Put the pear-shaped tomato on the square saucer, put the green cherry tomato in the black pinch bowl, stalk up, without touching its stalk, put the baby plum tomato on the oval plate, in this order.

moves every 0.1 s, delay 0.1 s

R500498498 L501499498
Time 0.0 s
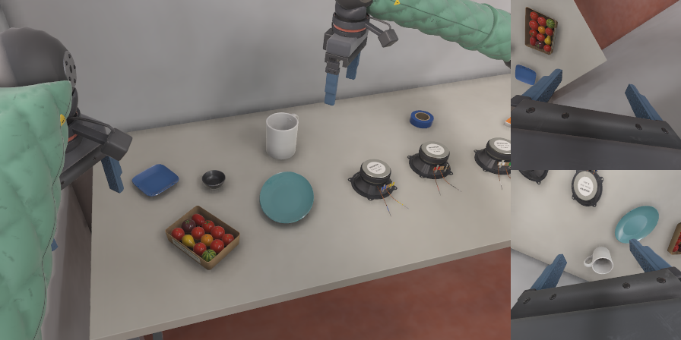C543 R543622452500600500451500413110e658612482 L440610350500600500451500413110e468589231

R490502492501504500500e485496500
R473509482501510501500e472487500
R459515473502516502500e463477500
R452517469503522503460e453484497
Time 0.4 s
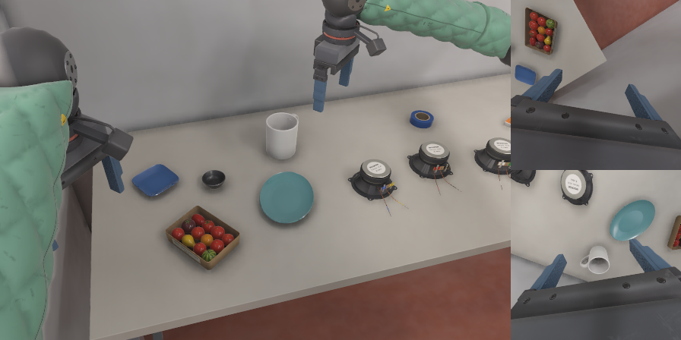C543 R531627445499600502436501423100e649606482 L440610350500600500451500413110e468589231

R451517468503526503460e447500493 L500499498
R450519466502530504461
R451518467502532505500 L501498499
R451518467502533506500
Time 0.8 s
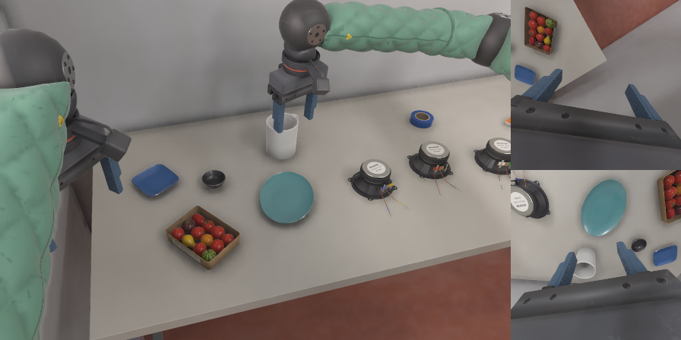C543 R512635432496600506412499452062e628607478 L440610350500600500451500413110e468589231

R450518467502533507500 L501498499
R449519467502534507500
R449519467502533507500 L501498499
R451518468501530507500
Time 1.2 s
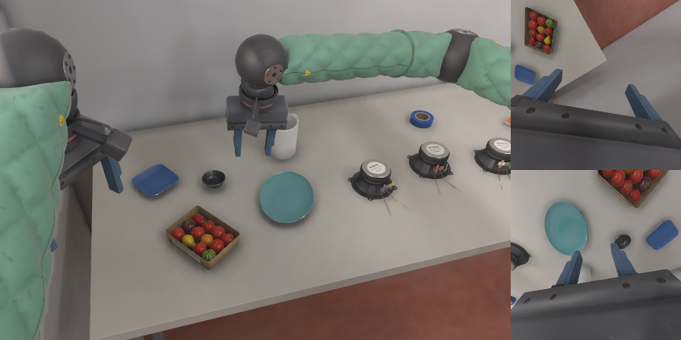C543 R491643419492599512400492499050e606613469 L440610350500600500451500413110e468589231

R452519468501527507500
R452520469501524507500
R461522474500519506500
R473525482500512504500
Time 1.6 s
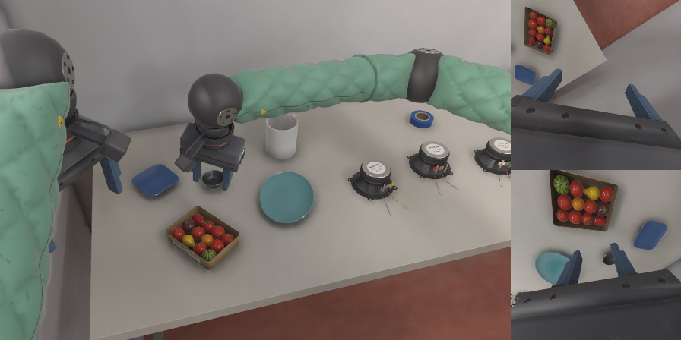C543 R471652406488598516407483533050e588618457 L440610350500600500451500413110e468589231

R487518492500506502500
R496508497
hold
hold
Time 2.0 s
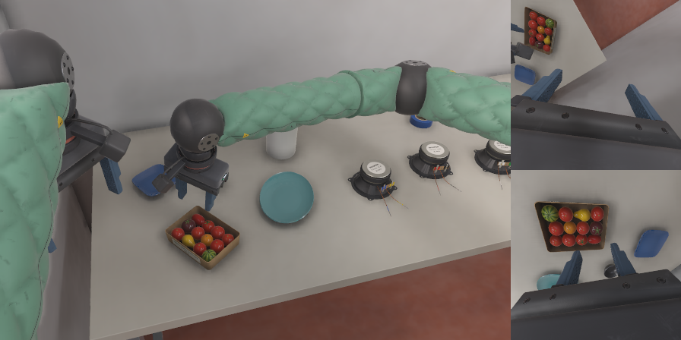C543 R468657403488598517409482538050e585621455 L440610350500600500451500413110e468589231

hold
hold
hold
R503497501 L502498501
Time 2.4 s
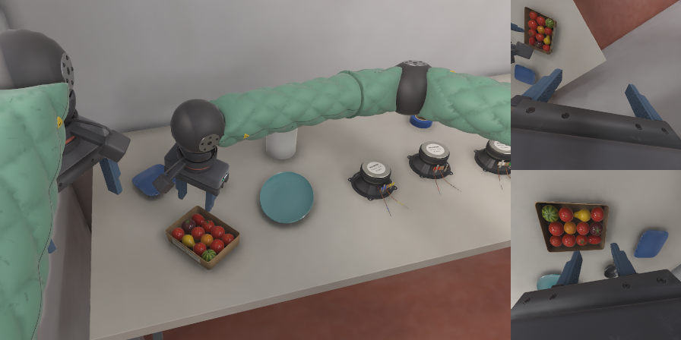C543 R468657403487598517409482538050e585621455 L440610349500600500451500413110e468589231

hold
hold
hold
hold
R493504498513499508472
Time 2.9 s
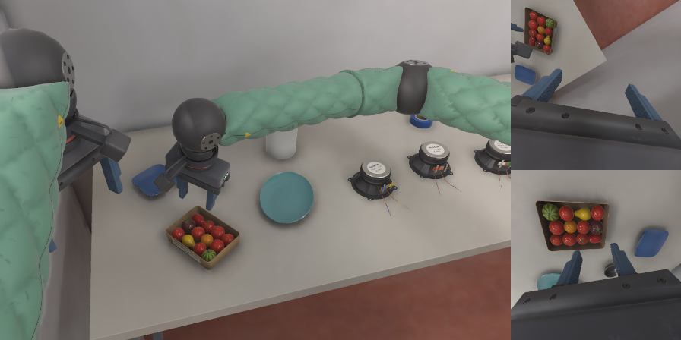C543 R468657404487598517409482538050e585621455 L440610350500600500451500413110e468589231

R485509495525498516500
R485512493526498517500
R489513495522498514500
R495509498513499508500
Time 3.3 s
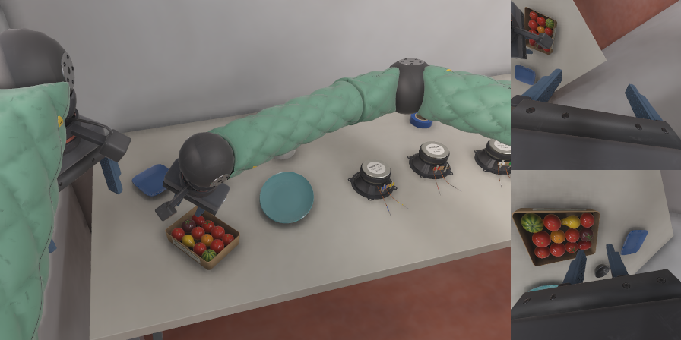C543 R462663401467582547416452524022e581620452 L440610350500600500451500413110e468589231

R499503500
R501499501501500501500
hold
hold
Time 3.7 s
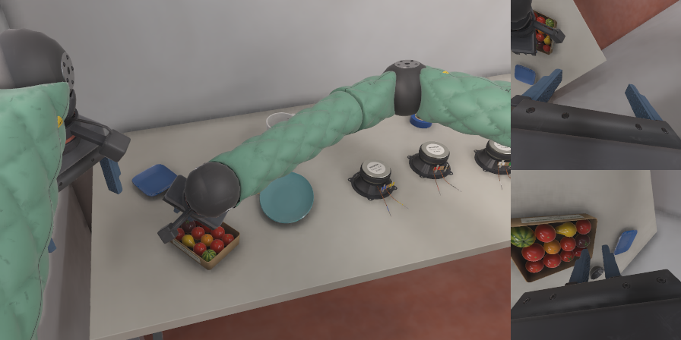C543 R462664402464579550417448522022e581620452 L440610350500600500451500413110e468589231

hold
hold
hold
hold
R502503500499503503500
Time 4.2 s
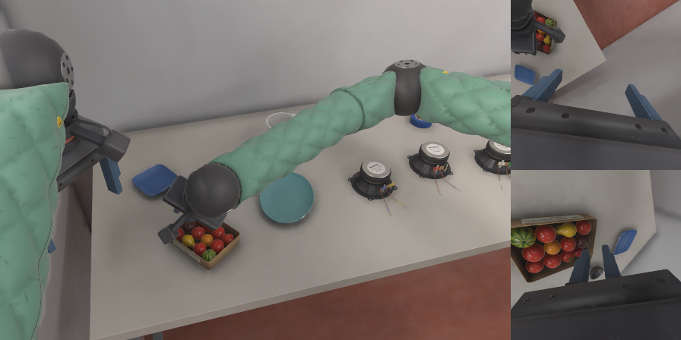C543 R462664401464579550417448522022e581620452 L440610350500600500451500413110e468589231

R502507501498505505500
R502508501498504503500
R501504501
R501504500
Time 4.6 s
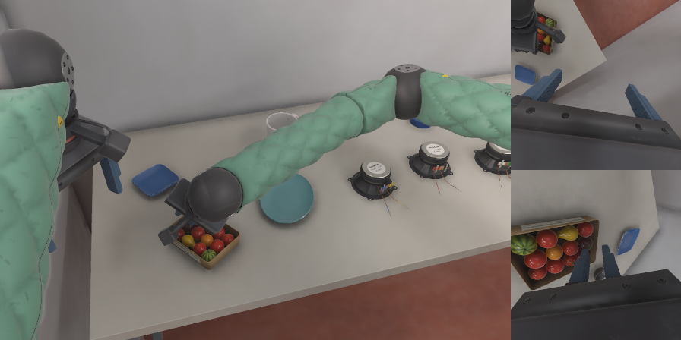C543 R462667402464578550421446527022e582623452 L440610350500600500451500413110e468589231

R502505500
R502506500
R502505500
R501503500
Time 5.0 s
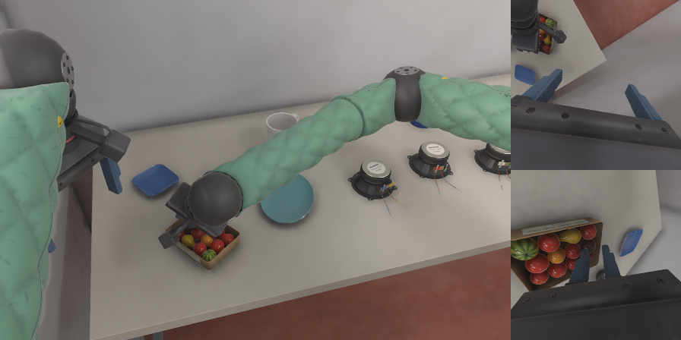C543 R462670402464578550421446527022e582624452 L440610350500600500451500413110e468589231

hold
R504500500500499500500
R507499499500498500500
R509499499500497500500
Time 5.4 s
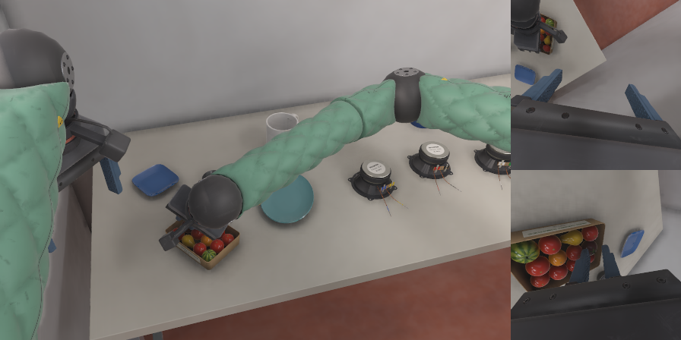C543 R462670401463578550421445526022e583624452 L440610350500600500451500413110e468589231

R508500499
R505500500500499500500
hold
R501499500
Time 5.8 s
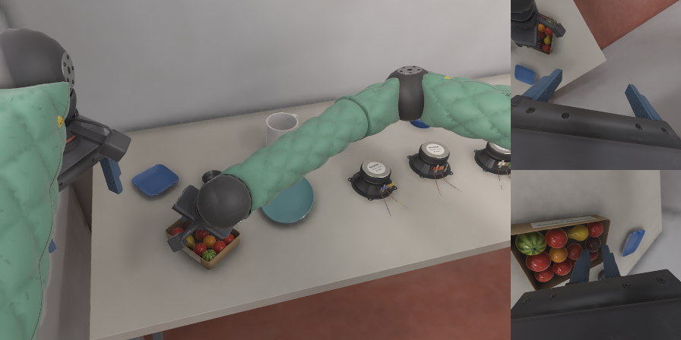C543 R464670401461578549420445524021e584624453 L440610350500600500451500413110e468589231

R500497500
R500491500
R500485501
R501482500
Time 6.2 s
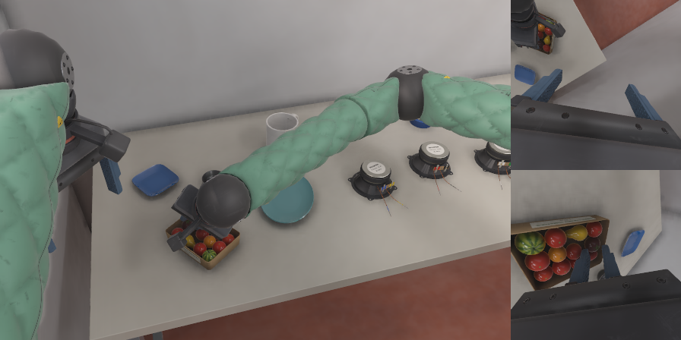C543 R464668401462578549420445524022e584622453 L440610350500600500451500413110e468589231

R502483500
R502489500
R501495501
hold
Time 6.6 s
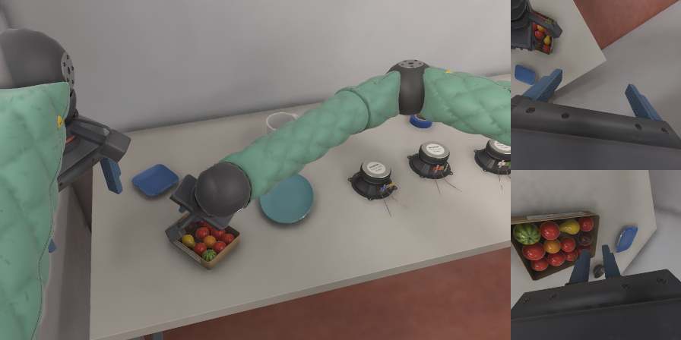C543 R464663401462578549420445524022e583620454 L440610350500600500451500413110e468589231

hold
R501498495485512496500
R502498490471525491496
R501498489467533487500
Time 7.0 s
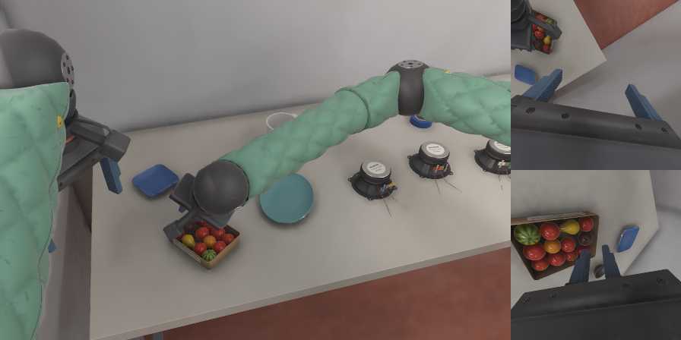C543 R464663399475589538423458548022e581624451 L440610350500600500451500413110e468589231

R501500490470535483500e477497482
R502499491474535480500e474465488
R502497492478535478500e475459488
R502501493482532478500e474472483
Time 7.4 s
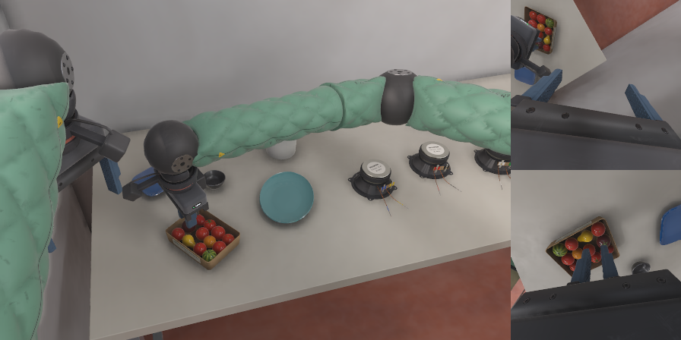C543 R464663396509599508449498586018e572615446 L440610350500600500451500413110e468589231

R502506493486528479500e476481481
R501504497492516487500e483490485
hold
hold
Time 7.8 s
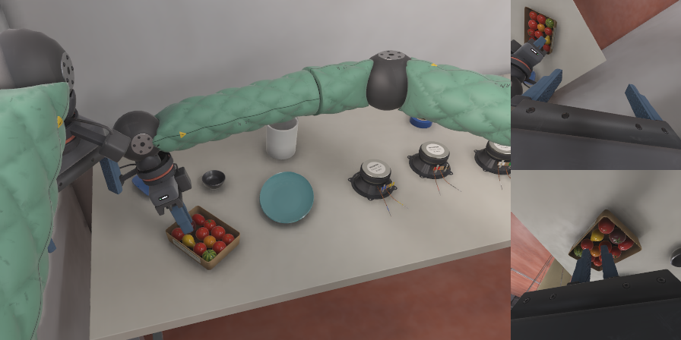C543 R464665393532593485482522596018e567609442 L440610350500600500451500413110e468589231

R503499500500500500500
L502498500
R501500500499500500500
R501503500495502497500
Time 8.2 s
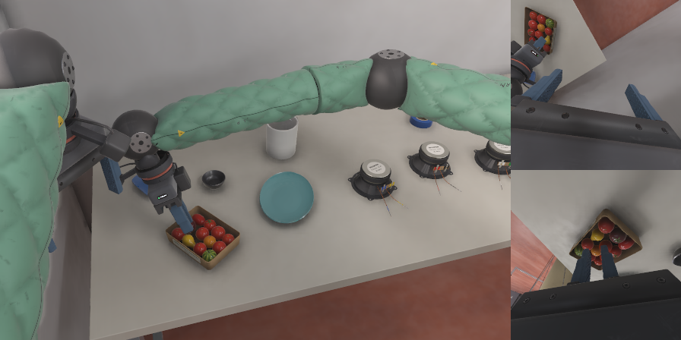C543 R464666393533593485482522596018e567609442 L440610350500600500451500413110e468589231

R502506501491504494500
R502506501493503495500
R501504500
R502504499
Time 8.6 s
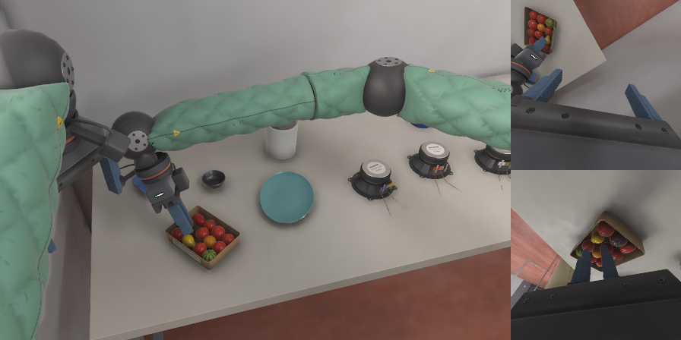C543 R464668394538589476487531594018e567613441 L440610350500600500451500413110e468589231

R502506500
R502508500
R501508500
R501505501503498503500
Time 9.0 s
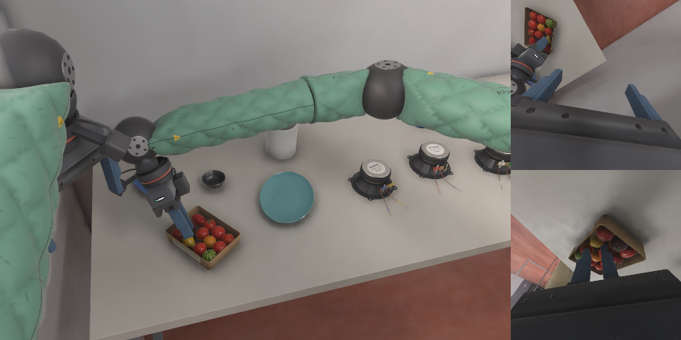C543 R464672393538589476487531594018e567615440 L440610350500600500451500413110e468589231

R501502501505497505500
R501500500504498505500
R501499500501499502505
hold
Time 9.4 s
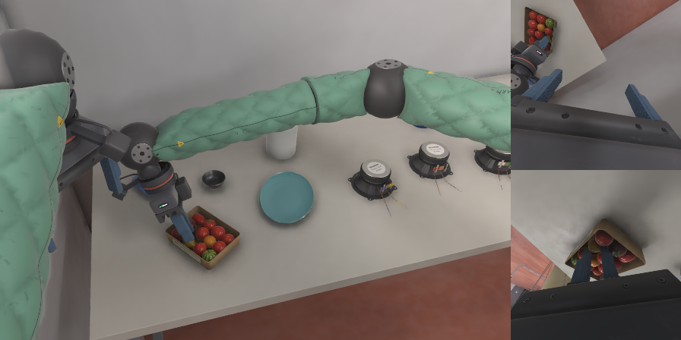C543 R464673394533592481483526595018e568614442 L440610350500600500451500413110e468589231

R501498500500500500500
hold
hold
hold
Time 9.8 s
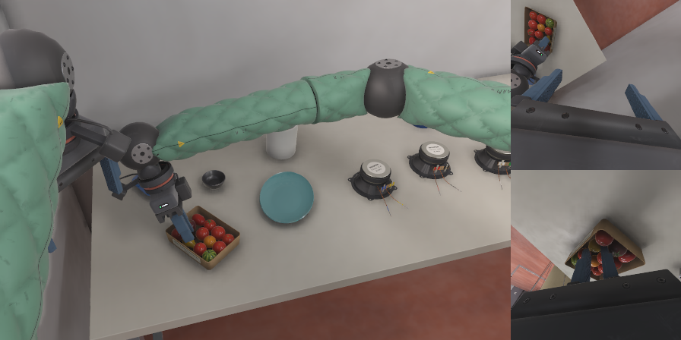C543 R464673394534592481482526595023e568614441 L440610350500600500451500413110e468589231

hold
hold
hold
R503499500500498498500
R504500499499497495500
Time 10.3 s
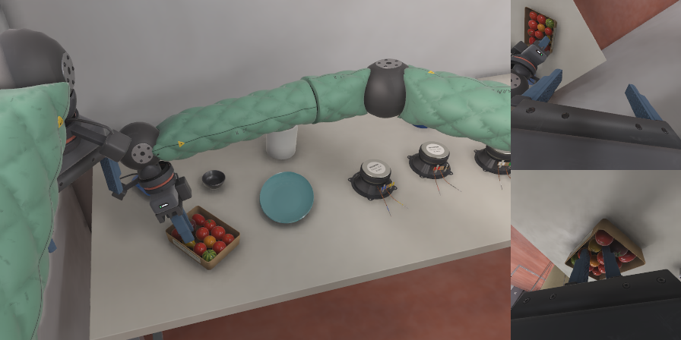C543 R464673394535592482482526595023e567614441 L440610350500600500451500413110e468589231

R504503498495500493500e487500486
R503505498492504493500e487500487
R503502500494504496500e492502491
R502500500498502499497
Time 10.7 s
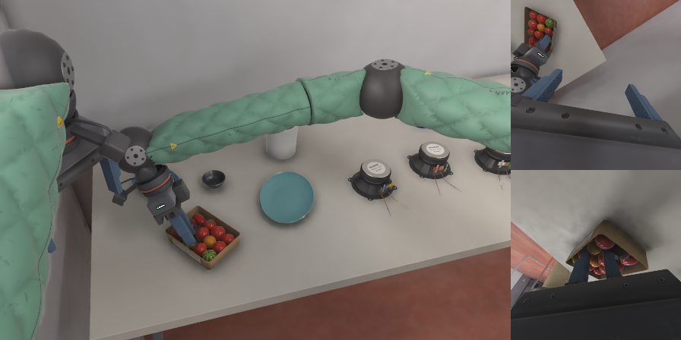C543 R465675393542587473487535593023e565613439 L440610350500600500451500413110e468589231

R502499501500500500500
hold
R502499500500500500496
R501499500500500500509
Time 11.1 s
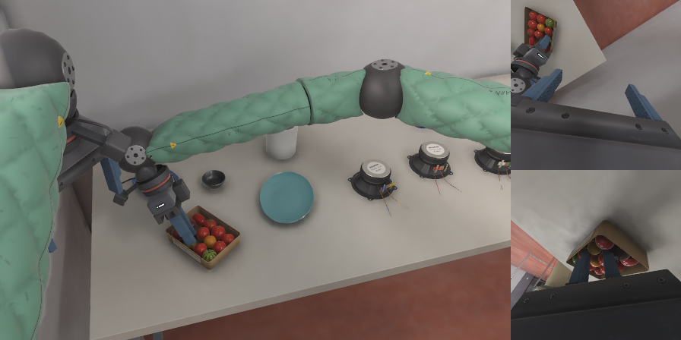C543 R465675393542587473487535593022e565613439 L440610350500600500451500413110e468589231

hold
R502499501500500500497
R502499501500500500509
hold
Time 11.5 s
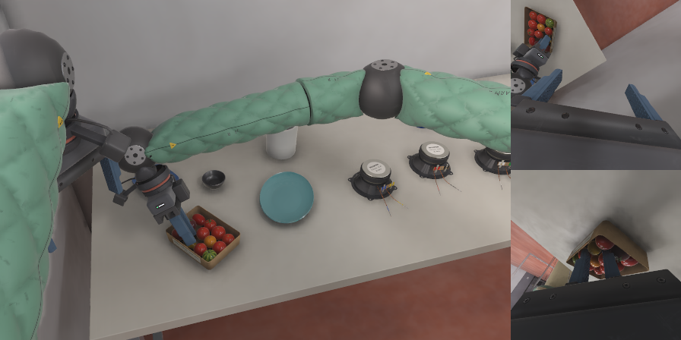C543 R465675393543586473487535593022e565613439 L440610350500600500451500413110e468589231

hold
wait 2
R500498500
R500496500
R500492500
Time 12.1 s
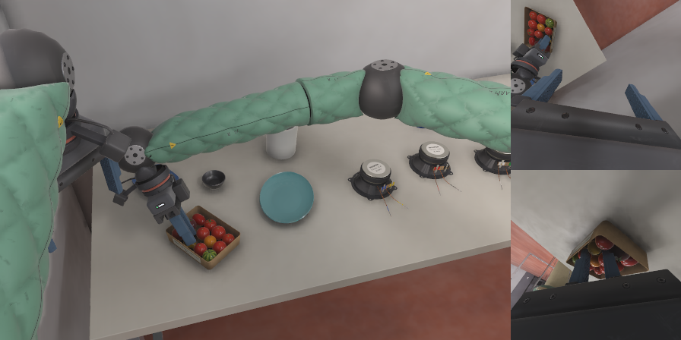C543 R465675393543586473487535593022e565612439 L440610350500600500451500413110e468589231

R501487500
R501476501500502501500
R499467505501504501500
R491469521502511501500
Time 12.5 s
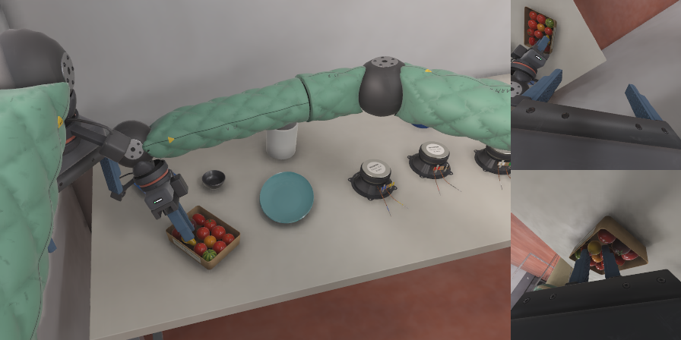C543 R464668393542587473488535593022e565608440 L440610350500600500451500413110e468589231

R483480537502518502500
R477492549501525503500
R476501552501529502500
R476506551500531501500
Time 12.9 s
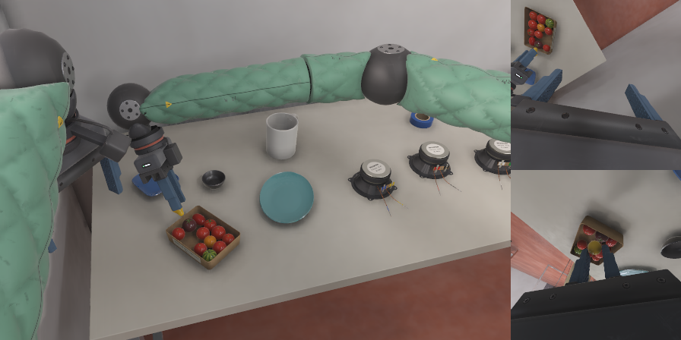C543 R456661409530588464515533593022e567606442 L440610350500600500451500413110e468589231

R476505550500531501500
R476505550499529501500
R479506546498524500500
R484510537498517499500
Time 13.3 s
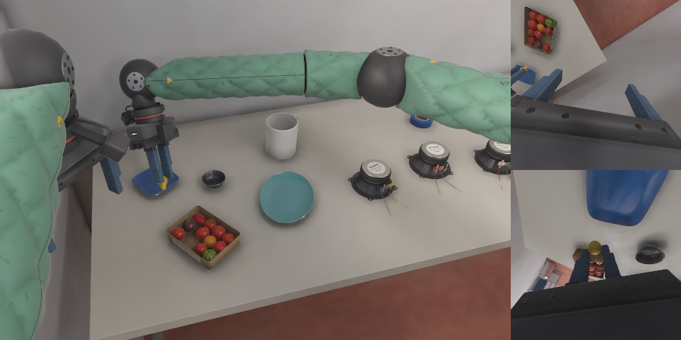C543 R445664430513587453552534578022e564608439 L440610350500600500451500413110e468589231

R490513525498511500500
R496509511
hold
R503499499501500500500
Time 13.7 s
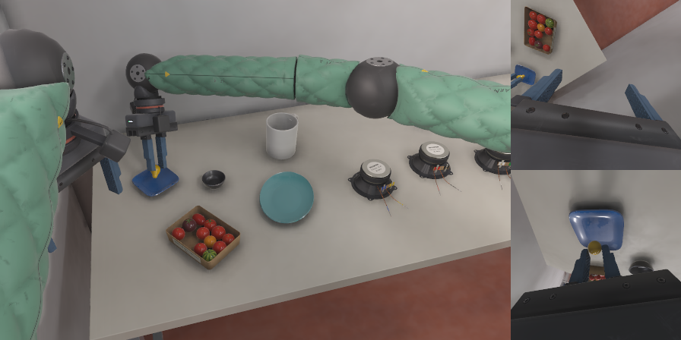C543 R440668440507586450563536569022e560609434 L440610350500600500451500413110e468589231

hold
hold
R502503499
R502507499
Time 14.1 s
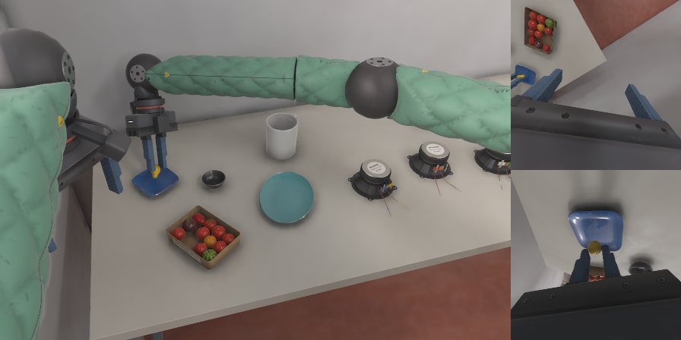C543 R440668440507586450563535570022e560609434 L440610350500600500451500413110e468589231

R503508499
R503507500
R503507500
R504507499
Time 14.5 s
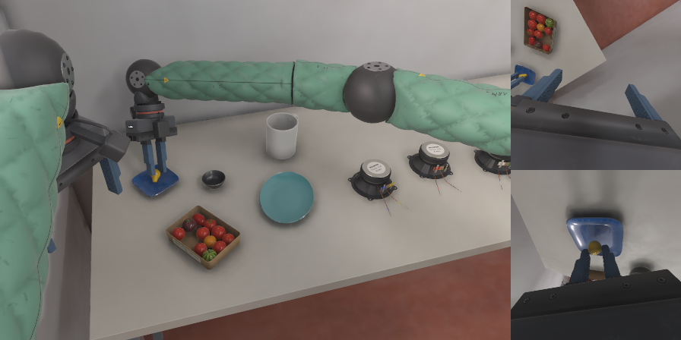C543 R439672440507586450563535570022e558611432 L440610350500600500451500413110e468589231

R504504498
R504500498500500500510
R504498498500500500508
hold
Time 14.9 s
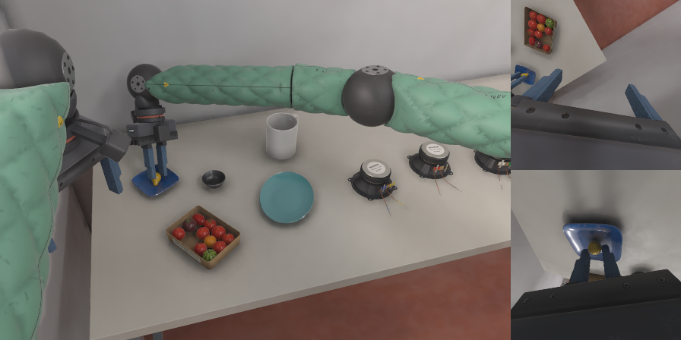C543 R439674440507586450563535570022e558612432 L440610350500600500451500413110e468589231

hold
hold
hold
hold
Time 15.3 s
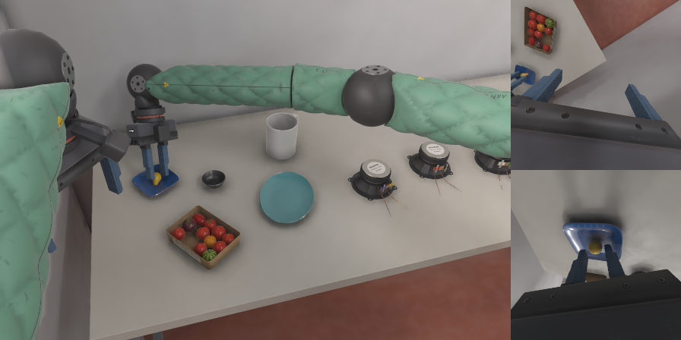C543 R439674440507586450563535570030e558612432 L440610350500600500451500413110e468589231

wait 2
R503497498
hold
R504498499
hold
R505496498
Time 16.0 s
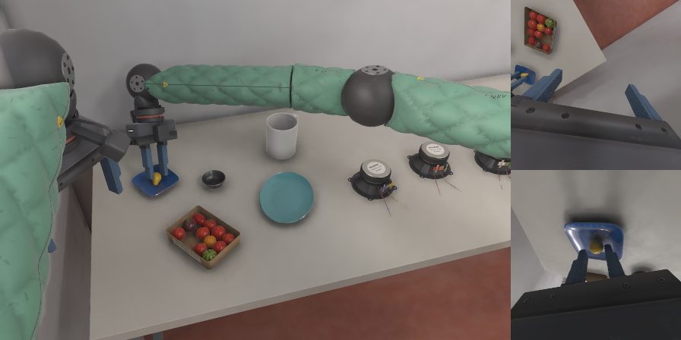C543 R439674440507586450563535570030e558612431 L440610350500600500451500413110e468589231

R506481494500496501500
R510467488499491503500
R519469474497483507500
R528482460495475509517
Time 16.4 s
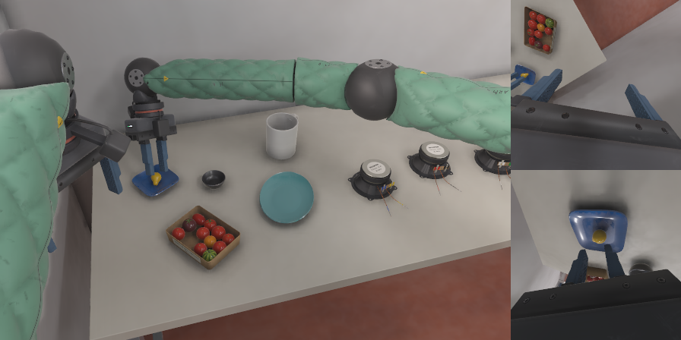C543 R442666436509586450555537575030e564608439 L440610350500600500451500413110e468589231

R533490452493467511500
R532493451491464513500
R532495451489462514500
R532495452488462514500 L501499500
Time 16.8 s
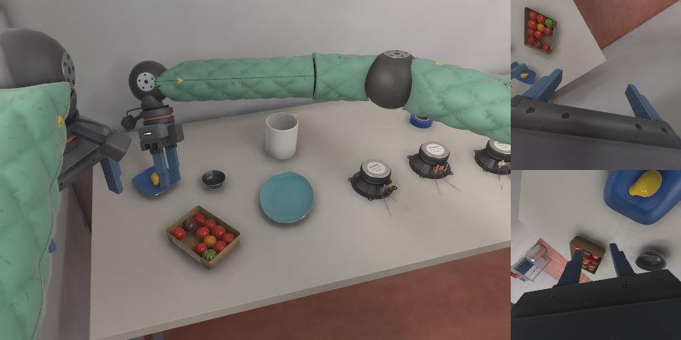C543 R457662414520583448500553585047e574613447 L440610350500600500451500413110e468589231

R533494451487462514500
R533494452486464514500e502515498
R533495451486468513500e501517497
R532496453487472511500
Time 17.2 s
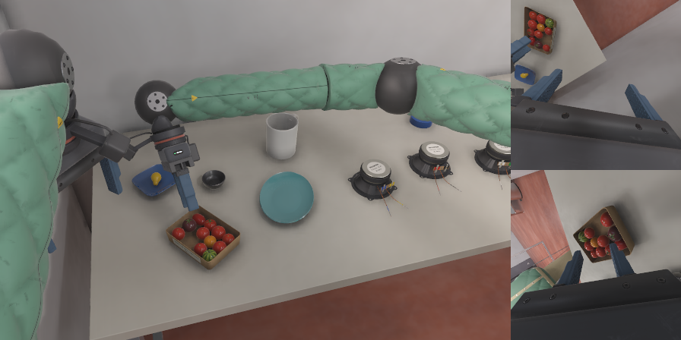C543 R470660394531578446450562561047e578618450 L440610350500600500451500413110e468589231

R526502463490480507500 L502498501
R519507474493488504500
R510505487496495502500
hold
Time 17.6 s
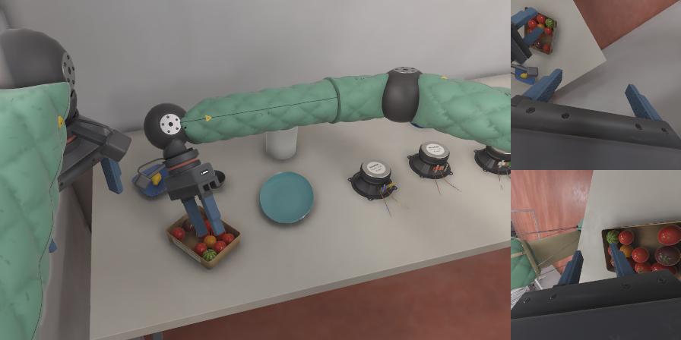C543 R478661383537576446435562543047e580624450 L440610350500600500451500413110e468589231

hold
hold
R501502499497502502500
R501506499495504504500
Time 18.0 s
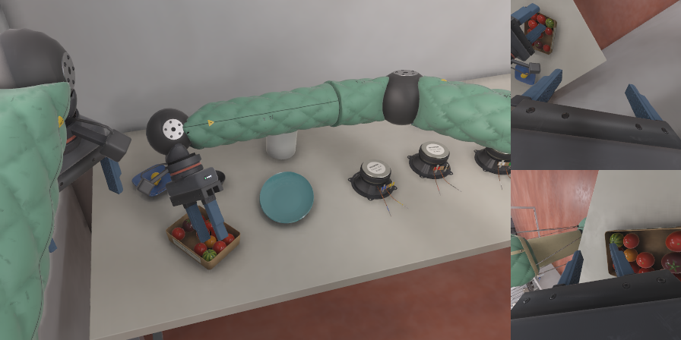C543 R478662382536575444434563542047e581625450 L440610350500600500451500413110e468589231

R501507500496504503500
R501505500
R501505500
R502507500
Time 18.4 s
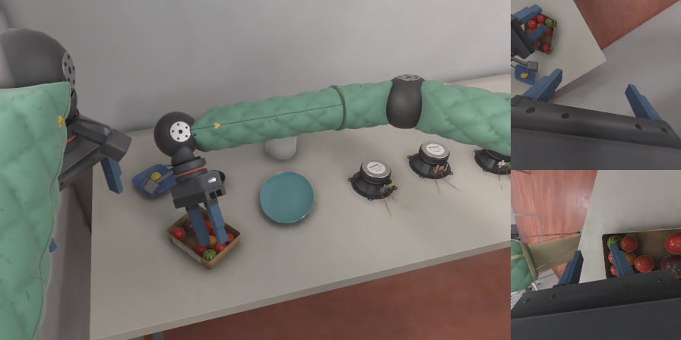C543 R478665382532573440434563542047e583628451 L440610350500600500451500413110e468589231

R502507500
R501507500
R501504500
hold
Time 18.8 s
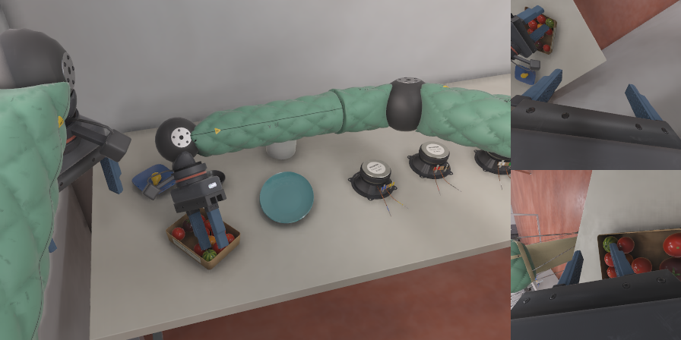C543 R478669382532574440434563542047e583630451 L440610350500600500451500413110e468589231

R499499502
R495499503
R493499504
R494499504 L501499500
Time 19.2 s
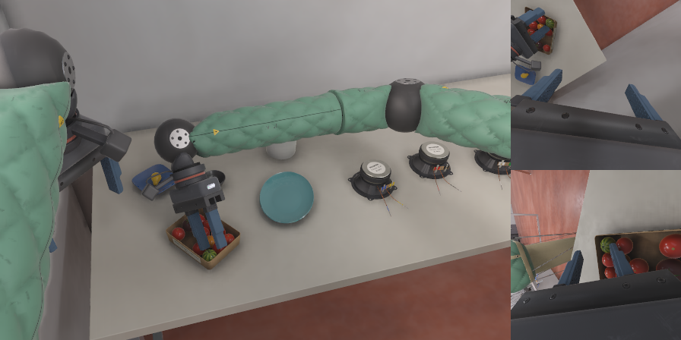C543 R477669383532573440434563542047e582629450 L440610350500600500451500413110e468589231

R494499505
R495499504500501500500
R497499503
hold
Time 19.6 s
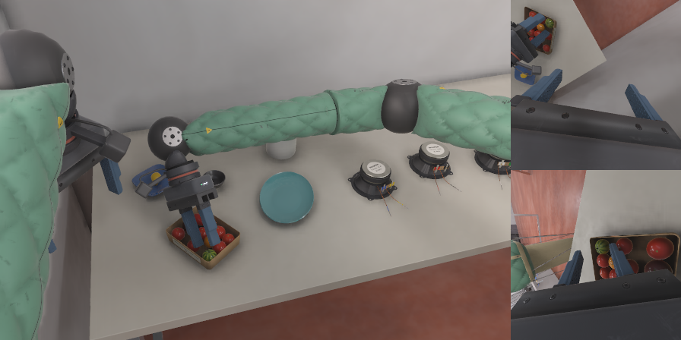C543 R474669384532573440435563542046e580629449 L440610350500600500451500413110e468589231

R502498500
R503496499
R502490499500500501500
R502483500
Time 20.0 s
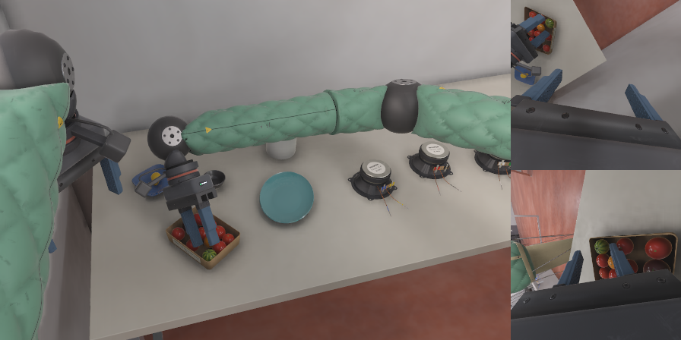C543 R474668384531573440435563542047e580628449 L440610350500600500451500413110e468589231

R502480500
R502482500
R501488500
R501495501
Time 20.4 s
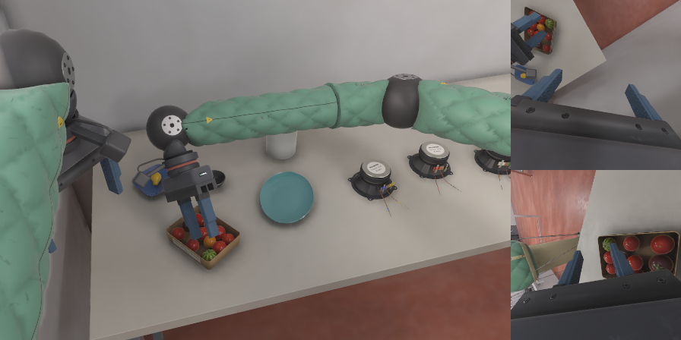C543 R474661384531574440434562542047e580626450 L440610350500600500451500413110e468589231

hold
hold
R500499493512515502500
R499500486524531504494
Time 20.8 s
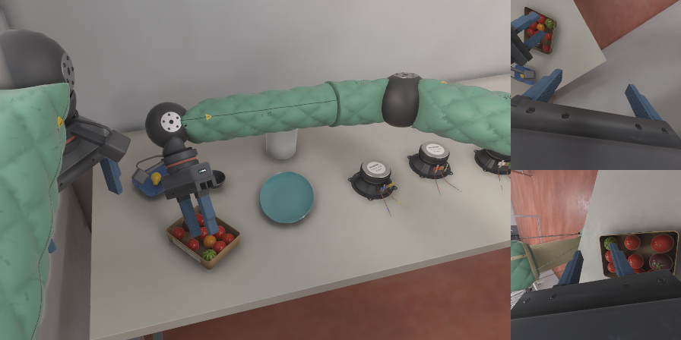C543 R474661383526578442438559552047e582624451 L440610350500600500451500413110e468589231

R499498485526540507500
R499499487522542509500
R498499489518541512500
R498500489514540514500
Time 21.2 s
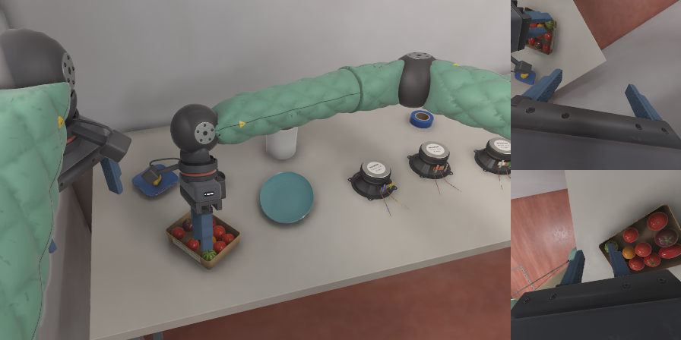C543 R473661378492593464471532590041e589615459 L440610349500600500451500413110e468589231

R498504490509537515500
R499509489506535517500
R500508493503524512500
R501503497501510506500
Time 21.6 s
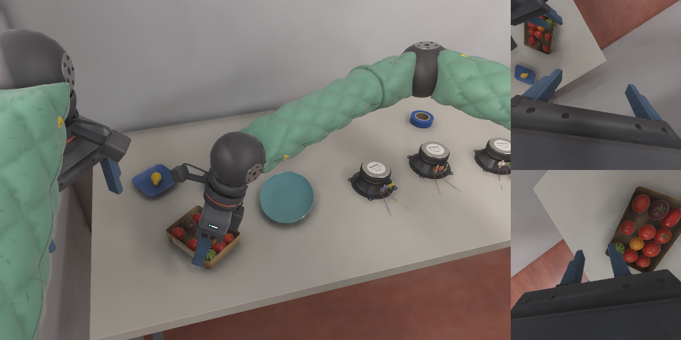C543 R472664374459591489515519597041e592615461 L440610350500600500451500413110e468589231

hold
hold
R503502500497493499500
R504505499494487499500
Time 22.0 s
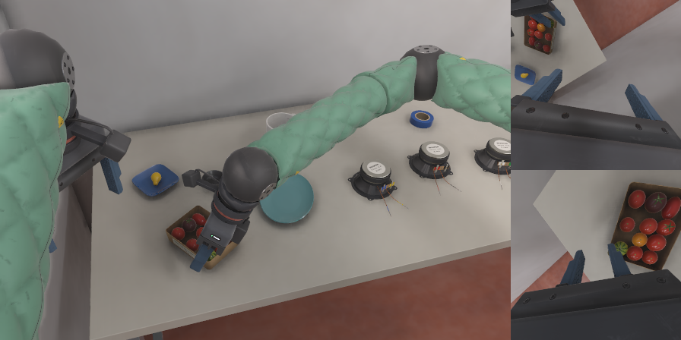C543 R472665373457590488516520597041e593616461 L440610350500600500451500413110e468589231

R504506500495489500500
R502504500 L502498501
R502504500
R501503499
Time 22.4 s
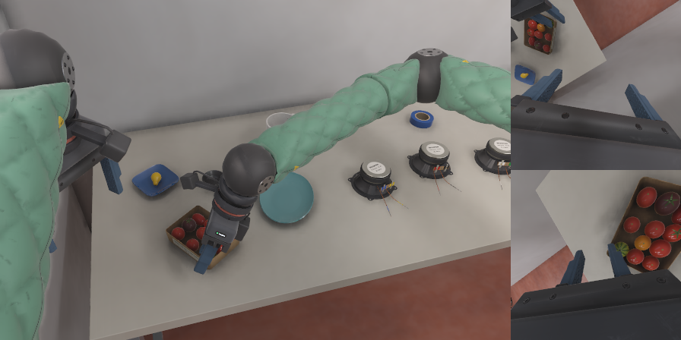C543 R473668373459589481506524597041e595619462 L440610350500600500451500413110e468589231

R501503499
R501503500
hold
hold
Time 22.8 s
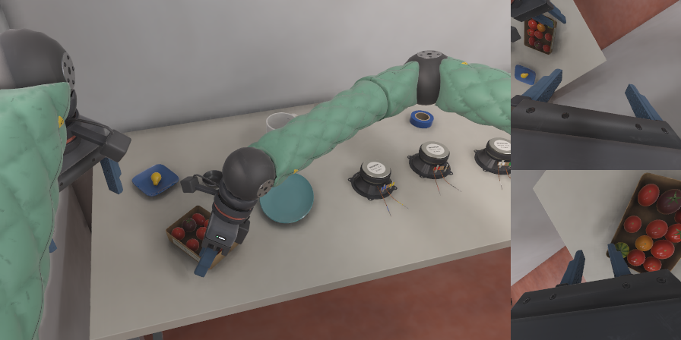C543 R473670373459589481506524597041e595620462 L440610350500600500451500413110e468589231

R500498502
R498498505
R497499507
R497499506
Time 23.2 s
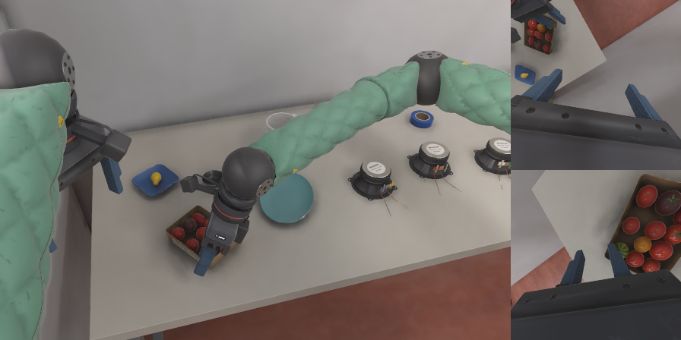C543 R472670375459589481506524597041e595619462 L440610350500600500451500413110e468589231

R498500504
R500500502
R502499500
R503497498
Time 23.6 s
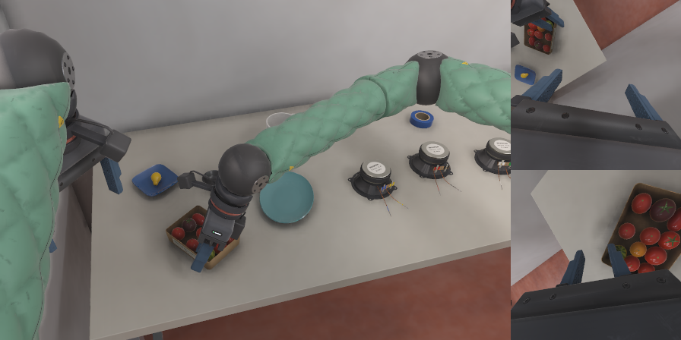C543 R471670376459589481506524597041e595619462 L440610350500600500451500413110e468589231

R502492498e495497498
R501487499
R501485500
R502487500
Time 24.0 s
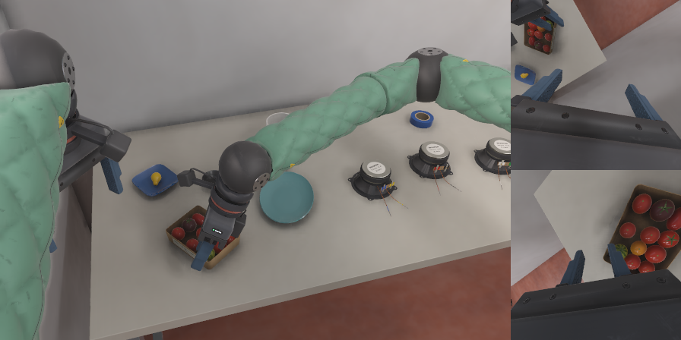C543 R471666375459589481506524597041e595617462 L440610350500600500451500413110e468589231

R501491500
hold
R501498500
hold
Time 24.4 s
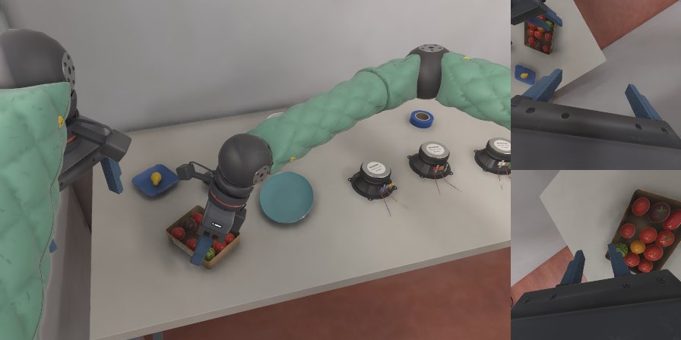C543 R471664375459589481506524597041e595616462 L440610350500600500451500413110e468589231

R502498501500497500500e498498499
R503497505499484499500e501492502
R505495510498470499485
R505496513497462501500
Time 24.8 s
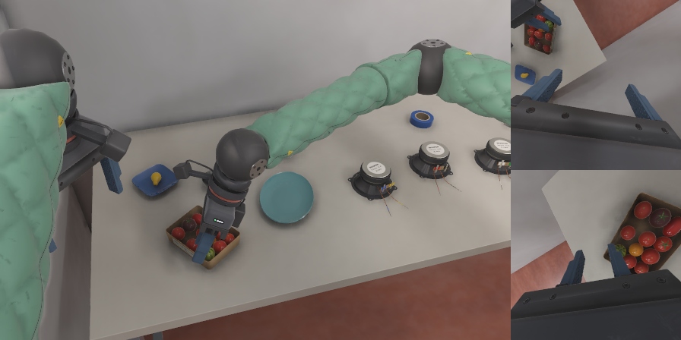C543 R472663377465589471485525596035e596613464 L440610350500600500451500413110e468589231

R504496511496462503500
R504496509494461506500
R505496509492460508500
R505499509491463510500
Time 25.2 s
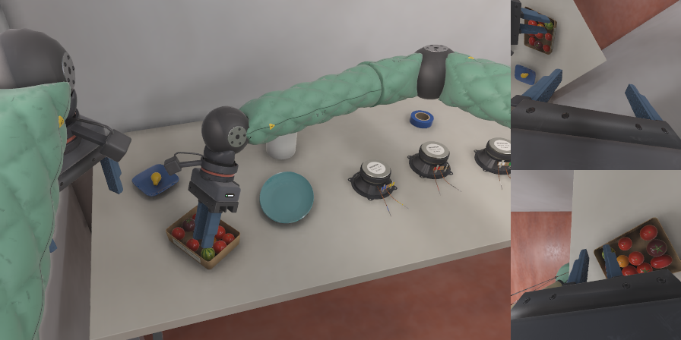C543 R473662383484583446429529564026e598619464 L440610350500600500451500413110e468589231

R504504509491467511500
R504506507492477509500
R503503503496488505500
R502500501
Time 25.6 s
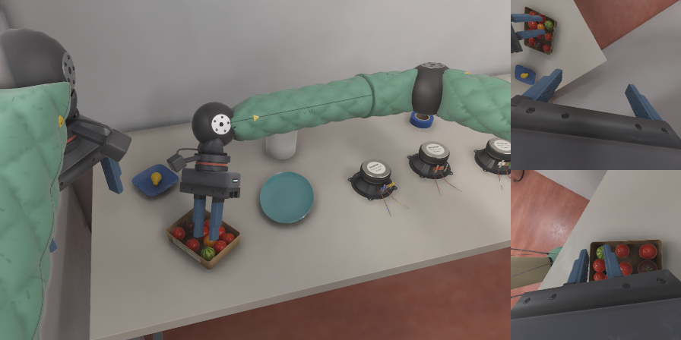C543 R474664385493576435412525540026e598627462 L440610350500600500451500413110e468589231

hold
hold
R500504499499498501500
R499509499499495502500
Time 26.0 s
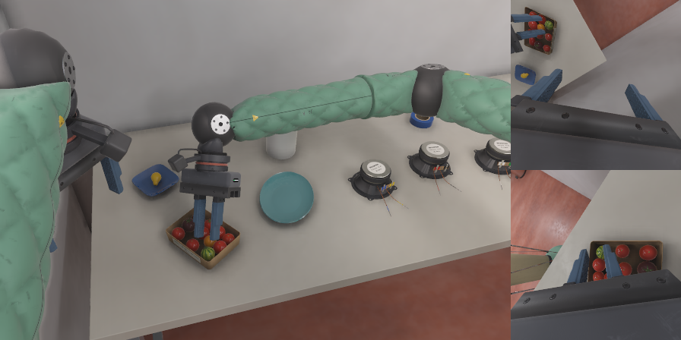C543 R474665385493576435411525538026e598628462 L440610350500600500451500413110e468589231

R500509499
R501504499500498501500
R501504499
R501506500500500500500
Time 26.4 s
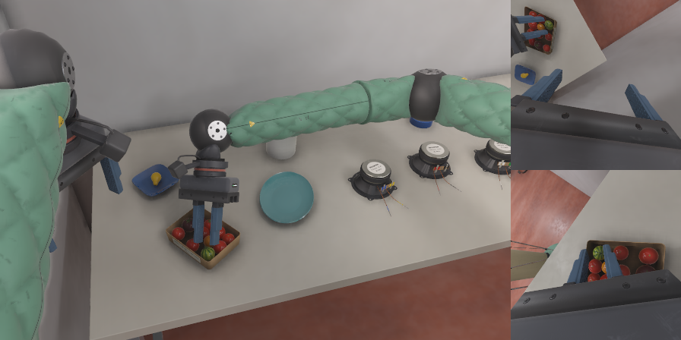C543 R474668385495575434409524535026e597630460 L440610350500600500451500413110e468589231

R501507500
R501507500
R501507500
R501507500
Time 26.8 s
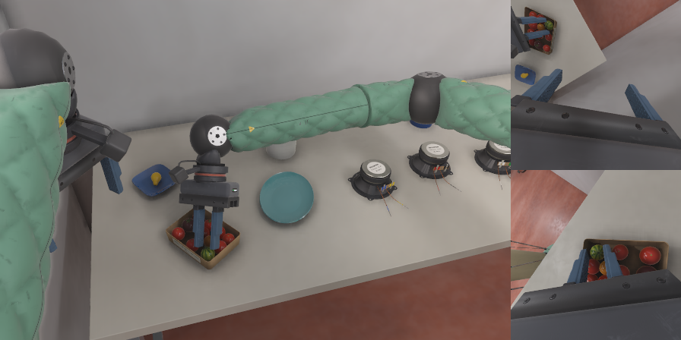C543 R474672385495575434409524535026e598631460 L440610350500600500451500413110e468589231

hold
R501500499500501500500
R500498499502506499500
R498499499504512498500
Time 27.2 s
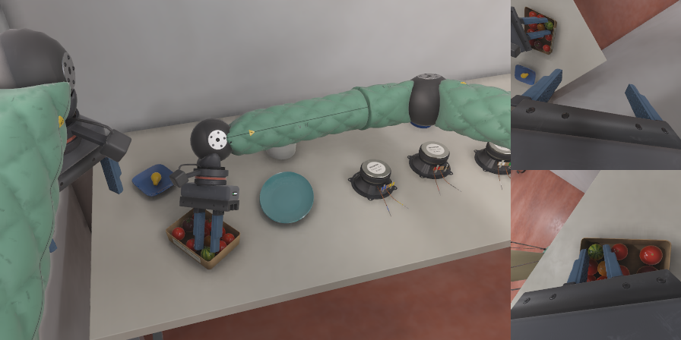C543 R473673384492577436412524541026e598632460 L440610350500600500451500413110e468589231

R497499499505515498500
R497499499505515498500
R498498499503509499500
R500498499501503499503
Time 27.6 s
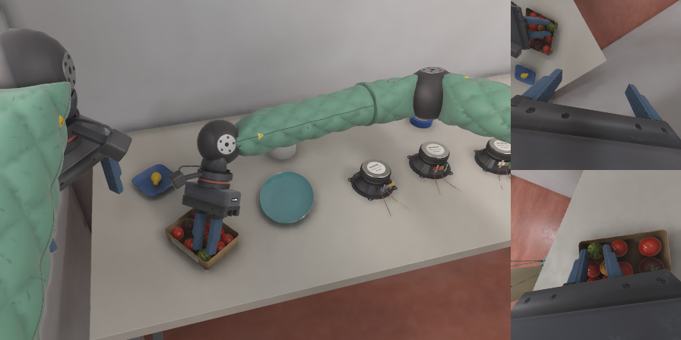C543 R472673384484580442420524556026e599629462 L440610350500600500451500413110e468589231

R501499500
hold
hold
hold
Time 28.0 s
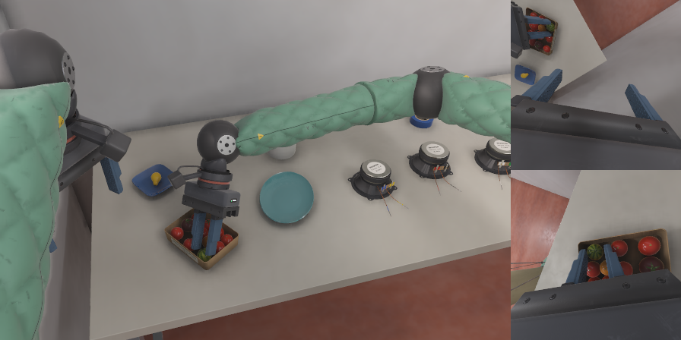C543 R472673384484580443421524556029e599629462 L440610350500600500451500413110e468589231

hold
hold
R499499499500507501500e498500499
R498499498499514501500
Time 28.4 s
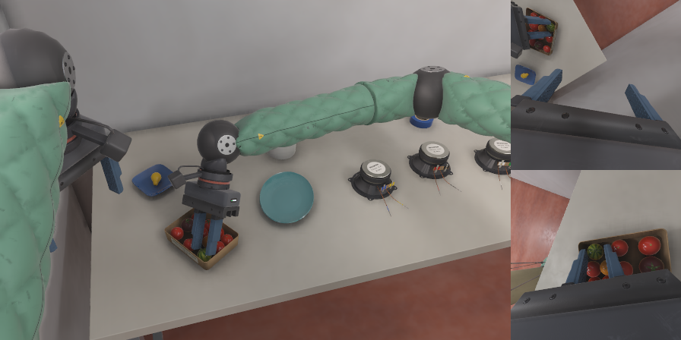C543 R472674384482580443423524559029e600628462 L440610350500600500451500413110e468589231

R498498498498517502500
R498498499498515502500
R499498500499510501500
hold
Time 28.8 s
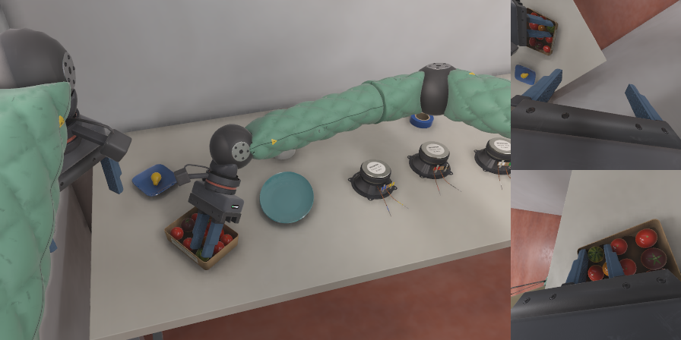C543 R470673384469579447436524573029e604628464 L440610350500600500451500413110e468589231

R501499499
hold
hold
hold
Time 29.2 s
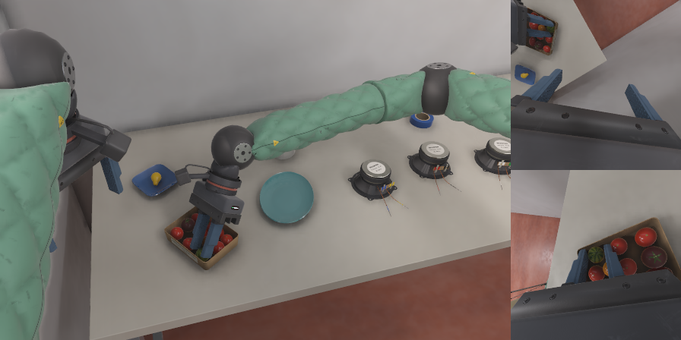C543 R470673383469579447436524573029e604628465 L440610350500600500451500413110e468589231

R501499500504497495500
R501499500508494490500
R501498499510492487500
R502498500510492486500
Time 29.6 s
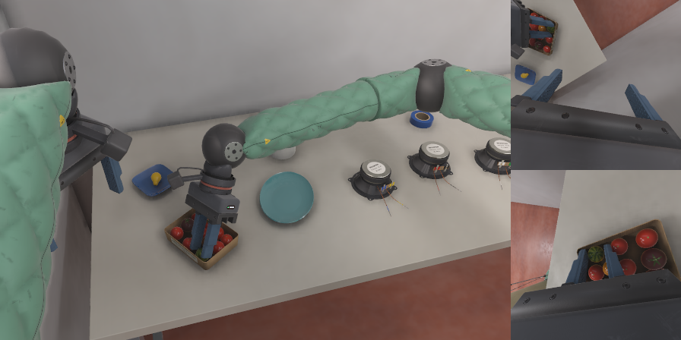C543 R471674384482586452434525571029e596623462 L440610350500600500451500413110e468589231

R502498499509492486500 L501498499
R502498500509492487500
R503498500510492487500
R503499500510492487500
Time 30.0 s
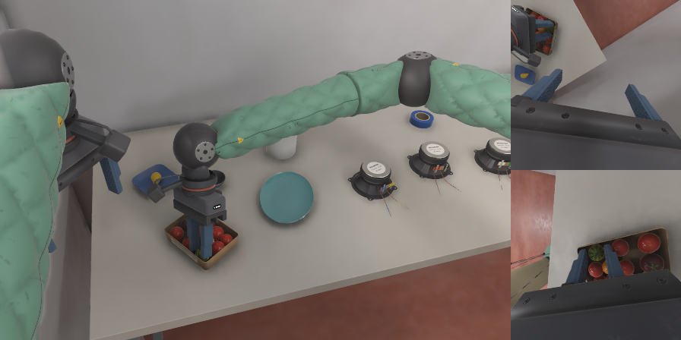C543 R471674384504593464431529567029e585616456 L440610350500600500451500413110e468589231

R502499500510492487500
R502498500509492487500
R502497500506495492500
R502499501
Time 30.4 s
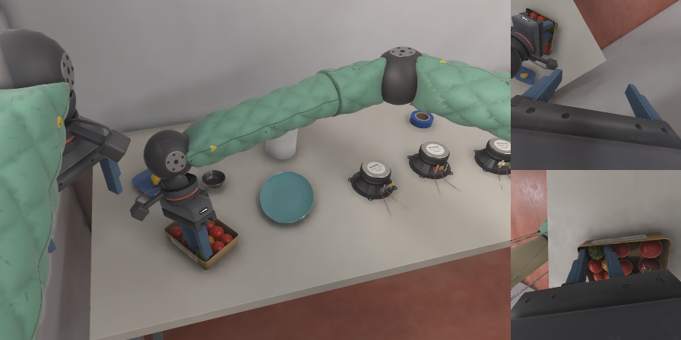C543 R471674383523595477430532563029e575611449 L440610349500600500451500413110e468589231

R502501502501500500500
R502503501501499500500 L503498501
hold
R501500500501500500497
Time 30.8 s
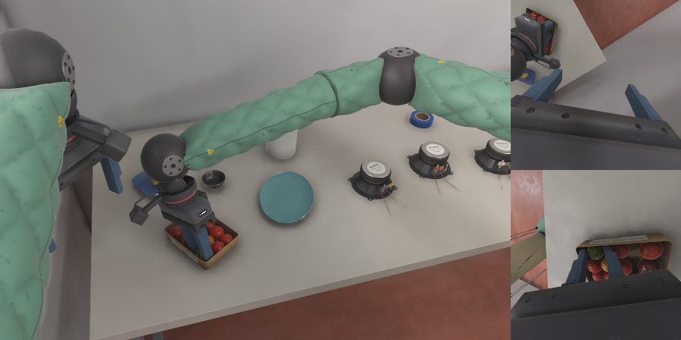C543 R471675384523595478429532563029e574611448 L440610350500600500451500413110e468589231

R501499500501500500496
hold
hold
hold
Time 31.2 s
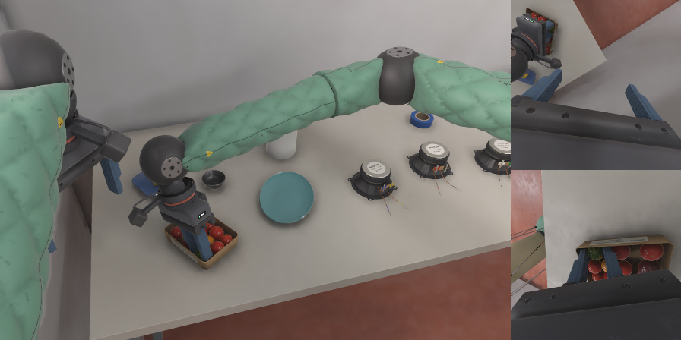C543 R471675384523595479429531563027e574610448 L440610350500600500451500413110e468589231

hold
L501498500
R502498500
R502497500
R502494500
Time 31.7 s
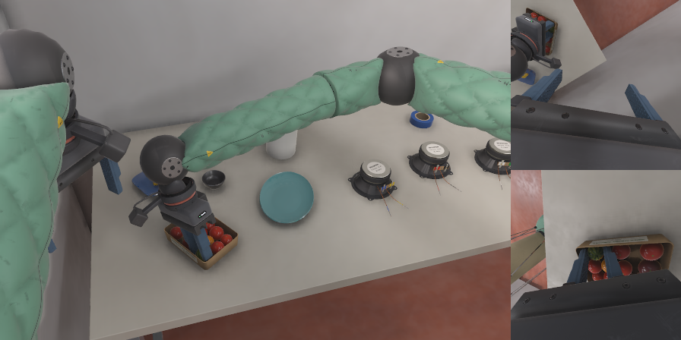C543 R472675384523595479429531563026e574610448 L440610350500600500451500413110e468589231

R501491501
R501482501500500501500
R502469502
R502466515501500502500
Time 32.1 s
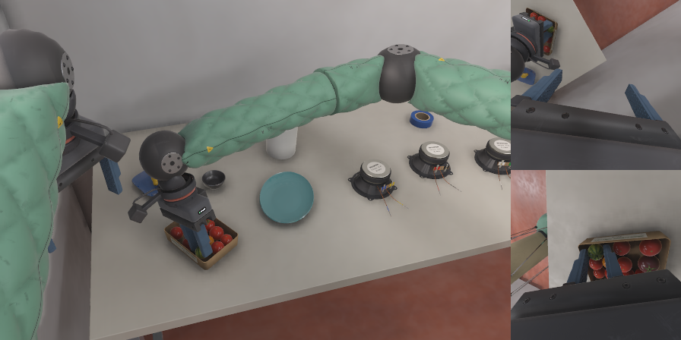C543 R472670384523595479429531563026e575607449 L440610350500600500451500413110e468589231

R503474535504500504500e509484509
R505487551506500506500
R505497558506500507500
R504503560507500508500 L502498501
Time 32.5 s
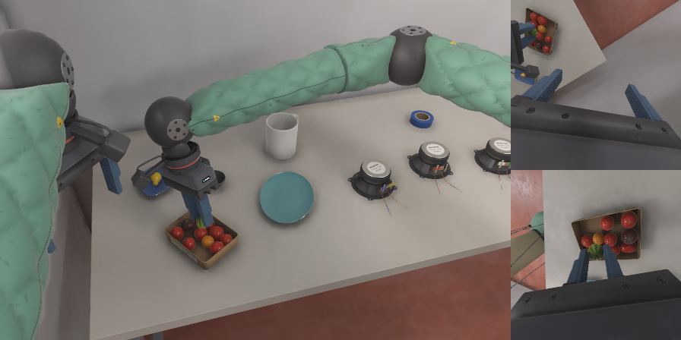C543 R472661403515598486427521565026e583601457 L440610350500600500451500413110e468589231

R504505560508500508500
R504505559508500508500
R504505558507500507500
R504506551506501506500
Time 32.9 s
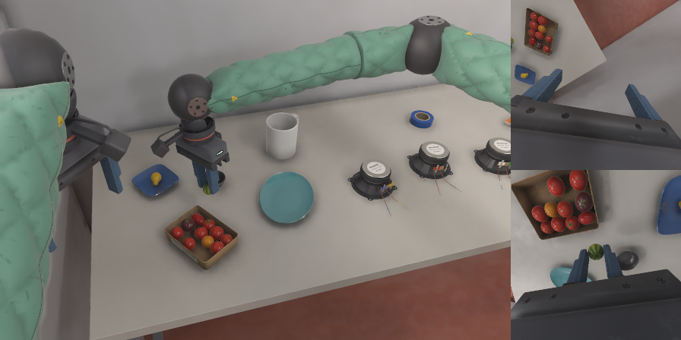C543 R473664425505600495426507566026e594600464 L440610350500600500451500413110e468589231

R503510537504500504500
R502510522 L501499499
R501505509501500501500
hold
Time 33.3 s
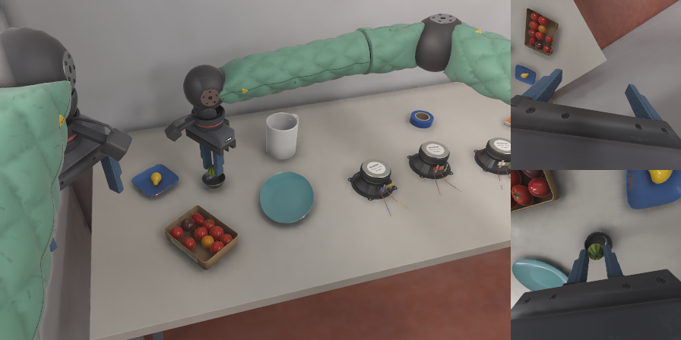C543 R473668439500600499425501567026e598601466 L440610350500600500451500413110e468589231

hold
hold
L501498500
hold
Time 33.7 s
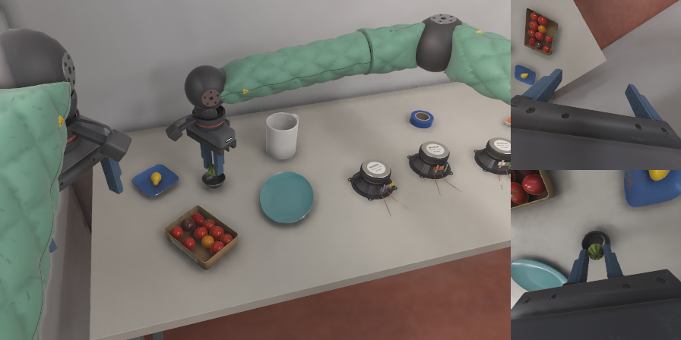C543 R473668439500600500426500567026e598601466 L440610350500600500451500413110e468589231

hold
hold
R500506498
R499512498
R499513498
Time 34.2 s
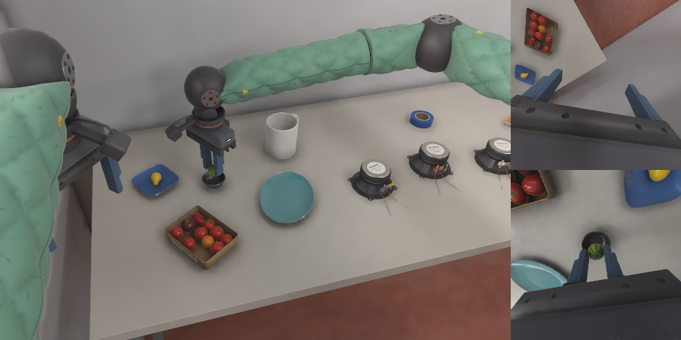C543 R473670438500600500426500567026e597603466 L440610350500600500451500413110e468589231

R500509499e489504494
Re491503495
R501499500500500500507 L502498499
hold
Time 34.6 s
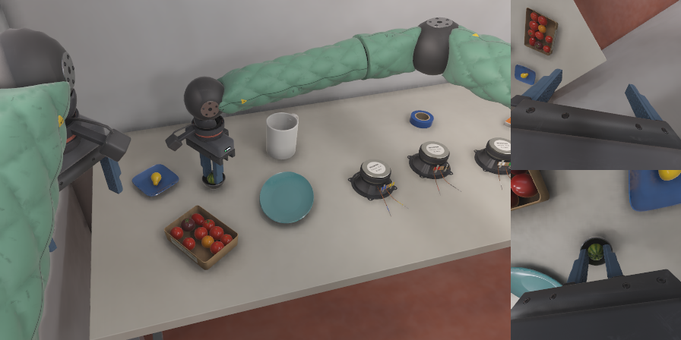C543 R473674438500600500426500567026e597603465 L440610350500600500451500413110e468589231

hold
hold
R501499499
hold
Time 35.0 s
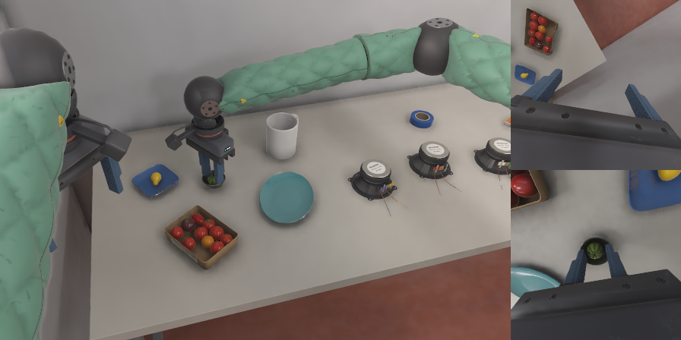C543 R472674438500600500426500567033e597603465 L440610350500600500451500413110e468589231

hold
hold
hold
R500481492
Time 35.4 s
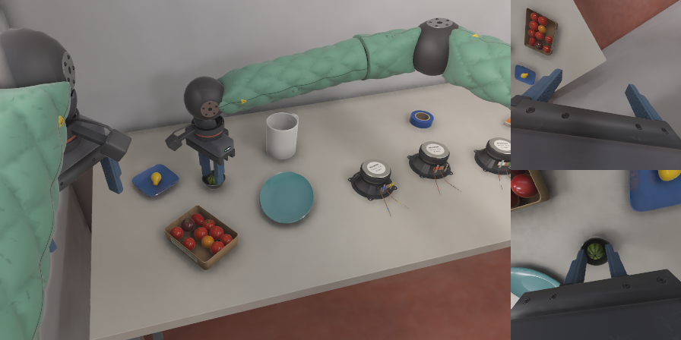C543 R472674438500600500426500567034e597603465 L440610350500600500451500413110e468589231

R498466482
R494470463
R491487447
R489496438
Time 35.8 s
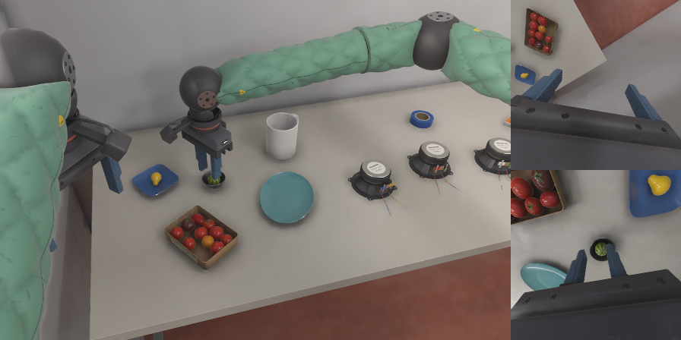C543 R470664424500600500425500567033e591599463 L440610350500600500451500413110e468589231

R489499439
R490500438 L501499500
R491501441
R493504452
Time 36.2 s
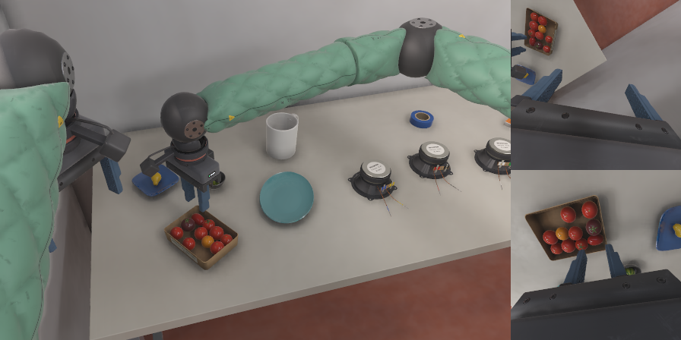C543 R466664401500600500426500567033e580600454 L440610350500600500451500413110e468589231

R495508468
R498507483500500500500
L502498501
hold
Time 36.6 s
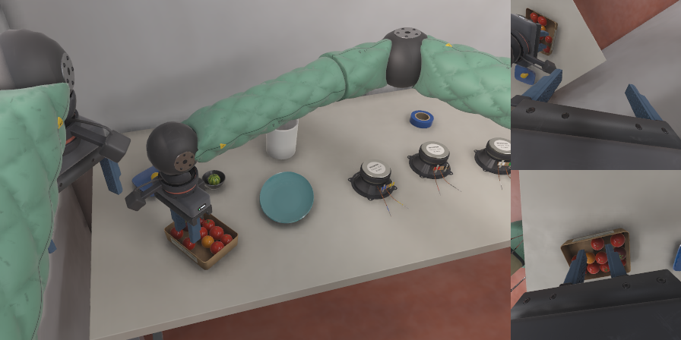C543 R464667390500600500426500567033e576602451 L440610350500600500451500413110e468589231

hold
hold
hold
hold
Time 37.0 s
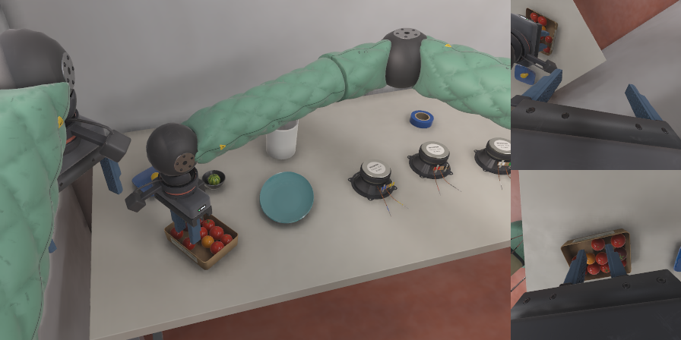C543 R464667390500600500426500567033e575602451 L440610349500600500451500413110e468589231

hold
R503498502
L502498501
hold
hold
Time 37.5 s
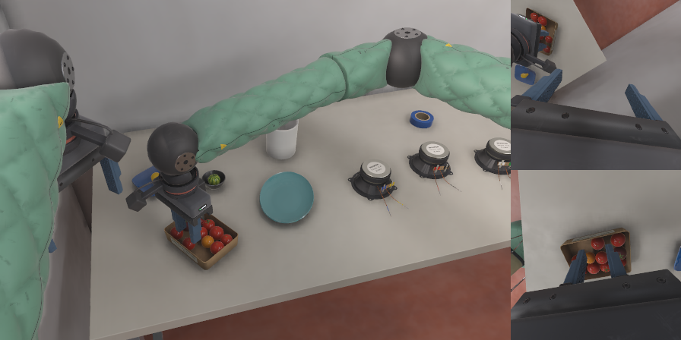C543 R465667390500600500426500567033e576602451 L440610350500600500451500413110e468589231

R500506500e493504494
R500512500500499500500
R500511500
R501508500
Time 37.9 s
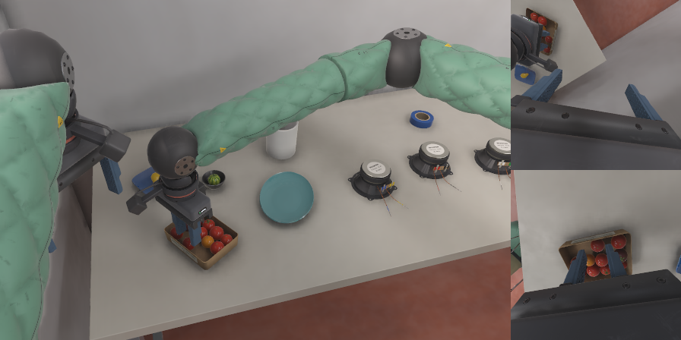C543 R464671390500600500425500566033e575603450 L440610350500600500451500413110e468589231

R501506500500500501500
R501506500
R501506500
R502506500
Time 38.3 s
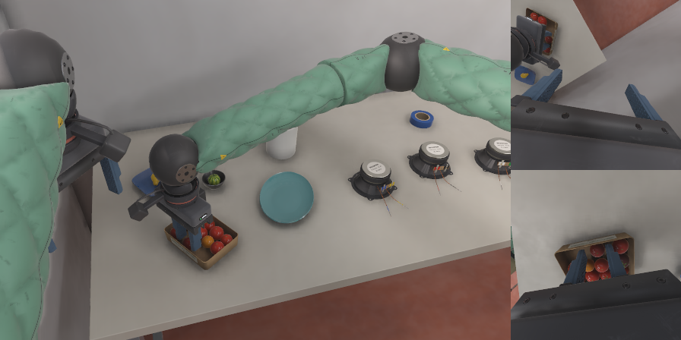C543 R464674390500600500425500566033e575604450 L440610350500600500451500413110e468589231

R505504497
R508501494
R510500493
R510500493
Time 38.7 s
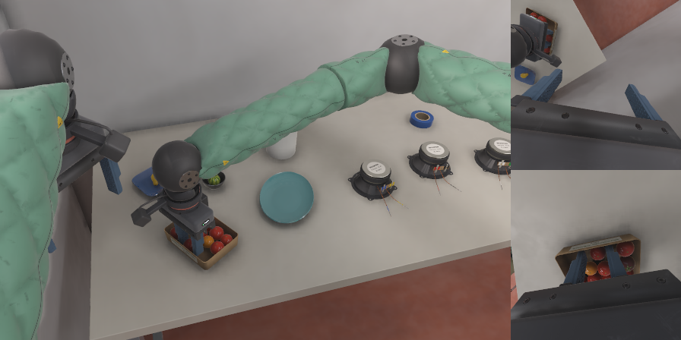C543 R466676388500600500425500566033e576605451 L440610350500600500451500413110e468589231

R510501492
R509501493
R506500496
hold
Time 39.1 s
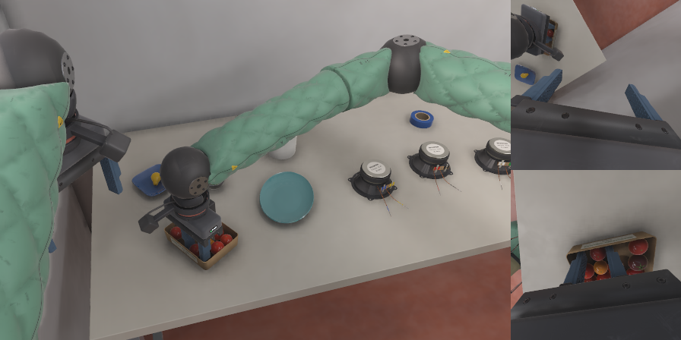C543 R470677385500600500425500566033e577606452 L440610350500600500451500413110e468589231

R500498501
R500496502
R500490501
R501485501
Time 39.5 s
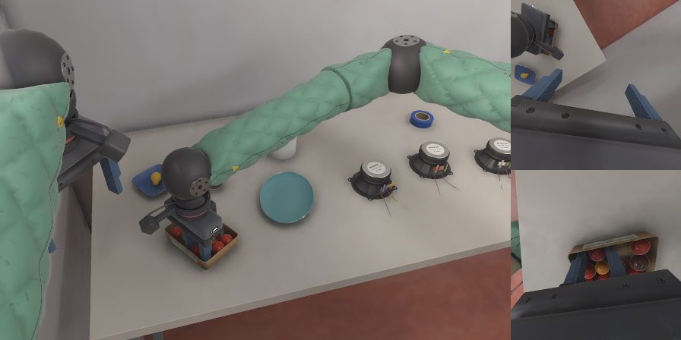C543 R469676386500600500425500566033e577605452 L440610350500600500451500413110e468589231

R501483500
R502484500
R501489500
hold
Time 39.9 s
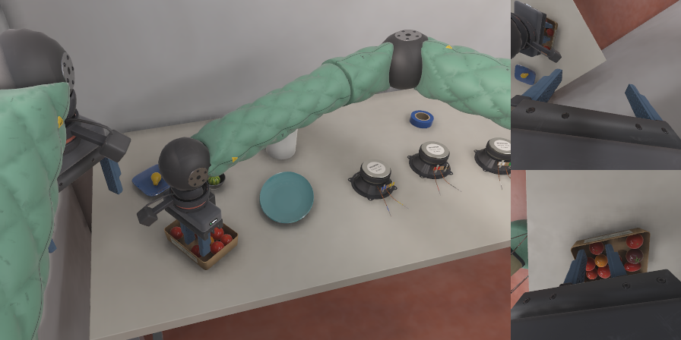C543 R469670386500600500425500566033e577602452 L440610350500600500451500413110e468589231

hold
hold
R488495514500500500466
R474491527
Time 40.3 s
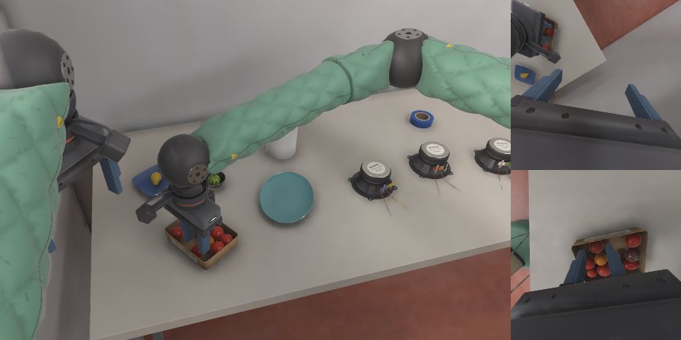C543 R467670388500600500425500566030e576602451 L440610350500600500451500413110e468589231

R470491531
R477494524
R488496514500500500500
R497497505
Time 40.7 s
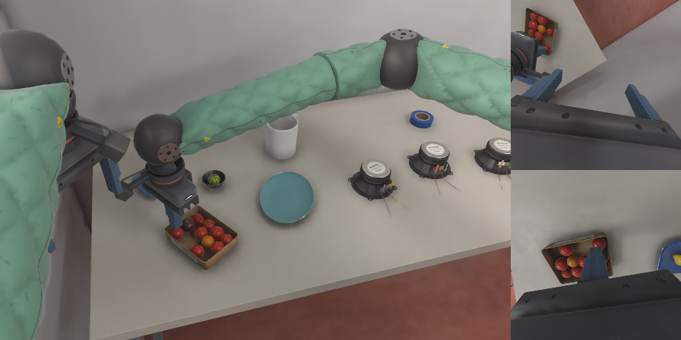C543 R456667398500600500425500566000e573601448 L440610350500600500451500413110e468589231

R501498501
hold
R501500500
R501505500
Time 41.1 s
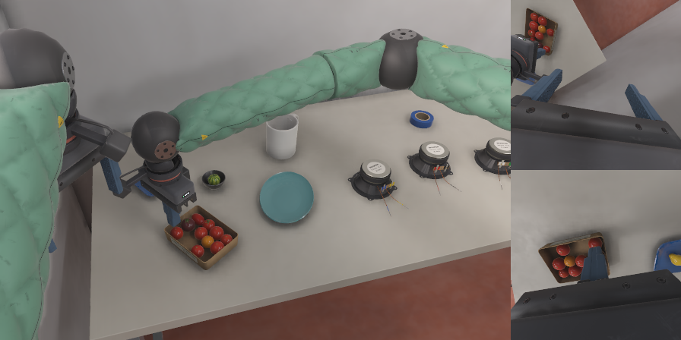C543 R456667398500600500425500566000e573601448 L440610350500600500451500413110e468589231

R501510501500501501500
R501509501
R501506500
R501503500
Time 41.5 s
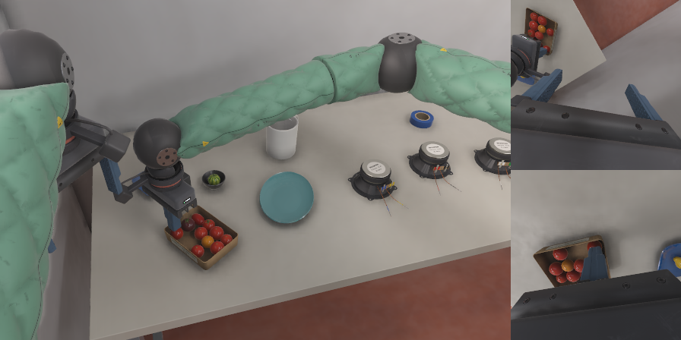C543 R456671398500600500426500567000e573603448 L440610350500600500451500413110e468589231

R502503499
R506501496
R509500493
R511500492
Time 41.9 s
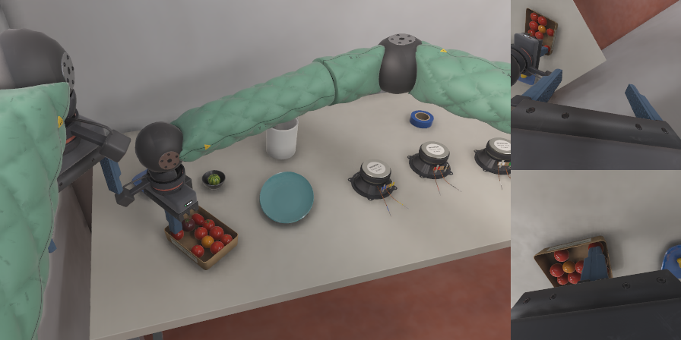C543 R458672396499600500426499567000e574604449 L440610350500600500451500413110e468589231

R510500492
R507501495
R504500498
R502495500
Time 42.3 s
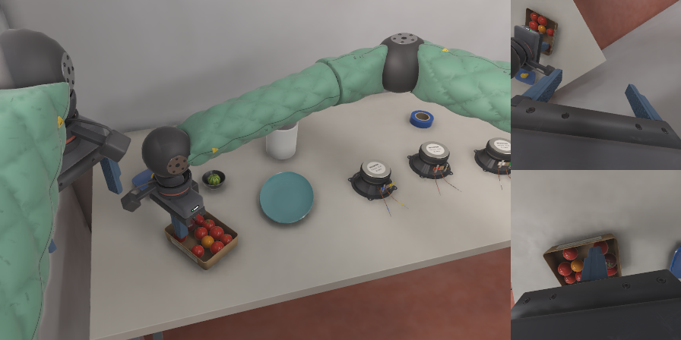C543 R460672394499600500426499567000e575604450 L440610350500600500451500413110e468589231

R502491500
R501491500
hold
hold
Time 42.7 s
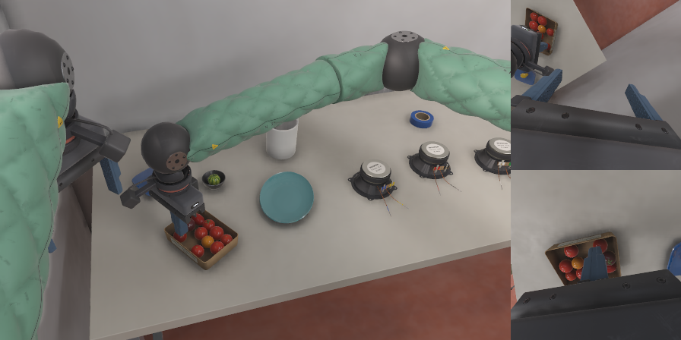C543 R460670394499600500426500567000e575603450 L440610350500600500451500413110e468589231

hold
R497498504500500500540
R492498508500500500540
R490498511500500500540
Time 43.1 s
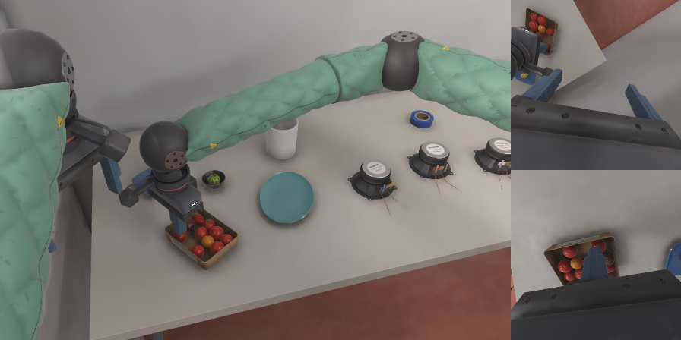C543 R458670396500600500426500567010e574603449 L440610350500600500451500413110e468589231

R490499511500500500536
R490498511500500500500
R490498510
R490498510
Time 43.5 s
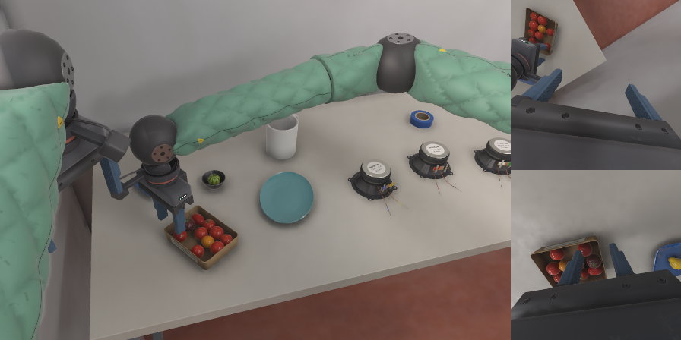C543 R453670400500600500426500567046e572603447 L440610350500600500451500413110e468589231

R491498510
R495501506500500500500
R499503503
R501505501
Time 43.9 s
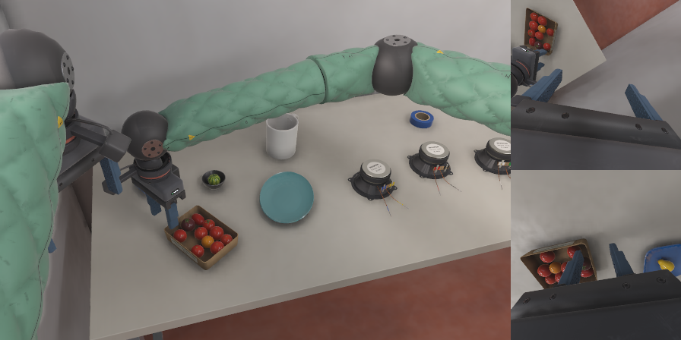C543 R450671403500600500426500567046e570603446 L440610350500600500451500413110e468589231

R501504501
R501504500
R501502501
R500502501
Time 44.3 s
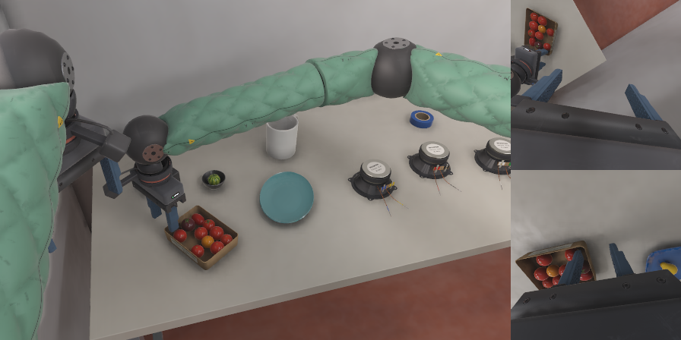C543 R450673403500600500426500567046e570604445 L440610350500600500451500413110e468589231

R500502501
R501502501
R502502501
R502502500
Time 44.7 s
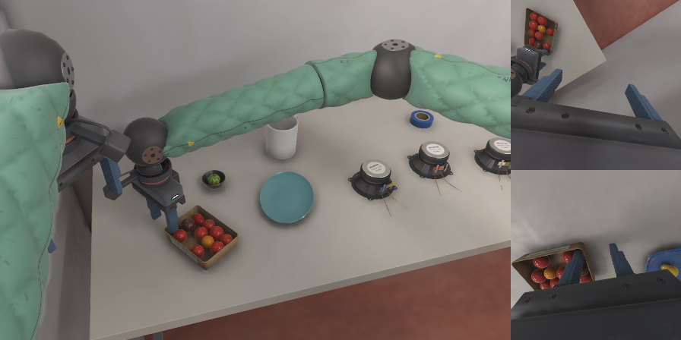C543 R450675403500600500426500567046e570605445 L440610350500600500451500413110e468589231

R502502500
R502501499
R503500498
R506499496
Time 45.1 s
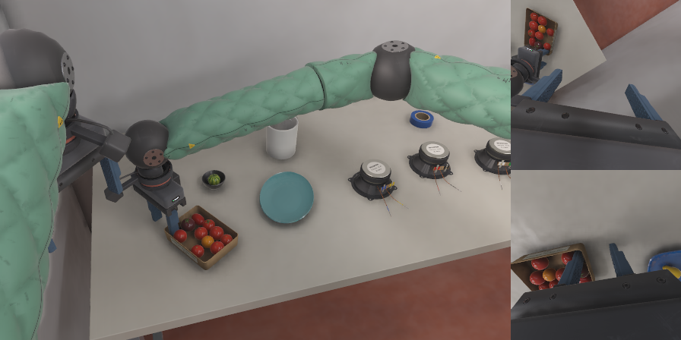C543 R450676403500600500426500567046e570606445 L440610350500600500451500413110e468589231

R508499494
R509500494
R509500494
R509500494
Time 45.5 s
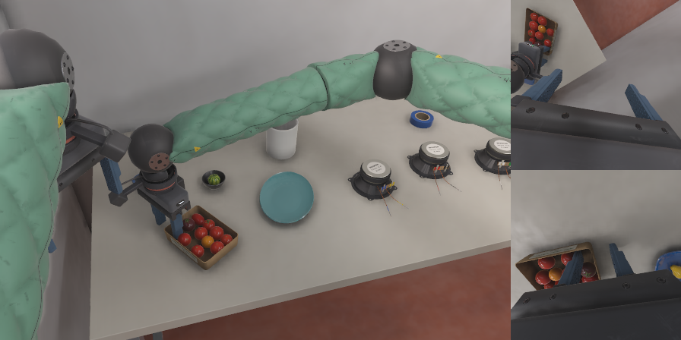C543 R453676400500600500426500567046e571606447 L440610350500600500451500413110e468589231

R508499493
R506499495
R504498497
hold
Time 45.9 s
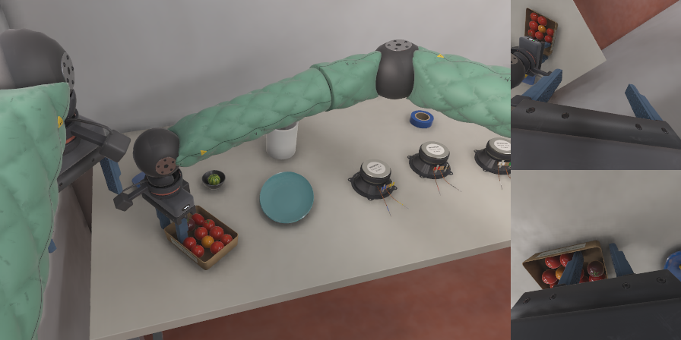C543 R455676398500600500426500567046e572606447 L440610350500600500451500413110e468589231

hold
R500498501
R499496502
R500490502
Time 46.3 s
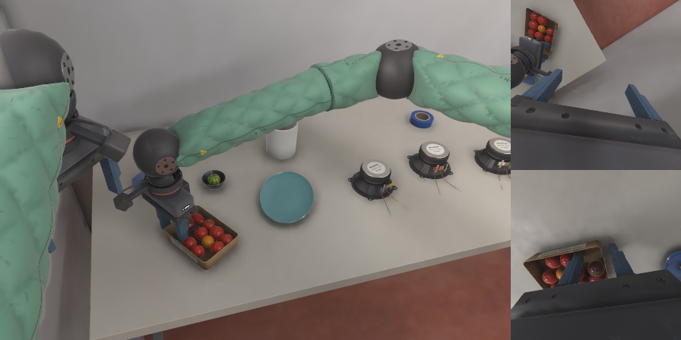C543 R455676399500600500426500567046e572606447 L440610350500600500451500413110e468589231

R501483501
R501480500e493491495
R501481500e494494495
R501487500e493499494
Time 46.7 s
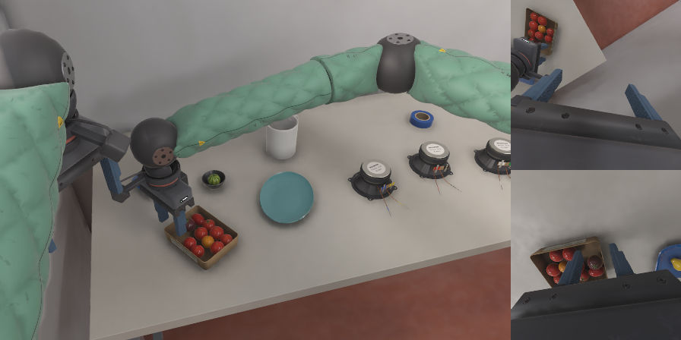C543 R455669399500600500426500567046e572602448 L440610350500600500451500413110e468589231

hold
hold
hold
R506498496500500500460
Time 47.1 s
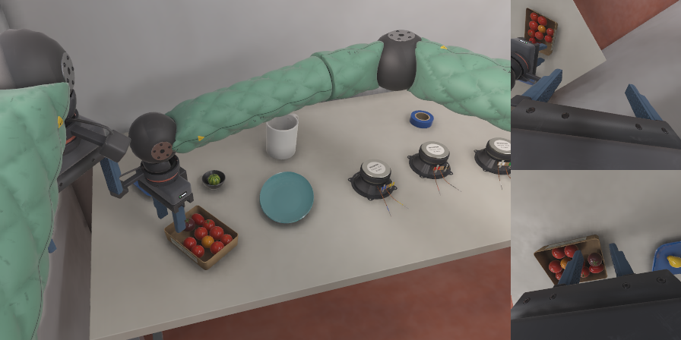C543 R455668399500600500426500567046e572601448 L440610350500600500451500413110e468589231

R512499491500500500460
R514499489500500500460
R514500490
R514500490
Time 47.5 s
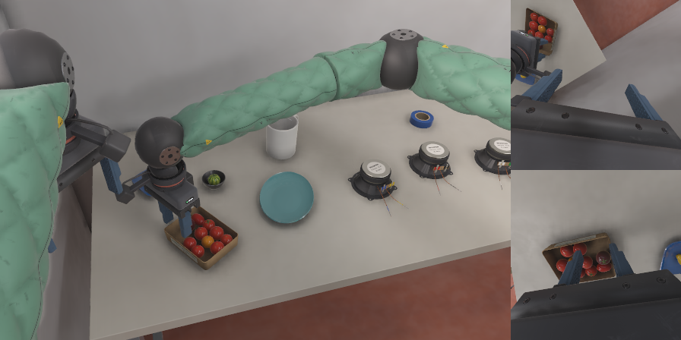C543 R460669394500600500426500567023e574601449 L440610349500600500451500413110e468589231

R514500489500499500466
R513499489
R512499490500500500500
R509501494
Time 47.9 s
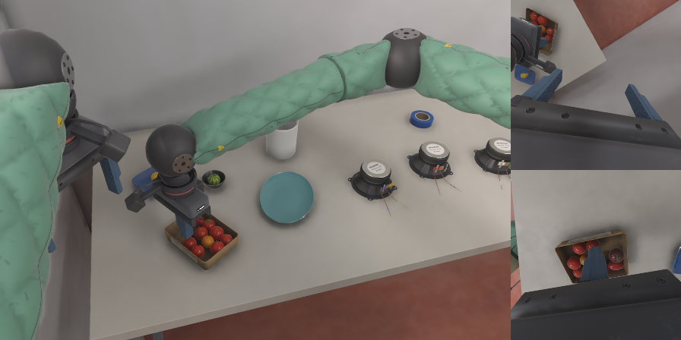C543 R465669390500600500425500566000e576602451 L440610350500600500451500413110e468589231

R505504497
R501504500
R501504500
R501503501
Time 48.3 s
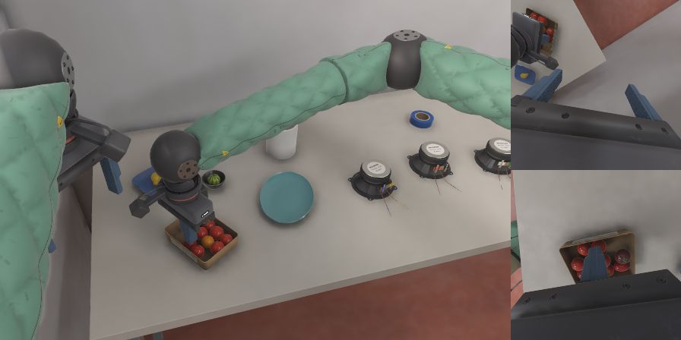C543 R465671390500600500425500566000e576603451 L440610350500600500451500413110e468589231

R501503501
R497501504
R494501507
R492501509
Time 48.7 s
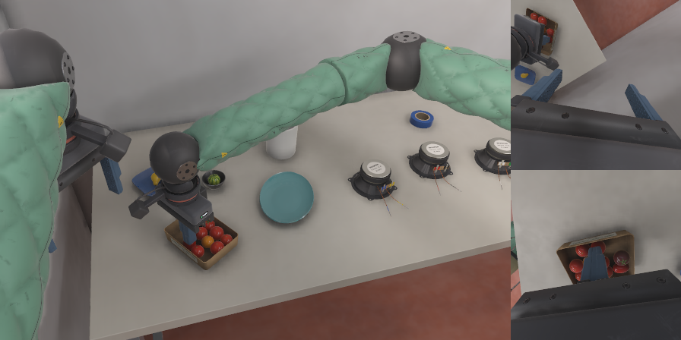C543 R464672391500600500425500566000e575603450 L440610349500600500451500413110e468589231

R492500509
R495500506
R499499502
R502495500
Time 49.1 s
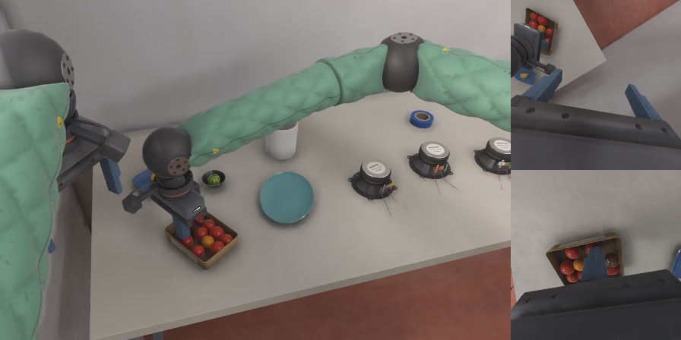C543 R461672393500600500425500566000e575604450 L440610350500600500451500413110e468589231

R502491500
R501491500
hold
hold
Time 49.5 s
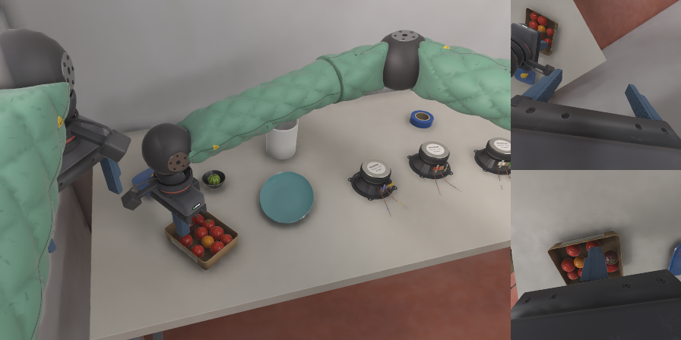C543 R461670393500600500425500566000e575602450 L440610350500600500451500413110e468589231

hold
R506497509500518500500
R511496517500535500540
R513495520500543501500
R511496518500544500500 L502498501
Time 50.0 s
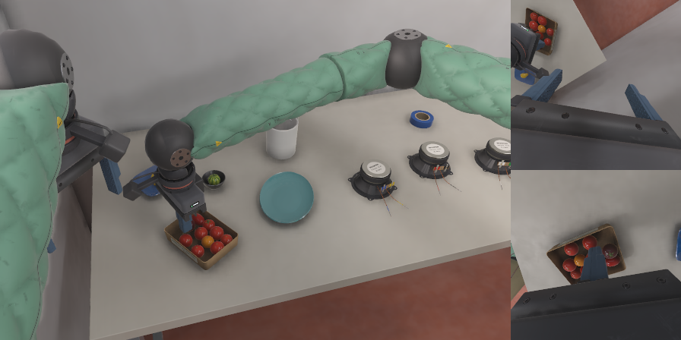C543 R464669398500600500451500587000e579603453 L440610350500600500451500413110e468589231

R509496515500543500500e504503503
R508496515500544500500e506502504
R509495515500544500500e506503504
R510496515500543500500e506503504 L502498500
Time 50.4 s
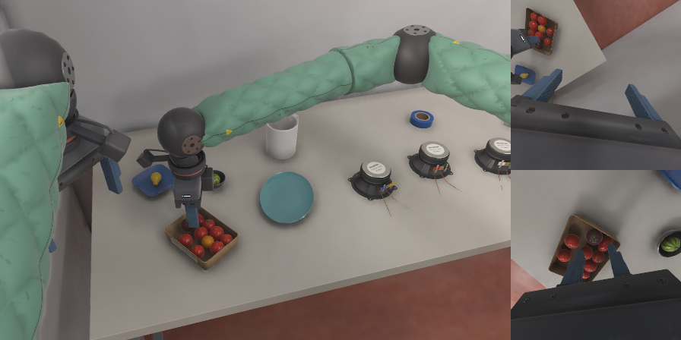C543 R467668405500600500513500599040e583602457 L440610350500600500451500413110e468589231

R511497518500542500500
R511497518500537500500 L502498500
R508497512500523500500
R504498505500509500500
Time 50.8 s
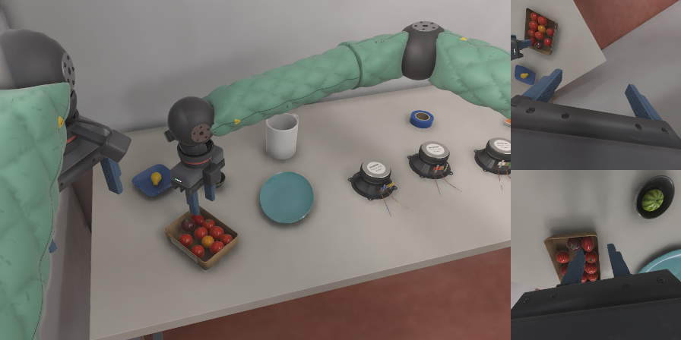C543 R471667412500600500564500577040e588602460 L440610350500600500451500413110e468589231

hold
R500499499500500500500
R500499497500497500460
R497499490500482500500
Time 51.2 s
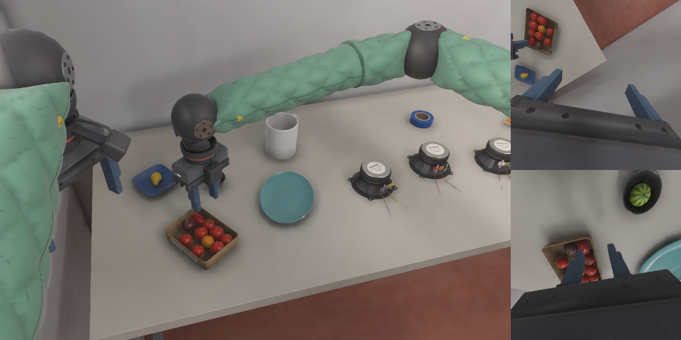C543 R471667412500600500566500575040e588602460 L440610350500600500451500413110e468589231

R494500481500466500500
R492500478500458500500
R493500481500457501500
R494499483500456501500
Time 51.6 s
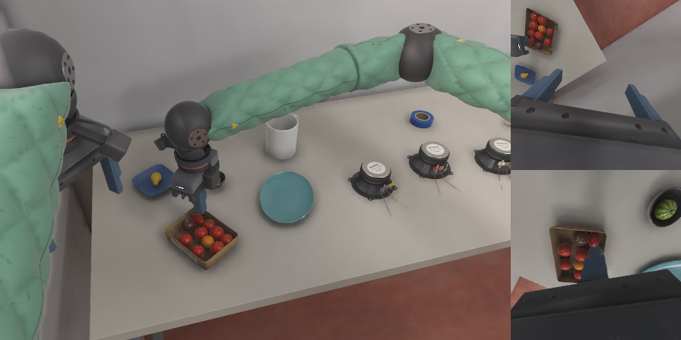C543 R468668405500600500524500597000e583602457 L440610350500600500451500413110e468589231

R496499484500456500500
R495499483500455500500
R494501482500456500500
R493502481500458500500e483502486
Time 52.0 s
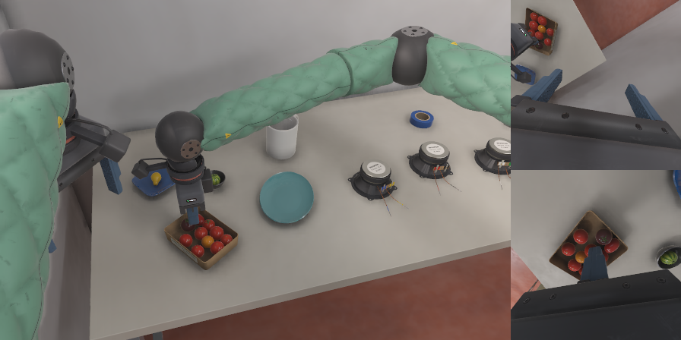C543 R465668397500600500460500592000e578602453 L440610350500600500451500413110e468589231

R493503480500463500500
R496503487500478500500
R500503496
R502503501500499501500
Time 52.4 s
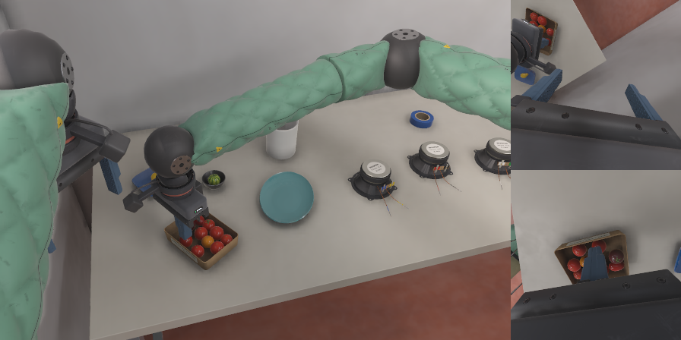C543 R463670391501600500426500567000e575602450 L440610349500600500451500413110e468589231

R502503501
R501503500
R500503500
R497502503
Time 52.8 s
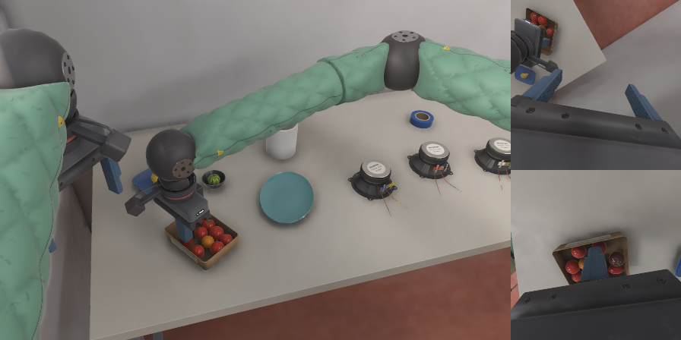C543 R463672391500600500426500567000e575603450 L440610350500600500451500413110e468589231

R494501507
R492501510
R492501510
R495500507
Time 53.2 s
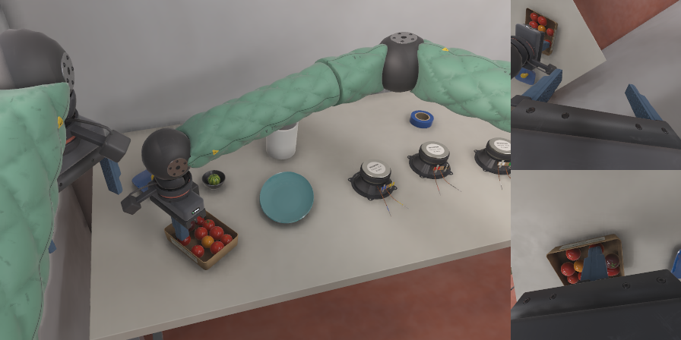C543 R460672394500600500425500567000e574603449 L440610350500600500451500413110e468589231

hold
R501496501
R501492501500500500540
R496492505500500500540
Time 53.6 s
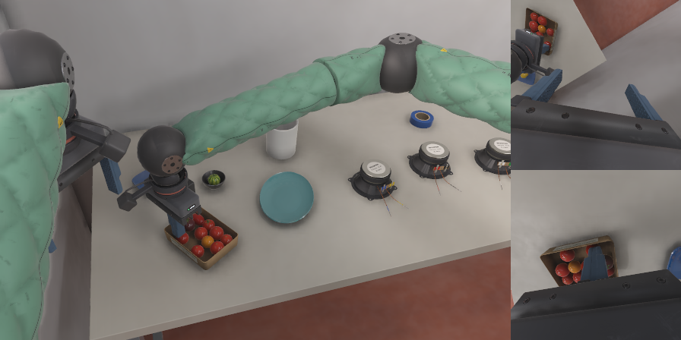C543 R459672395500600500426500567000e573603449 L440610350500600500451500413110e468589231

R491494510500500500540
R489497512500500500532
R489497512
R489497512
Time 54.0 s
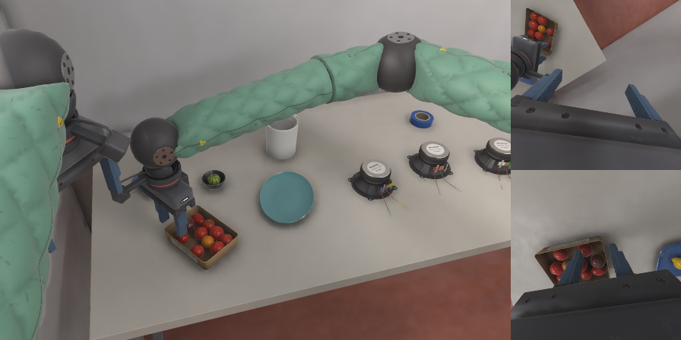C543 R454670399500600500425500567046e571602447 L440610350500600500451500413110e468589231

R490496511
R494497507
R499498503
hold
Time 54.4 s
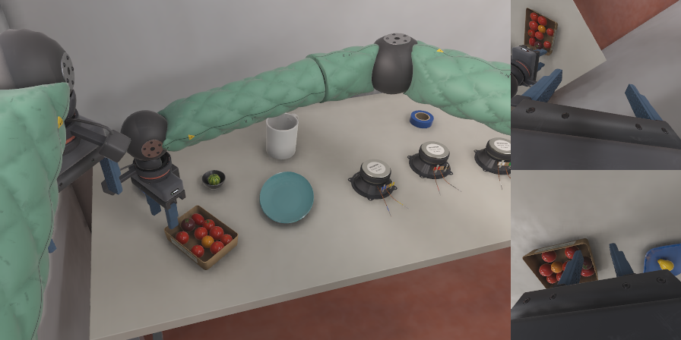C543 R450669402500600500425500567046e570602445 L440610350500600500451500413110e468589231

hold
R502505501499500501500
R503511501
R503512501
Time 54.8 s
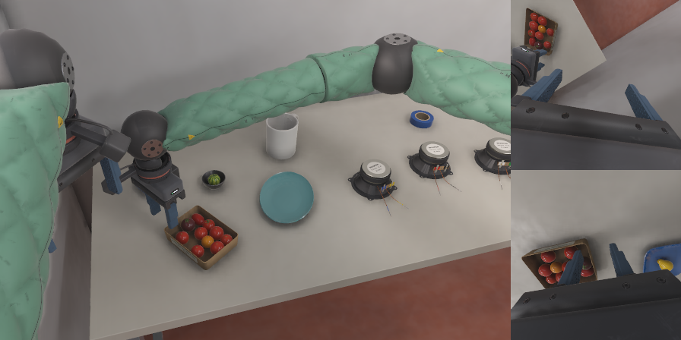C543 R451671402500600500425500567046e570604446 L440610350500600500451500413110e468589231

R502508500
R501506500
R502506499
R503504498
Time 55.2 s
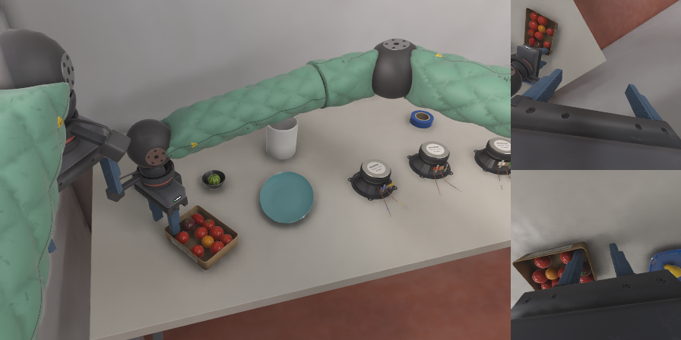C543 R451675402500600500425500567046e570606446 L440610350500600500451500413110e468589231

R505501497
R506499497
R506499496
R505500496
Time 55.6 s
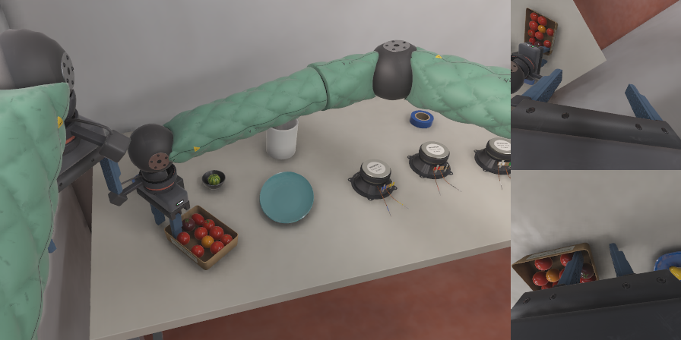C543 R452677401500600500425500567046e571606447 L440610350500600500451500413110e468589231

R505500496
hold
hold
R500497501
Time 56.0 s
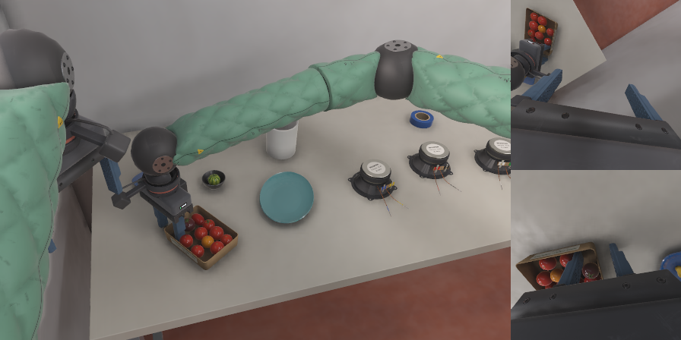C543 R454677400500600500426500567046e572606447 L440610350500600500451500413110e468589231

R499495502
R500489501
R501483501
R502480501
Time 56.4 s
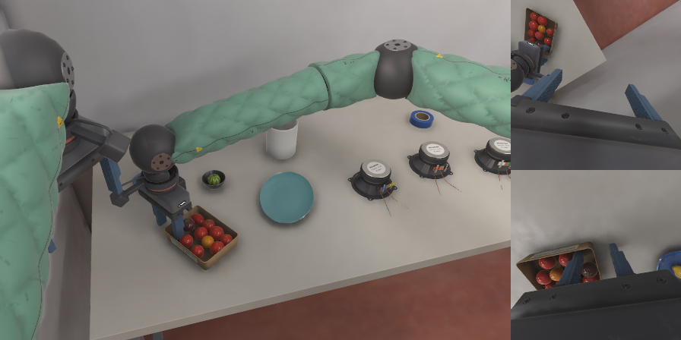C543 R453674400500600500425500567046e572604447 L440610350500600500451500413110e468589231

R502481500
R501488500
R501495500
hold
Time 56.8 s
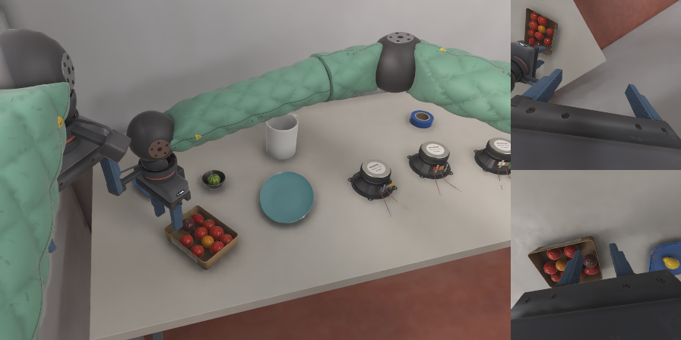C543 R453669401500600500425500567046e572602447 L440610350500600500451500413110e468589231

hold
R508498504503517498460
R514497507505534497460
R515496507507541497460
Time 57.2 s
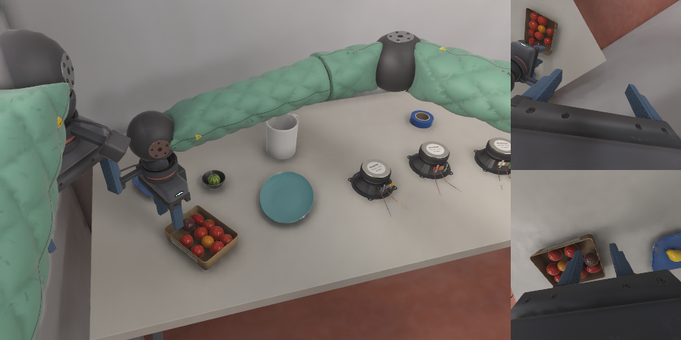C543 R455668402502600503443499582030e572601448 L440610350500600500451500413110e468589231

R513497506507541498470
R512497505508542499500e493497494
R512497506509541499500
R512497506510541500500
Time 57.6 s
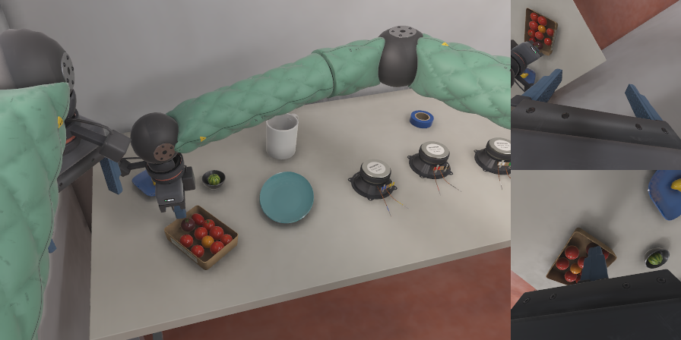C543 R460668404508599511500489599000e572598448 L440610350500600500451500413110e468589231

R513498506510540501500
R514498506511540502500
R514498507510536502500
R510499504507522501500
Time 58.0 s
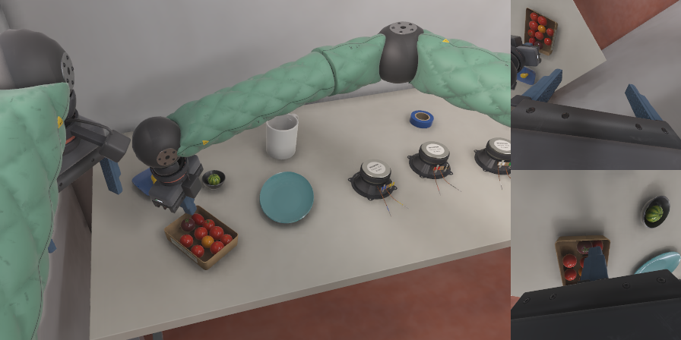C543 R465668407515597520553476581000e573597448 L440610350500600500451500413110e468589231

R505499502503508501500
hold
hold
R501502500499500499500
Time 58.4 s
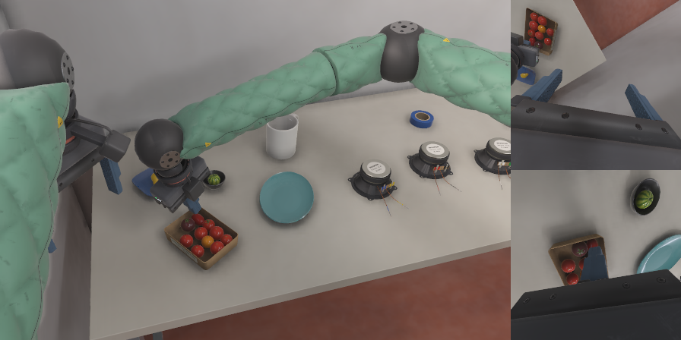C543 R466668408515597521559474576000e573597448 L440610350500600500451500413110e468589231

R501507500
R501509500
R501507500
R502506500
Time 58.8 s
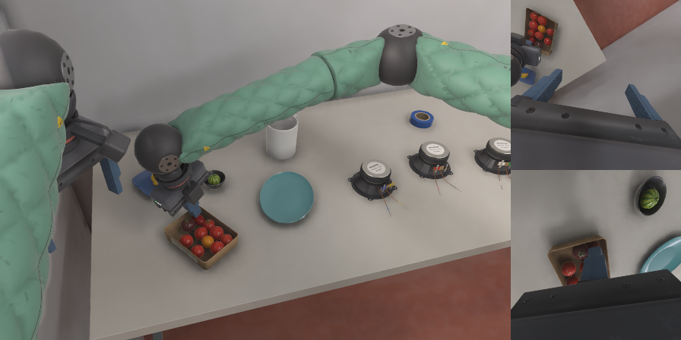C543 R466672408517597520559474576000e572599448 L440610350500600500451500413110e468589231

R502505499
R500503497
R497500495
R496500495
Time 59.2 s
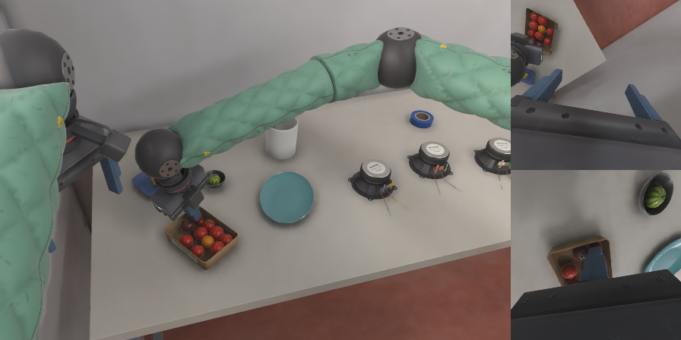C543 R465673406516597520559474576000e571600447 L440610350500600500451500413110e468589231

R497500495
R497500494
R496499494
R496499494
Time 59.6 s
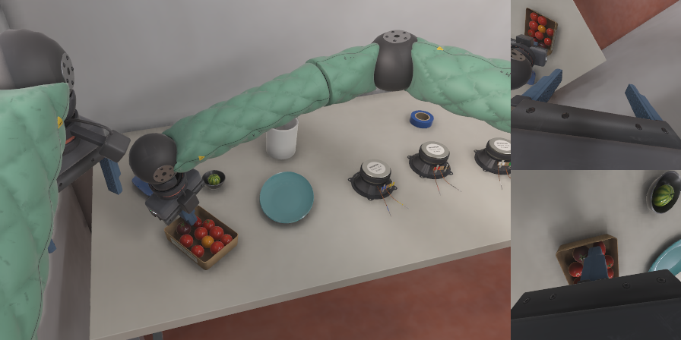C543 R463674404517596520559474576000e569601445 L440610350500600500451500413110e468589231

R497499494
R498498495
R500498498
R502497501
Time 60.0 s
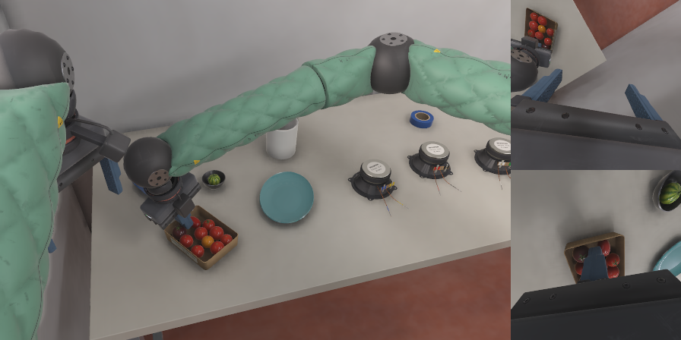C543 R462674402517597520559474576000e568601443 L440610350500600500451500413110e468589231

R503495503499500501500
R504491503497500502500
R505487503495500504526
R505489504493502506500
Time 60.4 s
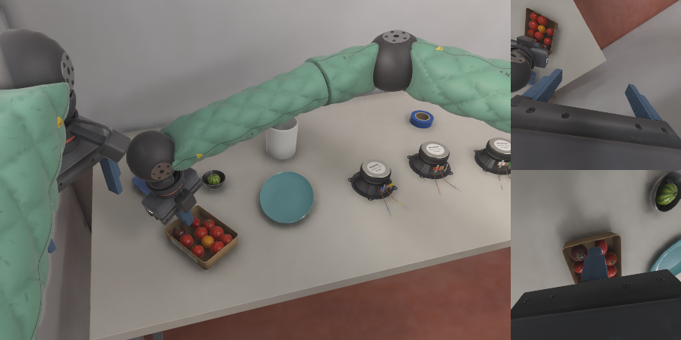C543 R463671403514598516560479577000e571600446 L440610350500600500451500413110e468589231

R506492505491504508500
R506495505489505510500
R505495505489505509500
R504497503493503505500
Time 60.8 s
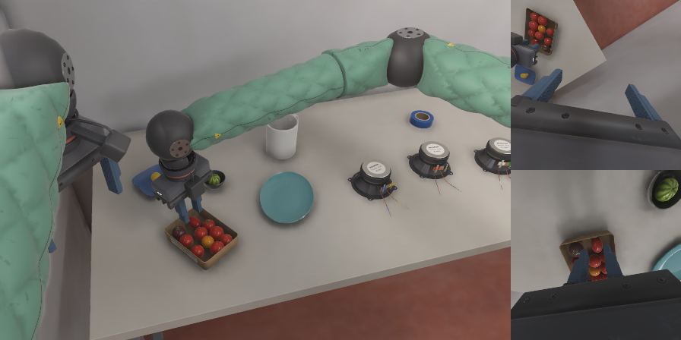C543 R465668405502600502566497575026e580603454 L440610350500600500451500413110e468589231

hold
hold
R501498499
hold
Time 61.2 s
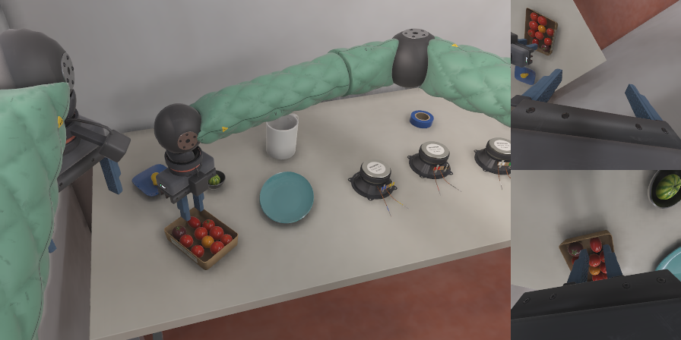C543 R465668405501600500567500574026e581604455 L440610350500600500451500413110e468589231

hold
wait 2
R501499499
hold
hold
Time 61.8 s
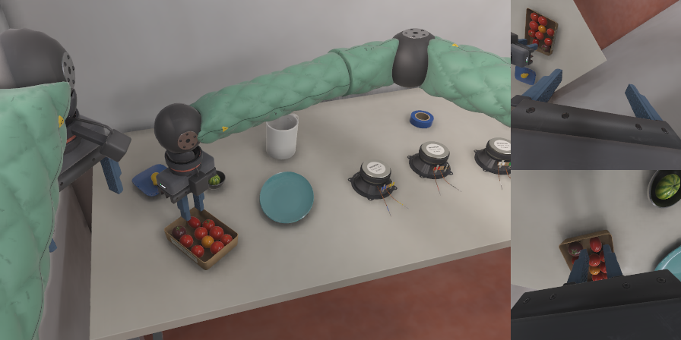C543 R465668405501600499567500575026e581604455 L440610350500600500451500413110e468589231

R501498500500500501500
R502502501
R502508501
R501512500500501500500
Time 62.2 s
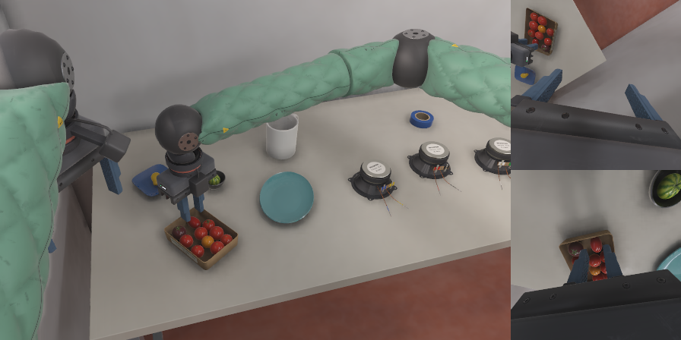C543 R465670405500600499567500575026e582605455 L440610350500600500451500413110e468589231

R501513500501502501500
R502511500
R502507500
R501503500
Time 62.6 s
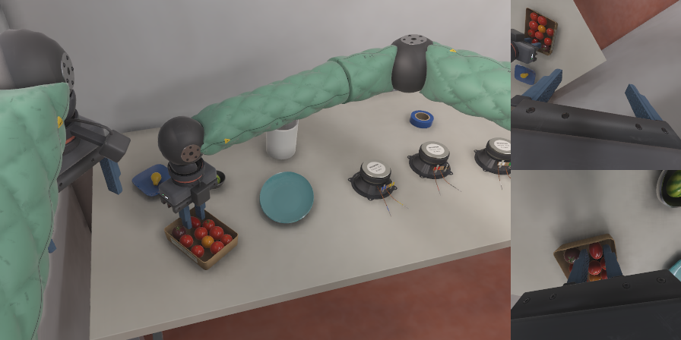C543 R465675405500600500568500573026e582607455 L440610350500600500451500413110e468589231

R501503500
R501502500
hold
R501499501500500500497
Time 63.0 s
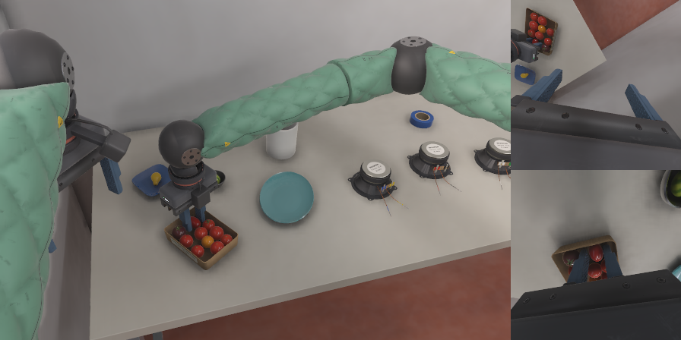C543 R465676405499600500568500573026e582608455 L440610350500600500451500413110e468589231

R501499500500500500496
hold
R502498500500500500497
hold
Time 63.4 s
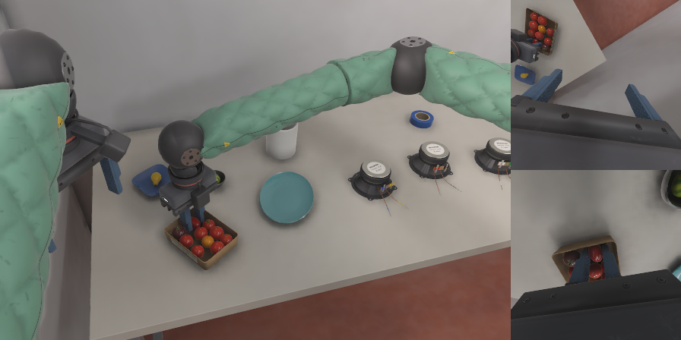C543 R465677405500600500568500573021e582608455 L440610350500600500451500413110e468589231

R501498500500500500496
R501499500500500500509
hold
hold
hold
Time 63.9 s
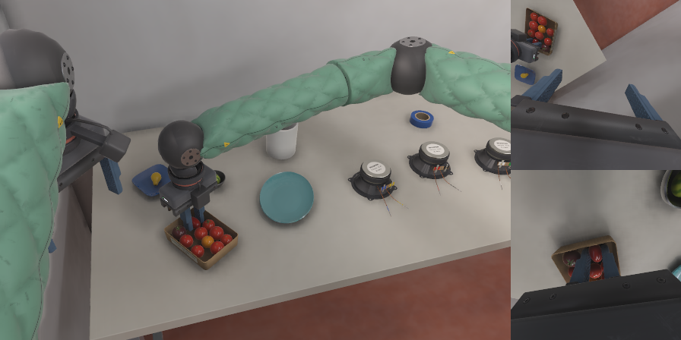C543 R465677405500600500568500573021e581608455 L440610350500600500451500413110e468589231

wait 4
R501498501
hold
hold
hold
R502497500
R502496500
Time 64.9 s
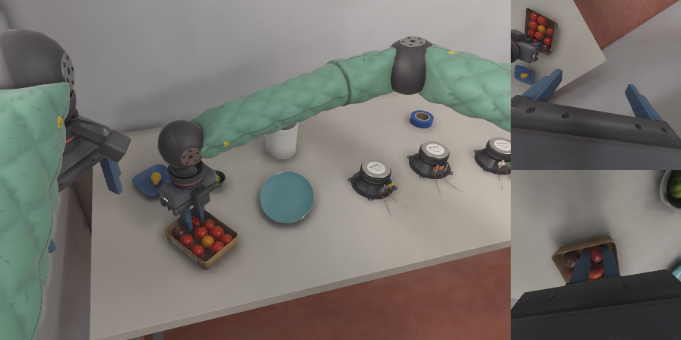C543 R465676405500600501568500573021e582608455 L440610350500600500451500413110e468589231

R501493500
R501488500
R503475501e496491498
R508466503e501486502
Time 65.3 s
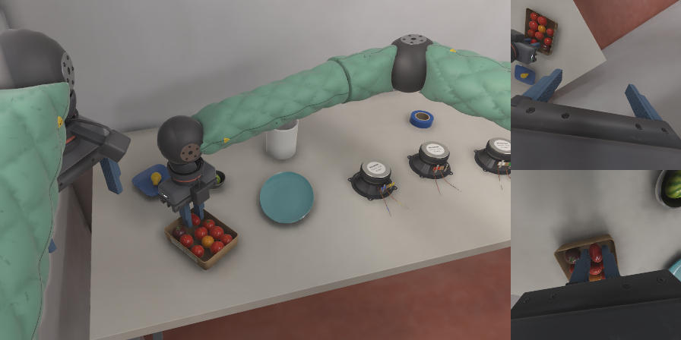C543 R465672405500600501568500573021e582605455 L440610350500600500451500413110e468589231

R524469509e516487512
R542481516
R553493521499500500500
R557502523 L502498501
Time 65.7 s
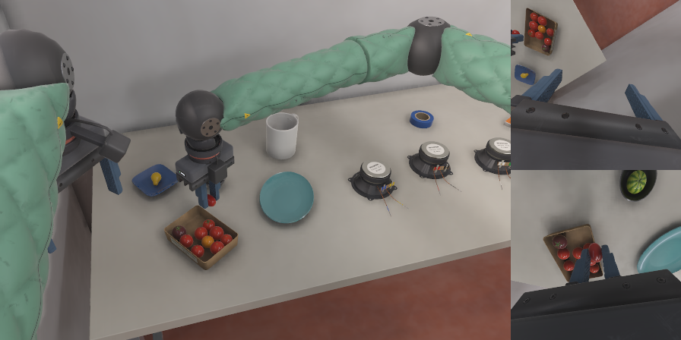C543 R480663411499600501568500573021e595600465 L440610350500600500451500413110e468589231

R557507522
R555507521
R555507521
R552507519
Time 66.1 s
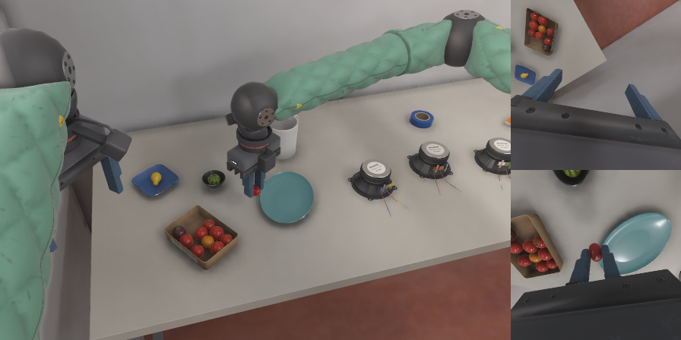C543 R502666421499600500568501573021e617602475 L440610350500600500451500413110e468589231

R542510516
R529512510e520504505
R515509505
R505502501
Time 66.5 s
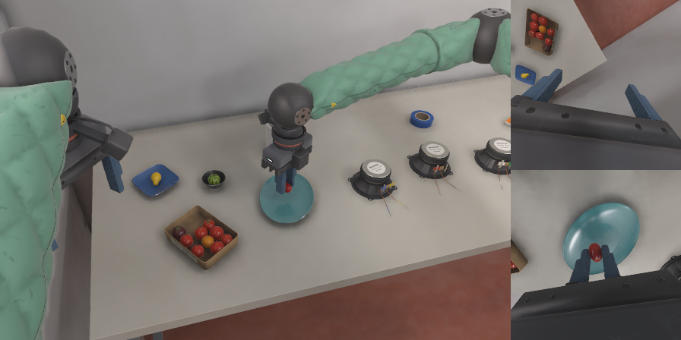C543 R516670427499600500568501573021e630603479 L440610350500600500451500413110e468589231

L500499498
hold
L501498498
hold
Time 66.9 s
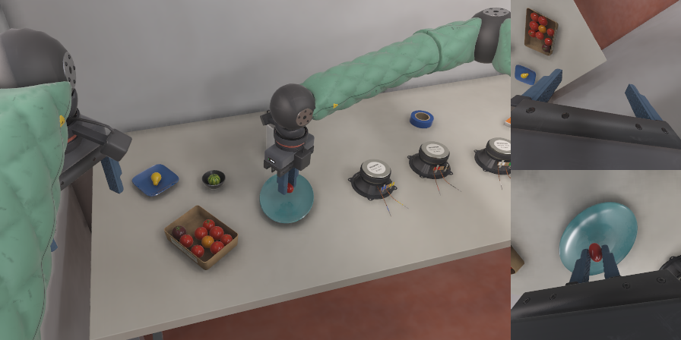C543 R516670426500600500568500573021e631603479 L440610350500600500451500413110e468589231

hold
R499498498
hold
R500499498
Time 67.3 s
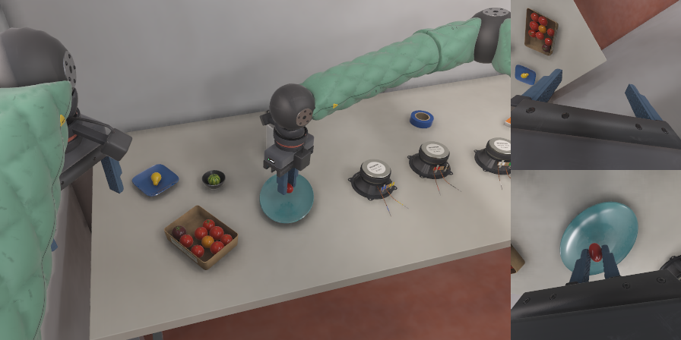C543 R515670426500600500568500573021e630603479 L440610350500600500451500413110e468589231

hold
hold
R501505500
R501511500501500500500
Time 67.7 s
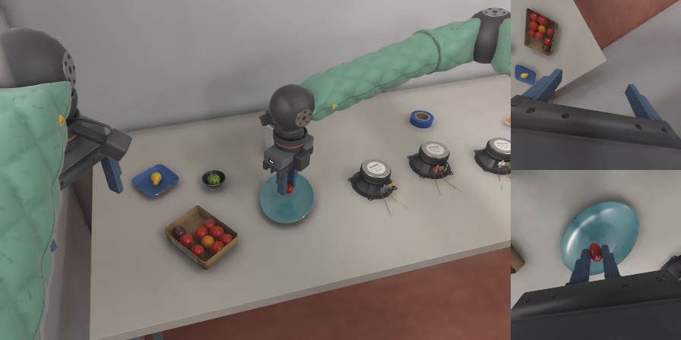C543 R515671426500600500568500573021e630603479 L440610350500600500451500413110e468589231

R501513500
R501509499
R501504499
R501500499500500500510
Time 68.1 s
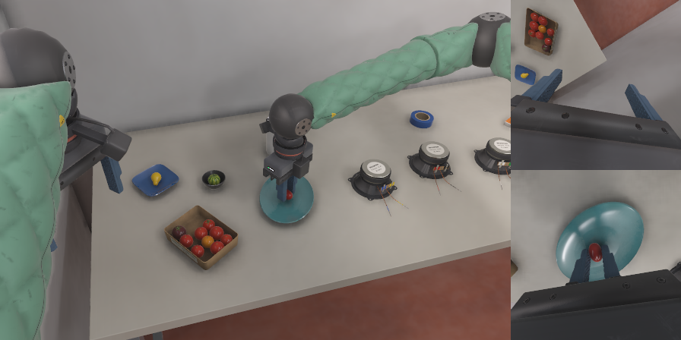C543 R515676426500600501568500573021e630605479 L440610350500600500451500413110e468589231

R501498499500500500508
hold
hold
hold
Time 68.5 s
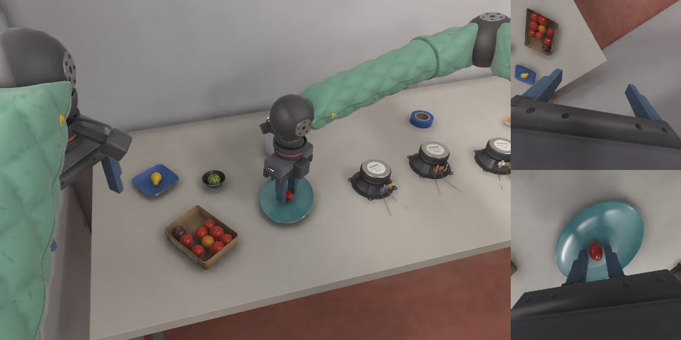C543 R515676426500600501568500573029e630605479 L440610350500600500451500413110e468589231

hold
hold
hold
R501499500
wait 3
R500479499500500500521
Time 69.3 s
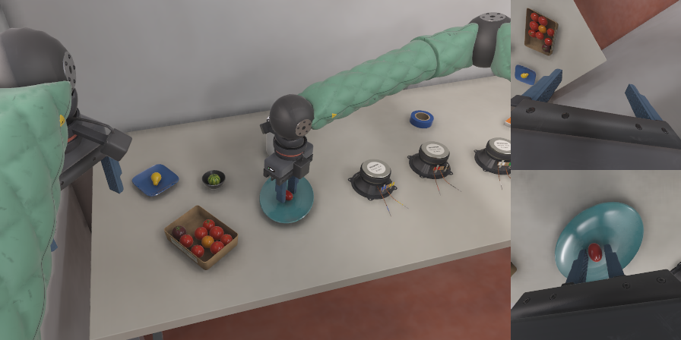C543 R515676426500600501568500573029e630605479 L440610350500600500451500413110e468589231

R500460499
R501449499
R501453498e493482499
R500470498
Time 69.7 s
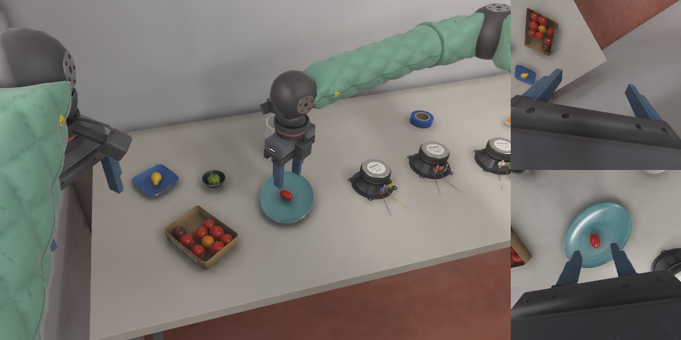C543 R515657426499600501568500573050e631598479 L440610350500600500451500413110e468589231

hold
hold
hold
hold
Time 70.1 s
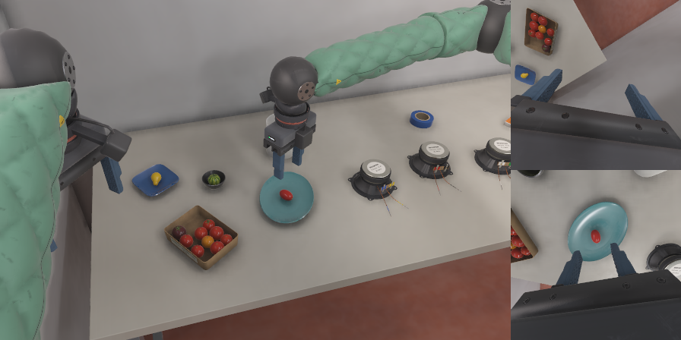C543 R515656426500600500568500573050e630597479 L440610350500600500451500413110e468589231

hold
hold
R501498499
hold
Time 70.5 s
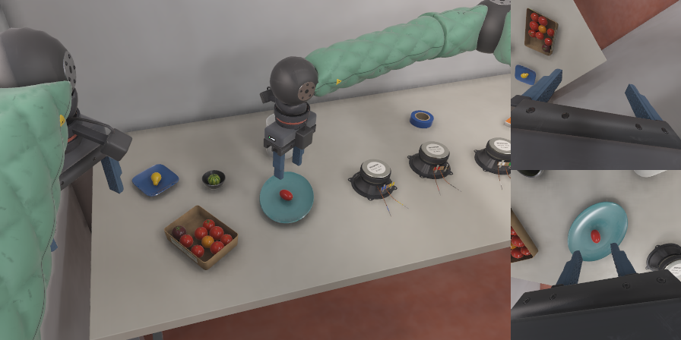C543 R515656426500600500568500573050e631597479 L440610350500600500451500413110e468589231

hold
hold
hold
hold
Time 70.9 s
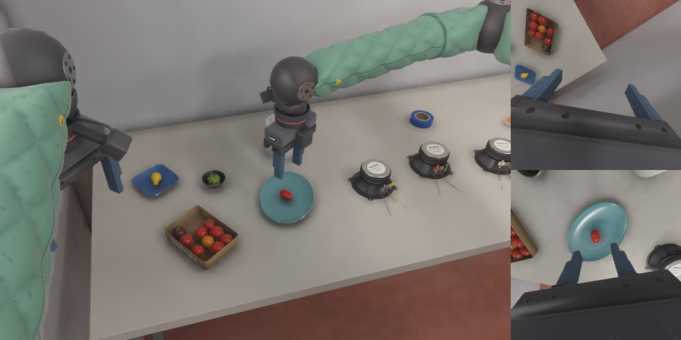C543 R515656426500600500568500573050e631597479 L440610350500600500451500413110e468589231

hold
hold
hold
hold
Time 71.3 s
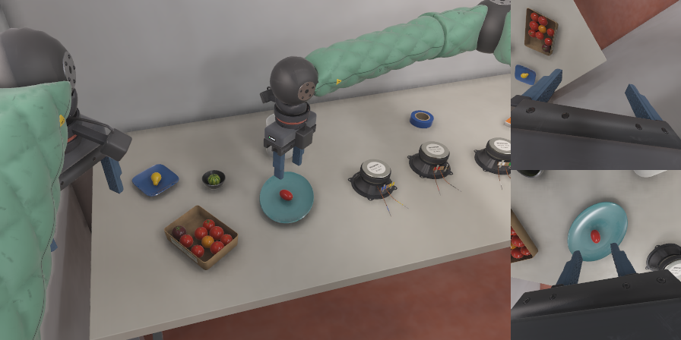C543 R515656426500600500568500573050e631597479 L440610350500600500451500413110e468589231

done
